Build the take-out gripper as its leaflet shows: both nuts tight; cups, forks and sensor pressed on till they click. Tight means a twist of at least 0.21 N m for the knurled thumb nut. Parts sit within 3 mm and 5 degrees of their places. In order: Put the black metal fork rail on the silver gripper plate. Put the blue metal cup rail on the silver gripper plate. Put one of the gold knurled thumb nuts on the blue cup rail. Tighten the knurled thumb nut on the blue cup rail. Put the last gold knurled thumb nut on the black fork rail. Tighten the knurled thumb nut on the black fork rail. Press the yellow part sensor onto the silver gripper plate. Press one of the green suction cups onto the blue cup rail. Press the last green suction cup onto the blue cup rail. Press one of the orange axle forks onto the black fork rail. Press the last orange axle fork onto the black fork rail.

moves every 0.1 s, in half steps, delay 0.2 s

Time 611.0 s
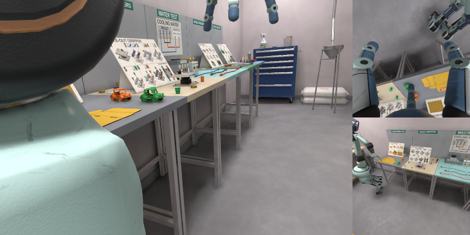C516 R534485371499600499402499481142t500418647i571541647m429541647e483401304

hold
B501498497
B504493488
B507486475
B510479464
B512473456
B514469449
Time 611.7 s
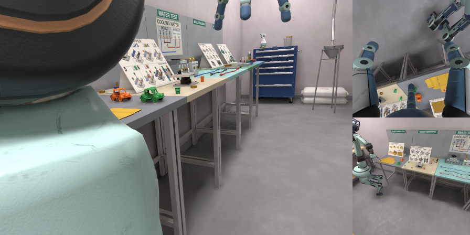C516 R542485371500600500401500486142t500418647i571541647m429541647e487401306

B515467445
B515466444
B514468447
B513471451
B511476458
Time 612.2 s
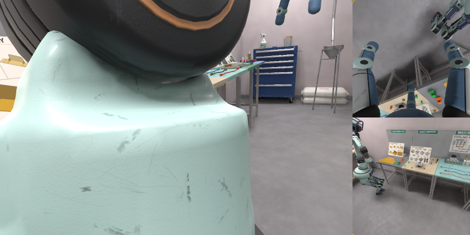C516 R574485367499600500400499506142t500418647i571541647m429541647e507401314

B509482468
B506488479
B503495491
B503498500
B508496504
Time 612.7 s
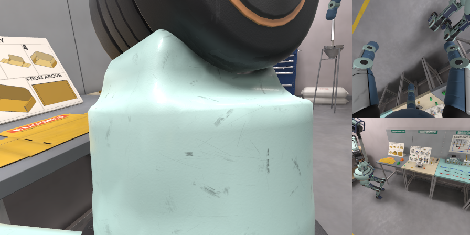C516 R594485360499600500402499519142t500418647i571541647m429541647e522401317

B515492505
B523489506
B529486508
B535483510
B541480511
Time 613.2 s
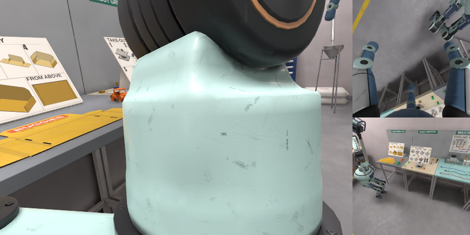C516 R598485368499600500401499517142t500418647i571541647m429541647e526401322

B545477513
B549475514
B554474515
B558473516
B559472517
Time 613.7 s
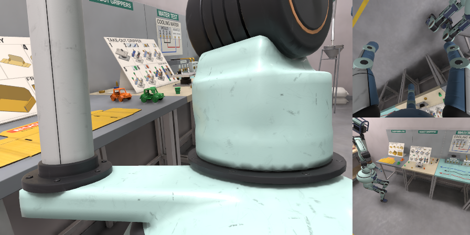C516 R610485394499600500401499512142t500418647i571541647m429541647e540401343

B561471518
B563469519
B563469518
B564469518
B562470518
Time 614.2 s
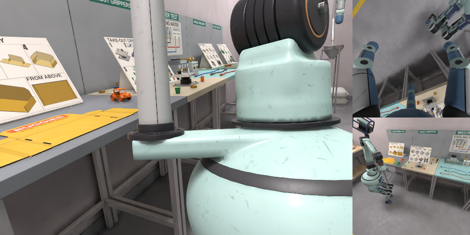C516 R625485432499600500400499505142t500418647i571541647m429541647e558401376

B561471517
B559472517
B555473516
B551475515
B548477514
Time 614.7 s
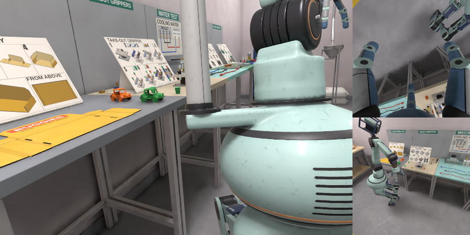C516 R638485471499600499400499498142t500418647i571541647m429541647e575401410

B544479513
B539480511
B533483509
B526487507
B521490506
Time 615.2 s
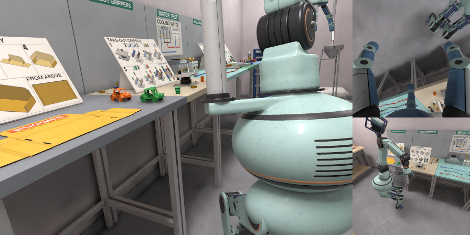C516 R645485499499600499400499494142t500418647i571541647m429541647e586401437

B514493504
B507497502
B503498503
B502496509
B504493518
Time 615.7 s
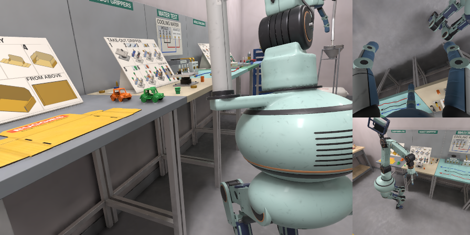C516 R647485508499600499400499492142t500418647i571541647m429541647e590401447

B508489528
B511484537
B513481545
B515478552
B518476559
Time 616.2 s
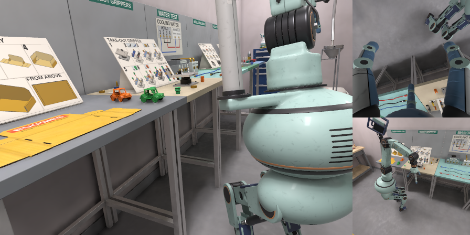C516 R644485519500600500402500482142t500418647i571541647m429541647e592401451

B520473566
B521472570
B522470576
B522469577
B524468580
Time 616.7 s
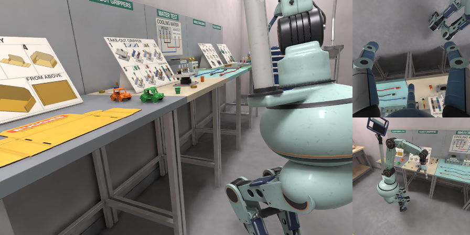C516 R633485544500600499409499459142t500418647i571541647m429541647e599401465

B524468580
B524468580
B523469579
B521470574
B521471571
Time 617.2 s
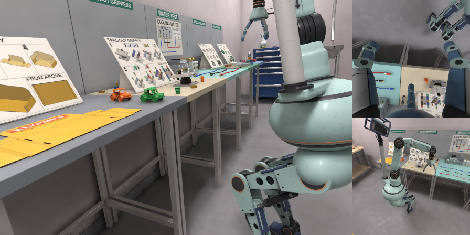C516 R611485570500600499426499433142t500418647i571541647m429541647e602401485

B519474565
B518476560
B515479553
B513482545
B510485536
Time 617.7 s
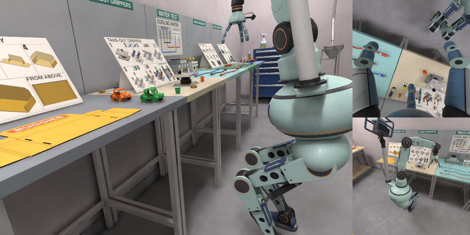C516 R586485586500600499445499417142t500418647i571541647m429541647e599401501

B507488527
B504493518
B502497509
hold
hold
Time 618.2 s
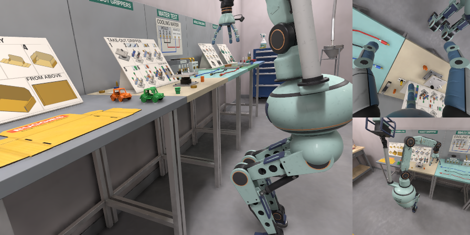C516 R575485590500600499454499411142t500418647i571541647m429541647e597401509

hold
hold
hold
R500498500
R500490500e502490500
R500476500e504476500
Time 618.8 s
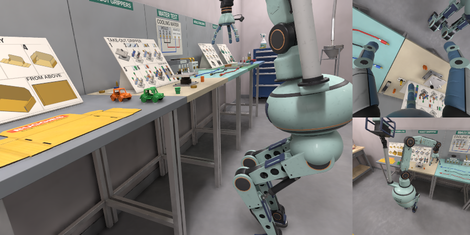C516 R575485590500600499454499411142t500418647i571541647m429541647e596401509

R500462500e504464500
R500452500e504460500
R500450500e504460500
R498456500e502462500
R498462500e502462502
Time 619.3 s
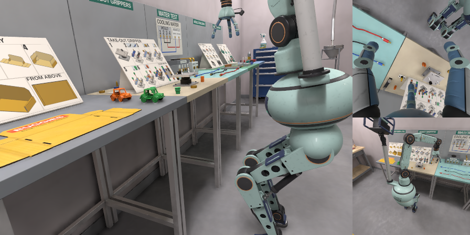C516 R575475590500600499454499411142t500418647i571541647m429541647e597394509

R500462502e502460502
R500458502e502458500
R500456500e502458500
R500458500e502458500
R500462500e502458500
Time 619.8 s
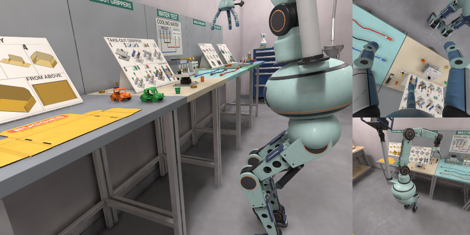C516 R575463590500600499454499411142t500418647i571541647m429541647e598383509

R500464500e502456502
R500472500e500456504
R500484500e500466504
hold
R502502498
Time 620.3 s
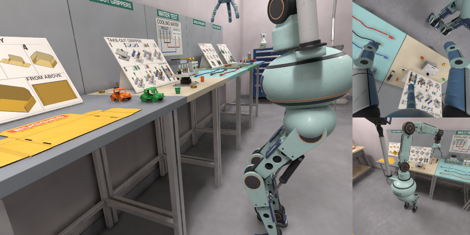C516 R575454590500600499454499411142t500418647i571541647m429541647e598372510

hold
hold
hold
B504501500
B514503500
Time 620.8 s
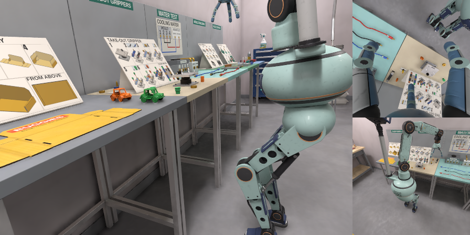C516 R575454590500600499454499411142t500418647i571541647m429541647e598370510

B529506500
B542509499
B552512499
B555512500
B554512500
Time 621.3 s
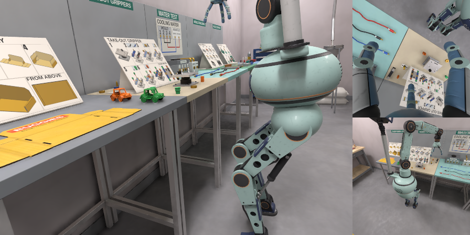C516 R561454594500600499454499411142t500418647i571541647m429541647e587370513

B549511500
B540509500
B526505500
B510502500
hold
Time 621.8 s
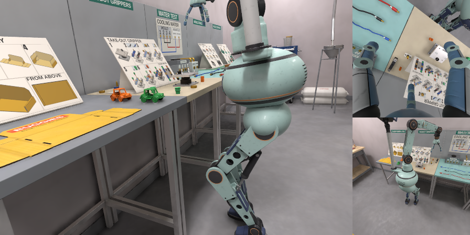C516 R534454601501600499454500411142t500418647i571541647m429541647e560370520

hold
hold
hold
hold
hold
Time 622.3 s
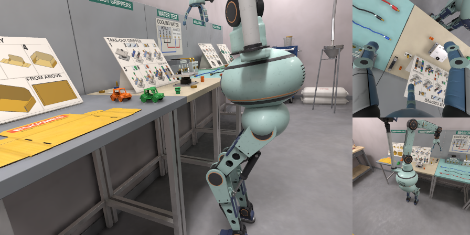C516 R534454601500600499454499411142t500418647i571541647m429541647e557370520

R496500504500510500500t500504500i496498500m504498500
R488502509500524500500t500512500i490494500m510494500
R477516515500544500500t500512500i490494500m510494500
R469530521500560500500t500509499i491495499m509495499
R459544528500576500500t500506500i491495500m509495500
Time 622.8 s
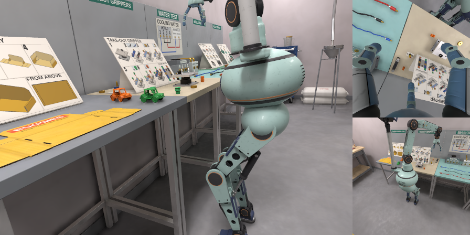C516 R532455602500600499443500418130t500427647i563537647m437537647e557370522

R453552532500588500500t500505500i490495500m510495500
R449554532500592502500t500506500i490494500m510494500
R445554533502594502500t500507500i490494500m510494500
R441552531502596500500t500508500i490494500m510494500
R437550531502594500500t500508500i490494500m510494500
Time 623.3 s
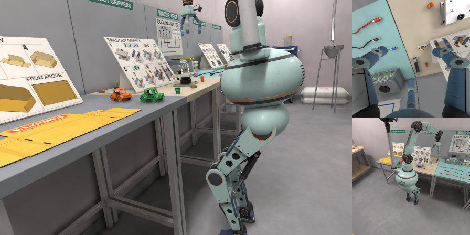C516 R520468610500600499402500481101t500438647i549528647m451528647e551375533

R433548533502592502500t500508500i490494500m510494500
R432550535500596502500t500508500i491495500m509495500
R430554539500596502500t500508500i495498500m505497500
R430558541502594502500t500511500i496498500m504498500
R432566545502594502500t500508500i499499500m501499500
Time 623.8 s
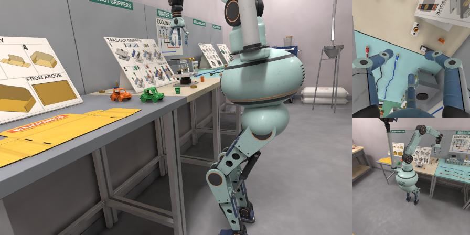C516 R502482619501600499425502566070t500450647i535520647m465520647e541386547

R436570547502590502500t500506499i489493497m511494497
R442576549502586502500t500504500i499499500m501500500
R448580546502580502500t500508499i492495498m508495498
R456582542502572502500t500502500i504503501m496502501
R464578538502560502500
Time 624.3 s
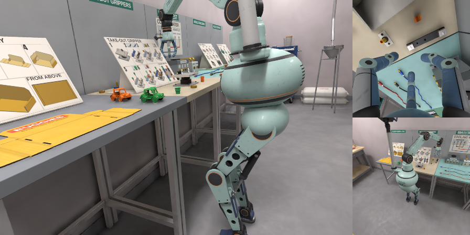C516 R485501632501600499500501600053t500462646i528516646m472517646e529406562

R471574531502548502500i505503501
R479566523502534502500
R487558515502524502500
R492546508502514500500
R498532504
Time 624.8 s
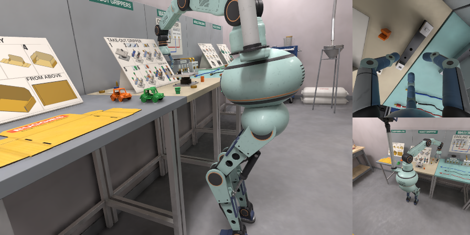C516 R476521640501600499546500589057t500463646i531518647m469518647e522430571

R498518502
R500510500500500502500
hold
hold
hold
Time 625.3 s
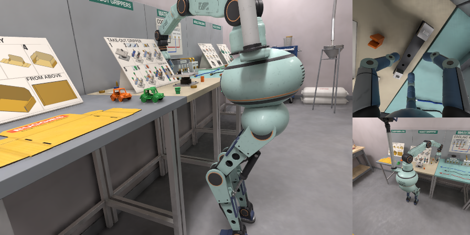C516 R475528641500600500550500587057t500463646i532518647m469518647e521436573

hold
R498510500
R498520500
R496526500
R496526500
R498524500
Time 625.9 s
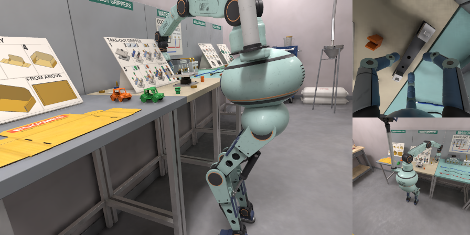C516 R475530641500600500550500587057t500463646i532518647m469518647e521438573

R498518500500500500500
R500512500
R500508500
R500504500
hold
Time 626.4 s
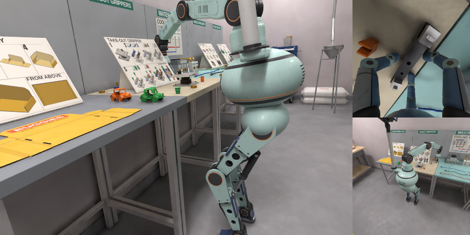C516 R475535641500600500550500587057t500463646i532518647m469518647e520442574

Rm499501500
hold
Rt500504500i496498500m504498500
hold
Rt500504500i496497500
Rt500504500i496497500m504498500
Rt500504500i496498500m504498500
Rt500504500i496498500
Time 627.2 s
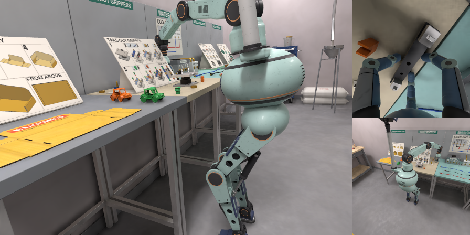C516 R474535641500600500550500587050t500467646i528517646m471517646e520442574

Rt500504500i496498500m504498500
Rt500504500i496498500
Rt500501500i501500500m504498500
Rt500499500i501500500m504498500
Rm504497500
Rm504497500
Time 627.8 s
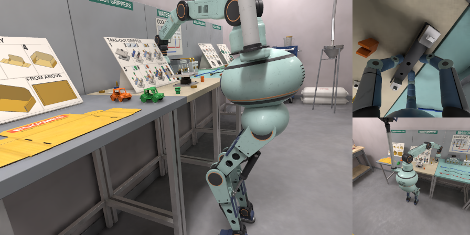C516 R475535641500600500550500587040t500472646i525515647m477514646e520442574

Rt500501500i498499500m501499500
Rt500505499i494496498m505497498
Rt500508497i490494496m509494496
Rt500509497i490494496m510493495
R500500500t500510497m508493496
R502490500t500509497i496494498m505493497
R508478494m504493498
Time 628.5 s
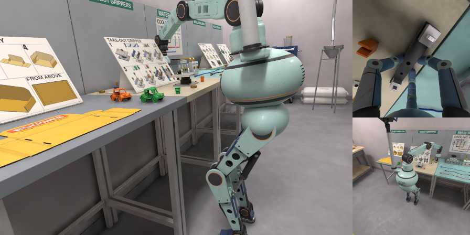C516 R474536641500600500550500587031t500473646i518513645m483512645e520442574

R523468477t500510497i498494499
R542462460t500509497i495495497m506494497
R559458443498502500500
R569458431
R571458425
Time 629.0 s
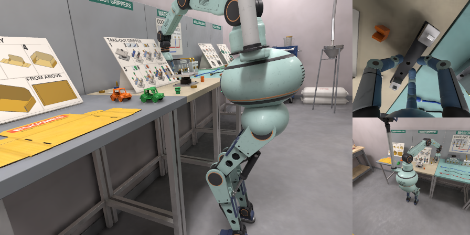C516 R481529635500600500550500587030t500473646i517512645m484512645e522428571

R569460425
R567460425
R564460421t500510497i497495499m504494498
R560462417496498500500
R552466411496496500500
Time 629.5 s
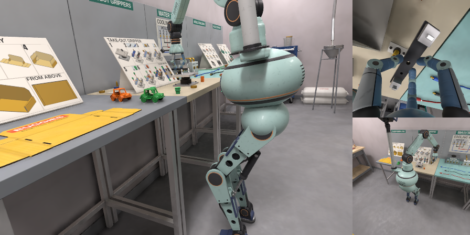C516 R500518614499600500550500586029t500473646i516512644m485512645e531400558

R542472404496496498500
R531478398496496498500m503493497
R521484397498496500500
R513490393498496500500
R509496395
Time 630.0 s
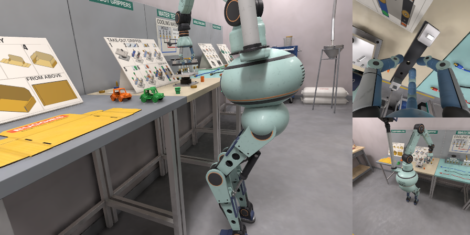C516 R512510588499600498548502588029t500473647i516512645m485512645e540383541

R505502400496498500500
R504506416
R503508434
R500508456
R499510476
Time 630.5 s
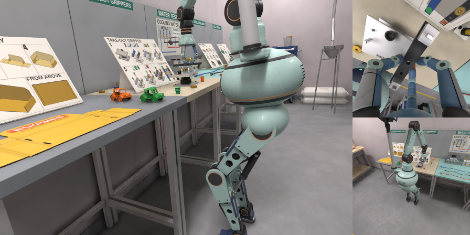C516 R515511561499600497546503589029t500473647i516512645m485512644e544375526

R500506490
Rt500510496i498494498m503493498
hold
hold
hold
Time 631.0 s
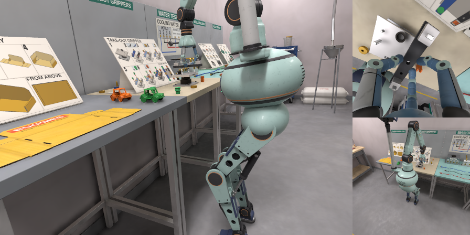C516 R515512557499600497546503589029t500473647i516512645m484512645e543375525

R504498502498498502500
R508498502498498504500
hold
hold
Rm502492497
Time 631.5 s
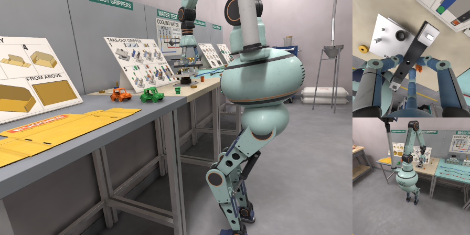C516 R516512557497600496545505589029t500472647i516512645m484512645e544374525

hold
hold
R500502502
R502504502
R502504500
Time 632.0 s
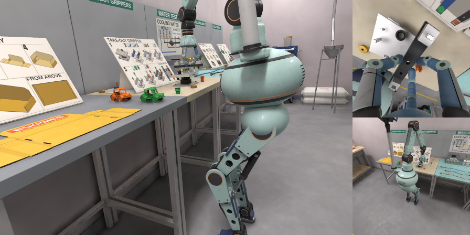C516 R516512557497600496545505589029t500472647i516512644m484511644e544374525

R500506500i499494498m502493498
R500508500
R500508500
R500504500
R500502500
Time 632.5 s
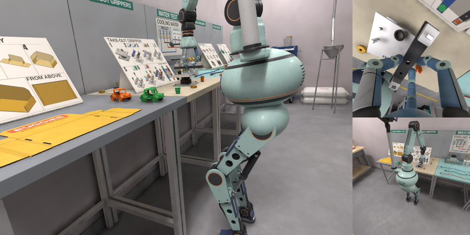C516 R516514557497600496545505589029t500472647i516511644m484511644e543375526

hold
hold
hold
R500506500i500494499
R500514500500498500500
R500518500
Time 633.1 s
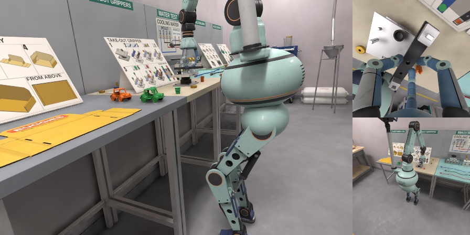C516 R516515557497600496545505589029t500472647i516511644m484511644e542376527

R500514500i496496498m505495498
R500512500
R500510500
R500508502
R500506500
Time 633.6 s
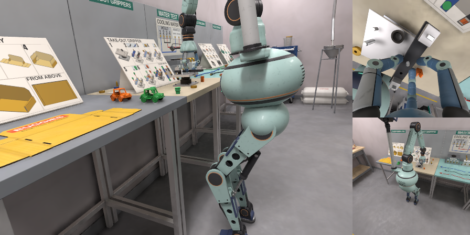C516 R516519557497600496544505590028t500472647i516512644m485512645e540378530

hold
hold
R502502500t500507498i498496499m503496498
Rt500502499i499498499m501499499
Rt500499500i501501500m499501500
Rt500497500i503502500m497502500
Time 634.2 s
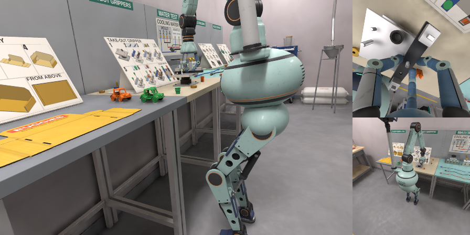C516 R516520557497600496544505590028t500472647i516512644m486512644e539379531

Rt500495500i505503501m495502501
Rt500489500i513506502m485506502
Rt500489500i513505502m485506502
Rt500496500i511503502m484506502
Rt500502500m487505502
Rm496501501
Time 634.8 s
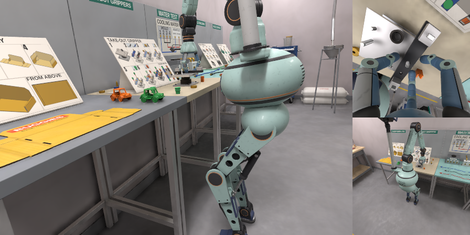C516 R516520557497600496544505590050t500461647i526517646m476516645e539379531

R498498500m501499500
R498486500
R498470502502498500500
R494460506502484500500
R486456511500466500500
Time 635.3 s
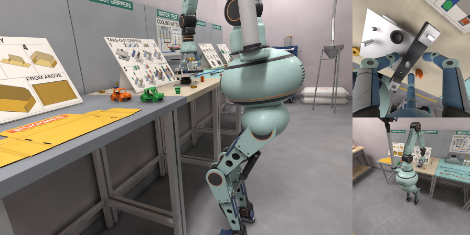C516 R516519557497600496544505590058t500463647i532518647m467519647e539378530

R467454516500442502500
R447458516502422502500
R432468511504412502500
R428478505502410504500
R440486503502416504500
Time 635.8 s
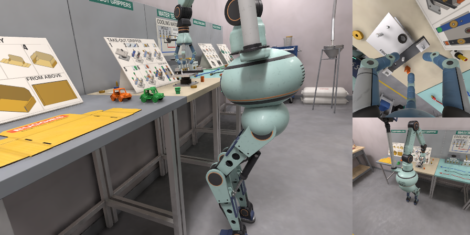C516 R509508560498600496503504600058t500463647i532518647m467518647e543374524

R452490502502422504500
R468494501502434502500
R478498503502446502500
R488502503500462502500
R492504500500478502500
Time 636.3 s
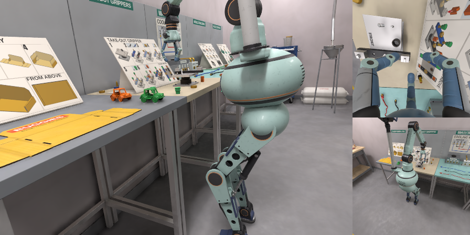C516 R494504561498600497433501574058t500463647i532518647m467518647e539376524

R496502500500490500500
hold
hold
hold
R498488500e500486500
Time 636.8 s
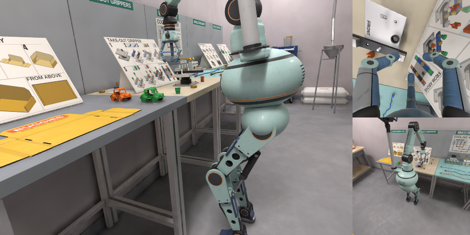C516 R492504562498600496419500559058t500463647i532518647m467518647e537377525

R496468502500500502500e498466502
R494454504e498450504
R494454502e496448504
R498460500e494452506
R504472498e490456510
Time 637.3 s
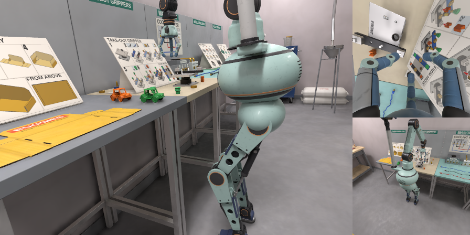C516 R491496562496600497419499559058t500463647i532518647m467518647e538371525

R508490498e490474510
R506504498500500498500
hold
hold
hold
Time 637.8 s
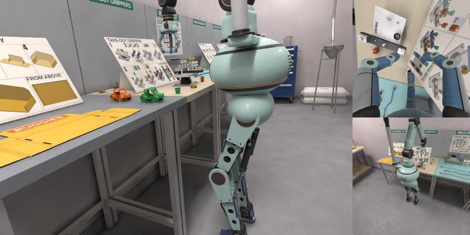C516 R492492562498600496419500559058t500463647i532518647m467518647e535362528

R498480510500504500500t500497500i503502500m498502500
R503466522500506500500t500485500i514508500m487508500
R516462547500514500500t500482500i516509500m485509500
R526466577500522500500
R527478605500528498500
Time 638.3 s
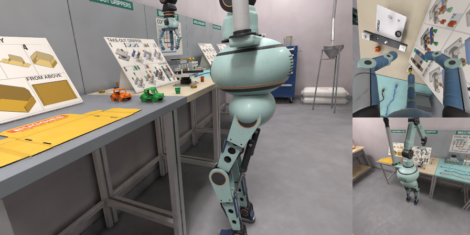C516 R493487565497600497421500562075t500454647i539523647m461523647e538361526

R526492621500530498500
R520500627502526498500
R514502625502522500500
R502502622502518500500
R488502625504512500500
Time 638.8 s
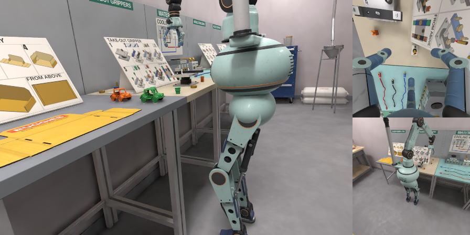C516 R499483595497600497439501579094t500445647i548527647m452528647e539365538

R470500624504502500500
R453498614504494500500
R435500599504486500500
R416504584504480502500
R400514551504476502500
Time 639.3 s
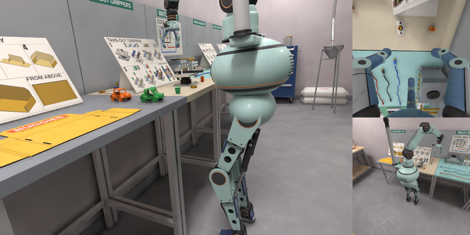C516 R492483628497600498442500582094t500444647i548528647m452528647e533381559

R393524515504472502500
R391536477506472502500
R394544451504474502500
R405546432504480502500
R414552420502482500500
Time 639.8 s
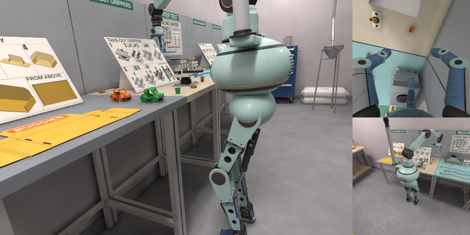C516 R465490634497600500425498566094t500444647i548528647m452528647e519402567

R422552414502484500500
R428552411502486502500
R430552407500486502500
R434552407500488502500
R436554407502490502500
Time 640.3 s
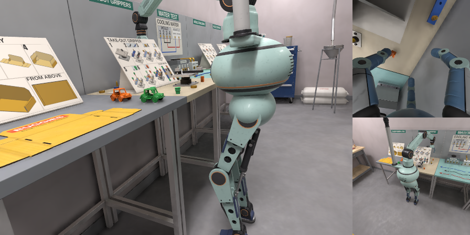C516 R443504611497600501415497553094t500444647i548528647m452528647e506406558

R440554405502490500500
R446552410500490500500
R452546420500492502500
R461540436500494502500
R472530451500496500500
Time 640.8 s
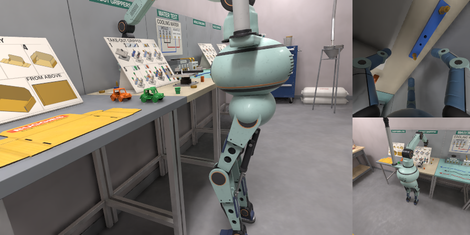C516 R427518586497600502410496544094t500444647i548528647m452528647e494412547

R482522467500496500500
R489516480
hold
hold
R500500500
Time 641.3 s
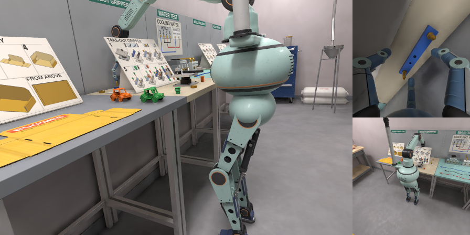C516 R421525575497600503409496541094t500444647i548528647m452528647e489417541

hold
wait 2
R498512502
R494522500498500500500
R492528500
R492528500
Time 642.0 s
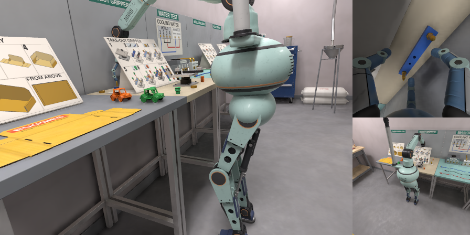C516 R421526575497600502409496541094t500444647i548528647m452528647e489418542

R496526500
R496520500
R498516500
R500512500
R500508500
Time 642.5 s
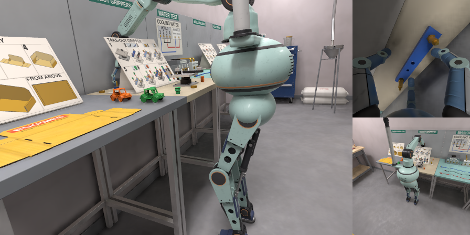C516 R419533575497600501409496541094t500444647i548528647m452528647e487425542

R500506500
R500504500
hold
hold
Rt500506500i496498500m504497500
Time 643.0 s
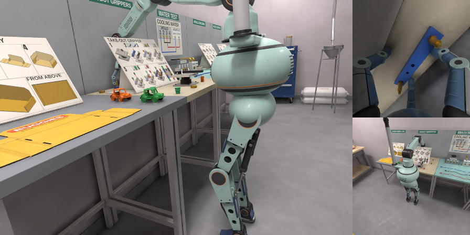C516 R419535575497600501409497541094t500444647i548528647m452528647e487426542

R500504500
Ri496498500m504497500
Rt500505500i496497500m504498500
Rt500505500i496497500m504498500
Rt500505500i496497500m504498500
Rt500505500i496497500m504497500
Rt500505500i496497500m504497500
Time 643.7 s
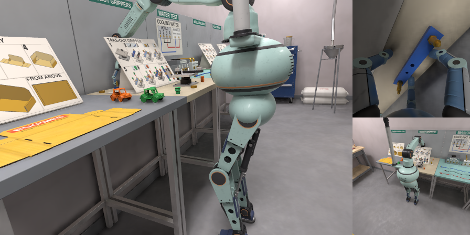C516 R419535575497600501409497541084t500449646i543525647m457525647e487426542

Rt500505500i496497500m504497500
Rt500500501i495497500m504497500
Rt500499500i495498500m504497500
Ri495497500m504497500
Ri495497500m505497500
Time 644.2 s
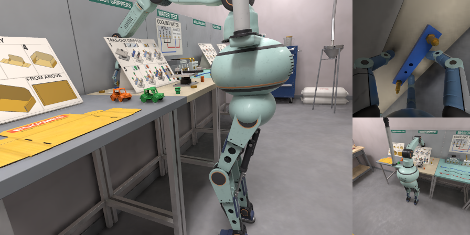C516 R419535575497600501409497541073t500452647i537521647m463521647e487426542

Ri495497500m505497500
Ri495497500m505497500
Ri495497500m505497500
Ri495497500m505497500
Ri495497500m505497500
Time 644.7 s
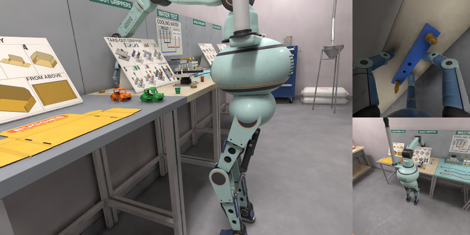C516 R419535575497600501409497541063t500451646i530518647m469518647e487426542

Ri495497499m505497499
Ri495496499m505497499
Ri495497500m505497500
Ri496497500
Ri496497500m504498500
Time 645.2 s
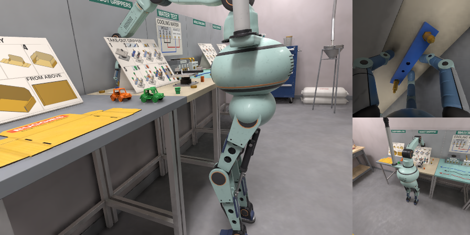C516 R419535575497600501409497541053t500451646i523513647m476514646e487426542

Ri495497500m505497500
Ri498499500m505497500
Ri500500499m505497500
Rm505497499
Rm505497500
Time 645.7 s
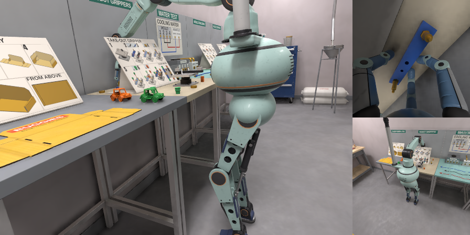C516 R419535575497600501409497541044t500451646i518511647m482511647e487426542

Ri501500500m505497499
Rm505497500
Rm505496499
Rm505497500
Rt500502500i499500500m502498499
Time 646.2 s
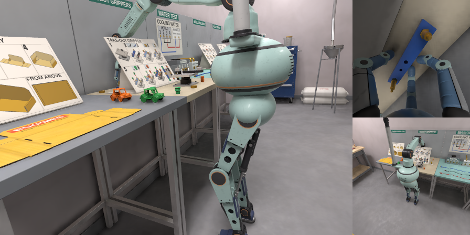C516 R419535575497600501409497541040t500451646i519511646m488508647e487426542

Rt500505500i495497498m505497497
Rt500509499i491495496m508495494
Rt500510499i491495496m509494494
Rt500509499i492496497m508495496
Rt500507500i494497499m506496498
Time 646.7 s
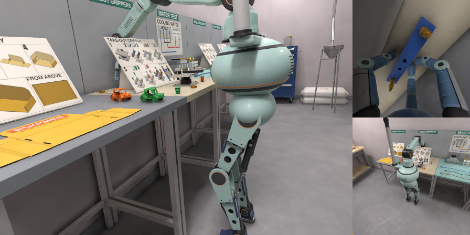C516 R419535575497600501409497541026t500457646i513508644m495503643e487426542

Ri495497499m506496498
Rt500506499i494497498m507496497
Rt500507498i493497497m508495496
Rt500507499i493497497
Rt500507499
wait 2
R498484500
R500460500
R500426500t500508499i492496497
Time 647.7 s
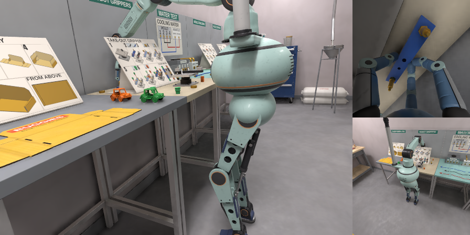C516 R419535575497600501409497541018t500461646i510505644m499501644e487426542

R504400500m509495495
R506384500t500507498i491496496m509494495
R508380500t500507498m510493494
R510374500t500508498i491495495
R514376499m511493493
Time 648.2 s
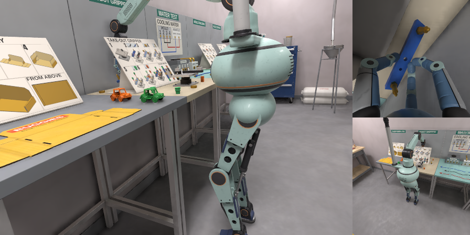C516 R420514575496600502409496541017t500464646i510505645m498502645e491411540

R520378497500496498500
R524376497500494498500
R528384495500488498500i490496495
R532390493500478498500
R534408490500462498500
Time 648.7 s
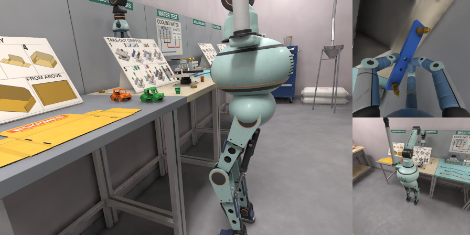C516 R424480575496600502408496539016t500465646i510504645m498502646e501392536

R533430488502444498500
R525462485504422498500
R521486479504404498500
R517502477504398496500
R517508477504402496500
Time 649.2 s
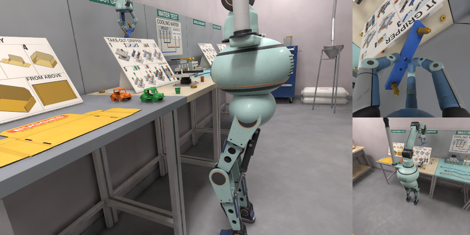C516 R432459572496600502400496495016t500465646i509504645m498502647e511379532

R521504479502418498500
R523496481502438498500
R519496487502460498500
R514498491502480498500
R508500496500492500500
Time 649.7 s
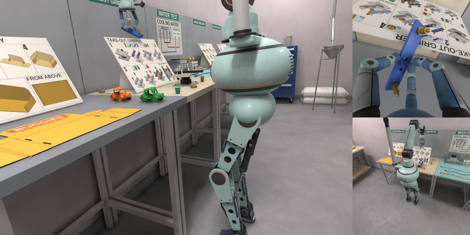C516 R438459566496600501436499423016t500465646i509504645m498502647e515374528

hold
hold
hold
B496502500
B487508500
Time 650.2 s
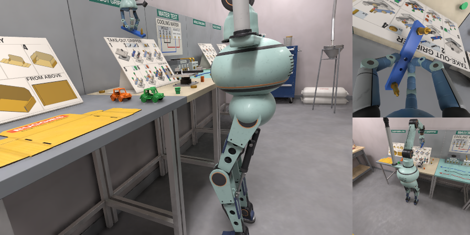C516 R440459565496600501444499417016t500465646i509504645m498502647e517372527

B475517500
B465524500
B460528500
B460528500
B467523501
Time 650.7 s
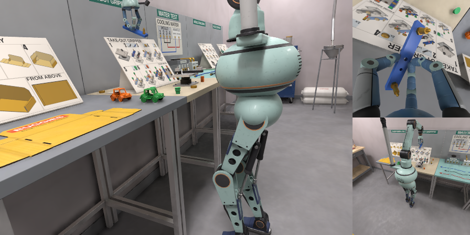C516 R445460555497600501444499417016t500465646i509504645m498502647e523372517

B478515501
B490507500
hold
hold
hold
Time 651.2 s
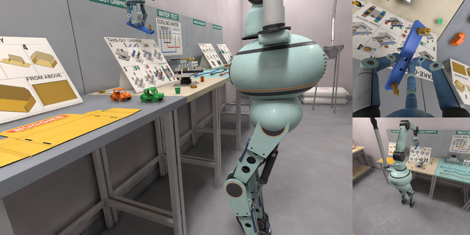C516 R455459537496600502444499417016t500465646i509504645m498502647e532372500

hold
hold
hold
hold
R514512497
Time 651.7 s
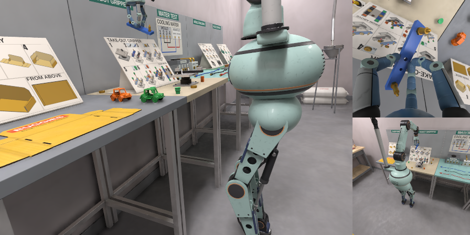C516 R454459539496600501444499417016t500465646i509504645m498502647e531372501

R530528495502498500500
R548548492504496498500
R562568491504496498500
R568576491504494498500
R570576491504492496500
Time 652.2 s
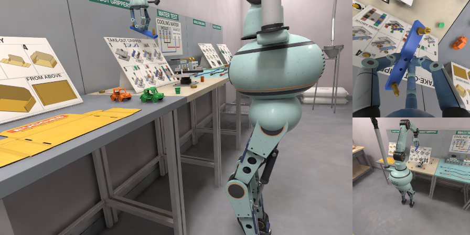C516 R460466538497600503445500417016t500465646i509504645m498502647e534370500

R574578491506490496500
R574574491506490496500
R574572491504494498500
R574574493504496498500
R572574493
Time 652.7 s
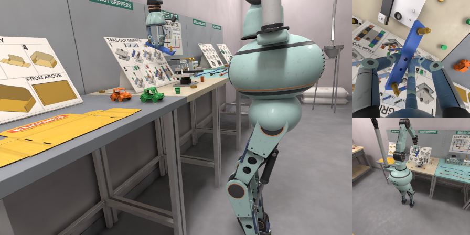C516 R480487535499600506452505413016t500465646i509504645m498502647e538368500

R566568493502498498500
R558558493502498498500
R544546494502498498500
R528532495
R516520497
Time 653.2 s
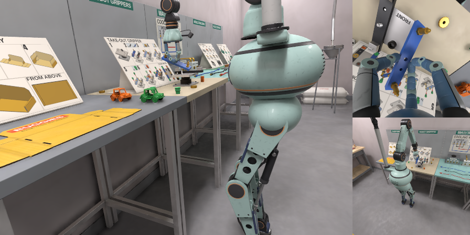C516 R498507533500600509454508411016t500465646i509504645m498502647e537370504

R508508500
hold
hold
hold
hold
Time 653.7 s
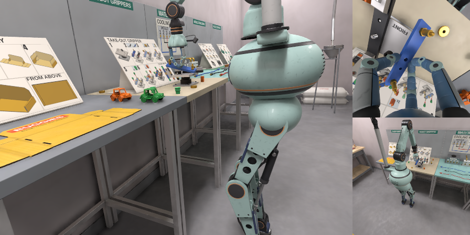C516 R503512533500600509455508411015t500465646i509504645m498502647e535372506

hold
hold
R500500502
hold
hold
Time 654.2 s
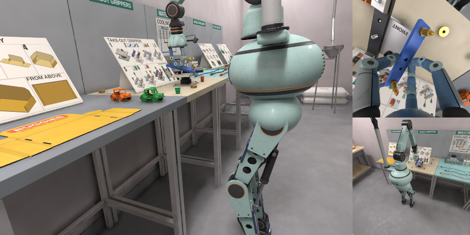C516 R503512533501600509455508411015t500465646i509504645m498502647e535372506

hold
R500498500498500494500
R500496500496500490500
R498496500493500488500
R500498500493500486500
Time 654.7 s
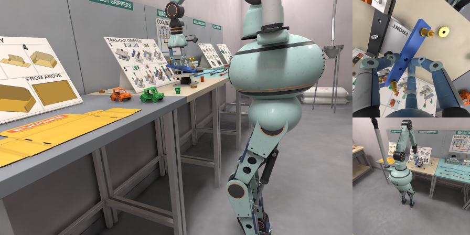C516 R503512533502600508455508411015t500465646i509504645m498502647e535372506

R500498498495500488500
R500498498498500492500
R500498500498500496500
hold
R500500500
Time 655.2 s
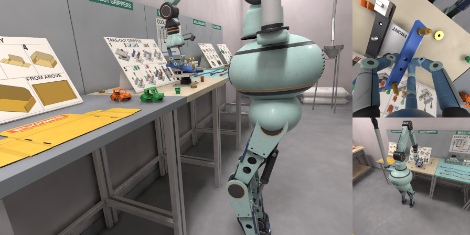C516 R503511532512599503456509411015t500465646i509504645m498502647e532374507

hold
hold
R500498500
hold
hold
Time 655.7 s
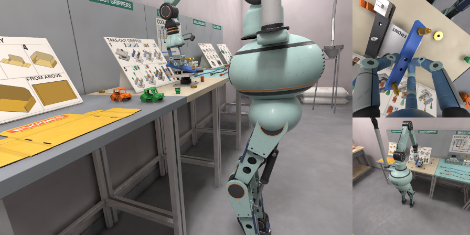C516 R503511532513599503456508411015t500465646i509504645m498502647e532374507

R500498500498502496500
R500498500494506492500
R500498500492506490500
R500498500491506488500
R502500500492506490500
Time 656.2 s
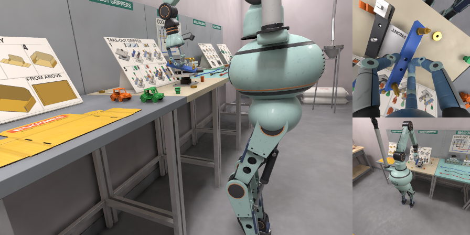C516 R503511532516599500454508411015t500465646i509504645m498502647e531375508

R500500500496504494500
hold
hold
hold
hold
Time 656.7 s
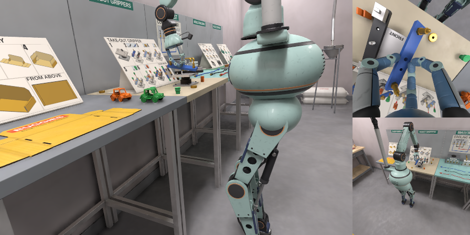C516 R503511532522597494451506413015t500465646i509504645m498502647e529377510

hold
R500500500496500494500
R500502500494500490500
R500504500491500486500
R500504500491500486500
R500504500493500488500
R500502500496500492500
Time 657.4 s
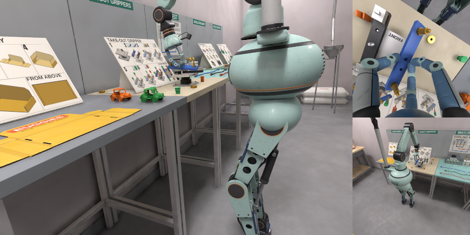C516 R504511532529595490451505413015t500465646i509504645m498502647e527380511

hold
hold
hold
hold
hold
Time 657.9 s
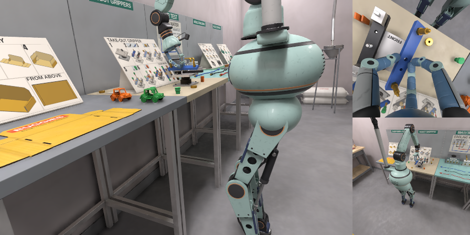C516 R504512532534593487452505413015t500465646i509504645m498502647e525383513

R500500500
R500502502
R500504502
R500508500t500507498m512492492
R498510500
R498512502i490496495
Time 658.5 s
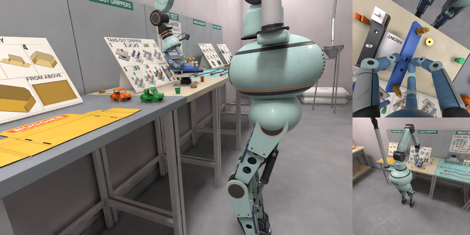C516 R504512532534593487452505413015t500466646i509504645m498502647e525383513

R500512502
R500512502
Rt500506499
hold
hold
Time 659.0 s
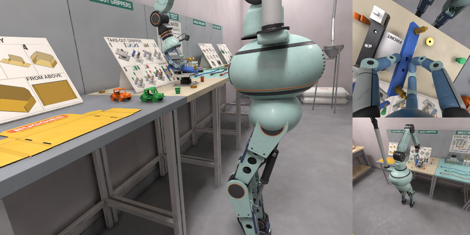C516 R504513532534593487452506413016t500466645i511504646m500503646e524384513

R500506502
R500500502
R500496502
R500494502
R500492500
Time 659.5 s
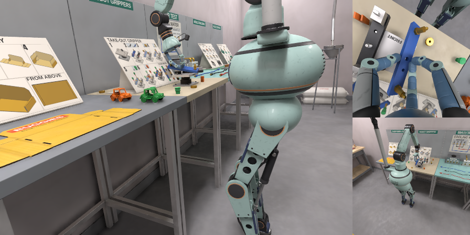C516 R504513532534593487452506413016t500466645i511503646m500503647e524384513

hold
R500496500
hold
hold
hold
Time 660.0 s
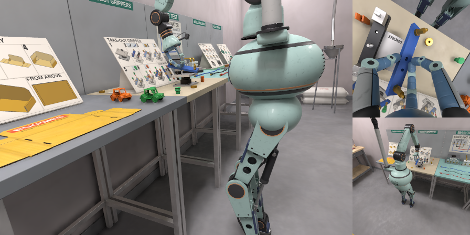C516 R504512532534593487452505413015t500466646i510503645m499503647e525383513

hold
R500482498t500506499i492498496m508494494
R500466498t500501500i506506500m491504499
R500468500t500494501i521515502m478511500
R500480500t500492501i526517502m468516500
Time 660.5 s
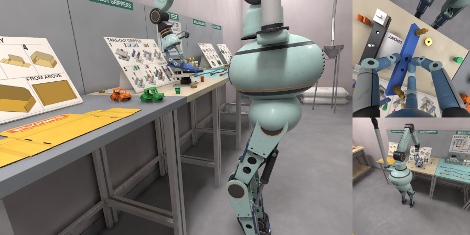C516 R504509532534593487452505413016t500466646i510503645m498503647e526382512

Ri521513501m472515500
hold
hold
Rm498502500
hold
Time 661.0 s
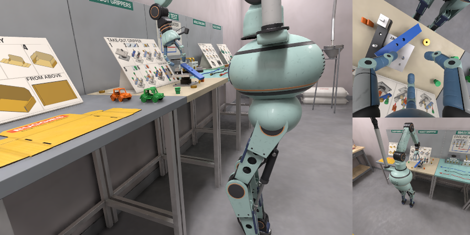C516 R504505532534593487452505413066t500458647i536520647m465520647e528379511

hold
hold
hold
hold
hold
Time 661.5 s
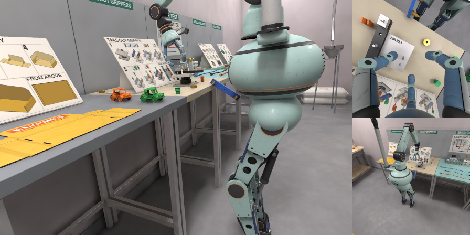C516 R504505532534593487452505413068t500458647i537521647m464521647e528379511

hold
hold
hold
hold
hold
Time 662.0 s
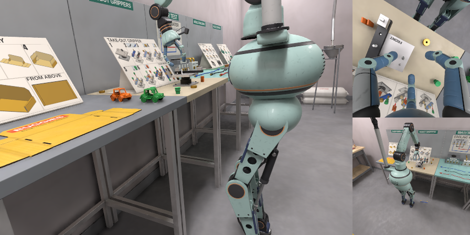C516 R504505532534593487452505413068t500458647i537521647m464521647e528379511

hold
hold
hold
hold
R503496482502504502500t500495500i504502500m496502500
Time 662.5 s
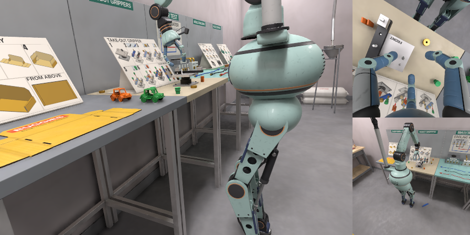C516 R504505532534593487452505413068t500458647i537521647m464521647e528379511

R508494460504508502500t500489500i509505500m490505500
R513494431508514504500m491505500
R516496405510522508500
R519496385514532507500
R520498379514542507500
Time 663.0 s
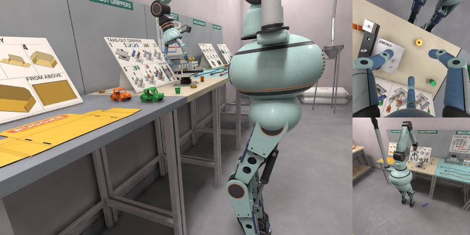C516 R506505521531594489444508417086t500448647i544525647m455526647e530375506

R520500377516556509500i501501500
R522502375518570509500
R522500375518578509500
R522500375516580509500
R522498375512572509500
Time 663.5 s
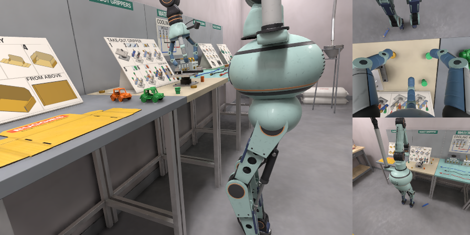C516 R511505488519598494411514457089t500448647i546526647m454526647e536366488

R522498375508560510500
R520496375506546510500
R520496379502536510500
R519496385500528508500
R517496397500520506500
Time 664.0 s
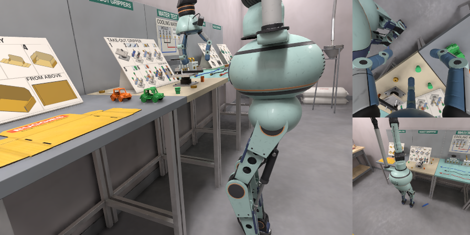C516 R517504454507600499401507514089t500447647i546527647m454526647e543361469

R514498417500512506500
R511500433500508506500
R506502456
R505502474498502500500
R501502486
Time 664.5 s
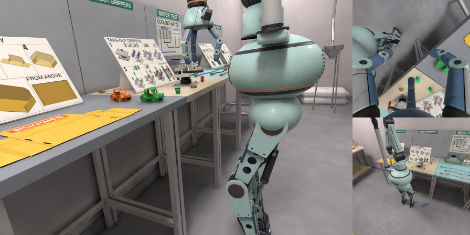C516 R521504431500600501404500528089t500447647i546527647m454526647e547362456

hold
hold
hold
hold
R495488514t500505500i491495500m504497500
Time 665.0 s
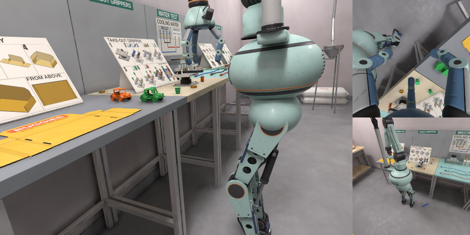C516 R521504429500600500404500529089t500447647i546527647m454526647e547362454

R489476531500502500500
R483470559500506502500t500505500i496497500m504498500
R476470585500508502500t500505500i497498500m504498500
R473472605500510500500t500505500m504498500
R473476615502510500500t500501500i499499500m501499500
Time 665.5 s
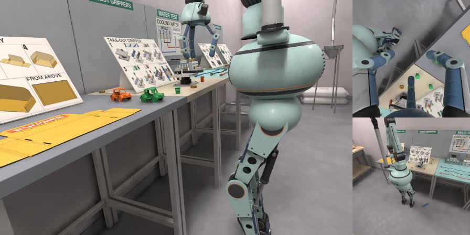C516 R518499438500600500405500531077t500453647i539522647m458524647e550360460

R478480621502508500500t500504499i494497499m506497499
R484480623502508500500t500501500i499500500m502499500
R490482623504506500500i501501500
R498484620504506500500
R508486622
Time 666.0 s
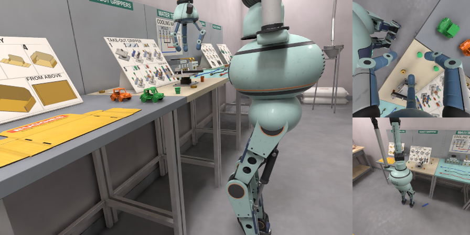C516 R512493469500600498408501539068t500458647i535521647m463521646e557356475

R520486621504504500500
R534488621
R545490614
R557492607
R567496603504498498500
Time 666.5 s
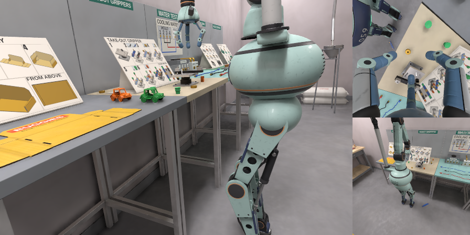C516 R517489502499600498409500542070t500457647i537522647m463522647e563355483

R579502596
R586506590504498498500
R594510582
R600514573502498498500
R603518567
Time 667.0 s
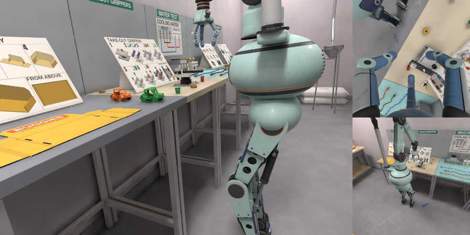C516 R537489528499600499409499541070t500457647i537522647m463522647e568355488

R605522561
R607526555
R608528551502502496500
R612532547502504496500
R612536541
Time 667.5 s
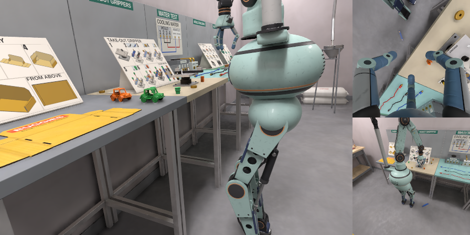C516 R565494545498600499409499541070t500457647i537522647m463522647e572357500

R610538537502504496500
R610540537502504496500
R610544533502504498500
R609546529500506498500
R601546525500506496500
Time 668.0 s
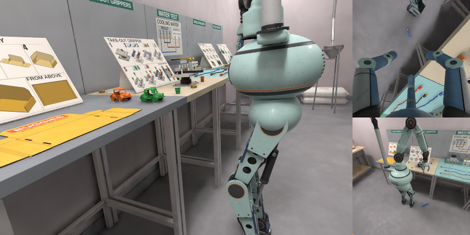C516 R595504556499600499410499544070t500457647i537522647m463522647e583363518

R587544520
R569538515502504498500
R553534512
R532526507500502498500
R516520503
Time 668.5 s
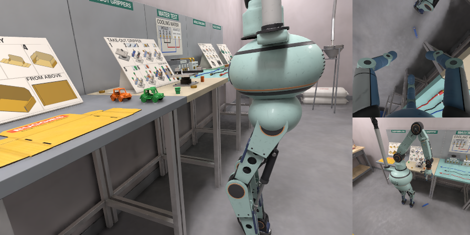C516 R618516562499600500412499548070t500457647i537522647m463522647e600373530

hold
hold
R500500500
hold
hold
B500499500
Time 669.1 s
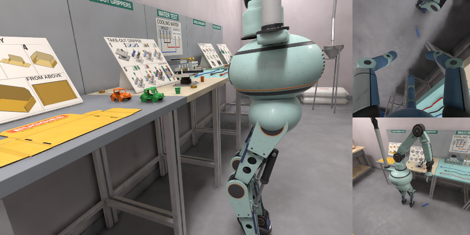C516 R622519562499600500412500548070t500457647i537522647m463522647e604376534

B497495500
B492487500
B486479501
B483474501
B483473500
B485476500
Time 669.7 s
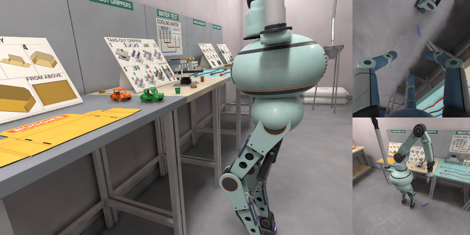C516 R626519565500600500412500548070t500457647i537522647m463522647e609376537

B488483500
B494491500
hold
hold
hold
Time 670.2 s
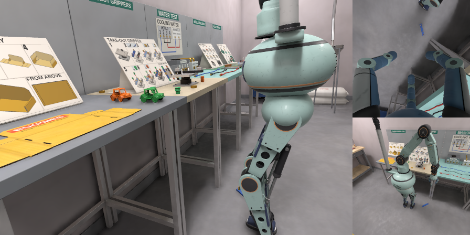C516 R639519572499600499412500548070t500457647i537522647m463522647e621376543

hold
hold
hold
hold
R500500500
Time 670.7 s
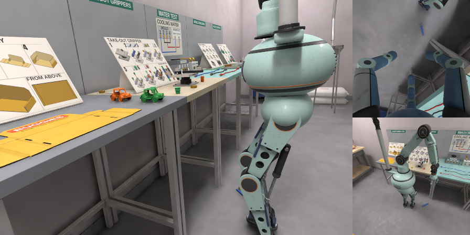C516 R638519572500600500412500548070t500457647i537522647m463522647e620376543

R504506498
R504514498e496514502
R504522498500500498500e490524500
R506530498e486534499
R502534500e486540499
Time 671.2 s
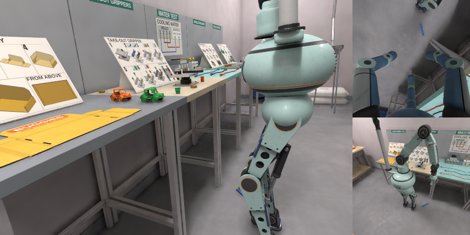C516 R638520572500600500412500548070t500457647i537522647m463522647e621377544

R498544502e488546501
R496550502e490550504
R496550502e492550504
R498542502e492544500
R498536502e494540496
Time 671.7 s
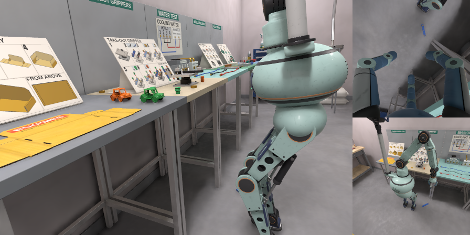C516 R639532571501600499412501548070t500457647i537522647m463522647e617390545

R498538500e494540498
R498538500e496540498
R498536500500500502500e496538500
R498538500e498538500
R500538500e496540500
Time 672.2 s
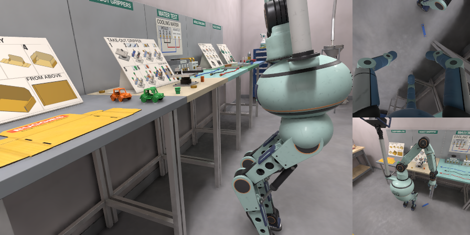C516 R639543572500600499412501548070t500457647i537522647m463522647e615401545

R500540500e496542500
R498542502e496544502
R498542502e496542502
R500544500e496542504
R500542500e496542502
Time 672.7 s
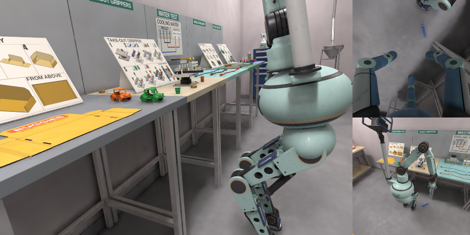C516 R638554572500600499412500548070t500457647i537522647m463522647e615413545

R498542500e494542502
R498542500e494542504
R500542500e494542504
R500542500e494542502
R500542500e492542502
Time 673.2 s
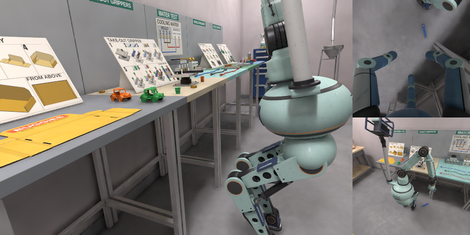C516 R638566572500600499412500548070t500457647i537522647m463522647e613424546

R500540500e492542502
R500538500e492540500
R500540500e490542502
R500542500e490544502
R500540500e490544500
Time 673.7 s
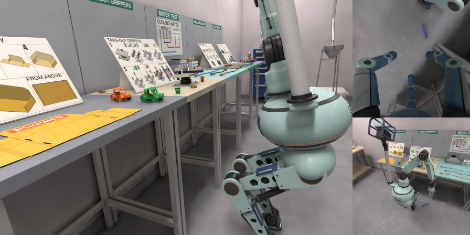C516 R638577572500600499412500548070t500457647i537522647m463522647e611436546

R500540500e490544502
R500540500e492542502
R500534502e492538500
R500528500e492532496
R500520500e496522498
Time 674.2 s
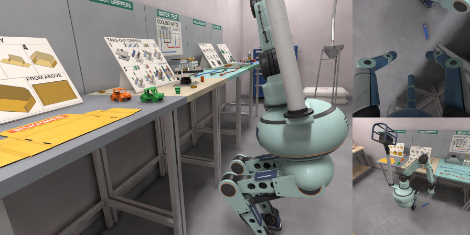C516 R638589572500600499412500548070t500457647i537522647m463522647e609448547

R500512500e500512500
hold
hold
hold
R500502500
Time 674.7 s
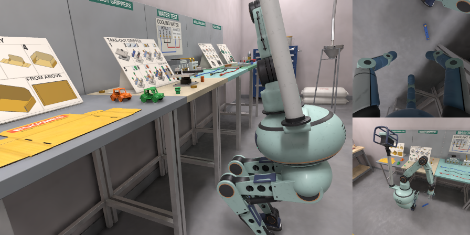C516 R638593572500600499412500548070t500457647i537522647m463522647e608453546

hold
B498499500
B491493500
B481484500
B473478500
B472477500
B477482500
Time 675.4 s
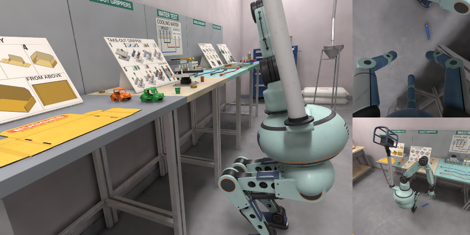C516 R643593573500600500412500548070t500457647i537522647m463522647e613453548

B487490500
hold
hold
hold
hold
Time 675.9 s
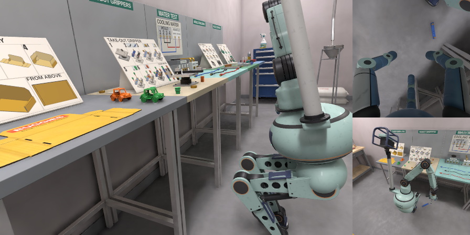C516 R655593576499600499412500548070t500457647i537522647m463522647e625453550

hold
R500516502500508500500t500505500i496497500m504497500
R500538504500520500500
R500560508500532500500t500506500i496497500m504498500
R500580508500542500500t500502500i498499500
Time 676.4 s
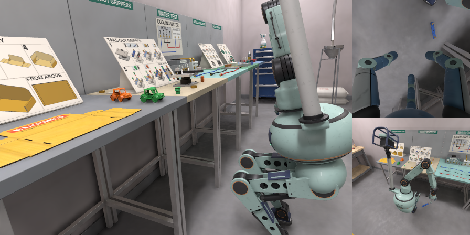C516 R655596576500600499415500552066t500460647i536521647m464520647e625454551

R500590510500548500500t500506499i493496499m507496499
R500592510502550500500t500503499i497499499m502499499
R502592510502550500500t500500499i499500500m501499500
R500594510502550500500t500498500
R494594508502550500500
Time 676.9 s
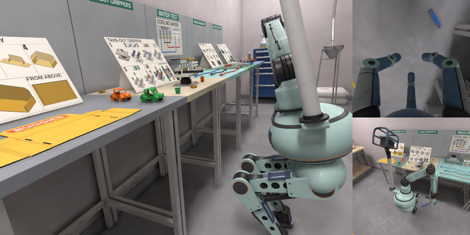C516 R655619578500600499443500583053t500466646i530517646m470517646e630471565

R490592506500548500500
R488592505500546500500
R486592505502546500500
R486590505502546500500
R486592505502548500500
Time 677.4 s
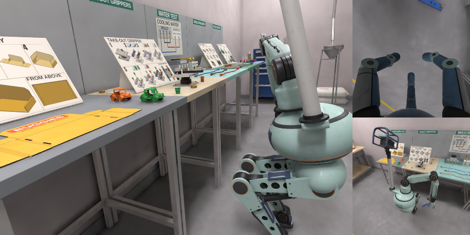C516 R653645580500600499486501599055t500464646i531518646m469518646e632495576

R482592505502548500500
R476590501502546500500
R470584499500546500500
R466586498500548500500
R464586496502548500500
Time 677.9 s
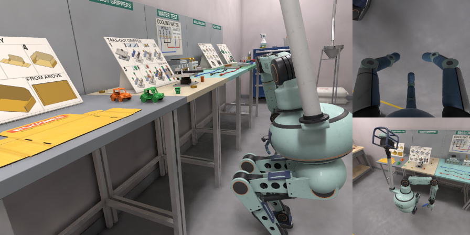C516 R648670580500600499531501595055t500464646i531518647m469518646e629520580

R464586494502546500500
R466576496502542502500
R464568494502538502500
R452564492502532500500
R439564489500528500500
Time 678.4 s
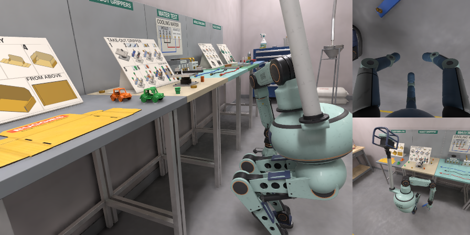C516 R638693578500600499569501573055t500464646i531518647m469518646e621543579

R433564485500528500500
R433562485502528500500
R437556487502524502500
R439550487500520502500
R433544485500518502500
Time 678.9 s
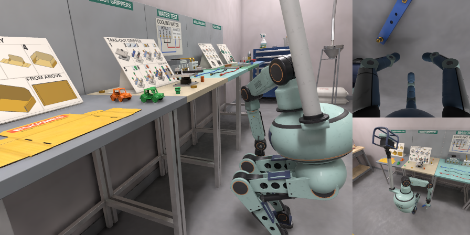C516 R621710574500600500586500551055t500464646i531518647m469518646e607560572

R429540483500514500500
R437534483500510500500
R447528486502508502500
R466520492502506502500
R478512497
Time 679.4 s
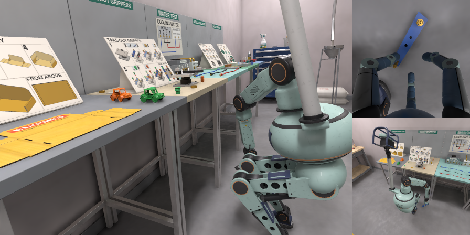C516 R604721570500600499592500539055t500464646i531518647m469518646e594572563

R490504498500502500500
hold
hold
hold
hold
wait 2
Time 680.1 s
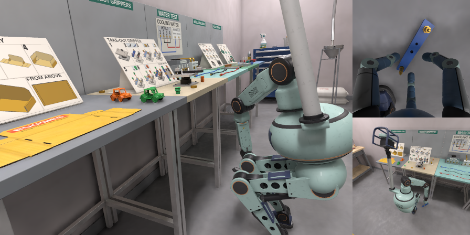C516 R600723569500600500593500536055t500464646i531518647m469518646e591574560

hold
R500500498
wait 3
R500514502
R502528502
R502534500
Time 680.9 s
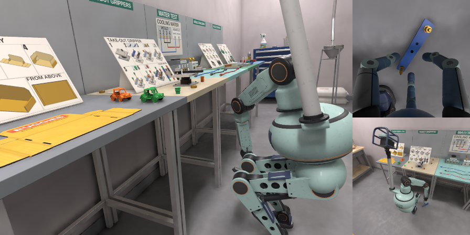C516 R600723569500600500593500536055t500464646i531518647m469518646e591574560

R500534502498498500500
R500532504
R500526504500500500500
R500520502
R500516500
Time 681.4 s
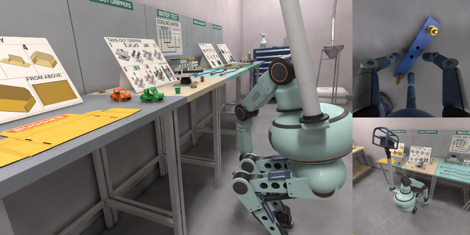C516 R600732569500600499593500537055t500464646i531518647m469518646e594583554

R500512500
R500508500
hold
hold
Rt500504500i497497500m504498500
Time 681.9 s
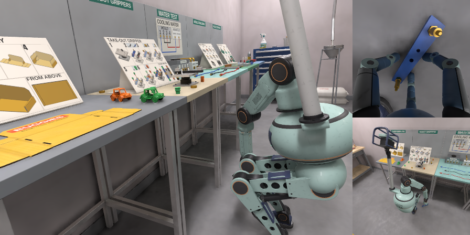C516 R600735569500600499593500537055t500464646i530518646m469518646e597588551

hold
Rt500504500i496497500
Rt500504500i496498500m505498500
Rt500504500i496498500
Rt500504500i496498500
Rt500504501i496497500m501500500
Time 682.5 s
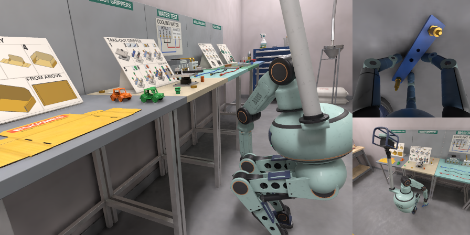C516 R600735569500600499593500537049t500469646i528516646m469517647e596588551

R498504502t500504501i495497500
Rt500499500
Ri495496500
Rt500504499i498497499m504499499
Rt500508498i494495497m508496498
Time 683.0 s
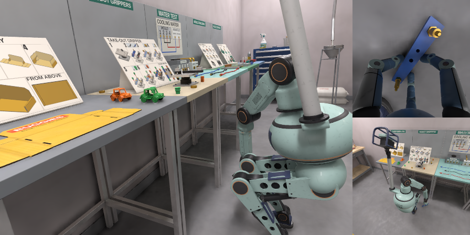C516 R600735569500600499593500537045t500473647i524516647m468517647e596588551

Rt500511497i490493495m513494496
Rt500510496i489492495
Ri491491496m506495498
Ri494491497m502495499
Rt500509497m501494499
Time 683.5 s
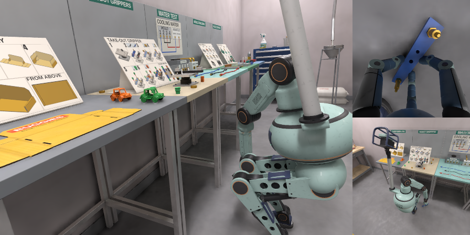C516 R600735569500600499593501537035t500476646i520515645m476516645e597588551

hold
Ri496490497
hold
R502498496
R502496496
R502490498
R500482502t500511496i497490497m500494499
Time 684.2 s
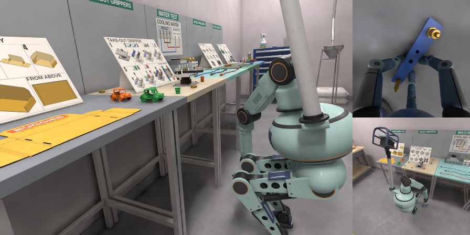C516 R600735569500600499593501537035t500475646i519514645m476515645e597588551

R500472502
R500466500
R500464500
R500464498i497490498m499495500
R500472498
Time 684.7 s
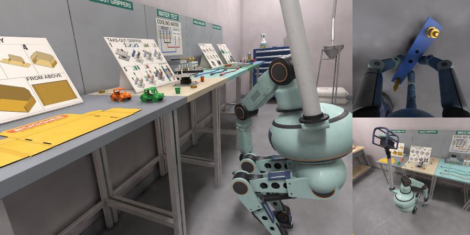C516 R600730569500600499593500537035t500475647i519513645m476514645e594581556

R500480500
hold
hold
R500498498
hold
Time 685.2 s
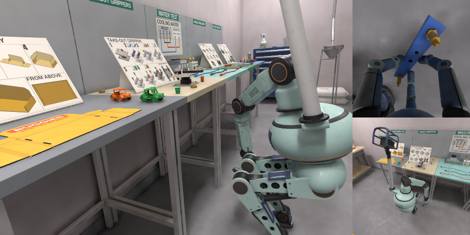C516 R600724569500600499593500537036t500475647i520513646m475514646e591575560

hold
R516490503
R534478508
R557466511500498500500t500513495i493491496m507498497
R571458517500496500500i489493495m509500497
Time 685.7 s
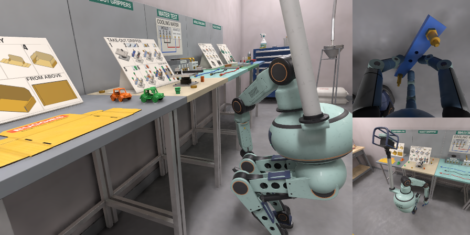C516 R601723569500600499593500537035t500475647i521513646m475512646e592574561

R573454517500496500500t500503500i492500498m508499498
R571450515500494498500t500501501i495501499
R571442515500494498500t500496505i502504505m498502504
R563442513498494500500t500497504m497502504
R534466506498496500500t500500502i501501503m499501503
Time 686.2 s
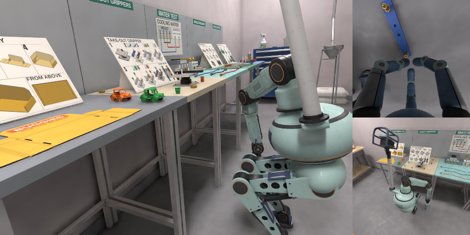C516 R619711574500600500591500540013t500488643i511506642m483509643e605563571

Rt500504501i497498501m503498501
R500500500500500498500t500505500i496497500m504498500
Rt500505500i496497500m505497500
Rt500506500i495497500m505497500
Rt500505500i495498500m504497500
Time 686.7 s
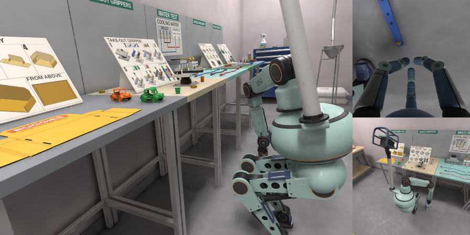C516 R628704575500600499590500543014t500488647i512507647m483510647e611556575

Rt500504500i495497500m505497500
Ri495497500m505497500 B499498500
Ri496497499m505497500 B496492500
Rm505497499 B493484500
Rt500503499m506497499 B491480500
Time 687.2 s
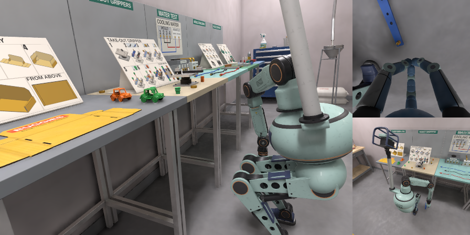C516 R628703576500600499590500543002t500494648i507505648m490506647e611556575

Rt500506497i493496496m505498497 B491481500
Rm504498497 B495489500
hold
Ri493495496m505497497
hold
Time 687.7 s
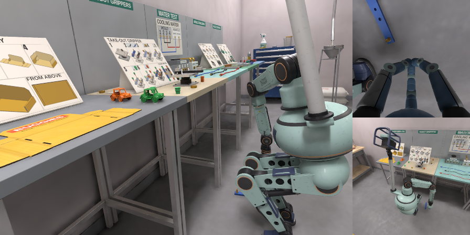C516 R635704582500600499590500543000t500494648i506504648m493505647e619556581

hold
Ri493496496
hold
Rt500504497
Ri494496496
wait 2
R492506498500518500500t500501498i497498497m502499498
R482512495500540500500t500488500i509505499m492505500
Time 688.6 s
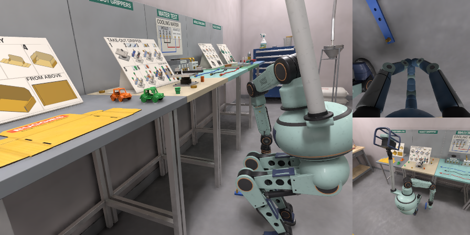C516 R635704581500600499590500543000t500494647i506504648m493504647e618556580

R470520491500564500500t500474500i521513500m480511500
R461526488500586500500t500472500i525515500m477513501
R455530486500598500500
R453532488502602500500i509505500
R451532486502606500500t500498500
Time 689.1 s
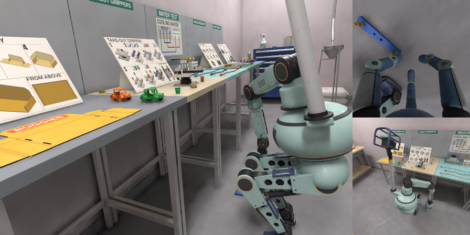C516 R628708579500600499599500489046t500467647i526516647m474515647e613560578

R449532484500604500500i501500500
R445532487500602500500t500501501i500499500
R445532485500604500500
R447528486502596502500t500501500
R451526486502588502500
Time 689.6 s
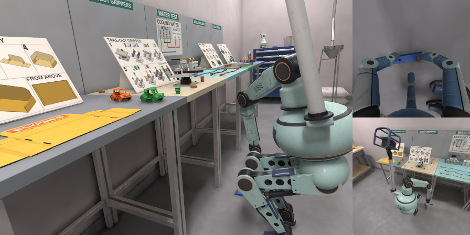C516 R613717575501600499544499410057t500463647i531518647m469518647e602568571

R461522490500572500500
R470518491500556500500
R478512495500538500500
R488508497500524500500
R494504498500512500500
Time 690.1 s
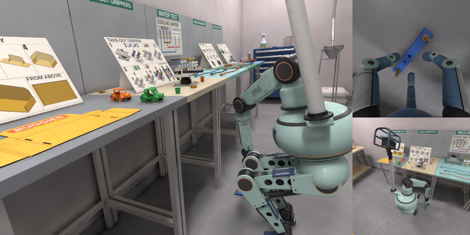C516 R603724572500600500477500403056t500464647i531518647m469518647e594574565

hold
hold
hold
hold
R500506500
R502510500
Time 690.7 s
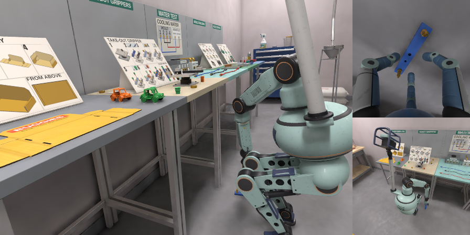C516 R601724572501600499469500405056t500464647i531518647m469518647e593575563

R502508500
hold
hold
hold
R494502508500502502500
R491508514
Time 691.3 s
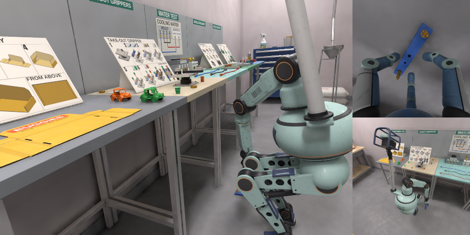C516 R602726571501600499469500405056t500464647i531518647m469518647e594577562

R492516510
R496522502
R498522498
R502522496
R502522496
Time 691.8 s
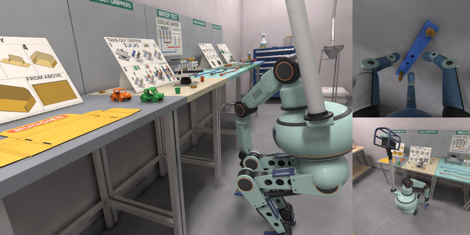C516 R600729573500600499468499405056t500464647i531518647m469518647e595580560

R502520494
R502514496
R504510498
R502506500
R500506500
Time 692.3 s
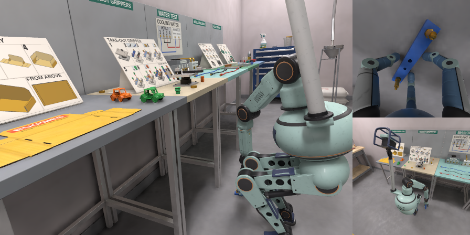C516 R601734572500600499468499405056t500464647i531518647m469518647e598586556

hold
hold
hold
Rt500505500i495497500m505497500
R500500500
Rt500505500m505497500
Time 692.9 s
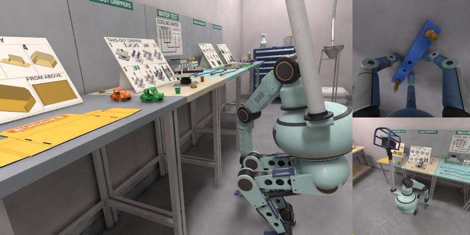C516 R601735572500600499468499405056t500464647i531518647m469518647e599587555

R500500500t500505500i495497500m505497500
Rt500505500i495497500m505497500
Rt500505500i495497500m505497500
Rt500501500i499500500m506497500
Rm506496499
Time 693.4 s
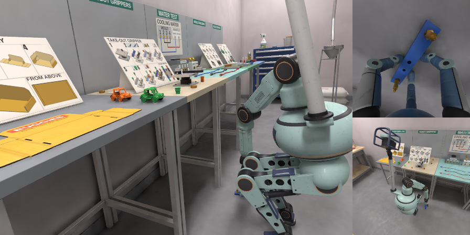C516 R601735572500600499469499405041t500472647i525515647m475514647e598587556

Rm507496499
Rm507495499
Rt500504499i495497498m504496498
Rt500508498i491494497m508494496
Rt500511496i488492495m512491494
Ri492493496m510492495
Rt500511496i495494497m507492496
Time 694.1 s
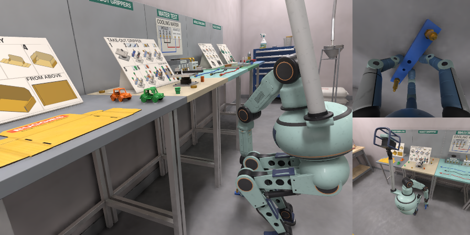C516 R601735572500600499469499405034t500473647i521514646m480513647e598587556

Rt500510496i497494498m504492497
Ri498493498m504491497
hold
hold
Rm503491497
hold
Ri499493498m502490497
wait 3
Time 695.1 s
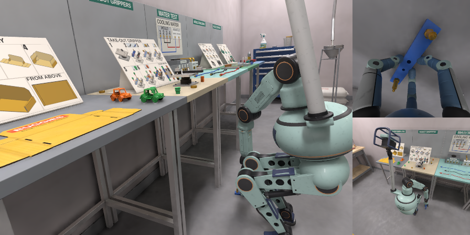C516 R601735572500600499469499405030t500473647i518512645m484511646e598587556

Ri500493499m501491498
hold
hold
R500498502
R498494504
R496488504
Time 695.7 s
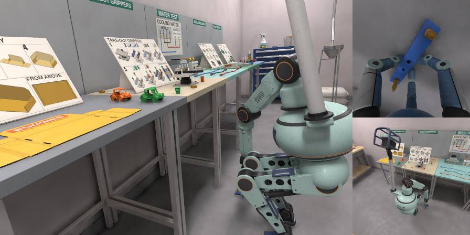C516 R601735572500600499468499405030t500472647i518512645m484511646e598587556

R494482506
R496478508
R500474508
R500476506
R500482502
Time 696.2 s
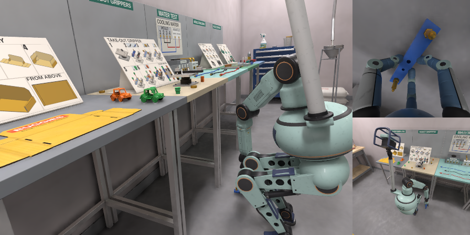C516 R600731573500600499468499405030t500472647i518511645m483511646e597583558

R500490500
hold
hold
Rt500513496i500493499
hold
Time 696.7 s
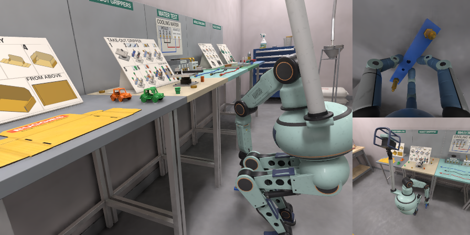C516 R600728574500600499468499405030t500472647i518511645m483511646e595579561

hold
R510482506500496500500
R524464509500492500500
R537448512500488500500
R549436514500484498500
R557430515500480498500
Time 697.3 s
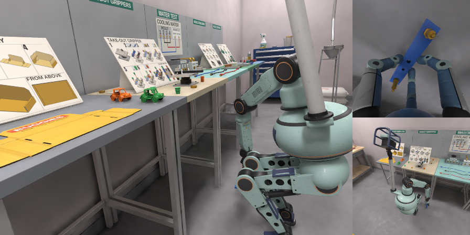C516 R603724575500600499471499404030t500472647i518511645m483511646e596575565

R561434515498478500500
R563436517498474500500
R565440515500470498500
R567438515500466498500
R565436513500464500500
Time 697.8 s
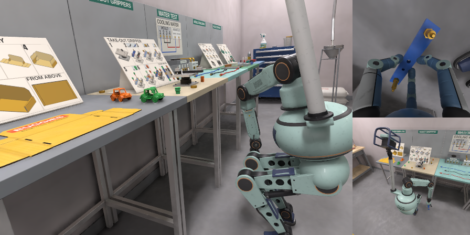C516 R618706579500600499490499401030t500472647i518511645m483511646e604558577

R560434509500458500500
R556432509500452498500
R552426508498444498500
R548426506498438500500
R546424506500434500500
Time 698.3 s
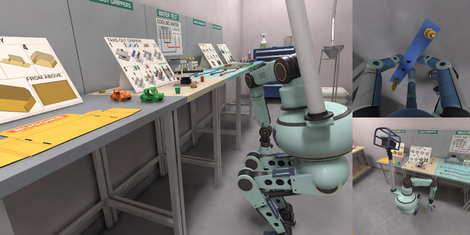C516 R635688583500600500528500404030t500472647i518511645m484511646e618540585

R544420504500430500500
R538420502498428500500
R534418502498426498500
R532414503500426498500
R528414501500426500500
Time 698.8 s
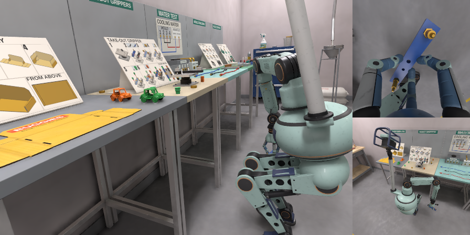C516 R647667584499600499579500439030t500472647i518511645m484511646e629519587

R524414499498424500500
R522414499498424500500
R520410499500424500500
R516412497500424500500
R510414498498424500500
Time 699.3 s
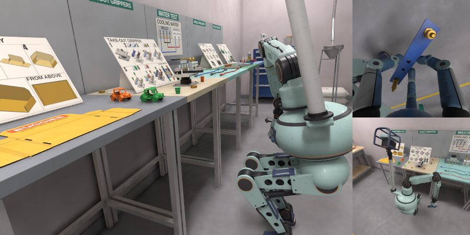C516 R655643585500600500600500508030t500472647i519511645m484511646e634496582

R506412498498424500500
R504410496498424500500
R504410496498424500500
R502410498500424500500
R502410500500426500500
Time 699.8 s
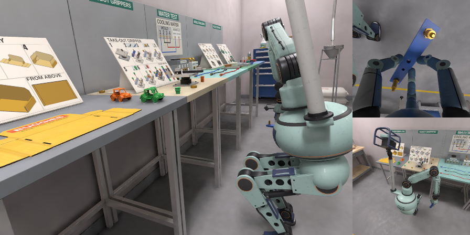C516 R657618584500600500569500573030t500472647i518511645m484511646e634473572

R500410500498428500500
R498412500498432500500
R496412498498436500500
R496416498498440500500
R494428500498450500500
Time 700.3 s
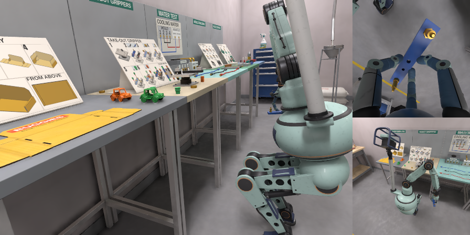C516 R658593584500600500506500600030t500472647i519511645m484511646e629453556

R494442500500462500500
R496460500500474500500
R498474500498484500500
hold
R498498500500498500500
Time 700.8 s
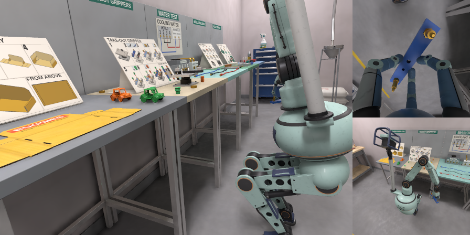C516 R657575584500600500463500593030t500472647i519511645m484511646e624443543

hold
R500498500
hold
R500494500
R500488500e502490498
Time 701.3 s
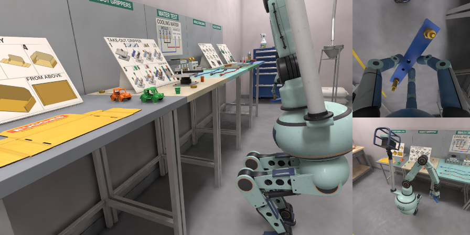C516 R656574584500600499460501592030t500472647i519511645m484511646e623443542

R502480500e504480500
R502472500e506472498
R500464500e508464496
R500456500e508456494
R500448500e510450490
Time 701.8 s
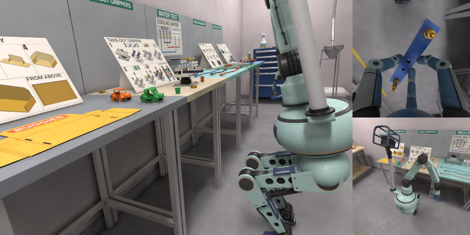C516 R657569584500600499460500592030t500472647i519511645m484511646e624439542

R498446500500500502500e508450490
R498448500e510452492
R500456500e510456498
R500460500e510456500
R500460500e510456500
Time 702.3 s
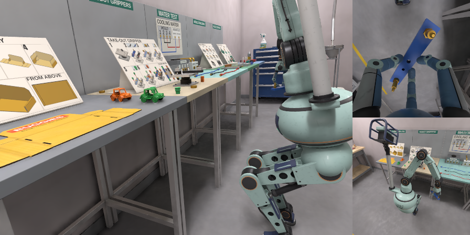C516 R656555584499600500460500592030t500472647i519511645m484511646e626426539

R500458500e508456498
R498460500e508458498
R498462500e506460500
R500460500e506460498
R500458500e504460498
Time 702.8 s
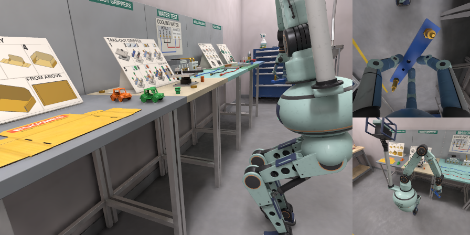C516 R656544584499600500460500592030t500472647i519511645m484511646e629414539

R498462500e504460500
R498460500e504460498
R500458500e504460498
R500456500e502458496
R500460502e502460498
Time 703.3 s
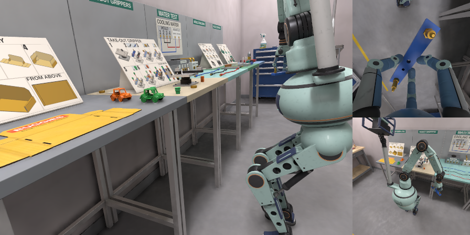C516 R656533584499600500460500592030t500472647i519511645m484511646e630402539

R500462502e502460500
R498460500e502460500
R498458500e502458498
R500458500e502458500
R500456500e502456498
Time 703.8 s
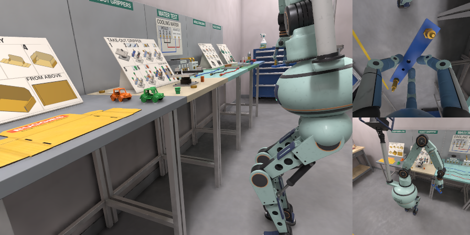C516 R656522584499600500460500592030t500472647i519511645m484511646e631391538

R498458500e504456500
R498460500e504456504
R498458500e506454504
R498458500e508454504
R500460500e508454504
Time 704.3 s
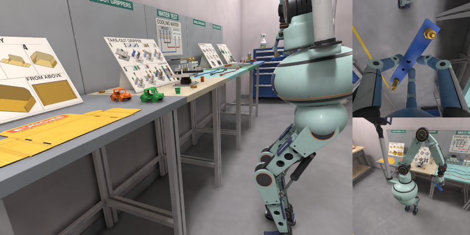C516 R656510584499600500460500592030t500472647i519511645m484511646e632379538

R500464500e510458506
R502470500e514460509
R502478500e512470507
R502488498e508484504
R504496496498502498500
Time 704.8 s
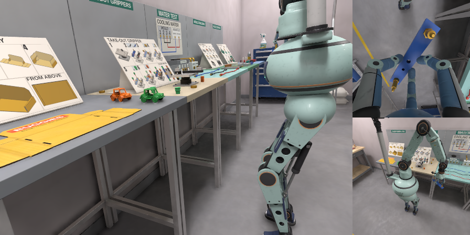C516 R656501584499600500460500592030t500472647i519511645m484511646e634368540

R506496498
hold
hold
hold
R480496495500494500500
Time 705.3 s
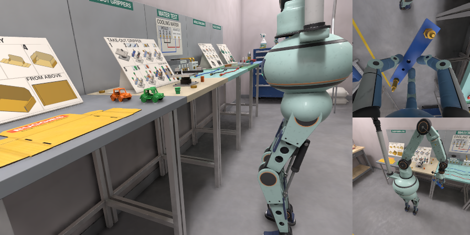C516 R657500584500600499461501592030t500472647i519511645m484511646e636366540

R461496488500488500500
R435498481502482500500
R417500478502476500500
R407502474500470500500
R407502474500466500500
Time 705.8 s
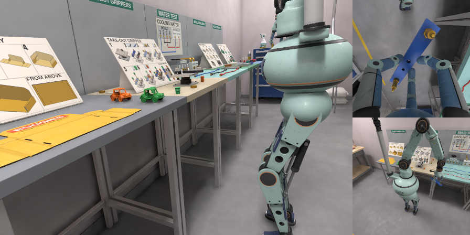C516 R646500581500600500451500587030t500472647i519511645m484511646e631364538

R407502472500464500500
R407502472500464502500
R405502470500460502500
R405502470500458500500
R405500470500454500500
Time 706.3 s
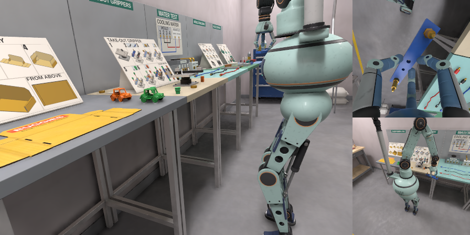C516 R621501573501600501426501567030t500472647i519511645m484511646e618361533

R404500468498452502500
R408500468498450502500
R408500468500448500500
R404498468500446500500
R406498468498446502500
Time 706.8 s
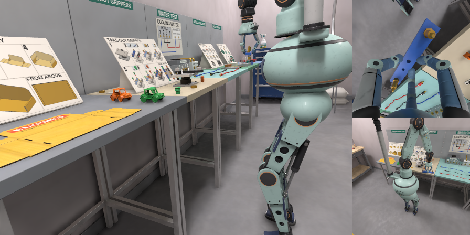C516 R596502564502600501404502527030t500472647i519511645m484511646e607361528

R406500466498446500500
R408502468498448500500
R406502468498448500500
R406502468498450500500
R406504468500452500500
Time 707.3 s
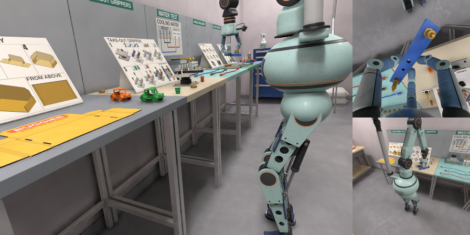C516 R570502556503600502403503477030t500472647i519511645m484511646e595362524

R406504468500454500500
R409506470498458500500
R407508472498462500500
R409508472498466500500
R409510470498466500500
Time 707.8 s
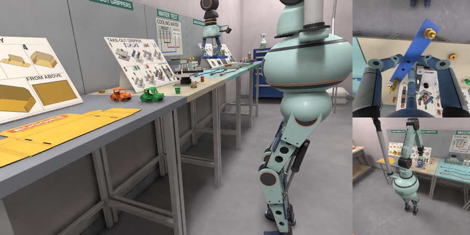C516 R545504547503600503421504439030t500472647i519511645m484511646e583366521

R409512472500468500500
R409512474500472500500
R411512474500474500500
R415512474500476500500
R429512479498482502500
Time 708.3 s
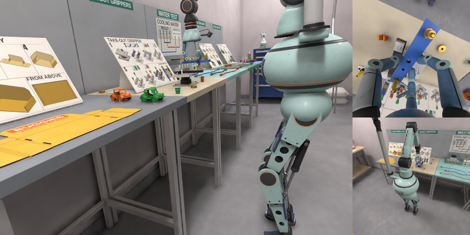C516 R520507539504600503443505418030t500472647i519511645m484511646e568375518

R441512483498486502500
R461510490500490500500
R478508495
R490502496500498502500
R498500498
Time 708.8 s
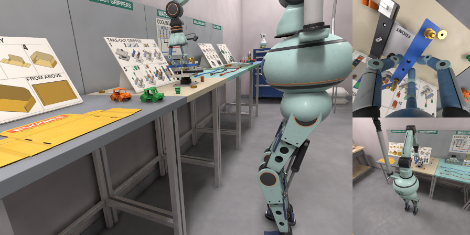C516 R504511535504600503456505411030t500472647i519511645m484511646e558383516

hold
hold
hold
R504504502
R506508504
hold
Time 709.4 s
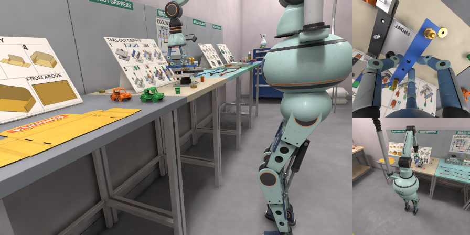C516 R503511534503600503456504410030t500472647i519511645m484511646e557384516

hold
R500498500
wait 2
R500502500
R500504500500502500500
R500504500
R500504500
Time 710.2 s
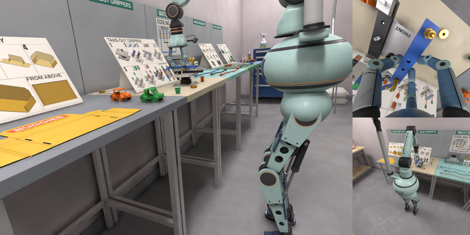C516 R504512535503600503456504410030t500472647i519511645m484511646e557384516

R500508500
R500508500
R500504500
R500502500
hold
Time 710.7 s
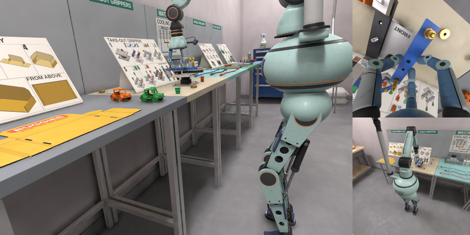C516 R504514535503600503455504411030t500472647i519511645m484511646e556386517

hold
hold
R500508500
R500516500
R500516500
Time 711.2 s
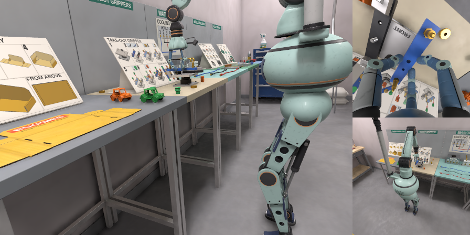C516 R504515535503600503455504411030t500472647i519511645m484511646e556386517

R500514500
R502512500
R502510500
R500508500
R500506500
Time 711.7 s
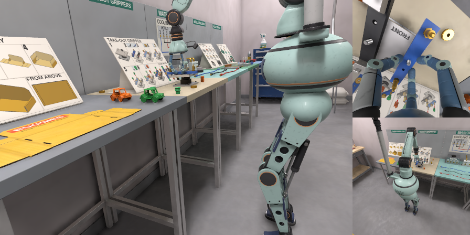C516 R504519535503600503455504411030t500472647i519511645m484511646e554388517

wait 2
R500504500t500506498i500496499m500496499
Rt500501500i500500501m501500500
Rt500498500i502501500m498501500
Rt500496500i504502500m496502500
Rt500492499i510505500m488506500
Rt500492499i512505501m485506501
Rt500496499i512505501m485506501
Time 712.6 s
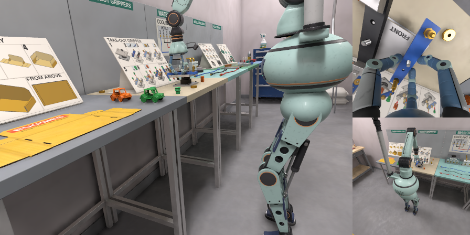C516 R504520535503600503455504411033t500469647i519512645m483512645e553389518

Rt500502500i509504502m488505502
R500494500i507504501m491504501
R500480500m499500501
R494464500500498500500t500501500i499500500m504498500
R486452499500494500500i496498500m505497500
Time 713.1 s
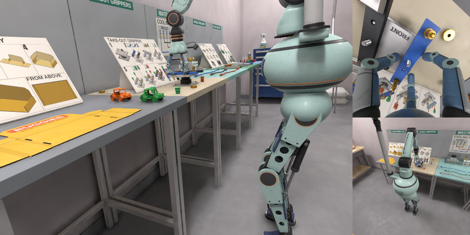C516 R504520535503600503455504411058t500465647i533518647m466519646e553389518

R474434499500488500500i495498500m504498500
R464414498500484498500
R456400498500482498500i498499500
R452396498500480498500
R450394498500478498500
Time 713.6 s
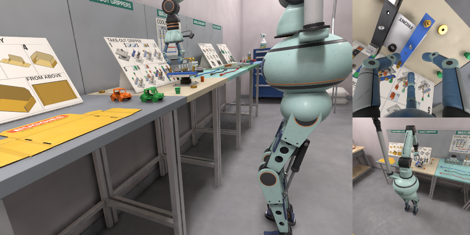C516 R498504535503600503463504407053t500466647i530518647m470517647e558383515

R448394496498478500500
R454402496498482500500
R458408498500486498500
R466424498500490498500
R472440499500494500500
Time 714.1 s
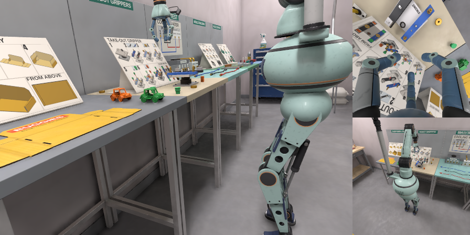C516 R485475534503600503481504402052t500466647i529517647m470517647e561379512

R480458499500496500500
R486476499500496500500
R492488500
R496494500
hold
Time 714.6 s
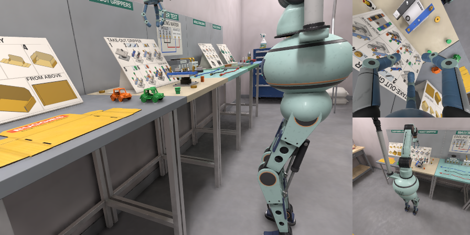C516 R478460533503600504488504401052t500466647i529517647m470517647e559381511

hold
hold
B506503500
B517509500
B529516500
B539521500
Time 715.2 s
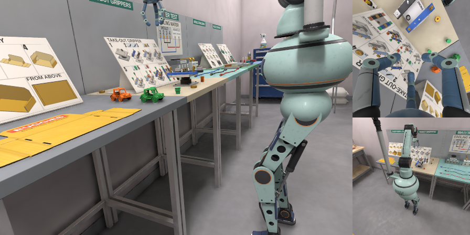C516 R478459533503600504488504401052t500466647i529517647m470517647e558381511

B547524500
B552527500
B555529500
B554529500
B550527499
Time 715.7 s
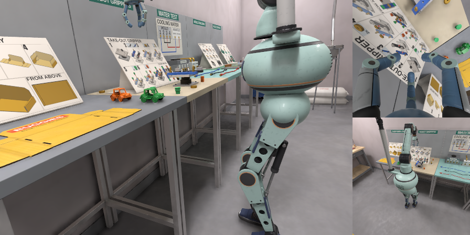C516 R452459533503600504488504401052t500466647i529517647m470517647e533381511

B544523499
B537519500
B526514500
B515508500
hold
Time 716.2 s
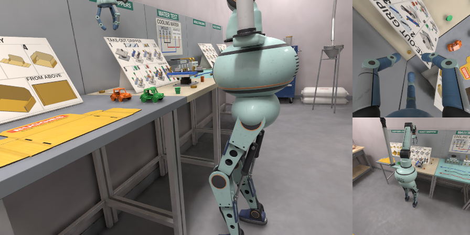C516 R422460533504600504488504401052t500466647i529517647m470517647e503381511

hold
hold
hold
R496502500
hold
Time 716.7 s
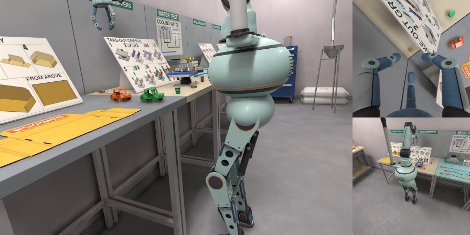C516 R419459533503600504488504401052t500466647i529517647m470517647e499381511

hold
R486506503500498500500t500504500i497498500m503498500
R466516508498492502500t500503499i497498499m504498499
R450538510496472502500t500506499i492495498m508496498
R446558508496454500500t500501500i498499500m502499500
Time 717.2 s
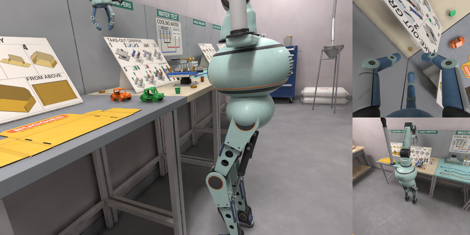C516 R417460533503600504488504401050t500467647i529517647m471516647e498382511

R452582502498460500500t500504499i496498499m504498499
R462598492498478502500t500501500i500500501m501500500
R471614485498502504500t500500501i502501501m498501501
R479622481498524504500
R485626483498532504500m498501501
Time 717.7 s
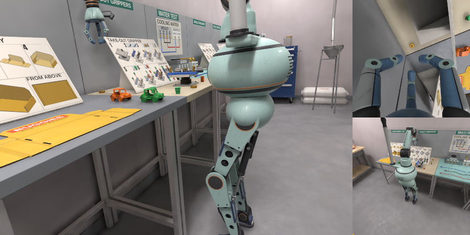C516 R404478534502600501517501401038t500472646i523513645m477513645e486398513

R489624486500530502500
R493620488500524502500
R496606492500516502500
R500588496500510502500
R500568498
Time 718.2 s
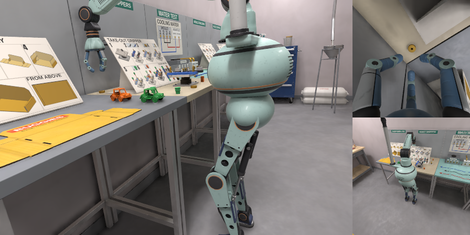C516 R400511530501600500493500400042t500471647i526515647m475515647e478415513

R500546498500502502500
R500530498
R500514500500500500500
hold
hold
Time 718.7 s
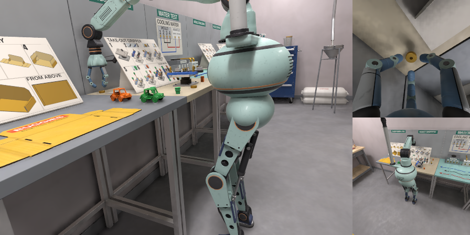C516 R400528529500600500488500401042t500471647i526515647m475515647e475424514

hold
hold
R500508500
R500516500
R500520500
R500522500
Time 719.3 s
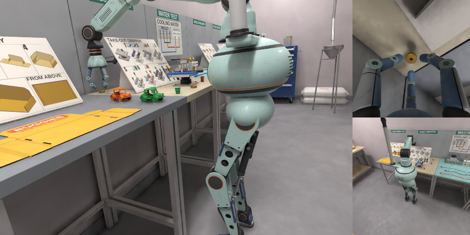C516 R400530529500600500488500401042t500471647i526515647m475515647e475425514

R500520500
R500516500
R500510500
R498504500
R500504500
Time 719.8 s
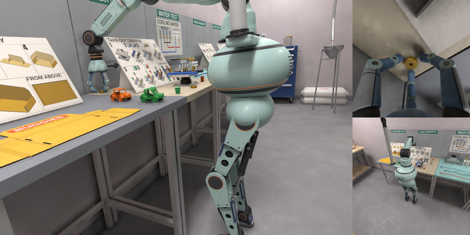C516 R400535529500600500488500401042t500471647i526515647m475515647e474429514

hold
hold
Rt500506500i496498500m504498500
hold
Rt500506500i496498500m504497500
Rt500506500i496498500m504497500
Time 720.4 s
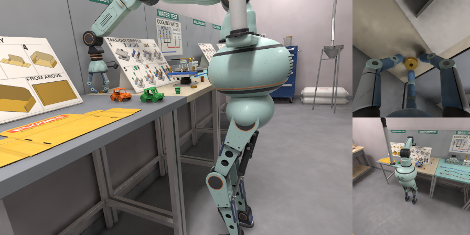C516 R400535529500600500488500401041t500472647i525514646m475514647e474430514

Rt500505500i496498500m504497500
Rt500506500i496498500m504498500
R500504498t500501500i496498500m501500500
Rt500502499i499499500m502499499
Rt500506497i493496497m508495496
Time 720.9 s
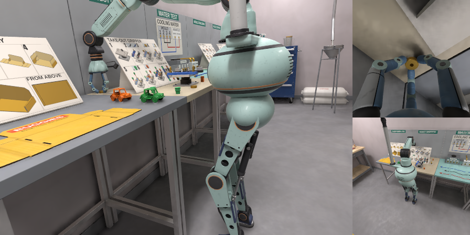C516 R400535529500600500488500401027t500480647i519511647m481511647e474430514

Rt500512495i488493494m514492493
Rt500515493i484491491m517490491
Rt500514494i484491492
R500492498
R500474498
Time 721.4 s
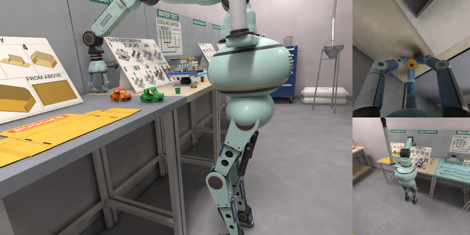C516 R400535529500600500488500401024t500482646i518511646m482510646e474430514

R498444500
R500416502500498500500
R500394502500494500500
R502384502500490500500
R504382504500486498500
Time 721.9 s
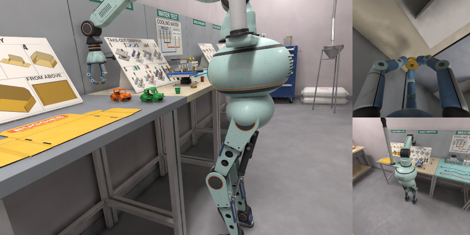C516 R400521529500600500490500401024t500482646i518511646m482510646e476422514

R504378506500480498500
R508380510500468498500
R517378511500458498500
R535386512500448500500
R557398511500442500500
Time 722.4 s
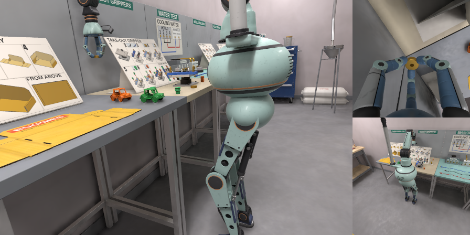C516 R401488531500600500511500401024t500482646i518511646m482510646e482404513

R579412510500442498500
R594428508500446498500
R606442503500452498500
R610454501500458498500
R608462499500460498500
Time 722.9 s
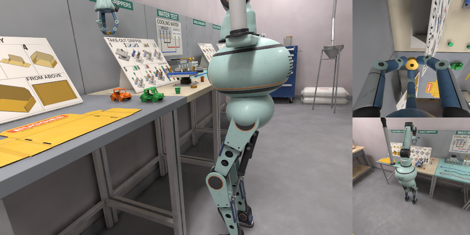C516 R421463533499600500559500419024t500482646i518511646m482510646e500380512

R598470499500462498500
R580478498500466498500i485489492m516491492
R562484497500472498500
R546492500500478498500
R530500501500486498500
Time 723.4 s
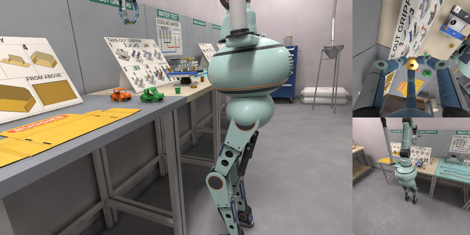C516 R447454533499600500584501446024t500482646i518511646m482510646e524363508

R516502499500492498500
hold
hold
hold
B499498500
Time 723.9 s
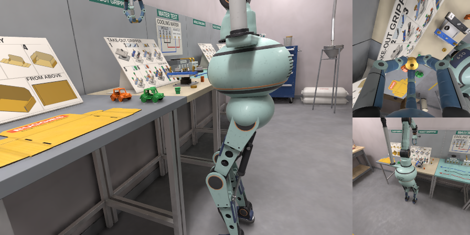C516 R453454533500600500589500454024t500482646i518510646m482510646e529360506

B497493500
B495486500
B493479500
B491474501
B490470501
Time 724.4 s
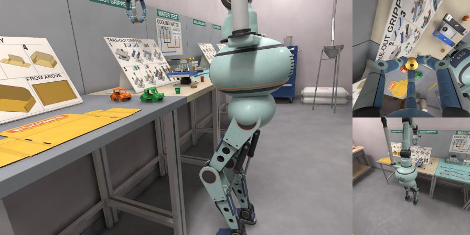C516 R456454536500600500589500454024t500482646i518510646m482510646e532360508

B489467501
B489468500
B489470500
B490472500
B492477501
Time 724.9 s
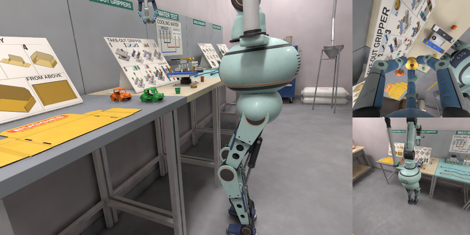C516 R469454548500600500589500454024t500482646i518510646m482510646e544360520

B495483501
B497490500
hold
hold
B500500500
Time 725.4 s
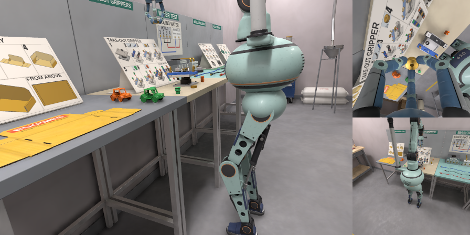C516 R476454556500600500589500454024t500482646i518510646m482510646e553360529

R502506500i484491491m515491492
R504518502e500518500
R504532500500500498500e502536500
R506546496e502554500
R504542496500500502500e504554500
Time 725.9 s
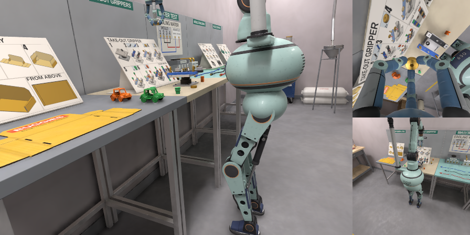C516 R476458556501600499589499454023t500482646i518511646m482510646e553361529

R498546502e502552500
R494542504e502548500
R496536502e504546498
R498534500e504546498
R500536500e504544498
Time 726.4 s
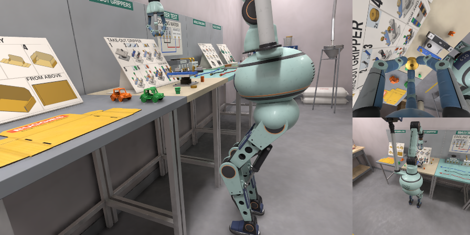C516 R477471555501600499589499454023t500482646i518511646m482510646e553375529

R498538500e502544500
R498540500i485489491e502544500
R500538500e502542500
R500536500e502538500
R498538502e500538500
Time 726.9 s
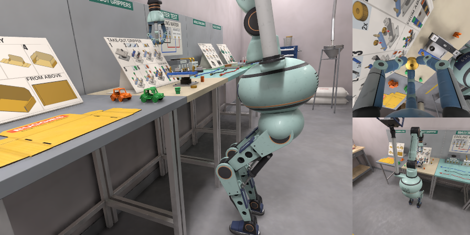C516 R477481555501600499589499454023t500482646i518511646m482510646e553388529

R498538502e500538500
R500534500e502536500
R500524500502500502500e506534498
Re506522498
R500502500500500500500
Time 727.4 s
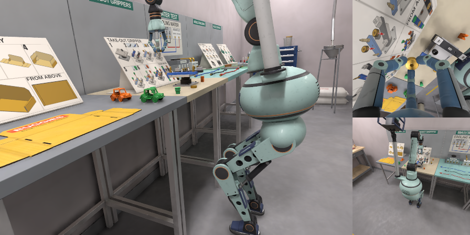C516 R476491555500600499589499454023t500482646i518510646m482510646e554399529

hold
hold
hold
R510506490
R523514479500502500500
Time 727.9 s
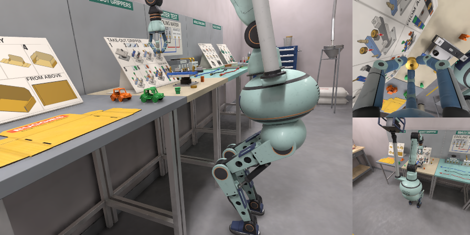C516 R476491555500600500589500454023t500482646i518510646m482510646e554401529

R539528468
R552542460
R566548455500498500500
R576550456
R572546461498498500500
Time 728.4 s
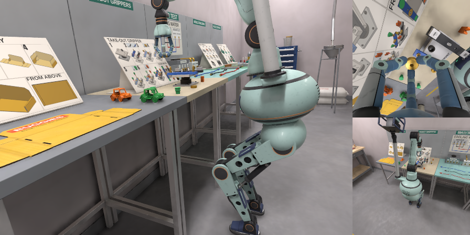C516 R486499548500600500589500454023t500482646i518510646m482510646e560398526

R563540467
R549534474500498498500
R537528478
R523520485
R514514493
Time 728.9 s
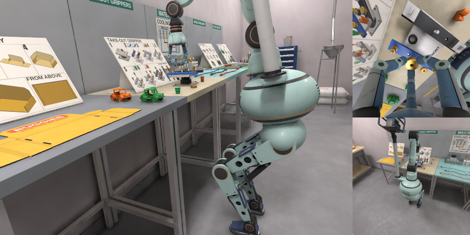C516 R503510538500600500589500455023t500482646i518510646m482510646e570395522

R506508498
hold
hold
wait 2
R498502500
R498504500
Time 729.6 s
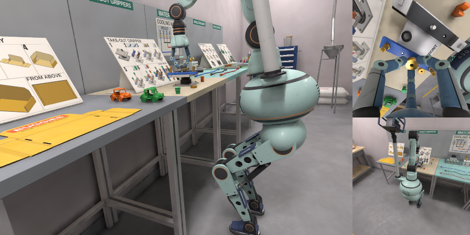C516 R506513537500600500589499455023t500482646i518510646m482510646e570394522

R498508500
R498510500
R500510500
R502510500
R500508500
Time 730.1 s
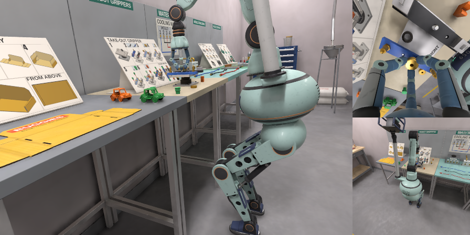C516 R505515537500600500590500455023t500482646i518510646m482510646e569395522

R500506500500504500500
R500504500500524500500
R500502500500548500500
R500500502500576500500
R502500502500596500500i484491492m514490493
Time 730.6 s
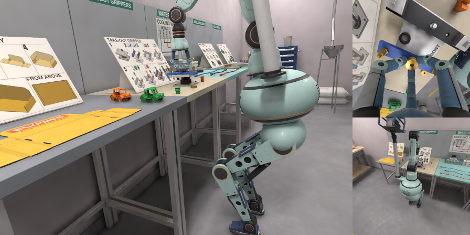C516 R505516537500600500583500444024t500482646i518510646m483511646e568395523

R502502500500606500500
R502502500498608500500
R502500500498608500500
R502500500500608498500
R500502500500608498500
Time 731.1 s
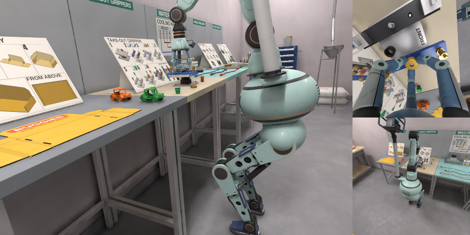C516 R506516537500600499504499400024t500482646i518510646m483510646e568395523

R500502500500608500500
R502500500500610500500
R502502500500610500500
R500502500498608500500
R500500498498606500500
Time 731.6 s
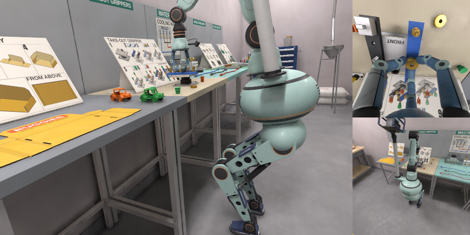C516 R506516537501600500416500446024t500482646i518510646m483511646e568395523

R500502498500608500500
R500502500500610500500
R500500500500610500500
R500500500498608500500
R500502498498608500500
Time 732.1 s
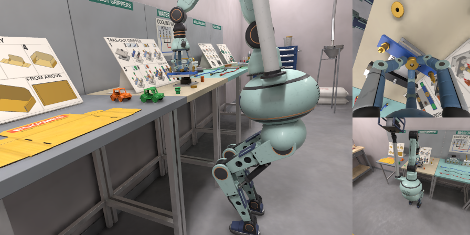C516 R506516537500600499410500544023t500482646i518510646m483510646e568395523

R498502500500608500500
R498500500500608500500
R498500500500608500500m513490493
R498502500500610500500
R498502500500608500500
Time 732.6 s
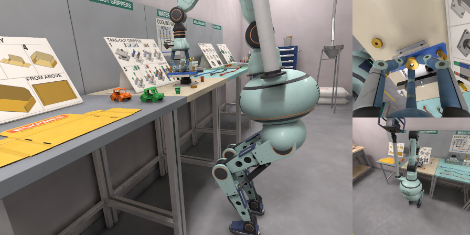C516 R506516536500600499492501600023t500482646i518510646m483510646e568395523

R500502500500610500500
R500502500500608500500
R498500502500606500500
R498500502500604500500
R500502500500590500500
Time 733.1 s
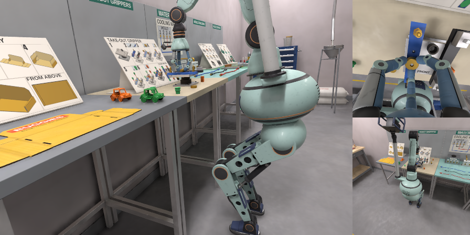C516 R505516536500600500582500558023t500482646i518510646m483510646e568395523

R500502500500568500500
R500500500500538500500
hold
hold
hold
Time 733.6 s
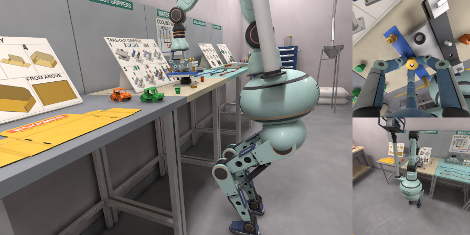C516 R505516537500600500600500499023t500482646i518511646m482510646e568395523

R500502500500496500500t500507497i492495496m507495497
R500502500500488500500t500499500i499500500m501500500
R500500500500474500500t500498500i502501500m498501500
R500500500500456500500t500496500i504502500m497502500
R500500500500426500500t500494500i505502500m496503500
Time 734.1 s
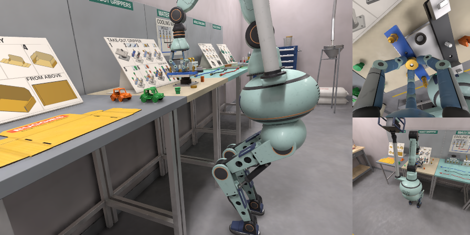C516 R505516537500600500600500506026t500480647i519512646m481510647e568395523

R502498500500400500500
R502496502500390500500i501500500
R502498502500388500500
R500500500500388500500
R500500500500386500500
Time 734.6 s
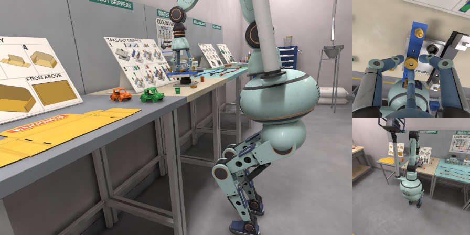C516 R506516537500600499563500578037t500474647i523513646m477513647e568395523

R500500500500386500500
R500500500500386500500
R500500500500388502500
R500500500500386502500
R500500500502386500500
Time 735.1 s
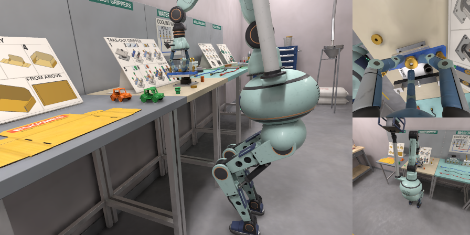C516 R506516537500600499462501592037t500474647i523513646m477513647e568395523

R500500500502386500500
R500500500500388500500
R500500500500390500500
R500500500500388500500
R500500500500386500500
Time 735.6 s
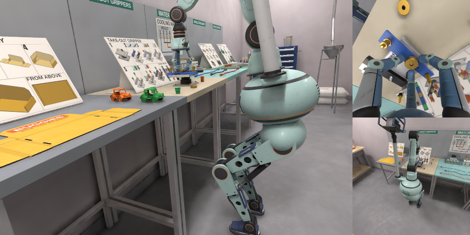C516 R506516537500600499400500510037t500474647i523513646m477513647e569395523

R500500500502386500500
R500500500502386500500
R500500500500388500500
R500500500500386500500
R500500500500386500500
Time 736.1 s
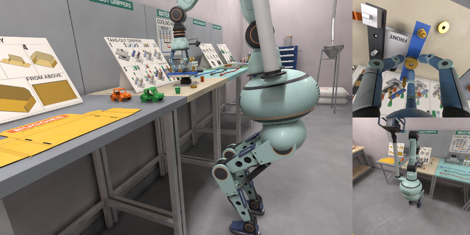C516 R506516537500600500444500417037t500474647i523513646m477513647e569395523

R500500500500390500500
R500500500500414500500
R500500500502436500500
R500500500502466502500
R500500500500490502500
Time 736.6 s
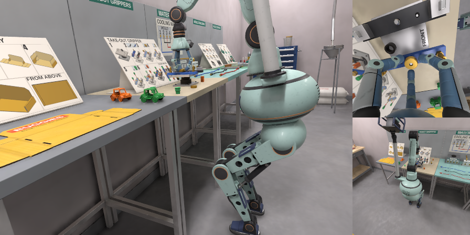C516 R506516537501600499535499406037t500474647i523513646m477513647e568395523

hold
hold
Rt500506500i496498500m505498500
hold
Rt500506500m505498500
Rt500506500i496498501m505497500
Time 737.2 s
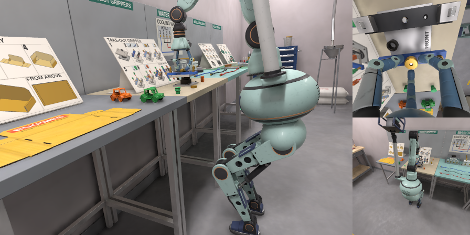C516 R506516537500600500544500410034t500475647i522513646m478513647e569395523

Rt500500499m502498500
Rt500502499i499500500
Rt500507497i493496496m508495496
Rt500513495i488493493m514492493
R500500500500504498500t500516493i484491491m518490490
R500500500500526498500
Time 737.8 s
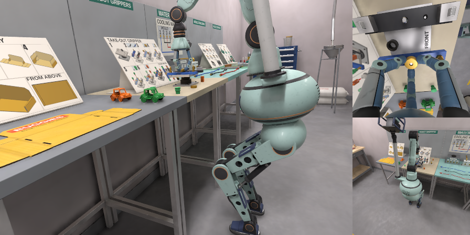C516 R506516537500600500543500410025t500480647i518511647m482510647e569395523

R500500500500554500500t500512494i487493493m514492492
R502498500500582500500t500510496i489494495m511493494
R502498500500602500500
R500500500500610500500t500511495i487493493m513491493
R500500498498610500500t500512495i486492493m515490492
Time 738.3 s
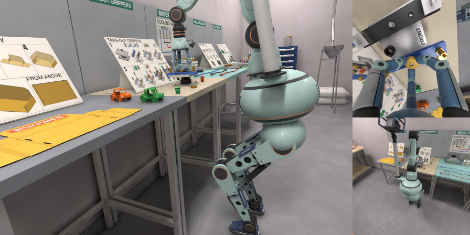C516 R506516537500600500506500400024t500481647i518510646m483511647e568395523

R500500498498610500500t500514494i484491492m516489491
R500500500500612500500m516490491
R500498500500610500500
R500498500500610500500
R498500500498612500500
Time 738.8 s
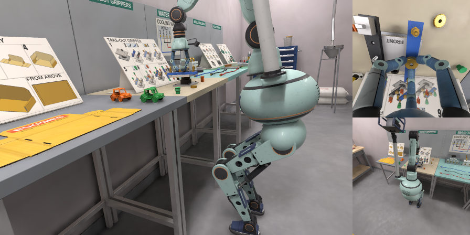C516 R506516537500600500416500445023t500481647i518510646m483510646e568395523

R498500500498612500500
R498498500500612500500
R498498500500612500500
R500500500500612500500
R500500500500610500500
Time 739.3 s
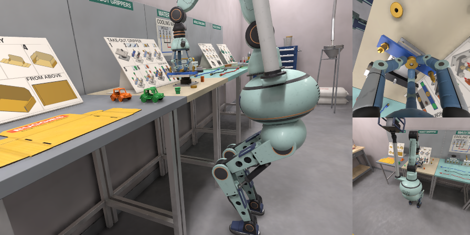C516 R506516537500600499411501546023t500481647i518510646m483510646e568395523

R498500502500610500500
R500500502500612500500i483492491
R500498502500612500500
R500500502500612500500
R500500502500612500500
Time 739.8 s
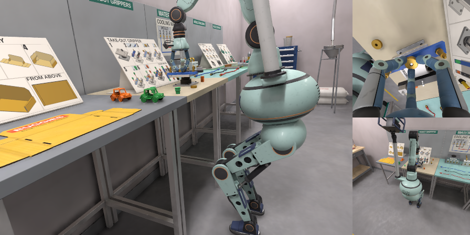C516 R506516536500600499496501600023t500481647i518510646m483510646e568395523

R500498502500612500500
R500500502500612500500
R502500500500608500500
R502498500500590500500
R500500500500568498500
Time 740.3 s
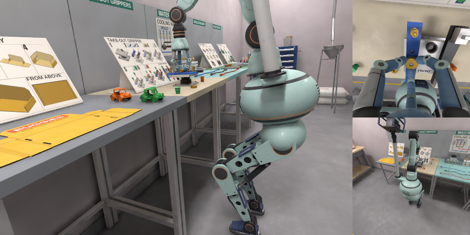C516 R506516537500600499586500552023t500481647i518510646m483510646e568395523

R500500500500538498500
Rt500510496i489495495m511493495
R502498500500502500500
hold
Rt500508497i491496496m509495496
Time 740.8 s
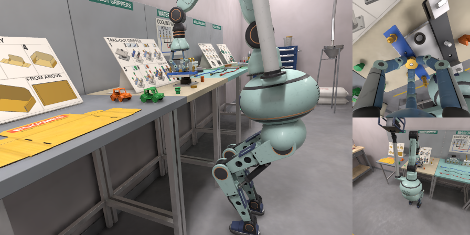C516 R506516537500600499600500502023t500481647i518510646m483510646e568395523

R502500500500494500500t500503499i497499499m503498499
R502500500500488500500t500499500i501501500m499501500
R500500500500474500500t500497500i503501500m497502500
R500500500500456500500t500495500i504502500m496503500
R500500500502428500500t500494499i505503500m496503500
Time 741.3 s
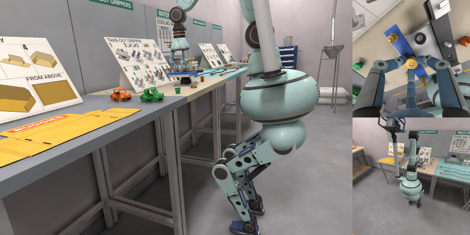C516 R506516537500600499600500506026t500480647i519511646m481510647e568395523

R500500500502402500500t500496499i502501500
R500500500500390500500
R500500500500390500500
R500500500500388500500
R500500500500388500500
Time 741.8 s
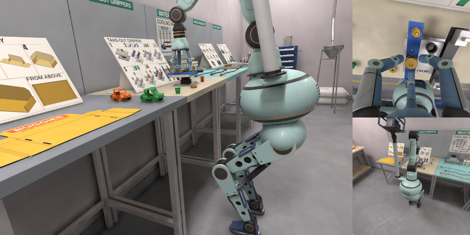C516 R506516537500600500570500572037t500473646i523513646m477513647e568395523

R500500500500388500500
R500500500500390500500
R500500500500386500500
R500500500500388500500
R500500500500388500500
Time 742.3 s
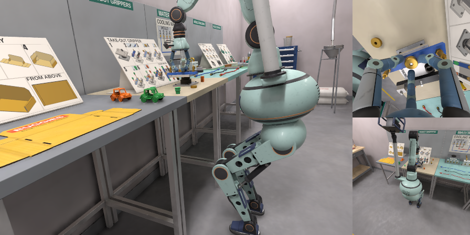C516 R506516537500600500470500595037t500473646i523513646m477514647e568395523

R500500500500388500500
R500500500500388500500
R500500500500390500500
R500500500500390500500
R500500500500388500500
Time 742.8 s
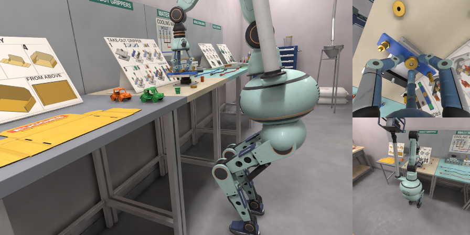C516 R506516537500600499402500520037t500473646i523513646m477514647e568395523

R500500500502388500500
R500500500502388500500
R500500500500388500500
R500500500500388500500
R500500500500388500500
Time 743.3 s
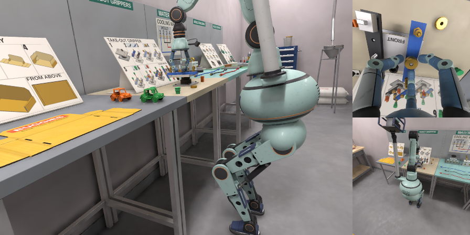C516 R506516537500600500435500424037t500473646i523513646m477514647e568395523

R500500500500392500500
R500500500500412500500
R500500500500438502500
R500500500500466502500
hold
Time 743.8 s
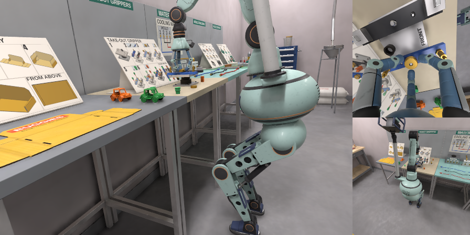C516 R506516537501600499528499404037t500473646i523513646m477514647e568395523

hold
Rt500504500i496498500m505497499
hold
Rt500504500i496498500m505497500
Rt500504500i496498500m504498500
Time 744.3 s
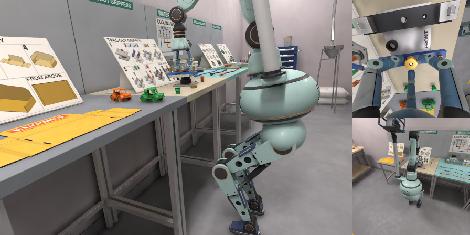C516 R506516537500600499542499409035t500474646i522512646m477513647e568395523

Rt500504500i496498500m504498500
Rt500499500i499500500m501499500
Rt500504498i494496497m507496497
Rt500509496i488493493m513492493
R500500502500504500500t500513494i483491491m517490490
R500500502500526500500
R500500500500554500500t500511495i484492492
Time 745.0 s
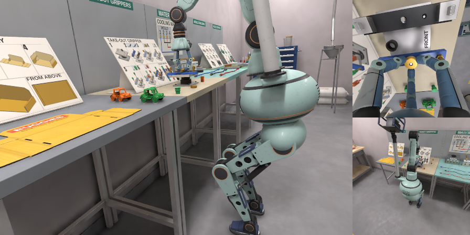C516 R506516536500600499542499409025t500479646i518510646m482510647e568395523

R500498500500582498500
R500498500500600498500
R500500500500608500500
R500500500500612500500
R500498500500610500500
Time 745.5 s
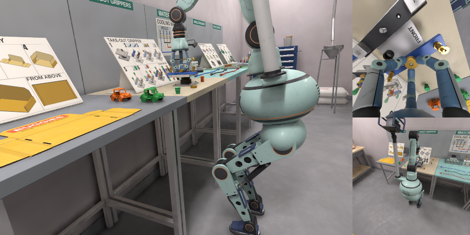C516 R506516537500600499485499401023t500480645i518509646m483510646e568395523

R500498500500612500500
R500500500498612500500
R500500500498612500500
R500498500500612500500
R500498500500612500500
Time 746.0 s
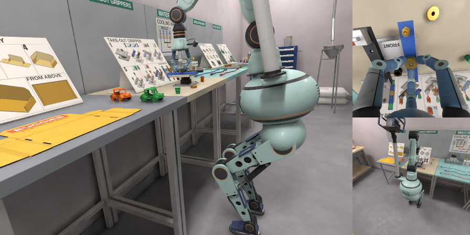C516 R506516537500600499406500465023t500480646i518509646m483510646e568395523

R500500500500610500500
R500500500498610500500
R500498500498610500500
R500498500500612500500
R500500500500612500500
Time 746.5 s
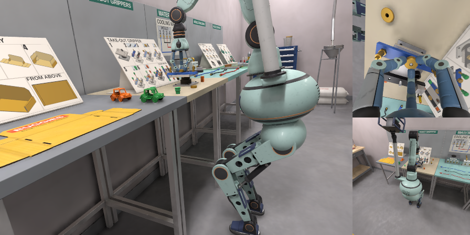C516 R506516537500600499423501564023t500480646i518509646m483510646e568395523

R500500500500612500500i483493492m516491492
R500498500500612500500
R500498500500612500500
R500500500500612500500
R500500500500610500500
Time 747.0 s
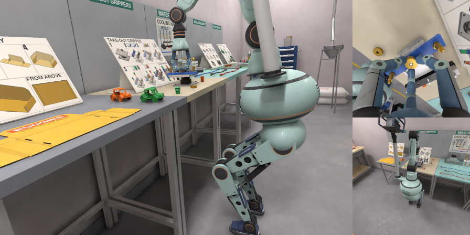C516 R506516537500600500519500598023t500480646i518509646m483510646e568395523

R500500500500612500500
R500500500500610500500
R500498500500592500500
R500498500500570500500
R500500500500538500500
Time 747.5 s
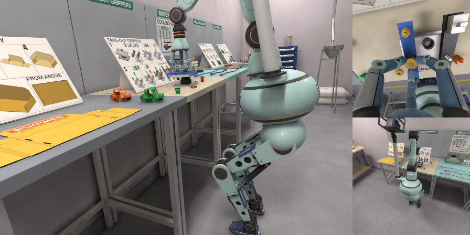C516 R506517537500600500595500532023t500480646i517509646m483510646e568395523

R500500500500512500500
hold
Ri483494491
Rt500508497i487495494m512493494
R500498500500496500500t500503499i495498498m504498498
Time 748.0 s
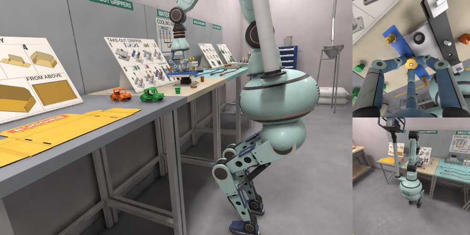C516 R506517537500600500600500500023t500480646i517510646m483510646e568395523

R500498500500488500500t500499500i501500500m499501500
R500500500500474500500t500497500i503501500m498502500
R500500500500456500500t500496500i503501500m497502500
R500500500500428500500
R500500500500400500500t500499500i502501500m498501500
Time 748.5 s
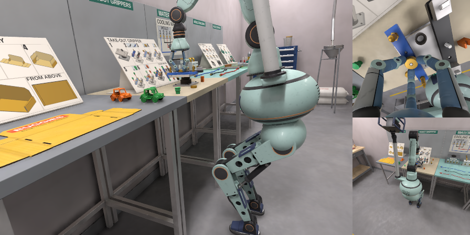C516 R506516537500600500599500511028t500478646i519511646m481511647e568395523

R500500500500390500500t500499500i502501500m498501500
R500500500500388500500i502501500
R500500500500386500500t500499500i501501500
R500500500500388500500
R500500500500388500500
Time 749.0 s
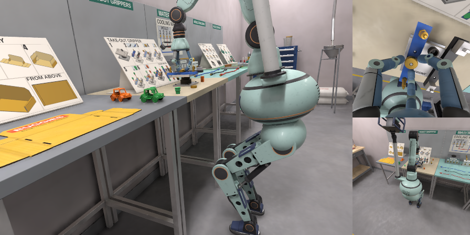C516 R506516537501600500554500584034t500475646i522512646m478513647e568395523

R500500500500388500500t500499501
R500500500500388500500
R500500500500386500500
R500500500500388500500
R500500500500388500500
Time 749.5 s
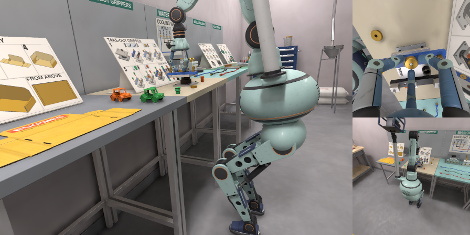C516 R506516537500600500451500587036t500474647i522513646m477513647e568395523

R500500500500388500500
R500500500500388500500
R500500500500388500500
R500500500500386500500
R500500502500386500500
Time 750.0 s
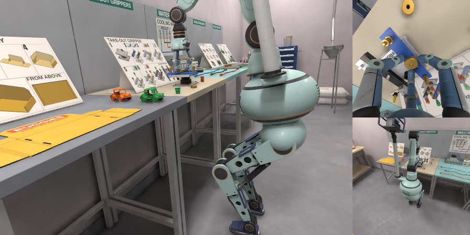C516 R506516537500600499400500499036t500474647i522513646m477513647e568395523

R500500502500386500500
R500500500502386500500
R500500500502388502500
R500500500500388500500
R500500500500392500500
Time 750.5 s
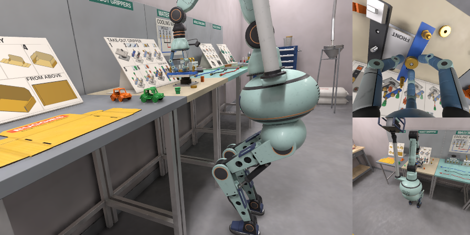C516 R506516537500600499454500411036t500474647i522513646m477513647e568395523

R500500500500412500500
R500500500500440500500
R500500500500466500500
hold
hold
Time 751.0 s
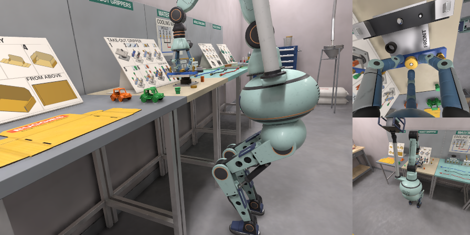C516 R506516537500600499538499408036t500474647i522513646m477513647e568395523

hold
Rt500506500i496498500m504497500
hold
Rt500506500i496498500m504498500
Rt500506500i496498500m505498500
Rt500501499i496498500m501500500
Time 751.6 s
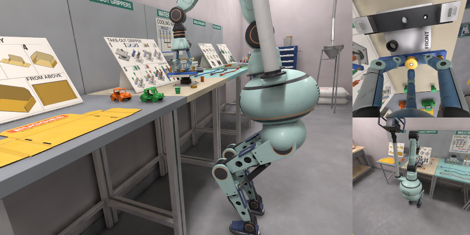C516 R506516537500600499543499410029t500478647i520511646m480511647e568395523

Rt500504498i497498499m504498498
Rt500509496i491495495m510494495
Rt500514494i485492492m516490492
R500500500500514500500t500514493i484491491m517490491
R500500498500540500500
R500500498500570500500t500513494
R500500500500594500500
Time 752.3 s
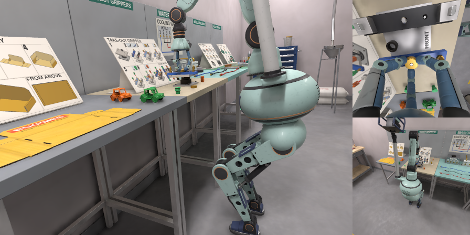C516 R506516537500600499539499408023t500481646i517510646m482510646e568395523

R500500500500608500500i484493492m515490492
R500500500500608500500
R500500500500612500500
R500500500500610500500
R500500500498612500500
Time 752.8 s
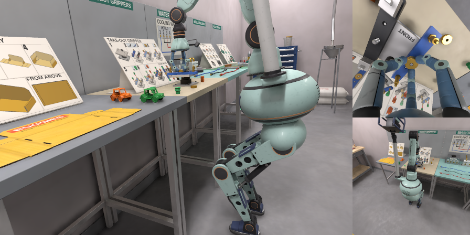C516 R506517537500600500455500411023t500481646i518509646m483510646e568395523

R500500500498612500500
R500500500500610500500
R498500500500612500500
R498500500498610500500i483494491
R500500500498612500500
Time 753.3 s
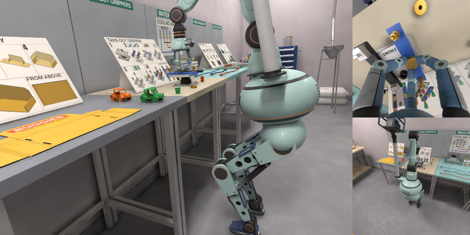C516 R506517537500600500400500496023t500481646i518509646m483510646e568395523

R500500500500610500500
R498500500500610500500
R498500502500612500500
R500500502500610500500
R500500500498610500500
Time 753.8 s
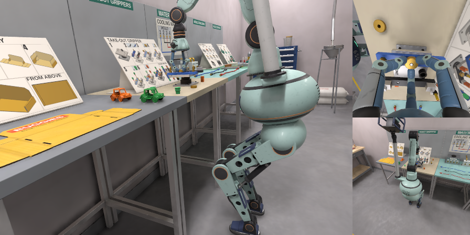C516 R506517536500600500448500585023t500481646i517509646m482510646e568395523

R500500502498610500500
R500500502500612500500
R500500500500612500500
R500500500500612500500
R500500502500612500500
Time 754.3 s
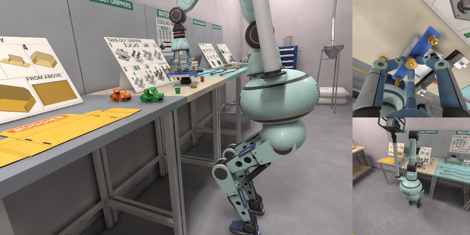C516 R506517537500600499548501588023t500481646i517509646m482510646e568395523

R502500500500602500500
R502498500500580500500
R500500500500554498500
R500500500500524498500
R502498500500506500500
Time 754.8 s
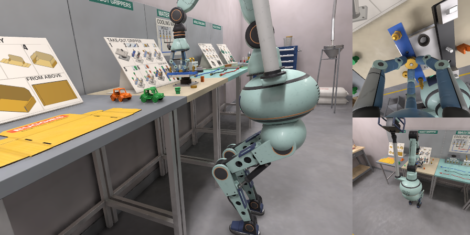C516 R506517537500600499599500511023t500481646i517510646m482510646e568395523

hold
hold
R500500500500494500500t500507497i492497496m508495496
R502500500500486500500t500501500i499500500m501500500
R502498500500474500500t500498500i502501500m498501500
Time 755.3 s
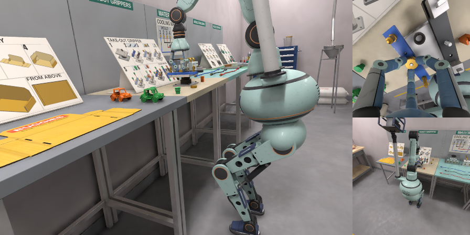C516 R506517537500600499600500500023t500481646i517510646m482510646e568395523

R500500500500458500500t500496500i504502500m497502500
R500500500500430500500t500496500i504502500m497502500
R500500500500402500500t500497500i502501500
R500500500500392500500t500498500
R500500500500390500500i501500501m499501500
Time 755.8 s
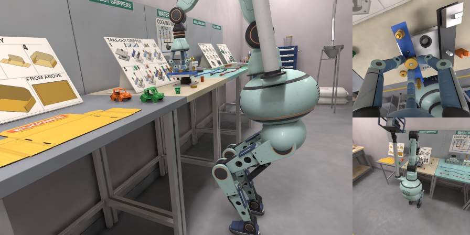C516 R506517537500600499593500536031t500476647i521512646m479512647e568395523

R500500500500392502500t500499500i501501501
R500500500500392502500
R500500500500390500500
R500500500500390500500
R500500500500392500500
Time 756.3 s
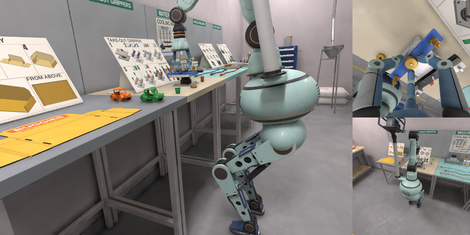C516 R506517537500600499517501599036t500474647i522513647m477513647e568395523

R500500500500390500500
R500500500500392500500
R500500500500392502500
R500500500500392502500
R500500500502390500500
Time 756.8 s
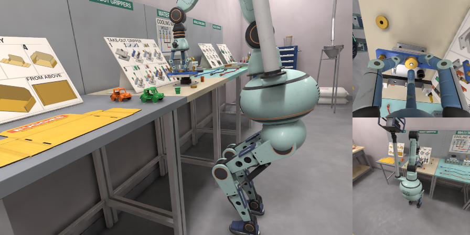C516 R506517537501600499424501564036t500474647i522513647m477513647e568395523

R500500500502392500500
R500500500500392500500
R500500500500392500500
R500500500500390500500
R500500500500390500500
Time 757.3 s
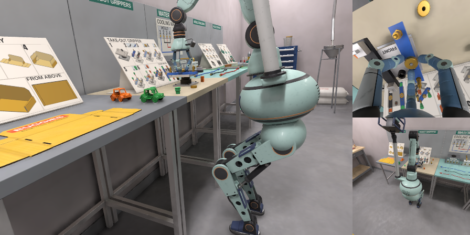C516 R506517537500600499405500467036t500474647i522513647m477513647e568395523

R500500500502390500500
R500500500502390500500
R500500500500390500500
R500500500500390500500
R500500500500390500500
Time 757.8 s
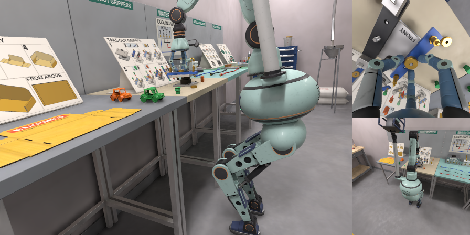C516 R506517537500600500480500402036t500474647i522513647m477513647e568395523

R500500500500392502500
R500500500500394502500
R500500500500416500500
R500500500500438500500
R500500500500466500500
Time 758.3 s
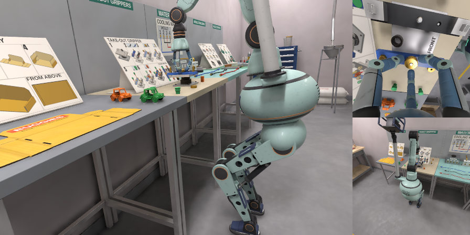C516 R506517537500600499574499433036t500474647i522513647m477513647e568395523

hold
hold
Rt500506500i495497500m505498500
hold
Rt500506500i495497500m505498500
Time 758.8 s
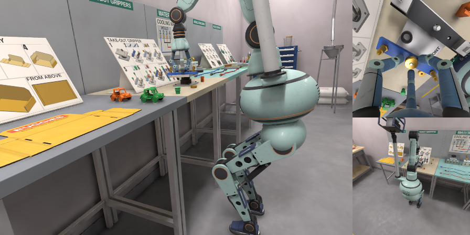C516 R506517537500600499590499457036t500474647i522513647m477513647e568395523

Rt500501500i495497500m505497500
Rt500502499i498499499m501499499
Rt500507497i493496496m507496497
Rt500513494i487492492m512493493
Rt500516493i483490490m517490491
R500500500500504500500m516490491
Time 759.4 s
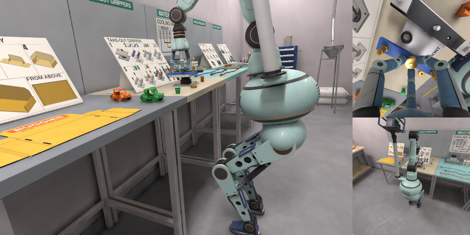C516 R506517537500600499590499457025t500479647i517510647m482511647e568395523

R500500500500526500500t500514494
R500500500500554500500i484490492
R500498500500584500500
R500498500500602500500
R500500500500610500500
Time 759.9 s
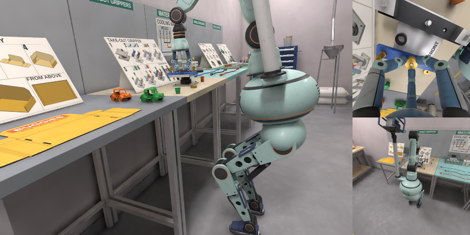C516 R506517537500600499573499432023t500480647i517510646m483511646e568395523

R500500500500612500500
R500500500500612498500
R500500500498612498500
R500500500498614500500
R500500500500614500500i483492491m514488492
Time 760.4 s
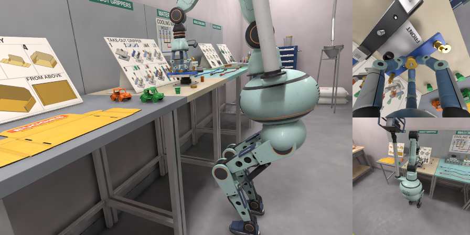C516 R506517537501600500478500402023t500480647i517509646m483511646e568395523

R500500500500612500500
R500500500500612500500
R500500500500612500500
R500500500498612500500
R500500500498614500500
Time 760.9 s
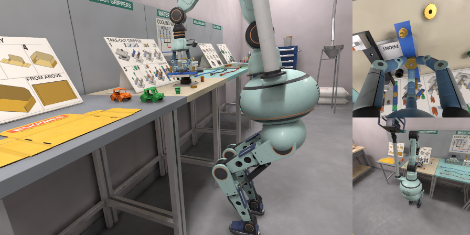C516 R506517537500600500404500472023t500480647i517510646m483511646e568395523

R500500502500614500500
R500500500500612500500
R500500500500612500500
R500500502500614500500
R500500500500612500500
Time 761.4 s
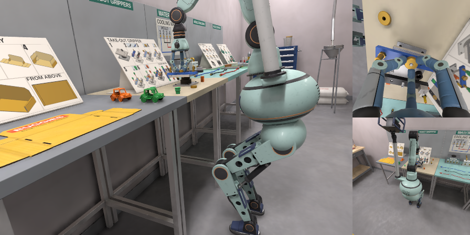C516 R506517537500600500431500572023t500480647i517510646m483510646e568395523

R500500500498612500500
R500500500498610500500
R500500500500592500500
R500500500500570500500
R500498500500538500500t500512495i486492493m512490493
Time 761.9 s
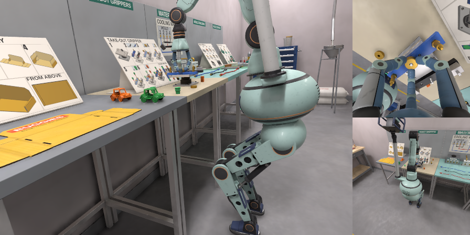C516 R506517537500600499527501596023t500480647i517510646m483510646e568395523

Rt500510496i487494494m510490494
R500500500t500512495i485494493m511489493
Rt500513494i483493492m513487492
Rt500511496i487494494m511490494
Rt500504498i495498498m504497498
Rt500499500i501501500m499501500
Rt500497500i503502500m497502500
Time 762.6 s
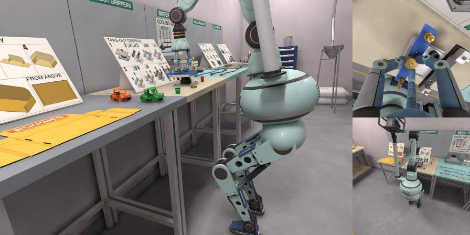C516 R506517537500600499549501587024t500480647i518509647m484512646e568395523

Rt500495500i504502500m496502500
hold
Ri502502500m498500500
hold
Ri500501500m499499500
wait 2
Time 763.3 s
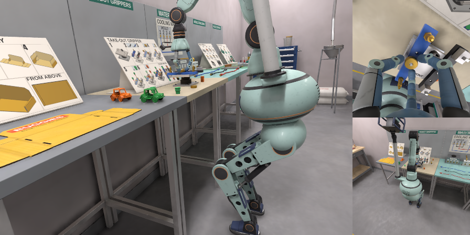C516 R506517537500600499549501587035t500474647i522512647m479513646e568395523

R500502500
R500506500
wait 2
R500500500t500506499i496498500m503498500
hold
R500500500t500505500i496498500m503498500
R500500500500502500500t500499500i496498500m504498500
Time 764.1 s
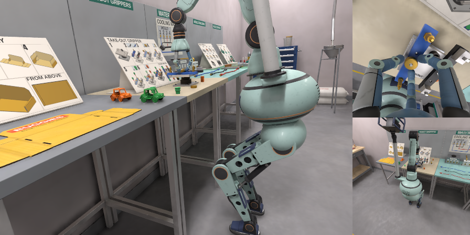C516 R506517537500600499549500587033t500476647i522512647m479512646e567395523

R500500500500508500500i496498500m499500500
R500500500500514500500t500506498i494497497m506496497
R500500500500516500500t500517493i481490489m518489490
R500500500500516500500t500524488i472485481m528484482
R502500500500518500500t500518491i477488486m522486486
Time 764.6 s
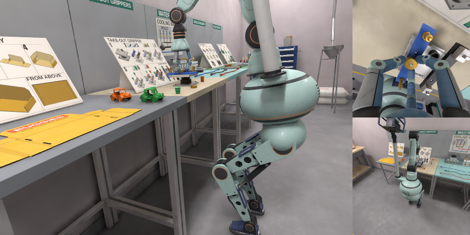C516 R506517537500600499554500584026t500479646i518509647m481511646e568395523

R500500500500518500500i477489486
R500498500500516500500t500518491i475490485
R500498500500518500500t500520489i472489482m524484484
R500500502500518500500t500523487i469488479m526482481
R500498502500518500500t500524486i467487477m528480479
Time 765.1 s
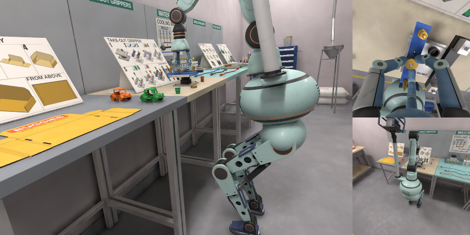C516 R506517537500600499567500575023t500481646i518507646m484512646e567395523

R500498502500518500500m527480479
R500498502500518500500
R500498502500518500500i466489477
R500498502500518500500
R500498502500518500500
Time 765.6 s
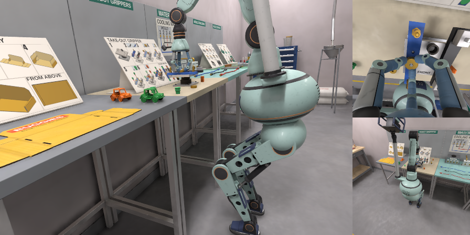C516 R506517537500600499578500562022t500481646i518506646m485512645e567395523

R500498502500518500500
R500498502500518500500i466490478m526478479
R500498502500518500500
R500498502500518500500i465491478
R500498502500518500500
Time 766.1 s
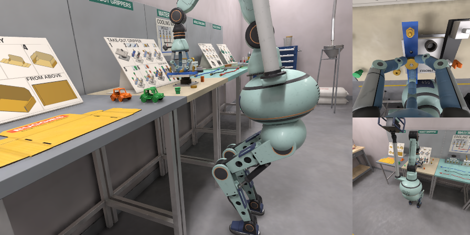C516 R506517536500600499587500549022t500482645i518506646m485512645e567395523

R502498502500520500500
R502498502500520500500i465493478m525476479
R502498502500520500500
R500498502500520500500
R500498502500518500500i463495478m524475480
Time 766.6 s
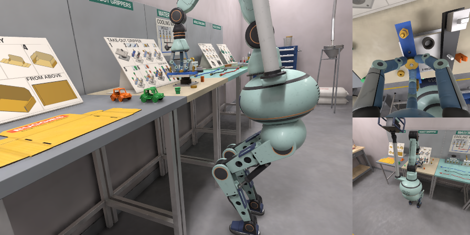C516 R506517536500600499594500535022t500482645i519506646m485513645e568395523

R502498502500518500500
R502498502500520500500
R502498502500520500500t501524486i463496477m523474479
R502498502500520500500
R502498502500520498500t501524486i462497477m522473479
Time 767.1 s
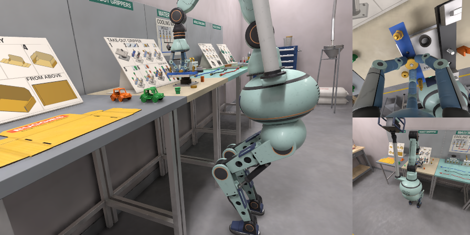C516 R505517536500600499598500520022t500482645i519506646m486513645e568395523

R502498500500520498500
R502498498500520500500t501524487i462499478m523471479
Rt501523487i463500478m523470478
R504498498500506500500t501523487
Rt501523487i462501478m522469478
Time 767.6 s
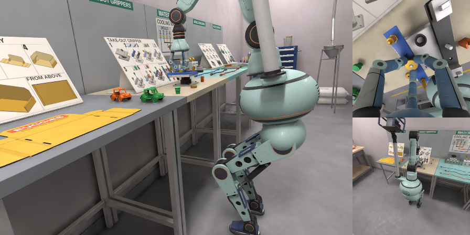C516 R505517537500600499600500503022t500482645i517505645m485515646e567395523

R502498496t501523487
Rt501518491i472494484m520476484
Rt500507497i494492496m507492496
Rt500500499i505493500m499501500
Rt500498499i506496500m497502500
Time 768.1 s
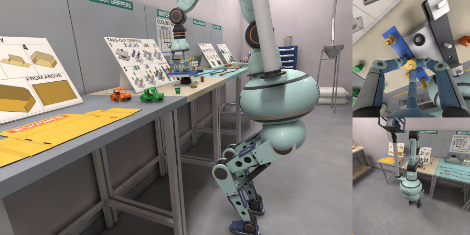C516 R506517537500600499600500502022t500481645i512513645m485514646e567395523

Rt500497499i505499500m495502500
Rt500492500i509503500m491502500
Rt500492501i509505500m493500501
Rt500495501i505504501m495499501
R500498500i501502501
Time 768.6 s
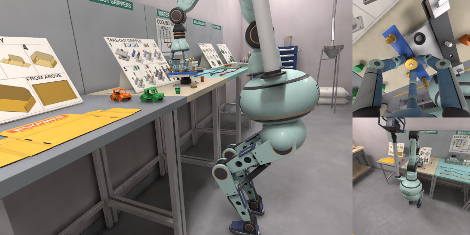C516 R506517537500600499600500501033t500476645i521510646m480516646e568395523

R500488500m499499500
R502478498500496500500
R507476488500482500500
R513478473500464500500
R520486451500438500500i500501500
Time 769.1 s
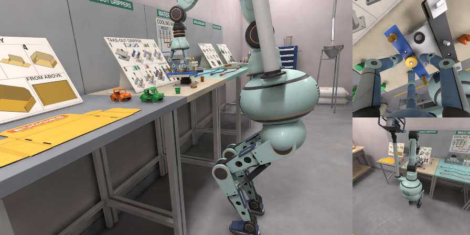C516 R506515536500600499600500502042t500471646i526514647m475515646e569395522

R523496433500416500500
R524518421500404500500
R524538419500404500500
R527552437500408500500
R526554463498420500500
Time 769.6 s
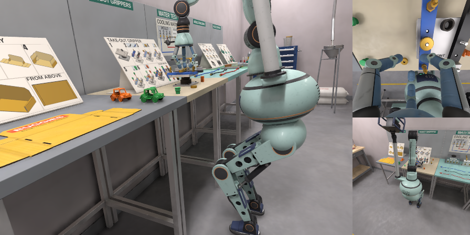C516 R511513522500600500580500561043t500471646i526515647m475515646e576393520

R525548479498434500500
R520540489498448500500
R514530495498464500500
R508518498500482500500
R504508500500492500500
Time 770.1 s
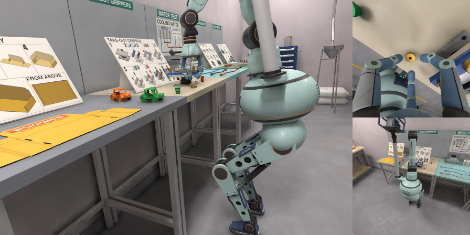C516 R518526512500600500520500598043t500471646i526515647m475515646e570394520

hold
hold
hold
hold
R500508500
R500516500
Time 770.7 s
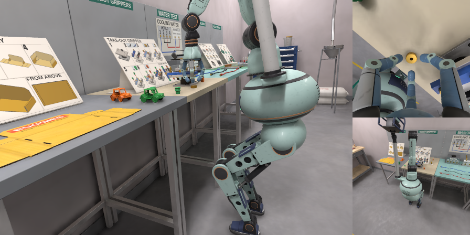C516 R519528512500600499512501599043t500471646i526515647m475515646e568395520

R502522500
R502522500
R500520500
R498516500
R500510500
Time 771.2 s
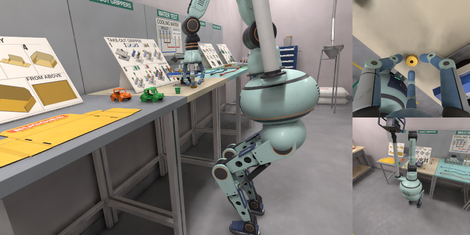C516 R519533512500600499512501599043t500471646i526515647m475515646e564396520

R500506500502500500500
hold
R500502500
Rm499500500
hold
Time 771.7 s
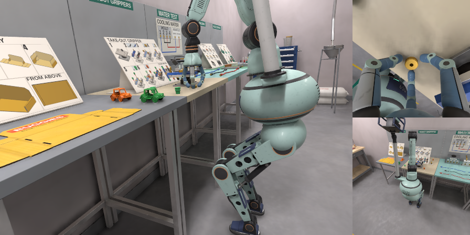C516 R519535512500600500512500599043t500471646i526515647m475515646e561397519

Rt500504500i496498500m503498500
hold
Rt500504500i496498500
Rt500504500i496498500m504498500
Rt500504500i496498500
Rt500504500i496498500m503498500
Rt500504500i496498500m503498500
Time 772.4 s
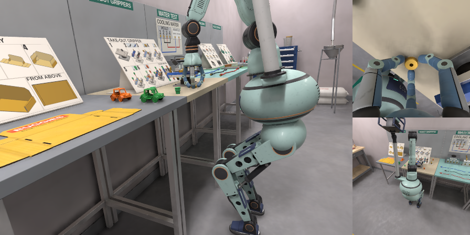C516 R519535512500600500512500599034t500476646i522513646m478513646e561397519

Rt500504500i496498500m503498500
Rt500499500i501500500m504498500
Rt500504499i495497498m505497498
Rt500509496i488493494m511494495
Rt500513494i483490491m515491492
R500500500
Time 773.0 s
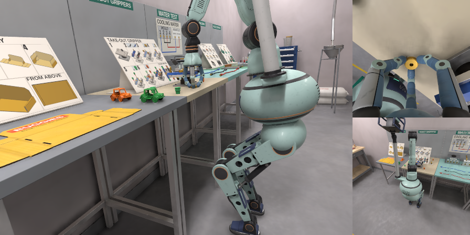C516 R519535512500600500512500599026t500479647i519511647m482511646e561397519

R500482500
R502460502500494500500
R508438506500476500500
R515418511500454500500
R523412519500428498500
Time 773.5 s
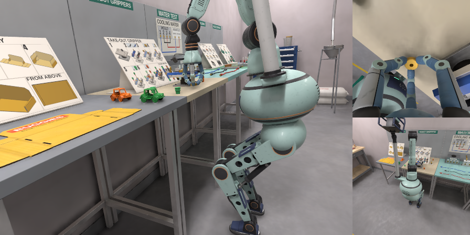C516 R519531512500600500510500599023t500481646i518510646m482510646e566395519

R527420527500408498500
R524434535500398498500
R518448539500398498500
R506462544502396498500
R498474552502394500500
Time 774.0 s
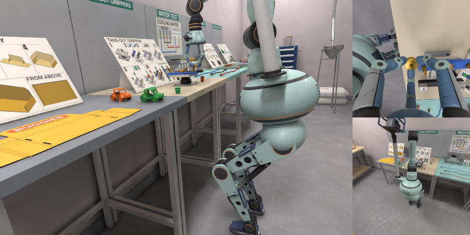C516 R525510518500600500443500582023t500481646i517510646m482510646e591391519

R487488559502396498500
R477498563502396498500i485492492m515493492
R473508561502394500500
R473512557502396500500
R476514551502398500500
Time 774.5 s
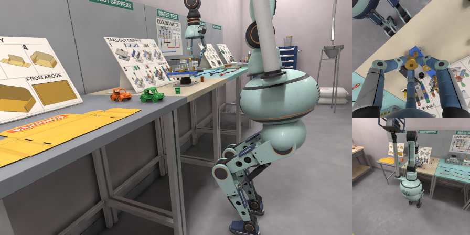C516 R523504532500600499400500497023t500481646i517510646m482510646e592391516

R478514547502396500500
R484514539502396500500
R488512535502396500500
R491510530502396500500
R493508526502396500500
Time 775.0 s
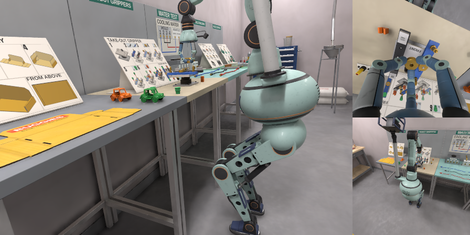C516 R517508546500600499447500415023t500481646i517510646m482510646e580392519

R495508524500398500500
R497510522500404500500
R499510518502416500500
R501508514502434500500
R500508508500454500500
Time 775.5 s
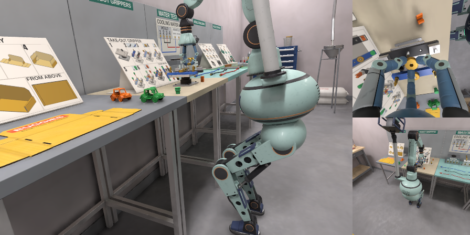C516 R515510553501600499540499408023t500481646i517510646m482510646e575393522

R500508504500474500500
R500504502500488500500
hold
R500500500
hold
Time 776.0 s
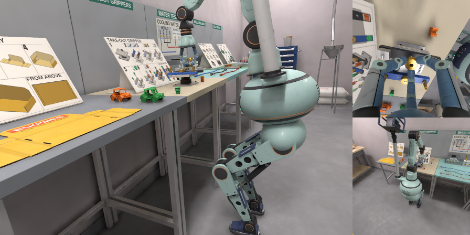C516 R515512555501600500572499430023t500481646i517510646m482510646e573394523

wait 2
R500504500
R498508502
R498510502
R498510502
R500510500
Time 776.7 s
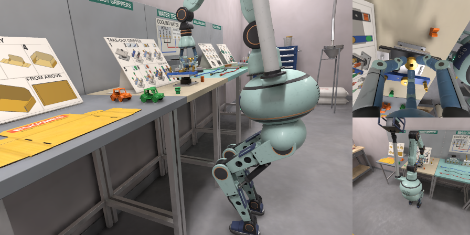C516 R515514555501600500572499430023t500481646i517510646m482510646e572394524

R500510500
R500510500
R500506500500504502500
R500502500500522502500m516493492
R500502500500546500500
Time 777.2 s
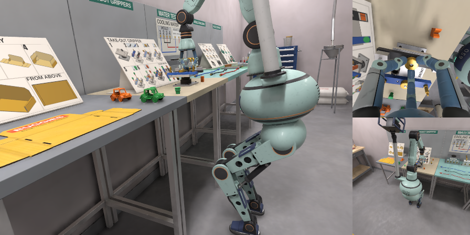C516 R515516555501600500571499430023t500481645i517510646m482510646e570395525

R500502502500576498500
R502502502500598500500
R502502500500608500500
R502502500500610500500
R502502500500608500500
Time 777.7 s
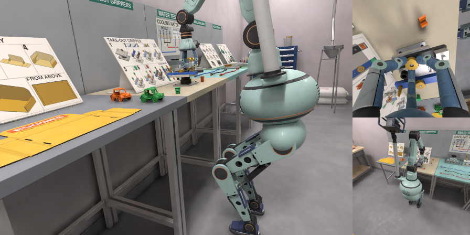C516 R515516556500600500515500401023t500481645i518510646m483511646e570395525

R502502500500608500500
R502502500498608500500
R502502500498610500500
R500502500500608500500
R500502500500606500500
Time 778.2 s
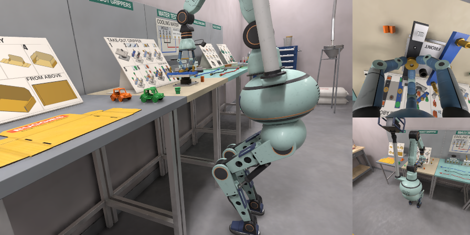C516 R515516555500600499422500437023t500482645i518510646m483511646e570395525

R500502500500608500500i483493492m514491492
R500502500498608500500
R500502500498610500500
R500502500500610500500
R500502498500608500500
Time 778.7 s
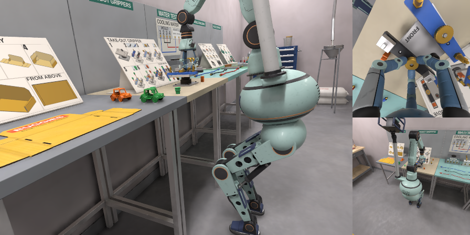C516 R515517555500600499406500533023t500481645i518510646m483510645e571395525

R500500500500608500500
R500500500500608500500
R500502500500608500500
R500502500500610500500
R498502500500608500500
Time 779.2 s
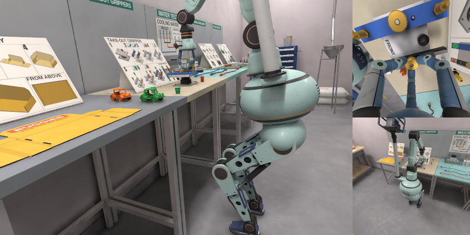C516 R515517555500600500480500598023t500481645i518511646m483510645e571395524

R498502500498610500500
R500500502498606500500
R500502502500606500500
R500502500500608500500
R500500500500610500500
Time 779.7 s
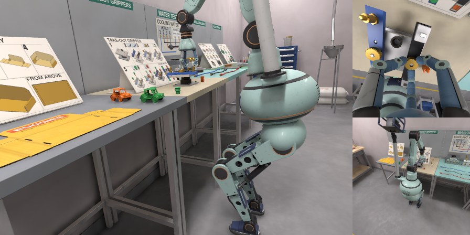C516 R515517555500600499574500568023t500481646i518510646m483510645e570395525

R500502502500606500500
R500502502500588500500
R500500500500568500500
R500500500500538500500
R500502500500512500500
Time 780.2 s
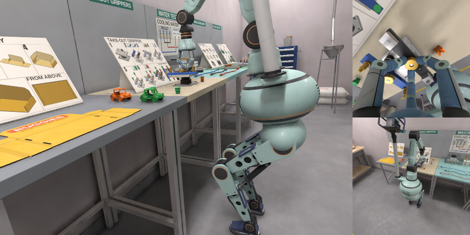C516 R515517555500600500598500481023t500481645i517511646m482510645e570395525

R500502500500502500500
hold
Rt500508497i488494495m511494495
R500500500500494500500t500503499i496498498m504498498
R500500500500488500500t500499500i501501500m499500500
R500500500500474500500t500497500i503502500m498502500
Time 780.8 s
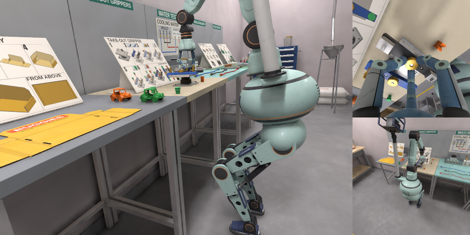C516 R515517555500600500595500470024t500481646i518511646m482510645e570395525

R500500500500456500500t500497500m498502500
R500498500500426500500
R502498500500400500500
R502498500500390500500t500498500i501500500
R502496500500386500500t500497500i502500500m499501500
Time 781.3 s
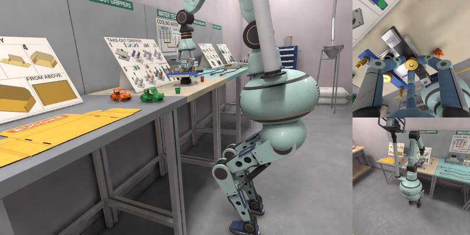C516 R515516555500600500600500507031t500478646i520513646m479512646e570395524

R500498500500388500500m499501501
R500500500500388500500i501501501m498501501
R500500500500388500500t500499501
R500500500500388500500
R500500500500386500500
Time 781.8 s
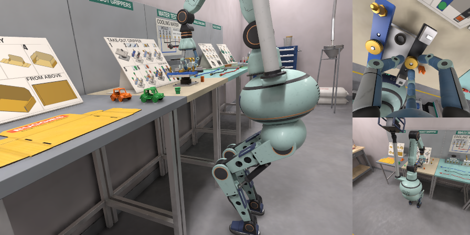C516 R515516555500600500542501591035t500474646i522513646m478513646e571395524

R500500502502386500500
R500500502502386500500
R500500500500386498500
R500500500500388498500
R500500500500386500500
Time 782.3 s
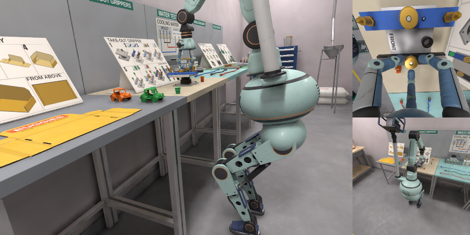C516 R515516555500600500440500580036t500474647i522514647m477513647e571394524

R500500500500386500500
R500500500500388500500
R500500500500386500500
R500500500500388500500
R500500500500386500500
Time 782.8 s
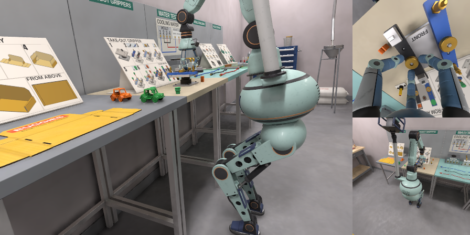C516 R515516555500600499401500484036t500474647i522514647m477513647e571395524

R500500500502388500500
R500500500502386500500
R500500500500392500500
R500500500500412500500
R500500500500438500500
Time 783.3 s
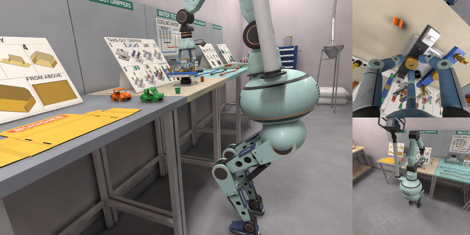C516 R515516555500600500467500406036t500474647i522514647m477513647e571395524

R500500500500468500500
R500500500
hold
R500500500500500500500
hold
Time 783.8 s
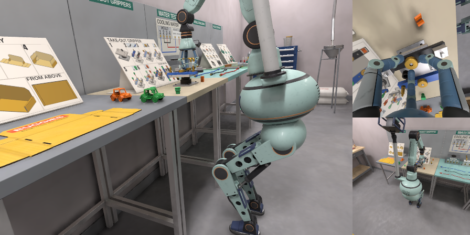C516 R515516555500600500516499401036t500474647i522514647m477513647e571395524

Rt500506500i495497500m504497500
hold
Rt500506500i495497500m504497500
Rt500506500i495497500m505498500
Rt500502499i498498499m502499499
Rt500506497i492495496m508496496
Rt500511494i486492492m514492492
Rt500514493i483490490m517490491
R500498500500504500500t500513494
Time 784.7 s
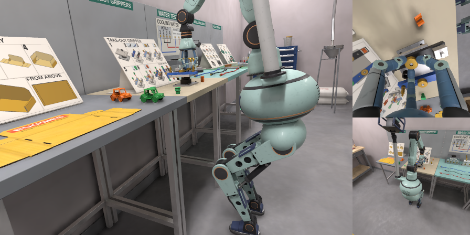C516 R515516555500600500516499401025t500480647i518510647m481511647e571395524

R500498498500526500500
R500498498500554500500i484491491m516491492
R500498500500582500500
R500498500500602500500
R500498500500608500500
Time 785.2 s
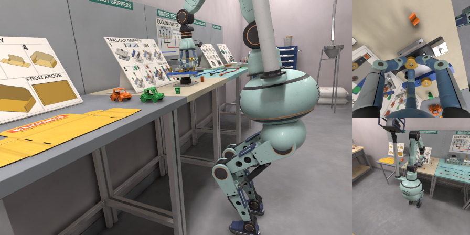C516 R515516555500600500495500400023t500481646i517509646m482510646e571395524

R500498500500610500500
R500498500500612500500
R500498500500612500500i482492491
R500498500500610502500
R500498500500612502500
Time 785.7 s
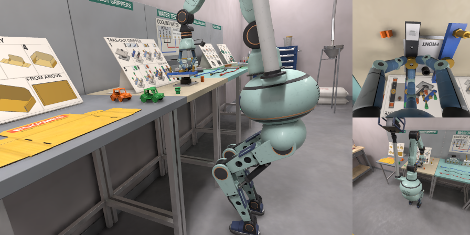C516 R515516555501600500412500452023t500481646i517509646m482510646e571395524

R500498502498610500500
R500498502498610500500
R500498502500612500500
R500498502500610500500
R500498502500610500500
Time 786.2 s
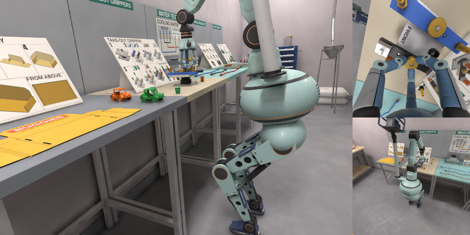C516 R515516555500600499415501553023t500481646i518509647m482510646e571395524

R500498502500610500500i482493491m514490492
R500498502500612500500
R502498502500614500500
R502498502500610500500
R502498502500612500500
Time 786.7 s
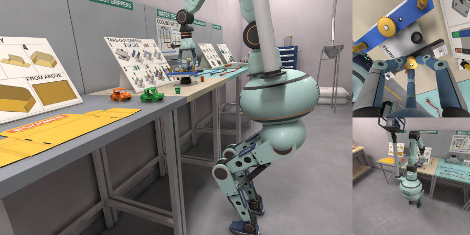C516 R515516555500600499505501600023t500481646i517510646m482510646e571395524

R502498502500612500500
R502498500500612500500
R502498500500612500500
R502498500500610500500
R502498500500592500500
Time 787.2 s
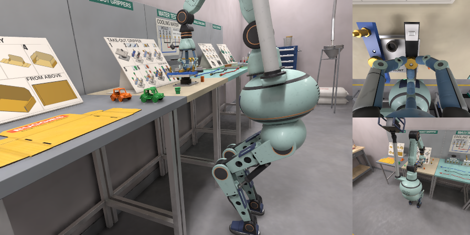C516 R515516555500600499589500545023t500481646i517510646m482509646e571395524

R502498500500570500500
R502498500500538498500i482493491m515492492
hold
R502498500500500500500
hold
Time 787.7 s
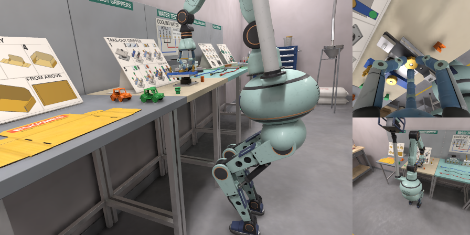C516 R515516555500600500596500473023t500481646i517510646m482509646e571395524

Rt500510496i487495494m512494495
R502498500500494500500t500503498i495498498m504498498
R502498500500488500500t500499500i501501500m499500500
R502500498500474500500t500497500i503502500m498502500
R500500498500454500500t500496500i504503500m496503500
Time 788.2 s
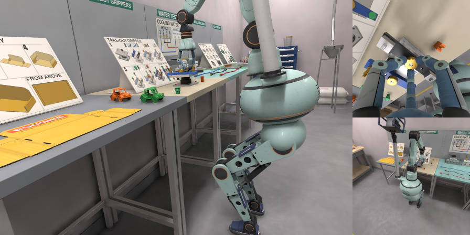C516 R515516555500600500596500473024t500480647i517510647m481510646e571395524

R500500500500426500500t500495500i505503500m496504500
R500500500500402500500i504501500m499502500
R500500500500390500500m500501500
R500500500500386500500
R500500500500386500500
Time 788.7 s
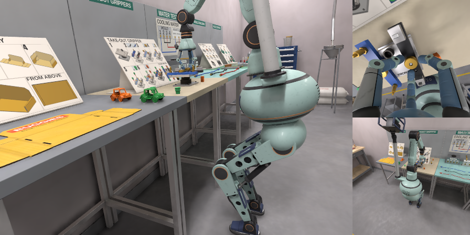C516 R515516555500600499596500528036t500474647i522513647m477513646e571395524

R500500500500388500500
R500500500500388500500
R500500502500388500500
R500500502500388500500
R500500500500386500500
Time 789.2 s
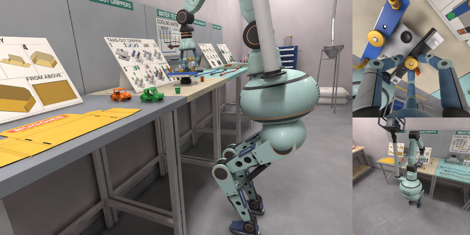C516 R515516555500600499520501598037t500473647i523513647m477513646e571395524

R500500500500386500500
R500500500500388500500
R500500500500388500500
R500500500500388500500
R500500500500390500500
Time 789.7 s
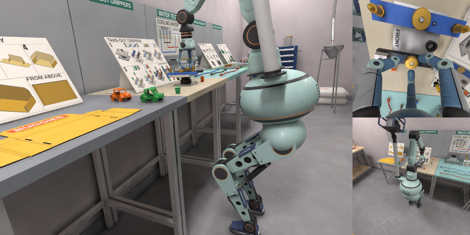C516 R515516555500600499424501565037t500473647i523513647m477513646e571395524

R500500500500388500500
R500500500500386500500
R500500500500386500500
R500500500502388500500
R500500500502388502500
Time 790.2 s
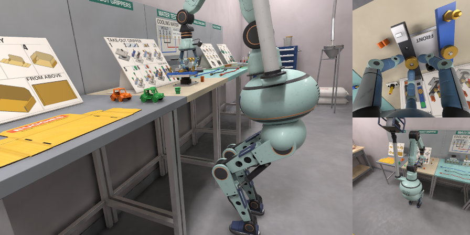C516 R515516555500600499407500463037t500473647i523513647m477513646e571395524

R500500500500388500500
R500500500500392500500
R500500500500414500500
R500500500500436500500
R500500500500466500500
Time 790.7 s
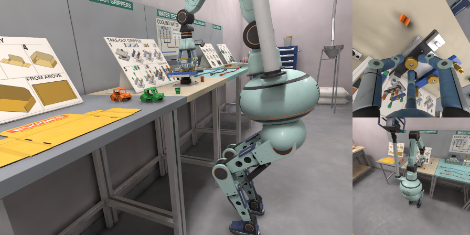C516 R515516555500600499486499401037t500473647i523513647m477513646e571395524

hold
hold
Rt500506500i495498500m504498500
hold
Rt500506500i495498500m504498500
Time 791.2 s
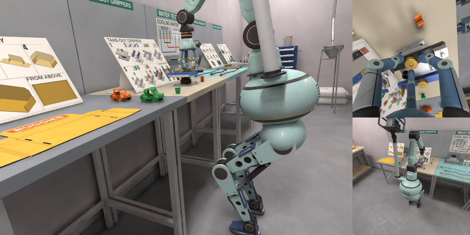C516 R515516555500600499516499401037t500473647i523513647m477513646e571395524

Rt500506500i495497500m504498500
Rt500501500i496497500m500499500
Rt500503498i497498498m503498498
Rt500508496i491495495m510494495
Rt500511495i489493494m513493494
R500498500500504500500m512493495
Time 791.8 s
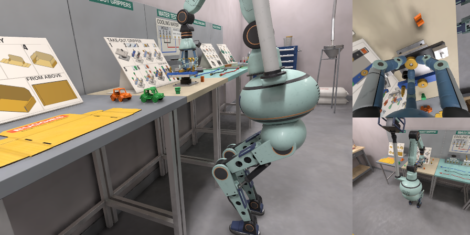C516 R515516555500600499515499401026t500480647i517510647m480511646e571395524

R500498500500526500500
R500500500500554500500m511493495
R500498500500582500500i488495494
R500498500500602500500
R500500500500610500500t500511496i487494494m512491494
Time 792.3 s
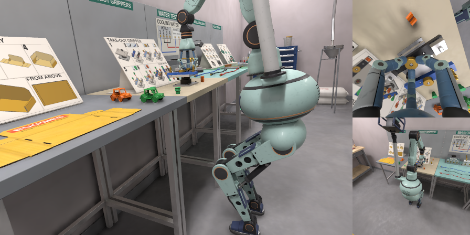C516 R515516555500600499486499401024t500481646i517509646m482512646e571395524

R500500500500610500500t500512495i485493492m513490493
R500498500500612500500t500513494i483492491m515489492
R498498500498612500500
R498500500498610500500
R500498502500610500500
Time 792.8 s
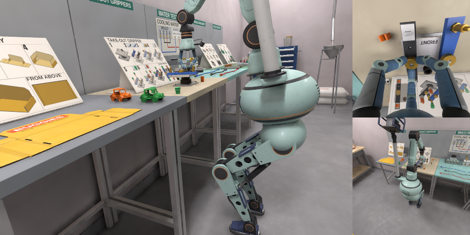C516 R515516555500600500407500462023t500481646i517510646m482511646e571395524

R500498502500610500500
R500500502500612500500
R500498502500612500500
R500498502500612500500
R500500502500612500500
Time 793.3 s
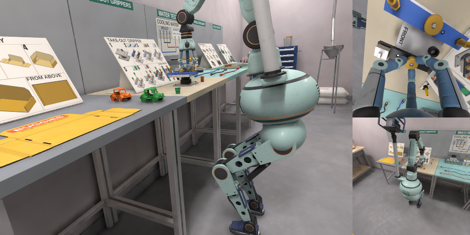C516 R515516555501600500421501561023t500481647i517509646m483511646e570395524

R500498502500612500500
R500498502500612500500i482493491m513489492
R502500502500612502500
R502500502500614500500
R502498502500612500500
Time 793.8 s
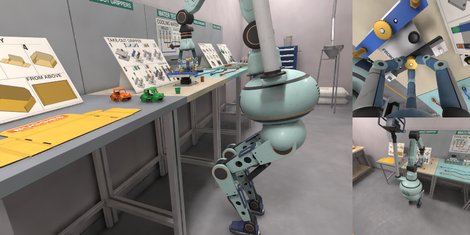C516 R515517555500600499515501599023t500481647i517509646m482511646e570395525

R502498500500612500500
R502498500500610500500
R502500500500612500500
R502500500500608500500
R502498500500592500500
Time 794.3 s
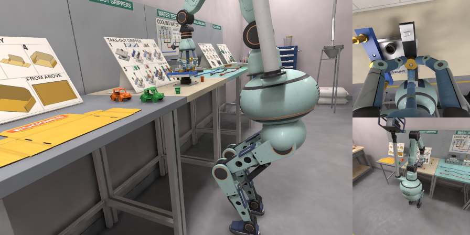C516 R515517555500600499594500535023t500481647i516510646m482510646e570395525

R502498500500568500500
R502498500500538500500
Ri484493492
R500498498500502498500
hold
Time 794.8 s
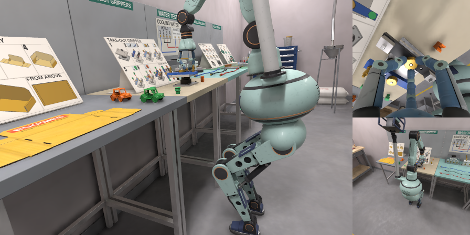C516 R515517556500600500596500472023t500481647i516510646m481510646e571395524

R500498498500500500500
Rt500510495i488494494m511492494
R502498500500494500500t500504498i496498498m504497498
R502500500500488500500t500499500i501501500m499501500
R500500498500474500500t500497500i503502500m498502500
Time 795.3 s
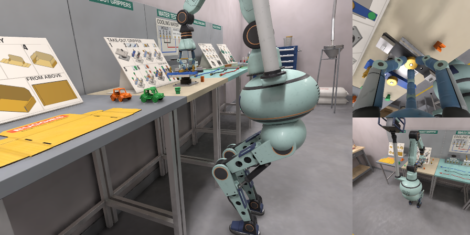C516 R515517555500600500596500472024t500480647i516510646m481510646e570395525

R500498498500456500500t500496500i504502500m496503500
R500500500500426500500t500495500i505503500m496503500
R500500500500402500500i504502500m499501500
R500500500500390500500t500498500
R500500500500388500500i501500500
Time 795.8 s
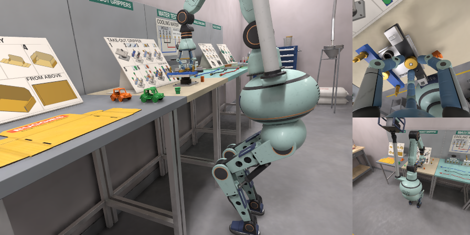C516 R515517555500600500598500519035t500474647i521513646m477513646e571395524

R500500500500388500500
R500500500500388500500
R500500500500388500500
R500500500500388500500
R500500500500388500500
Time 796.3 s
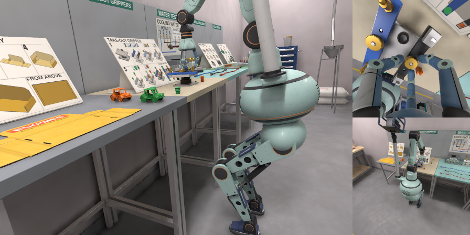C516 R515516555500600500531500595036t500473647i523513646m478513646e571395524

R500500500500390500500
R500500500500388500500
R500500500500388500500
R500500502500386500500
R500500502500388500500
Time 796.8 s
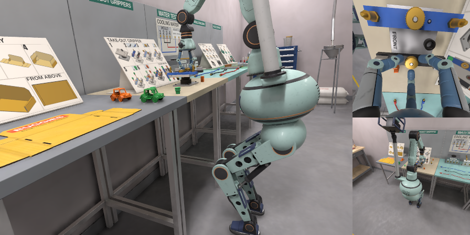C516 R515516555500600499431501573036t500473647i523513646m478513646e571395524

R500500500500388500500
R500500500502386500500
R500500500502388500500
R500500500500388500500
R500500500500388500500
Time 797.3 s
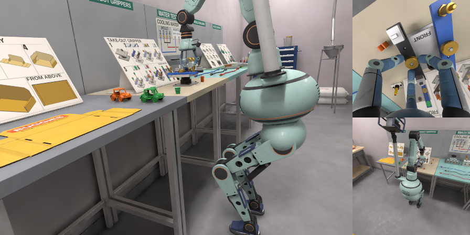C516 R515516555500600500403500474036t500473647i523513646m478513646e571395524

R500500500500386500500
R500500498500386500500
R500500500502392500500
R500500500502412500500
R500500500500438500500
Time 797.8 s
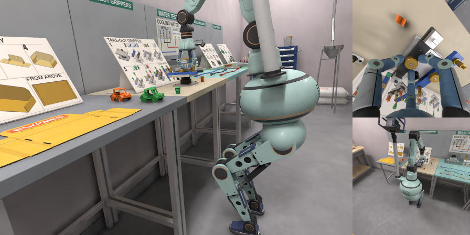C516 R515516555500600499476499403036t500473647i523513646m478513646e571395525

R500500500500468500500
hold
hold
R500500500500500500500t500506499i496498500m504498500
hold
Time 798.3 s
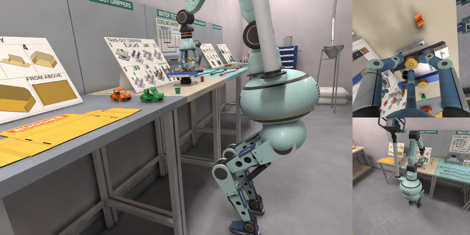C516 R515516555500600500515500401036t500473647i523513646m478513646e571395524

Rt500505500i496498500
Rt500504500i496497500m504498500
Rt500499500i496497500m499500500
Rt500501500i499499500m501500500
Rt500506498i494496497m507496497
Rt500511496i489494494m512493494
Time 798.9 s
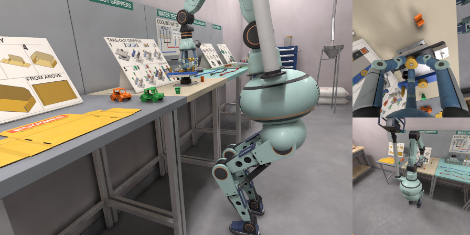C516 R515516555500600500516500401027t500478647i518510647m480511647e571395524

R500500500500504500500m512493494
R500500500500526500500
R500500500500554500500i490494495
R500500500500582500500m510492495
R500500500500602500500i489495495
R500500500498610500500t500510496i487494494m511491494
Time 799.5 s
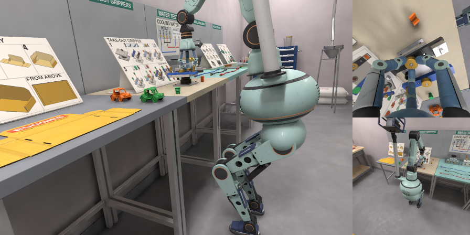C516 R515517555500600500495500400024t500480646i517510646m482511646e571395524

R500500500498614500500t500511495i486493493m513490493
R500500500500612500500t500512494i484492492m514489492
R500500500500610500500
R500500502500610500500
R500498502500610500500
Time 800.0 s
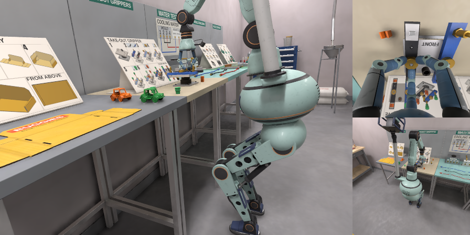C516 R515517555500600500412500453023t500481646i517510646m483511646e570395524

R500498502500612500500
R500500502500612500500
R500500502500610500500
R500498502500610502500i483494492m513488493
R500498502500610502500
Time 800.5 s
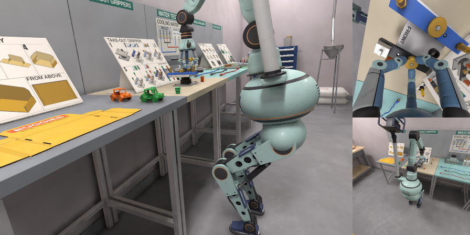C516 R515517555501600500415501553023t500480646i517509646m483511646e570395525

R502500502500612500500
R502500502498612500500
R502500500500610500500
R502500500500610500500
R502500500500610500500
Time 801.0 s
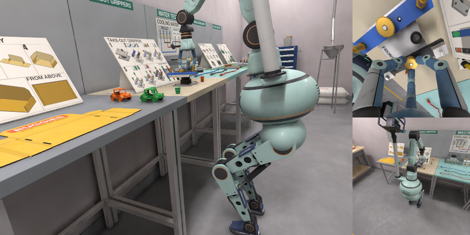C516 R515517555500600499506501600023t500480646i517509646m483510646e570395525

R502500500500612500500
R502500500500612500500
R502500500500610500500
R502500500500608500500
R500500500500592500500
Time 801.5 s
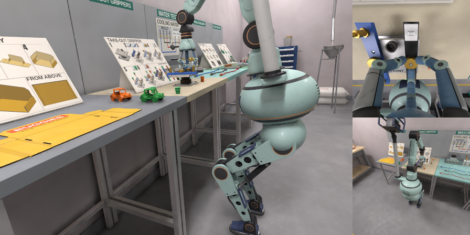C516 R515517555500600500590500545023t500480646i517509646m482510646e570395525

R500500500500570500500
R500500500500538500500
hold
hold
R500498500500494500500t500510496i489495494m511491494
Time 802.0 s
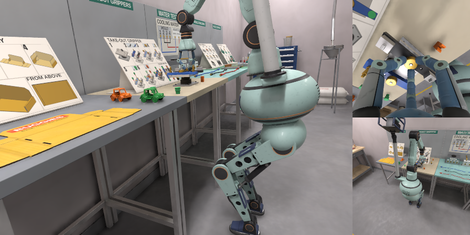C516 R515517555500600500596500472023t500480646i516510646m482510646e570395525

R500498500500488500500t500503499i496498498m504497498
R500500500500474500500t500499500i501500500m499501500
R500500500500456500500t500497500i503501500m498502500
R500500500500428500500t500496500i504502500m497503500
R500500500500404500500
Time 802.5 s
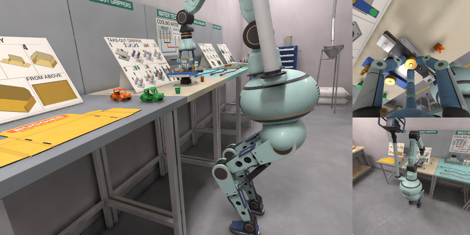C516 R515517555500600499598500482026t500479647i517511646m481510647e570395525

R500500500500394500500i503501500
R500500500500394500500t500499500i502501500
R500500500500390500500
R500500500500390500500i501501500
R500500500500390500500
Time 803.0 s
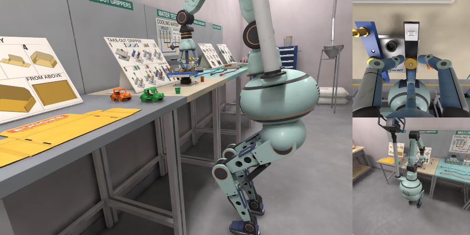C516 R515517555501600499578500563034t500475647i521512646m478513647e570395525

R500500500500390500500
R500500500500392500500
R500500500500394500500
R500500500500392500500
R500500500500392500500
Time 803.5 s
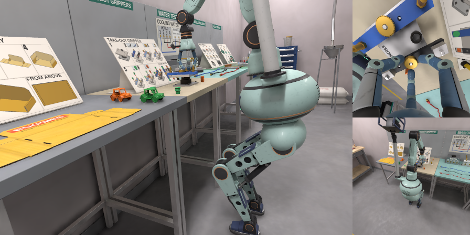C516 R515517555500600500484500599035t500474647i522513646m478513647e570395525

R500500500500392500500
R500500500500392500500
R500500500500392500500t500499500
R500500500500390500500
R500500500500392500500
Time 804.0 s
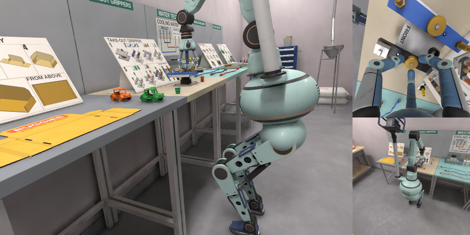C516 R515517555500600500407500537035t500474647i522513646m478513647e570395525

R500500500500390500500
R500500500502390500500
R500500500502392500500
R500500500500394500500
R500500500500392500500
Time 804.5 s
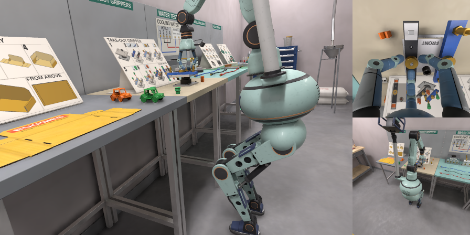C516 R515517555500600500422500438036t500473647i522513646m478513647e570395525

R500500500500390500500
R500500500502390500500
R500500500502392500500
R500500500500394500500
R500500500500414500500
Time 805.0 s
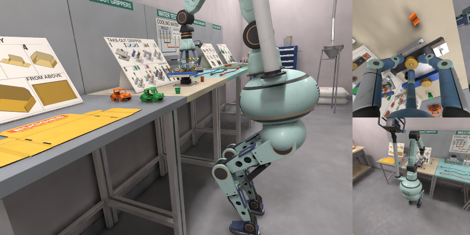C516 R515517555500600500513500401036t500473647i522513646m478513647e570395525

R500500500500440500500
R500500500500466500500
hold
hold
Rt500505500i496497500m504498500
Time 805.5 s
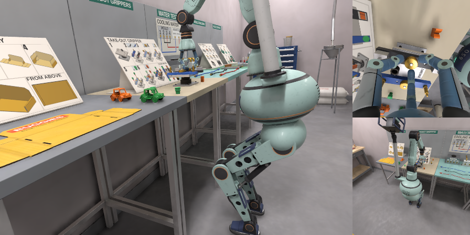C516 R515517555500600499574499432036t500473647i522513646m478513647e570395525

hold
Rt500505500m504498500
Rt500505500i496498500m504497500
Rt500503500i496498500m501500500
Rt500502499i498499499m503498499
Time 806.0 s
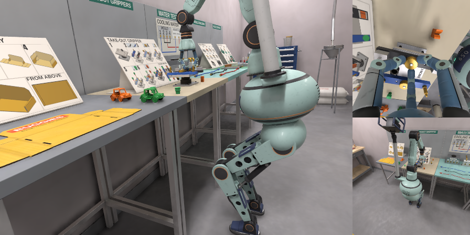C516 R515517555500600499574500432028t500478647i519511647m481511647e570395525

Rt500507496i492495495m510494495
Rt500510495i489493493m513492493
R500500500500504500500i489494495
R500498500500526500500m512493494
R502498500500554500500
R502500500500584500500
R500500500500604500500
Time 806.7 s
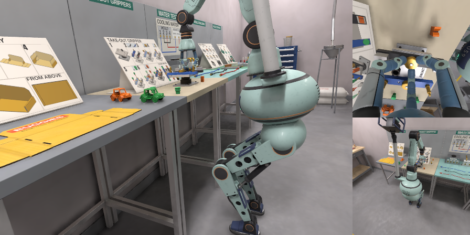C516 R515517555500600499563499423024t500480646i518510646m483511646e570395525

R500498500500608500500t500510496i488494494m512491493
R500498500500612500500t500511495i486493493m514490492
R500500500500612500500t500512495i484492492m515489492
R500500500498614500500
R500498500498612500500
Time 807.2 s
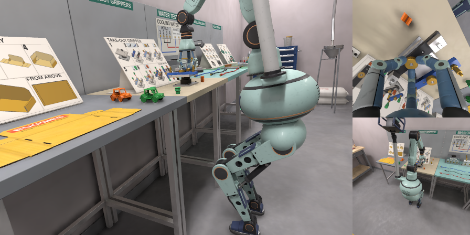C516 R515517555500600500470500405024t500480646i518510646m483511646e570395525

R500498500500614500500
R500498500500614500500
R500498500500614500500
R500500502500614500500
R500500502500612500500
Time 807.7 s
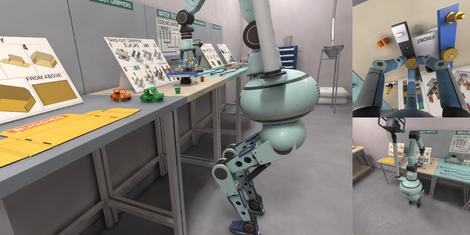C516 R515517555500600500402500481024t500480646i517510646m483511646e570395525

R500498502500614500500
R500498500500614500500
R500500500500612502500
R500500502500614502500t500513494m513488492
R500498502498612500500
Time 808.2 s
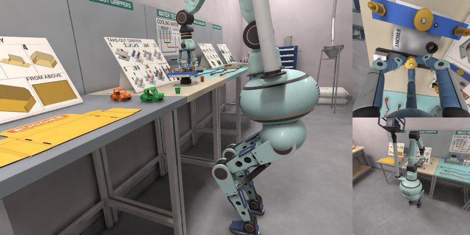C516 R515517555501600500437501577024t500480646i518509646m483510646e570395525

R500500502498612500500
R502500500500612500500
R502498500500610500500
R502498500500594500500
R500498500500570500500
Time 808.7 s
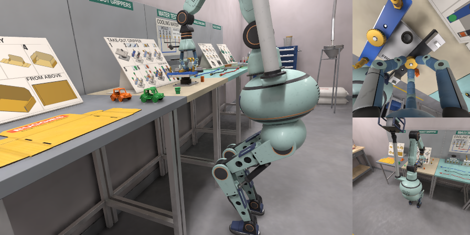C516 R515517555500600499536501593024t500480646i517509646m483509646e570395525

R500498500500538500500
Rt500512495i485496493m512489493
Rt500513494i483496492m513487492
hold
hold
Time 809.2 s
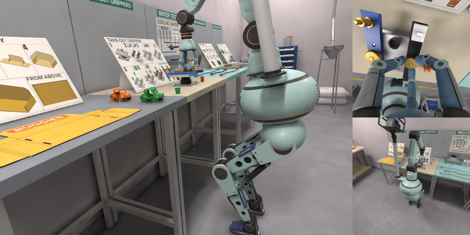C516 R515517555500600499572501569023t500480646i518508646m484511646e570395525

R500498500500502500500
Rt500507497i491498496m506493496
Rt500499500i500499500m501500500
Rt500498500i502501500m498501500
Rt500496500i503502500m497502500
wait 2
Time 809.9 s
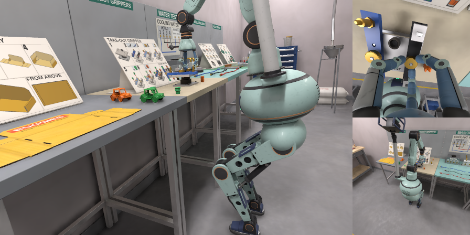C516 R515517555500600499573501569028t500477647i520509646m482512647e570395525

Ri501502500m498500500
Ri501502500
Ri501502500
Rm499500500
R502502500
R502506500
R500506500
hold
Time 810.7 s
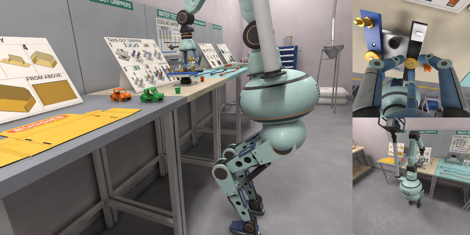C516 R515517555500600499573501569034t500475646i522512646m478513647e570395525

hold
Rt500505500i496499500m503497500
R500500502
Rt500505500i496498500m503497500
R500500500t500499499i496498500m504498500
R500500500500506500500t500499499i496498500m504498500
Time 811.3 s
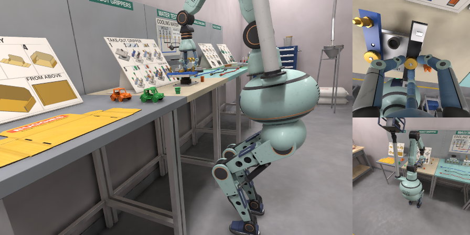C516 R515517555500600499573500569028t500478647i519511646m481511646e570395525

R500500500500514500500t500502500i500499500m501500500
R500500500500518500500t500513496i488493494m512493494
R500500500500518500500t500522490i476487485m524486485
R500500500500516500500t500527485i469483477m531481477
R500500500500516500500m529481477
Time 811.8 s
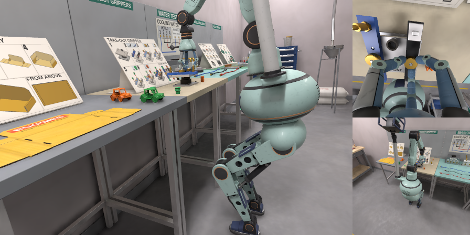C516 R515517555500600499579500561024t500479647i517509646m483511646e570395525

R500500500500518500500i469485478m528480478
R500498500502518500500i469486478m527479478
R500498502502516500500i468487478m526479479
R500498502500516500500
R500498502500518500500
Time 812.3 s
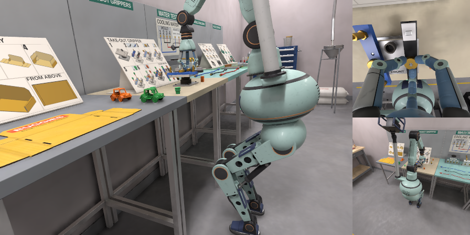C516 R515517555500600500588500548022t500480646i518507646m486512645e570395525

R500498502500518500500i468488478m525478479
R500498502500518500500
R500498502500518500500
R500498502500518500500
R500498502500518500500i467489479m525477479
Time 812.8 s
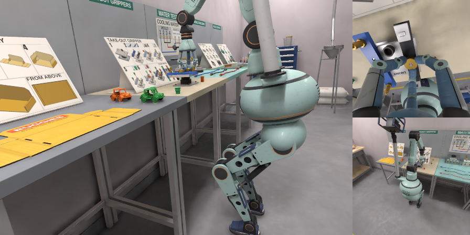C516 R515517555500600500594500533022t500480646i517507646m486512646e570395525

R500498502500518500500
R500498502500518500500
R500498502500520500500i467490478m524476478
R500498502500520500500
R500498502500518500500i466491478m524475478
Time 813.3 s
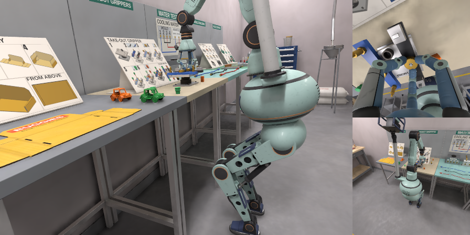C516 R515517555500600499598500518022t500480646i517507646m486512646e570395525

R500498502500518500500
R500498502500520500500i466492478m523474478
R500498502500520500500
R500498500500520500500
R500498500500520500500i465493478m523472478
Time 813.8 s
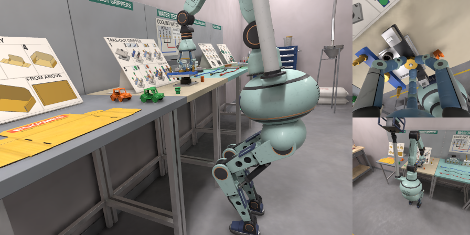C516 R515517555500600499600500502022t500480646i517507645m486513646e570395525

R500498502500520500500
R500498502500518500500t501525485i464495478
R502498502500512500500
Ri464496478
hold
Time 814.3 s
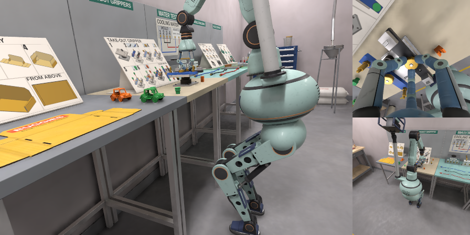C516 R515517555500600499599500487022t500481646i518506646m484510646e570395525

hold
Rt500513494i479497491m515488491
Rt500499500i499500500m501500500
Rt500498500i502501500m498501500
Rt500496500i503502500m497501500
Rt500497500i503503500m497501500
hold
Ri502502500m498501500
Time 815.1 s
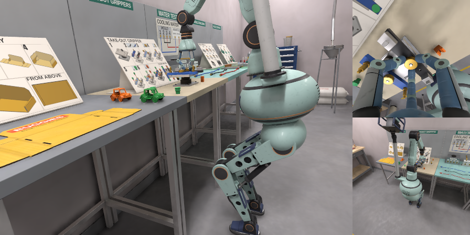C516 R515517555500600499599500486028t500477646i521507646m481512646e570395525

Rt500498500i501503500m498501500
Ri501504500m498501500
hold
R500494500t500499500m499500500
R500482500m499500500
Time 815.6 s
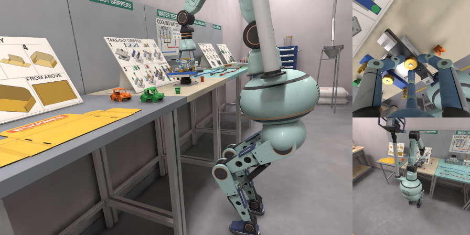C516 R515517555500600499599500485036t500474646i523512646m478513646e570395525

R498476508500502500500
R499478524500504500500
R496482548500506498500
R493484574500510498500
R490492595500512500500
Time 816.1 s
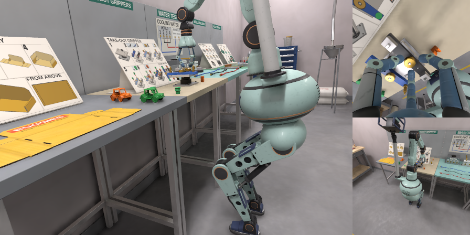C516 R515512559500600499599500483037t500473646i524513646m477514646e572394524

R485504605502514500500
R477514609502514500500
R469522606502512500500
R462526594502508500500
R458528578
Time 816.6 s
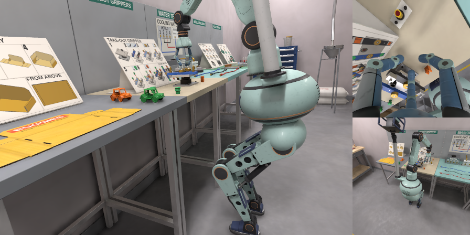C516 R510513586500600499596499472037t500473646i524513646m477514646e563399535

R457528562
R460524544502496502500
R469520527
R481516515
R490510506
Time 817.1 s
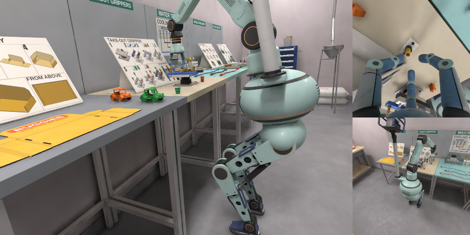C516 R500520604500600499596499471037t500473646i524513646m477514646e551411550

hold
R500500500500498500500
hold
hold
hold
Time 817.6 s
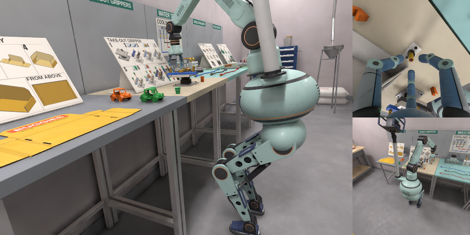C516 R498521605500600499596500471037t500473646i524513646m477514646e549413552

R500510500t500504500i496499500m504497500
R500518500
R500524498i496498500
R500524498t500502500i496498499m504498499
R498520500t500508497i489494495m511494495
R500516500t500502500i497498499m504498499
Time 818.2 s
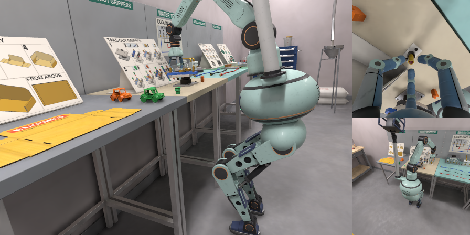C516 R498525605500600499596500472030t500477646i520512646m480511646e548414553

R500512500t500498501i503501502m497502502
R500508500t500496502
hold
Rm498501500
hold
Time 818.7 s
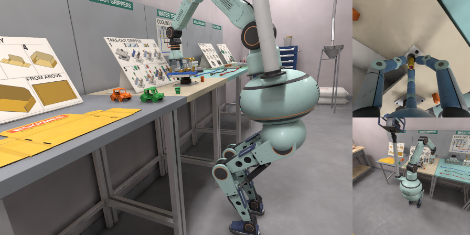C516 R498529605500600499596500471025t500479646i518510646m483510646e546416554

hold
Rt500505500i495498500m504498500
hold
Rt500505500i495497500m504498500
Rt500505500i495497500m504497500
Rt500505500i495497500m504497500
Rt500505500i495497500m504497500
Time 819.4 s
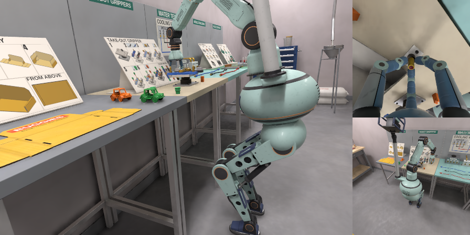C516 R498529605500600499596500472019t500483647i515509647m485509647e546416554

Ri497498500m505498500
Rt500503498i495497497m505498498
Rt500509495i487492492m512493493
Rt500515491i480489486m518489487
R500492500t500511494i485492490m514492491
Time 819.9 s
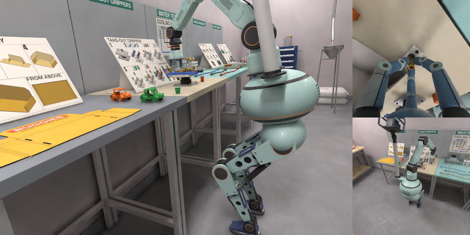C516 R498529605500600499596500472010t500487647i511507648m488507648e546416554

R500476500
R504466494
R509462482i486492492
R514458459
R523450433500498498500
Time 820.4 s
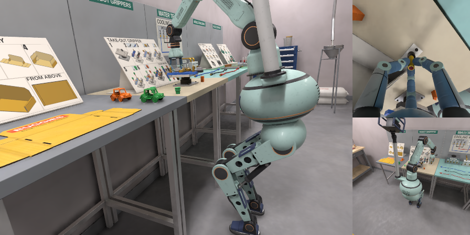C516 R498524604500600499596500471008t500488646i510506646m489506646e548414552

R528444413500496498500
R525440401500492500500t500511495i485491491m515492491
R515442393500488500500t500513493i483490489m517491489
R505450388498486498500t500514492i481489487m519490487
R495470386498486498500t500515492i480489487
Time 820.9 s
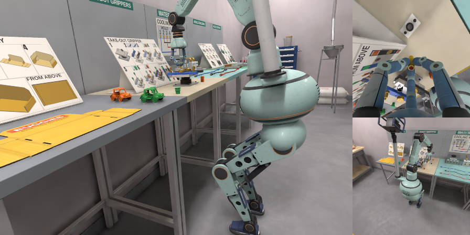C516 R504510585500600500597500475008t500488646i510506646m489506646e559401537

R489498396498488500500
R488516412498490500500
R489526432
R490528452498496500500
R495524474t500512494i483490489m516491490
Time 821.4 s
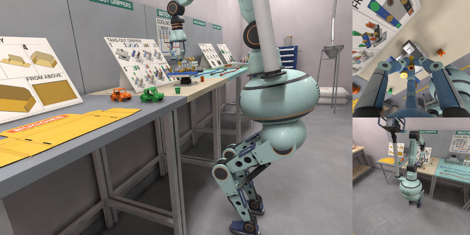C516 R503505557500600501599500486008t500489646i510506646m489506646e569395525

R497514488t500511494i485491490m514492491
R500506496t500510495i485492491m513493492
R500502500498500500500
hold
R500500500
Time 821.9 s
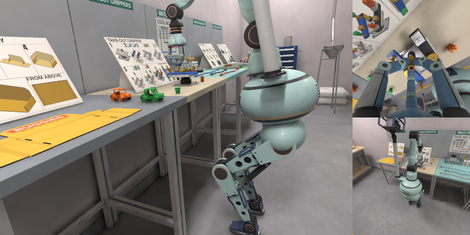C516 R502510550500600500599500488008t500488646i510506646m489506646e567396525

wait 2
R500502502
hold
R502504502
R502506500
R500508500
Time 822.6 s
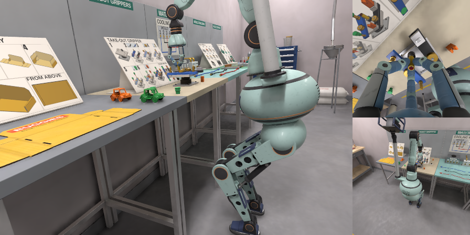C516 R502510550500600499599500488008t500488646i510506646m489506646e567396525

R500510500
R500508500
hold
hold
hold
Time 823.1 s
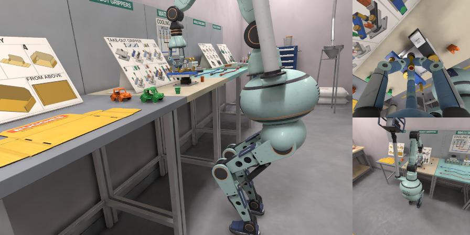C516 R502513550500600499599499488008t500488646i510506646m489506646e566396525

hold
R500506500
R500512500
R498512500
R500512500
R500512500
R500514502t500511495i485491491m515492491
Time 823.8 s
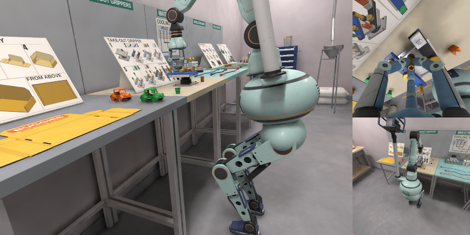C516 R502515550500600499599500488008t500488646i510506646m489506646e564397526

R500516500t500512494i483490490m517491490
R500518500t500513493i482489488m519490488
Rt500515492i480488487m519489488
hold
Ri481488487
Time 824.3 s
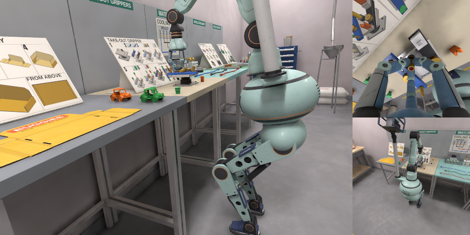C516 R502516550500600500599500488007t500489645i510506646m489506645e564397526

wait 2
R500510502
R500504502
R500498500
R500494500
R500494502t500512493i483490489m517491490
R500494502t500514492i481489488m519490488
Rt500515492i481488487m520489487
hold
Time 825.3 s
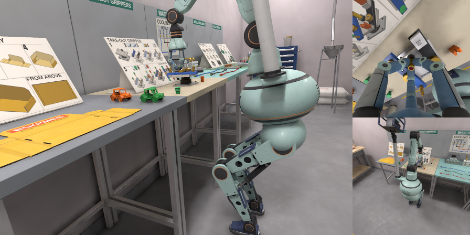C516 R502515550501600499599499488008t500489646i510506646m488506646e564397526

hold
Rt500508496i490494494m511494494
Rt500500499i499500500m500500501
Rt500498500i502501500m498501500
Rt500496500i503502500m497502500
R500498500t500490500i510505499m492505499
Rt500486500i513507500m487508499
Rm491506500
Rm496503500
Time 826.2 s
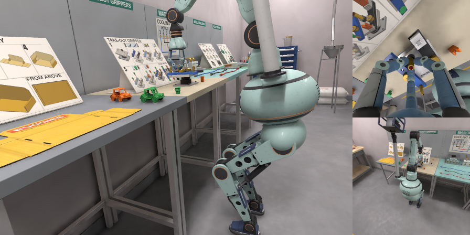C516 R502514550500600500599500488018t500483646i514508646m484509647e564397526

Ri502501500
hold
R500490500
R500474500
R502464494
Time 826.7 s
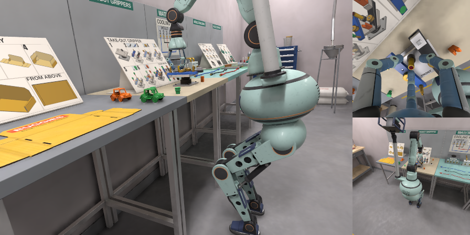C516 R502514550500600499599500488040t500472646i524514646m475514646e564397526

R503466484500496500500
R504476460500488500500
R509486428500476498500
R505500402500460500500
R499518384498444500500
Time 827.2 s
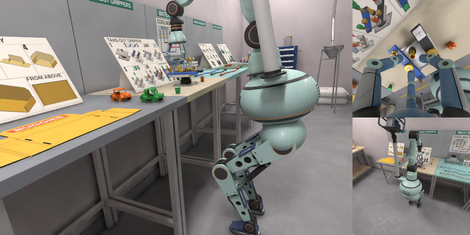C516 R503507546500600500600500492040t500472646i524514646m475514646e570395523

R490534378498432500500
R484546381498426500500
R485548383498432500500
R487544382498442500500
R491540384498454500500
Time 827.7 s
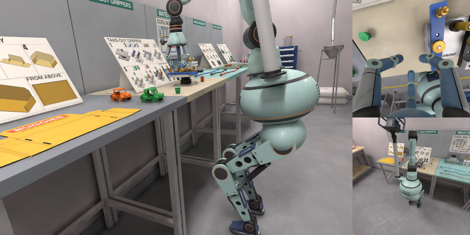C516 R502513516501600501589499545040t500472646i524514646m475514646e568395520

R495534392498464500500
R500528410496476500500
R500524424496482500500
R499518446498488500500
R500514466498494500500
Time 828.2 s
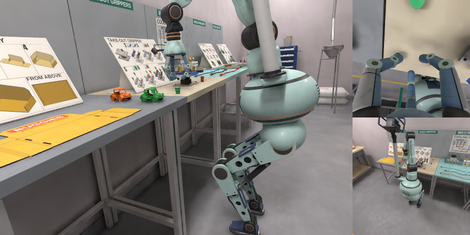C516 R500522487501600501565499576040t500472646i524514646m475514646e556399512

R501510482
hold
hold
hold
hold
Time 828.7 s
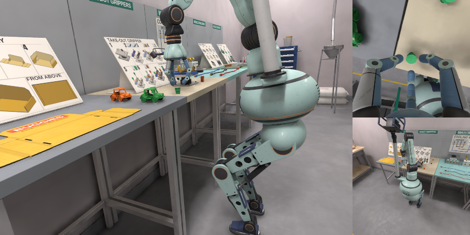C516 R500526478501600500560500580040t500472646i524514646m475514646e552401509

hold
R500508500500498500500
R500516500
R500520500
R502522502
R500520502
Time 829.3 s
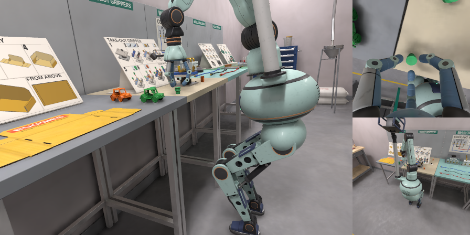C516 R500528478501600500560500580040t500472646i524514646m475514646e551401508

R500514500
R500510500
R500506500
hold
hold
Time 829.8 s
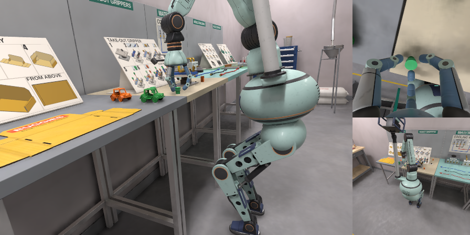C516 R500532478501600500560500580040t500472646i524514646m475514646e548403507

Rt500504500i496498500m504498500
hold
Rt500504500i496498500m504498500
Rt500504500i496497500m504498500
Rt500504500i496497500m504498500
Rt500504500i496497500m504498500
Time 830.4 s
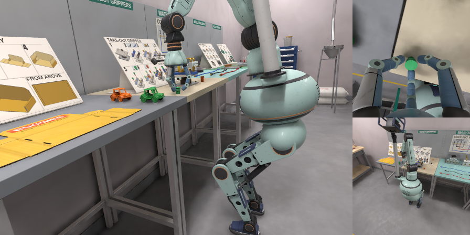C516 R500532478501600500560500580031t500476646i520512646m479512646e548403507

Rt500504500i496498500m504498500
Rt500504500i496498500m504497500
Rt500501500i497498499m502498499
Rt500504498i493496496m506496496
R500502500t500507496i489494494m510494494
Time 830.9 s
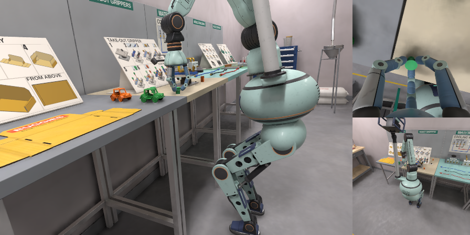C516 R500532478501600500560500580022t500481647i516509647m483510647e548403507

Rt500508496
R500498500
R500490502i491494495
R502480506500502500500m509496496
R509474522500508500500
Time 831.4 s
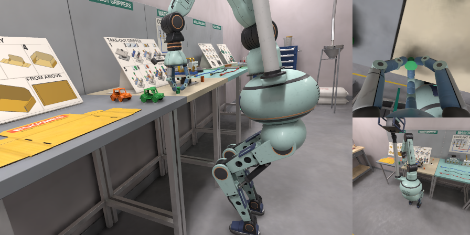C516 R500532478501600500560500580019t500482646i514509646m484509645e548403507

R518470541500514500500
R527462565500522500500
R532454583500530500500
R536450592502540500500
R538448594502546498500
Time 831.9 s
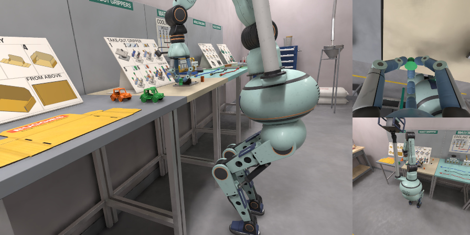C516 R505523490500600499570500571019t500482646i514508646m485509645e557398513

R536450592502548498500
R536454592502546500500i492493495
R534462585502536500500
R532468577502526498500
R525478563502518498500
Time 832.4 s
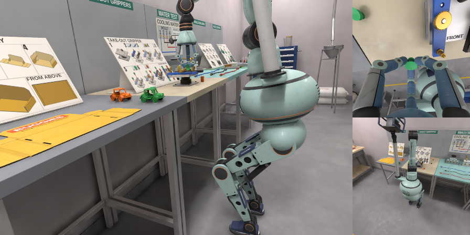C516 R515510515499600499593501537019t500482646i514508646m485508645e580392520

R518484549502512498500
R512492533502508498500
R507498522
R502500510502502500500t500504498i496496497m505499498
hold
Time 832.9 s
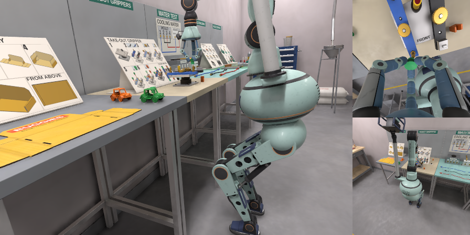C516 R520505529500600499597500523019t500482646i515508646m485508645e589391518

hold
R500500500i494496498
hold
hold
R500500502
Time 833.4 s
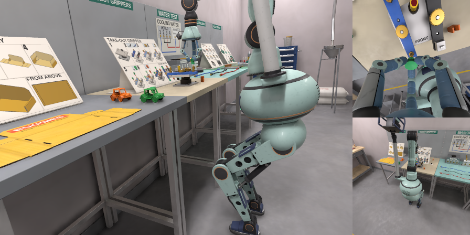C516 R520505529500600500597500523019t500482645i516508646m485509645e589391518

R500502502m504497499
R500506502
R500508502
R500508500
R500508500
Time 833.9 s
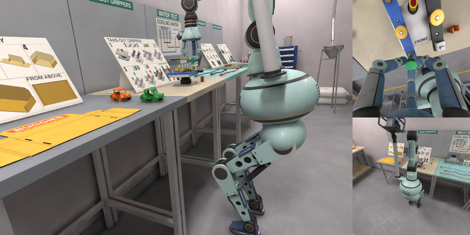C516 R520506530500600500597500523020t500482645i516508646m485509646e589391518

R500506500
R500506500t500505498i493495496m506497497
Rt500506498i492495496
Rt500507497i491494495m508496496
R500502500
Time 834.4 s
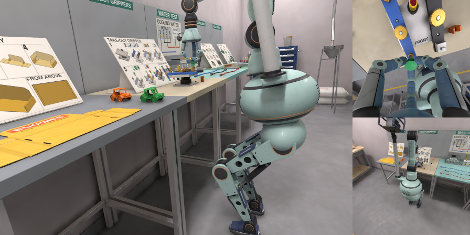C516 R520507530500600500597500523019t500482645i515508646m485509646e587391518

hold
Rm508495496
hold
R500502500t500510496i488493493m512493494
R500506500t500518491i478487486m522487487
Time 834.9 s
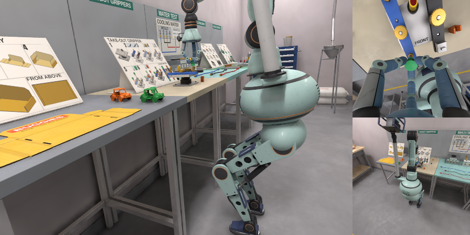C516 R520508530500600500597500523020t500481646i515508646m484509646e587391518

R500512502t500525485i470483477m529483478
R500514502m530483477
R500514500i471482478
R500518500
R500520502t500523487m529482478
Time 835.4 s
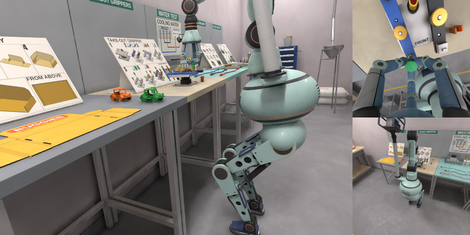C516 R520509530500600500597500523018t500483644i514508645m485509645e586391518

Ri471483478
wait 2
R500512502
R500504502
R500500502
R500496502
R500494500
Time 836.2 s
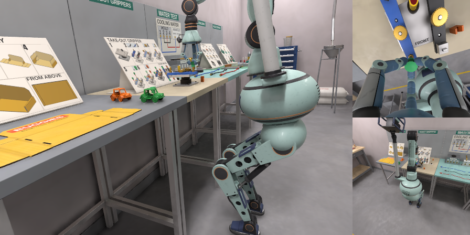C516 R520509530500600500597500523018t500483645i514508645m484509645e586391518

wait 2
Rt500512494i484491491m517490491
Rt500501500i499500500m501500500
Rt500498500i502501500m498501500
Rt500496500i503502500m497502500
R500498502t500493500i507504500m495503499
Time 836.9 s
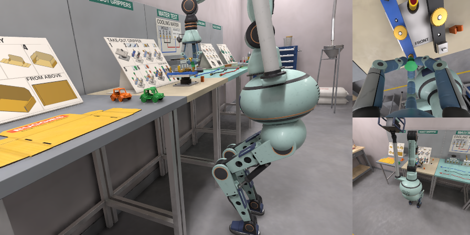C516 R520509530500600500597500523020t500482645i514509646m483510646e587391518

Rt500492501i508504501m494503500
R500500500t500495501
Rm498501501
R500492500
R500478500
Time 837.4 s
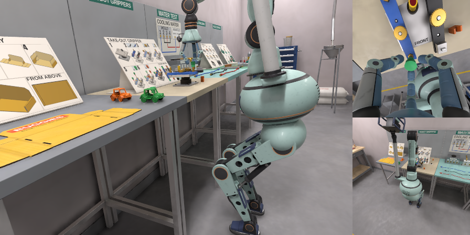C516 R520508530500600500597500523037t500473646i523513646m477513646e587391518

R492474496500498500500
R478482491498494500500
R453494480498490500500t500499500
R424508467500484500500
R406522454500480500500
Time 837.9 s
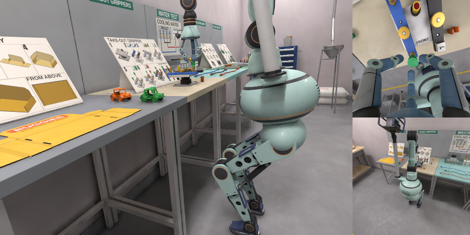C516 R518504529500600500597500525039t500473646i524514647m476514647e588391518

R401534443500482500500
R405544434500484500500
R411554430500484502500
R417556432498486502500
R423548436498486502500
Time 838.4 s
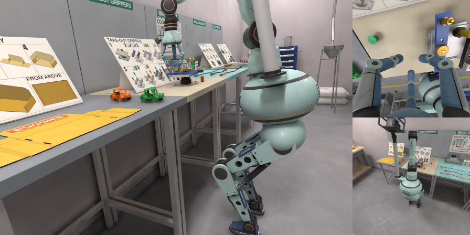C516 R494510516502600500592498540039t500472646i524514647m476514647e563396520

R433540445498486502500
R446534456498486502500
R461526470498490502500
R475520483500494502500
R488512493500496502500
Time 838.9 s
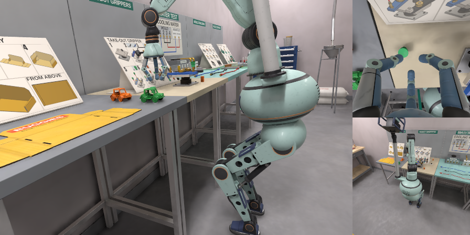C516 R475523500502600500585499552039t500472646i524514647m476514647e541407514

hold
hold
R502500500
hold
R500500500
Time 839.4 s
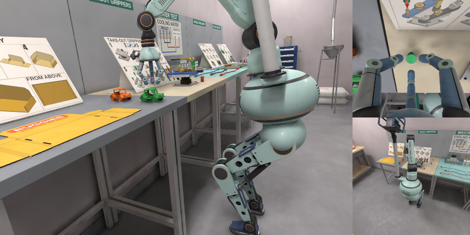C516 R471526497501600500583499555039t500472646i524514647m476514647e538410513

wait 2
R500508500
R500516500
R500520500
R500522500
R500520500
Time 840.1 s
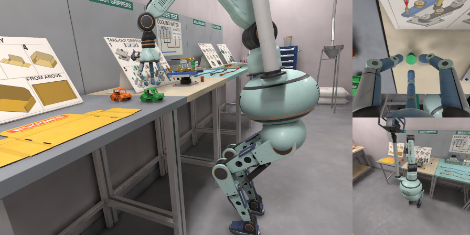C516 R471527497501600500583500555039t500472646i524514647m476514647e537410513

R498514500
R500510500
R500506500
hold
hold
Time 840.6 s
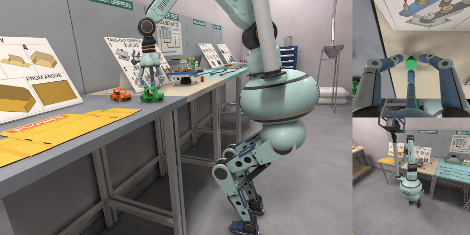C516 R471532497501600500583500555039t500472646i524514647m476514647e535412512

hold
Rt500504500i496497500m505497500
hold
Rt500504500i495497500m505497500
Rt500504500i495498500m505497500
Rt500504500i495498500m505497500
Rt500504500i495497500m505497500
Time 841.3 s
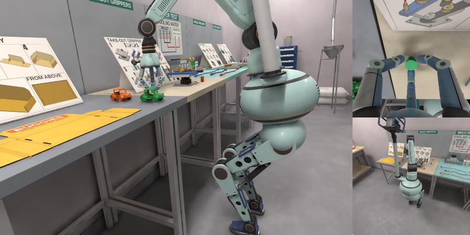C516 R471532497501600500583500555030t500476646i520511647m481511647e535412512

Rt500504500i495497500m505497500
Rt500501499i497498498m503498498
Rt500504498i493496496m507496496
Rt500507497i490494494m511494494
R500496502500502500500t500509497i489494495m512494494
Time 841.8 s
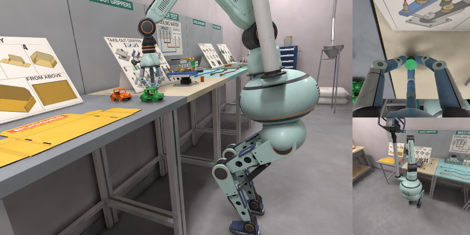C516 R471532497501600500583500555022t500479647i516509648m484509648e535412512

R502484504
R509474518500506500500
R518468539500512500500i490494495
R529460563500520500500
R540448584500528500500
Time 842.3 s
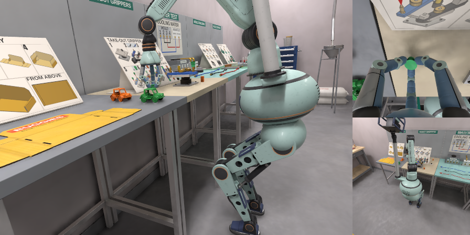C516 R472529499501600500585500553019t500481646i515508646m486508646e537410513

R547440596500534500500
R547436600500538500500
R541442596502538498500
R536450592502532498500m509493495
R530462585502524498500
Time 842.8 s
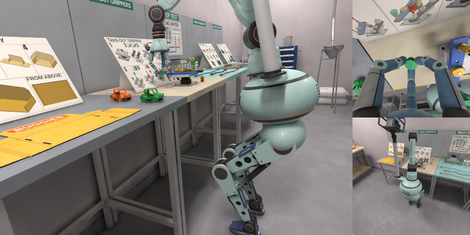C516 R483515522499600499596501528018t500481646i515508646m487508646e553401521

R525474569502518498500
R516486549502512498500
R512494533
R505498518500504500500
R502500506500502500500
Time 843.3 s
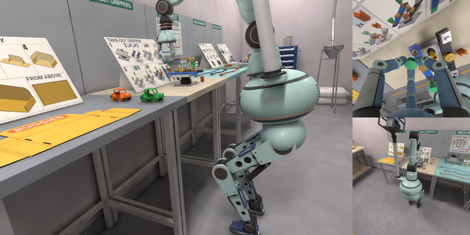C516 R490505542500600499600500507018t500481646i514508646m486507646e562397524

hold
hold
hold
hold
R500502500502500504500
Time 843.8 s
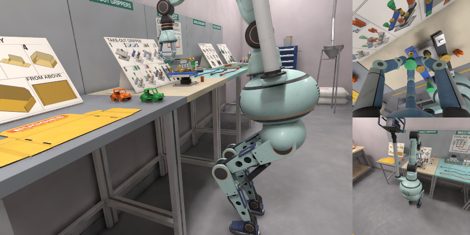C516 R491505544500600499600500505019t500480647i515508646m485507647e562397525

R500502502502500506500
R502504500
R500506500
R500508500
R500510500
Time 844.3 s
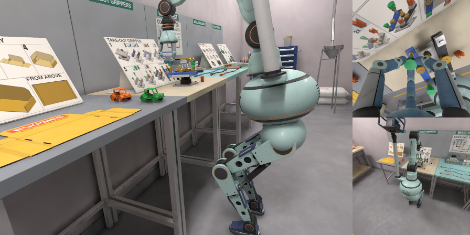C516 R491506544498600500600502505020t500480647i515508646m485507647e563397524

hold
R500504500
hold
hold
hold
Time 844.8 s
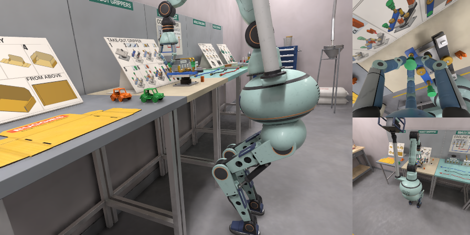C516 R491508544498600500600502505020t500480647i515508646m485508647e562397525

R500506500500500502500t500515492i483490489m519490488
R500514500t500524486i473484480m529484479
R500516500t500526484i470482476m532482475
R500518500i470482477
R500520500500500500500t500524486
R500522500i470482476
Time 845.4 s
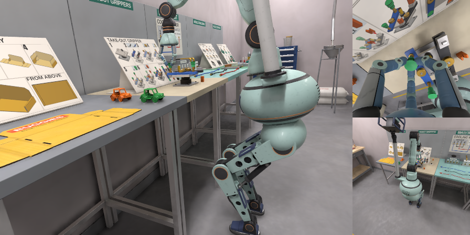C516 R491509544497600500600503505018t500482645i514509645m486508646e562397525

Rt500523487i470482477
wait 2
R500512502
R500504502
R500500500
R500496500
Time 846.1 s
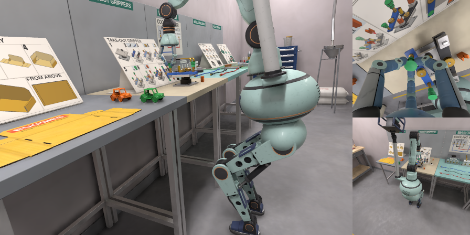C516 R491509544496600500600504505017t500482645i514508645m486508646e562397525

R498494502
hold
hold
Rt500513494i483490490m518490489
Rt500499500i499500500m501500500
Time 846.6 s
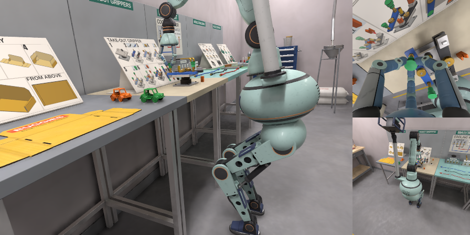C516 R491509544497600500600503505018t500482645i514509645m486508646e562397525

Rt500498500i502501500m498501500
R500496500t500496500i503502500m497502500
Rt500493500i507503499m493504499
Rt500493501i507503500m493505499
R500500500t500497501m495503500
hold
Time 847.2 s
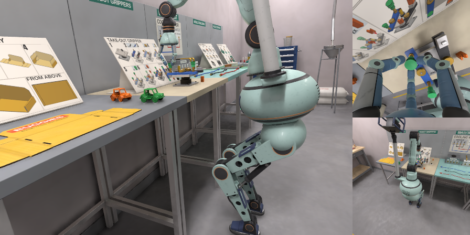C516 R491508544497600500600503505031t500475646i519512646m480511646e563397525

R500494500
R500480500
R502474506
R507478518
R512482541
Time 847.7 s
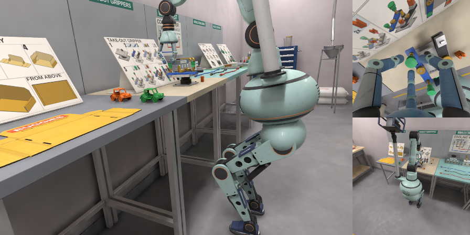C516 R491505544497600500600503505037t500473646i523513646m476513646e564397524

R519486569
R526492591500498500500
R529496605
R527496615500498500500
R525500615500496498500
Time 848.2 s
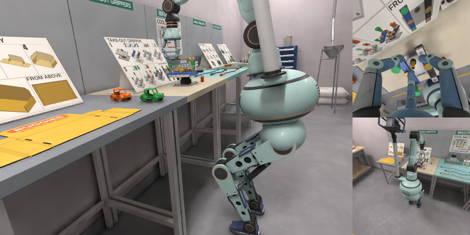C516 R496502561496600500600504506037t500474646i523513646m476513646e566396526

R521504617500496498500
R513506618500496500500
R501512616500494500500
R485518611500490500500
R461528602500488500500
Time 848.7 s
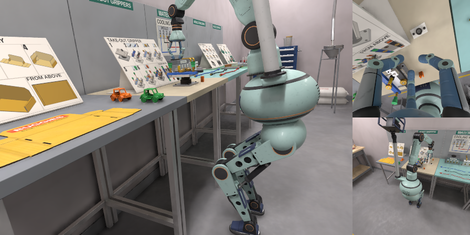C516 R501502594496600497599504510037t500474646i523513646m476513646e560401538

R438536585500484500500
R417544566500480500500
R404550547500478502500
R403550531500476502500
R413548520500474502500
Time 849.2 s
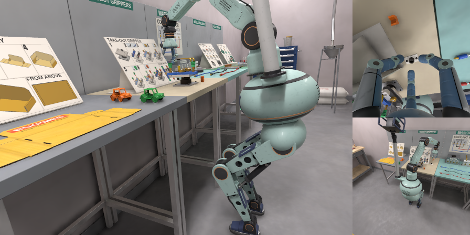C516 R486511617498600495597504524037t500474646i523513646m476513646e546419558

R429544513500478502500
R442538507500482502500
R458530504500486504500
R474522501500490502500
R488512499
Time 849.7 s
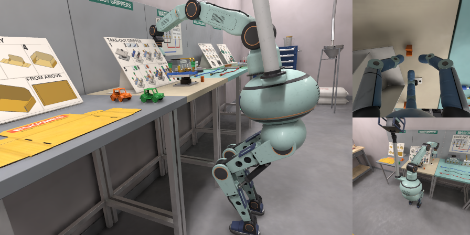C516 R467523622498600493590505543037t500474646i523513646m476513646e532443568

hold
hold
hold
hold
hold
R500510500
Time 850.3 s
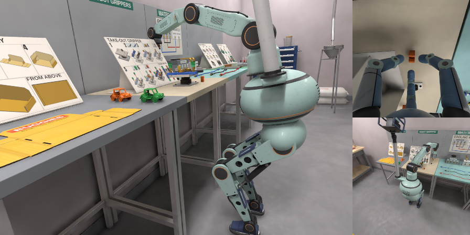C516 R465525622498600493589505546037t500474646i523513646m476513646e530448569

R500522500500500502500
R500528500
R500528500
R500524500
R500520500
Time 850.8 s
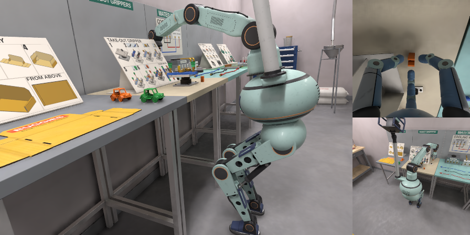C516 R465529622497600493589506546037t500474646i523513646m476513646e529448569

R500514500
R500510500
hold
hold
hold
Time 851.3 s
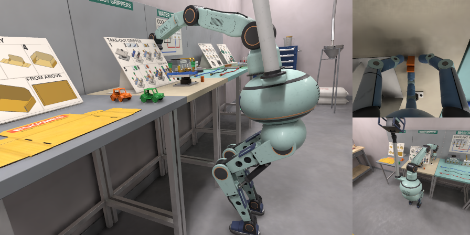C516 R465534622497600493589506546037t500474646i523513646m476513646e529450569

Rt500505500i497498501m504498500
hold
Rt500505500i496498500m504498500
Rt500505500i495497500m504498500
Rt500505500i495497500m504498500
Rt500505500i495498500m504498500
Rt500505500i495497500m504497500
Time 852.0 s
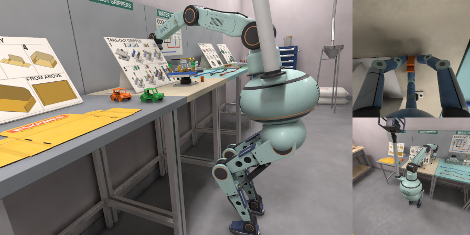C516 R465534622497600493589506546027t500480647i519511647m481511647e529450569

Rt500503500i497499500m504497500
Rt500501499i498499499m501500499
Rt500506497i492495495m507496496
Rt500511494i485491491m513493492
Rt500515493i482489489m517490490
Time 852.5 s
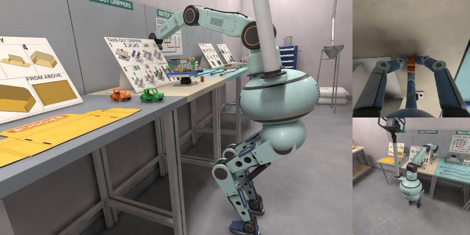C516 R465534622497600493589506546018t500484647i515509648m484509647e529450569

R502494500t500514493
R504484500500498500500i483489490
R520474499500496500500t500511495i486490492m513493494
R544472496500494498500t500509496i488491493m510494495
R572464493502490498500
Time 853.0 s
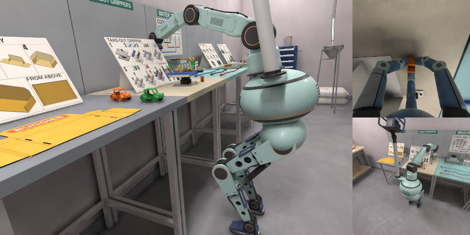C516 R465532622497600493588506546014t500486646i514509646m486508645e529449569

R596456488502482498500t500510495i487491493m511494494
R607448479502474498500t500512494i486490492m513493493
R605442469502466496500t500513493i484489490m515492492
R594436454500452496500i483488489m515491491
R575434434500438496500t500513493
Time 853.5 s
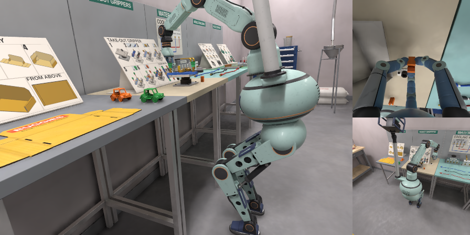C516 R486522619498600495581505558015t500486646i514509646m486508646e541427563

R552440411500424496500
R529454393500412496500
R509474383498410496500
R497490382496410498500
R489502388496418498500
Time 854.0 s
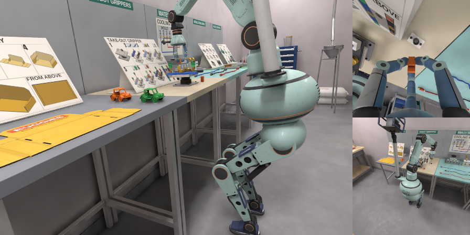C516 R504506599502600497532502595014t500486646i514508646m487508645e556405544

R487510400496428498500
R486512419496442498500
R487512435496454498500
R490510454496468500500
R495508472496480500500
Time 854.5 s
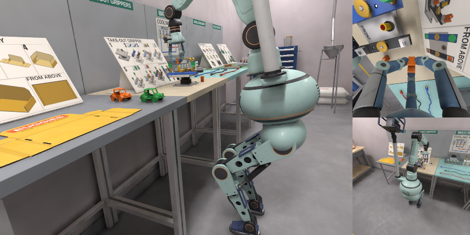C516 R502506571506600498462504592014t500486646i514508646m487508645e561399532

R497506484498488500500
hold
hold
R500500500
hold
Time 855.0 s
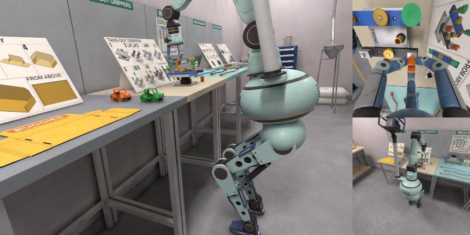C516 R501508564506600497446506584014t500486646i514508646m487508645e561399530

hold
R500502498498502502500
R500504498496502504500
R500506498
R500506498498500502500
R500508500
R500510500
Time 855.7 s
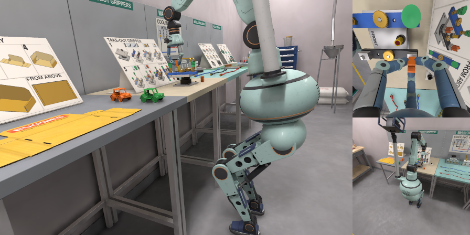C516 R501509563504600495446506584014t500486646i514508646m487508645e561399530

R500508500
hold
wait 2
Ri484487489m514491492
hold
hold
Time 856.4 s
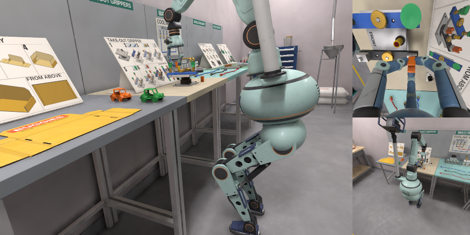C516 R501511563504600495446506584014t500486646i514508646m487508645e560399531

R500506500
R500512500
R500514500
R500516500
R500520500t501514493i484488490m513492493
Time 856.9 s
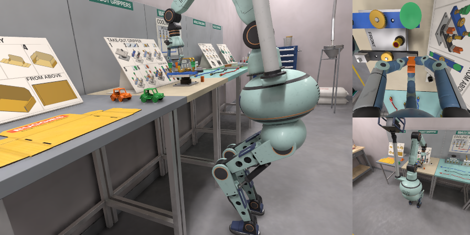C516 R501512563504600495446506584014t500485646i514508646m487507645e560399531

R500522500
Ri483491491m515492492
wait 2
R500512498
R500504500
R500500500
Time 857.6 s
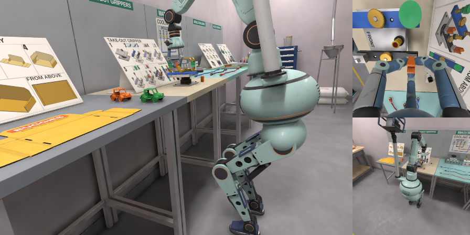C516 R501513563503600495446506584014t500485646i514508645m487507644e559400531

R500496500
R500494500
Rt500509496i487493494m510494495
Rt500511495i486491492m512493493
Rt500512494i484490490m514492492
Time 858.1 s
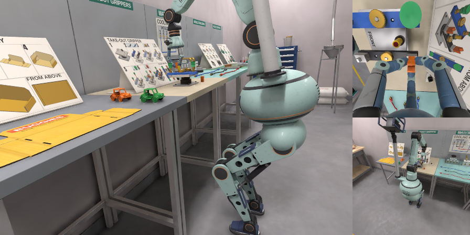C516 R501512563504600495446506584015t500485646i514508646m487508645e560399531

Rt500514493i482490489m515491491
hold
Rt500510495i486492492m512493493
Rt500503499i495497498m504498498
Rt500499500i501500500m499501500
Rt500497500i503502500m497502500
Rt500495500i504502500m496502500
Rt500489499i509505499m491505500
Rt500491500i507504500m493504501
Rt500495500
R500498500
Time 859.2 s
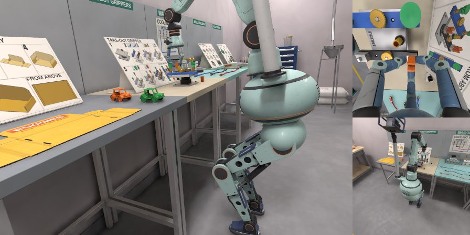C516 R501511563504600495446506584027t500478646i519511646m482510646e560399531

R500482500m499501500
R502466500
R508462500
R520464503
R550478506502498502500
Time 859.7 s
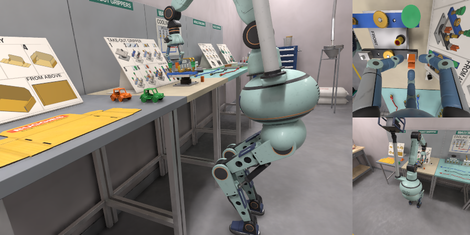C516 R501508563504600495446506584038t500473647i524513646m477513646e562398530

R579496510
R597524512502496502500
R597552512504494502500
R582566506504490502500
R564568501504488500500
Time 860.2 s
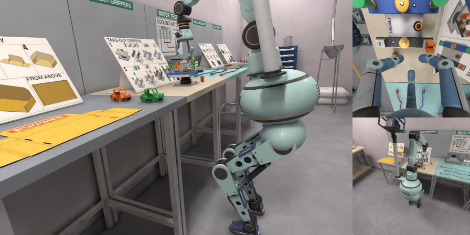C516 R517505565502600496445504583038t500473647i524513646m477514646e573394524

R548562498502488500500
R534550496502488500500
R522536497502492500500
R510522498502496500500
R504510500
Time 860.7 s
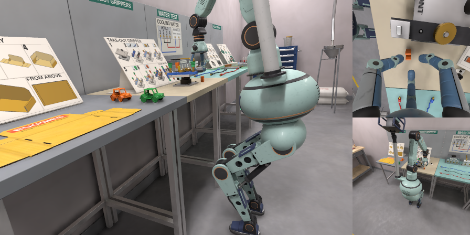C516 R533522566501600499436501577038t500473647i524513646m477514646e573394525

hold
R500500500
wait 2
R500510500
R500520500
R498526500
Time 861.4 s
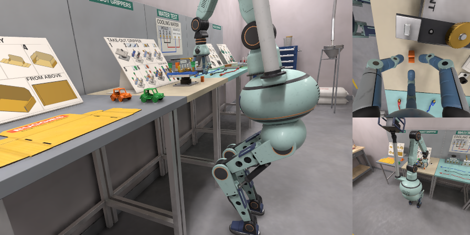C516 R535525565501600499435501576038t500473647i524513646m477514646e572395526

R500528500
R500524500
R500520500
R500514500
R500508500
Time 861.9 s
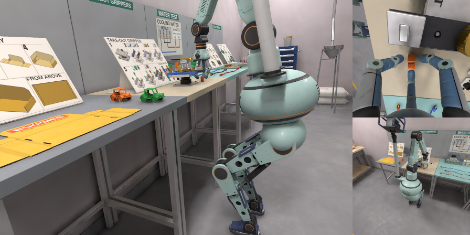C516 R535531565501600499435501576038t500473647i524513646m477514646e568397530

hold
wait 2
Rt500505500i496498500m504498500
hold
Rt500505500i496498500m504498500
Rt500505500i496498500m504497500
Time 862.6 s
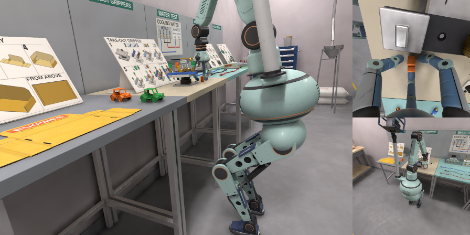C516 R535533565501600499435501576036t500474647i523513647m478513646e566397532

Rt500505500i496498500m504497500
Rt500505500i496497500m504497500
Rt500505500i496497500m504498500
Rt500505500i496497500m504498500
Rt500501500i499500500m501500500
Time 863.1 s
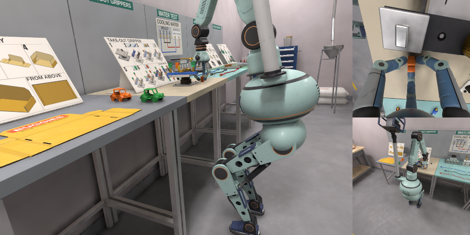C516 R535533565501600500435501576021t500483647i517510647m484509646e566397532

Rt500505497i493496496m507496496
Rt500510494i486492492m513492492
Rt500514493i482489489m517490490
R500490500
R500472500m515491491
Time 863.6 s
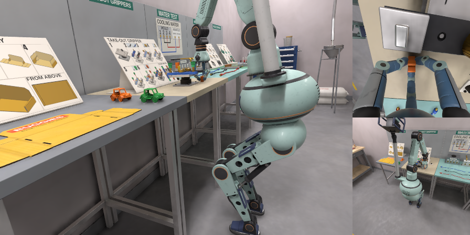C516 R535533565501600499435501576015t500486646i514509646m487508646e566397532

R498446490
R491420476500504500500
R488412465500508500500
R490416452498512500500
R490436446498512500500
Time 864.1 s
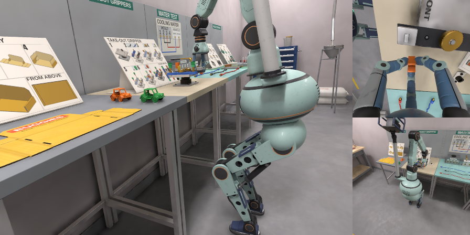C516 R533519562500600500436500577014t500486646i514508646m487507645e574394524

R488460447498512500500
R488482457498512500500
R491500470498508498500
R493506486
hold
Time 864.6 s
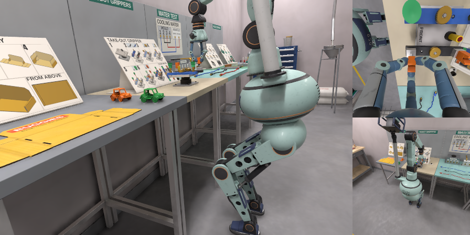C516 R531507549500600500445500584014t500486646i514508646m487507645e589391514

hold
R500500500
hold
Rt500513493i484489490
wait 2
R500502500498498502500
R500506500496498502500
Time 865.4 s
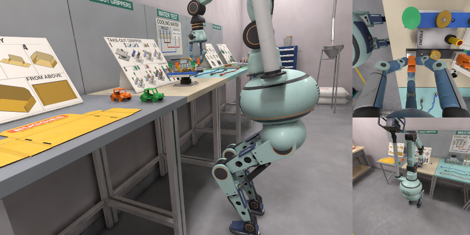C516 R530508548501600499445501584014t500486646i514508646m487507645e588391514

R500508500
R500508500
R502508500
R502508500
R500506500
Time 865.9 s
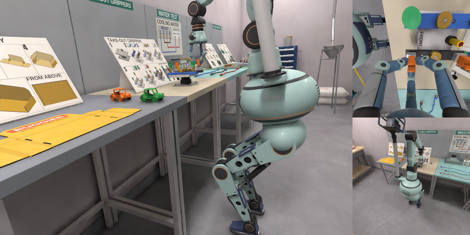C516 R530509548500600497445502583014t500486646i514508646m487507645e587391515

R500506500i484488490m514492493
R500504500
hold
hold
R500506500498502502500
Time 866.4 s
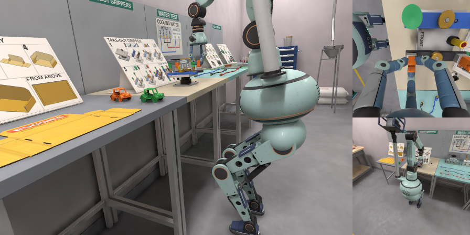C516 R530511548500600497445502583014t500486646i514508646m487507646e586391515

R500512500496502504500
R500516500498502502500
R500518500
R500520500i483491491m515491491
R500522500
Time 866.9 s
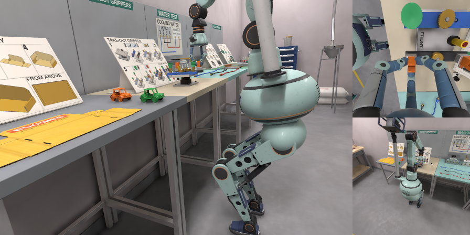C516 R530512548498600496446502584013t500486646i514508646m488507645e585391516

hold
R498518498
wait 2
R498510498
R500504498
R500500498
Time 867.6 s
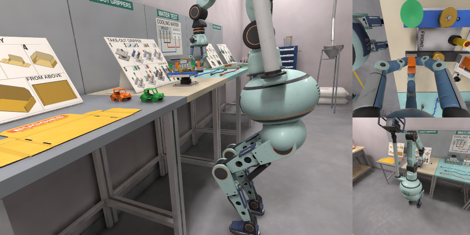C516 R530513548498600496446502584012t500486645i513509645m489506643e585391516

R500496498
R500496498
R498496498
hold
hold
R500494498
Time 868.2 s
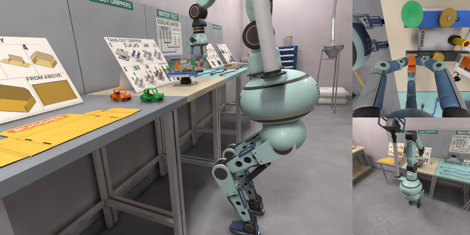C516 R530512548499600496446502584013t500486646i513509646m489507645e585391516

R500492498
hold
Rt500512494i484488489
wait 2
Rt500506497i491494495m508495496
Rt500500499i499500500m501500500
Rt500498500i502501500m498501500
Rt500496500i503502500m497502500
Rt500489500i509504499m491505500
Rt500484500i514507499m484508500
Ri511505500m487506501
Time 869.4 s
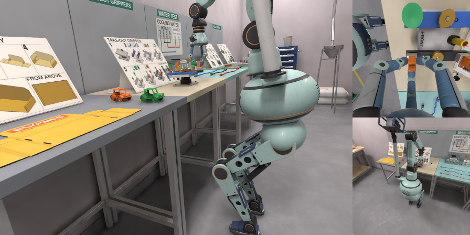C516 R530511548498600496446502584019t500484646i516511647m486509646e586391515

Rt500493501
hold
Ri501500500
R500490500
R500472500
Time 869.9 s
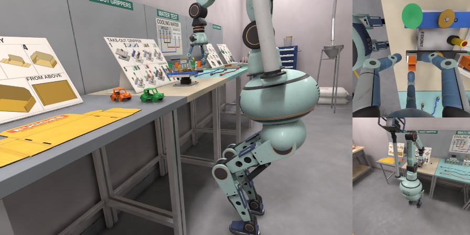C516 R530511548498600496446502584049t500467647i528517647m472516646e586391515

R502450500
R508426498
R512412495
R516410491502500498500
R514422491504500498500
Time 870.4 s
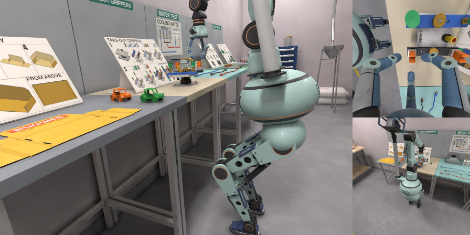C516 R531500548498600496446502584049t500467647i529517646m472516646e593391510

R512436491504500498500
R510452494502500496500
R504472498
R502486500502500498500
hold
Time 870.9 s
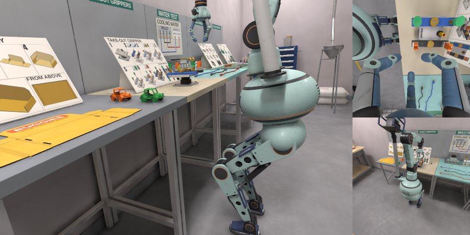C516 R535481546499600499446500584049t500467647i529517646m472516646e606392503

R500500500500500500500
hold
hold
hold
hold
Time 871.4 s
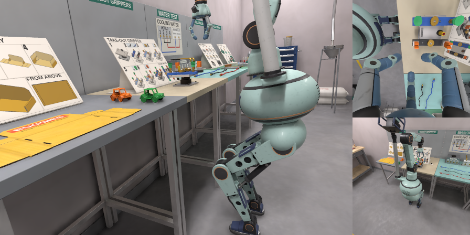C516 R535479546500600500446500584049t500467647i529517646m472516646e606392503

hold
hold
hold
hold
hold
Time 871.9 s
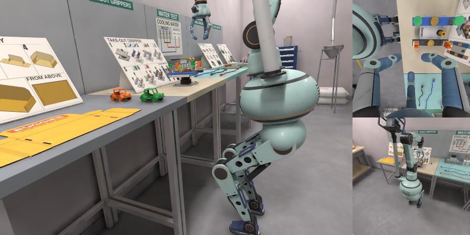C516 R535479546500600500446500584049t500467647i529517646m472516646e606392503

hold
hold
hold
hold
hold
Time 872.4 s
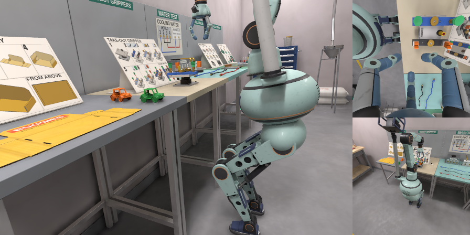C516 R535479546500600500446500584049t500467647i529517646m472516646e606392503

done
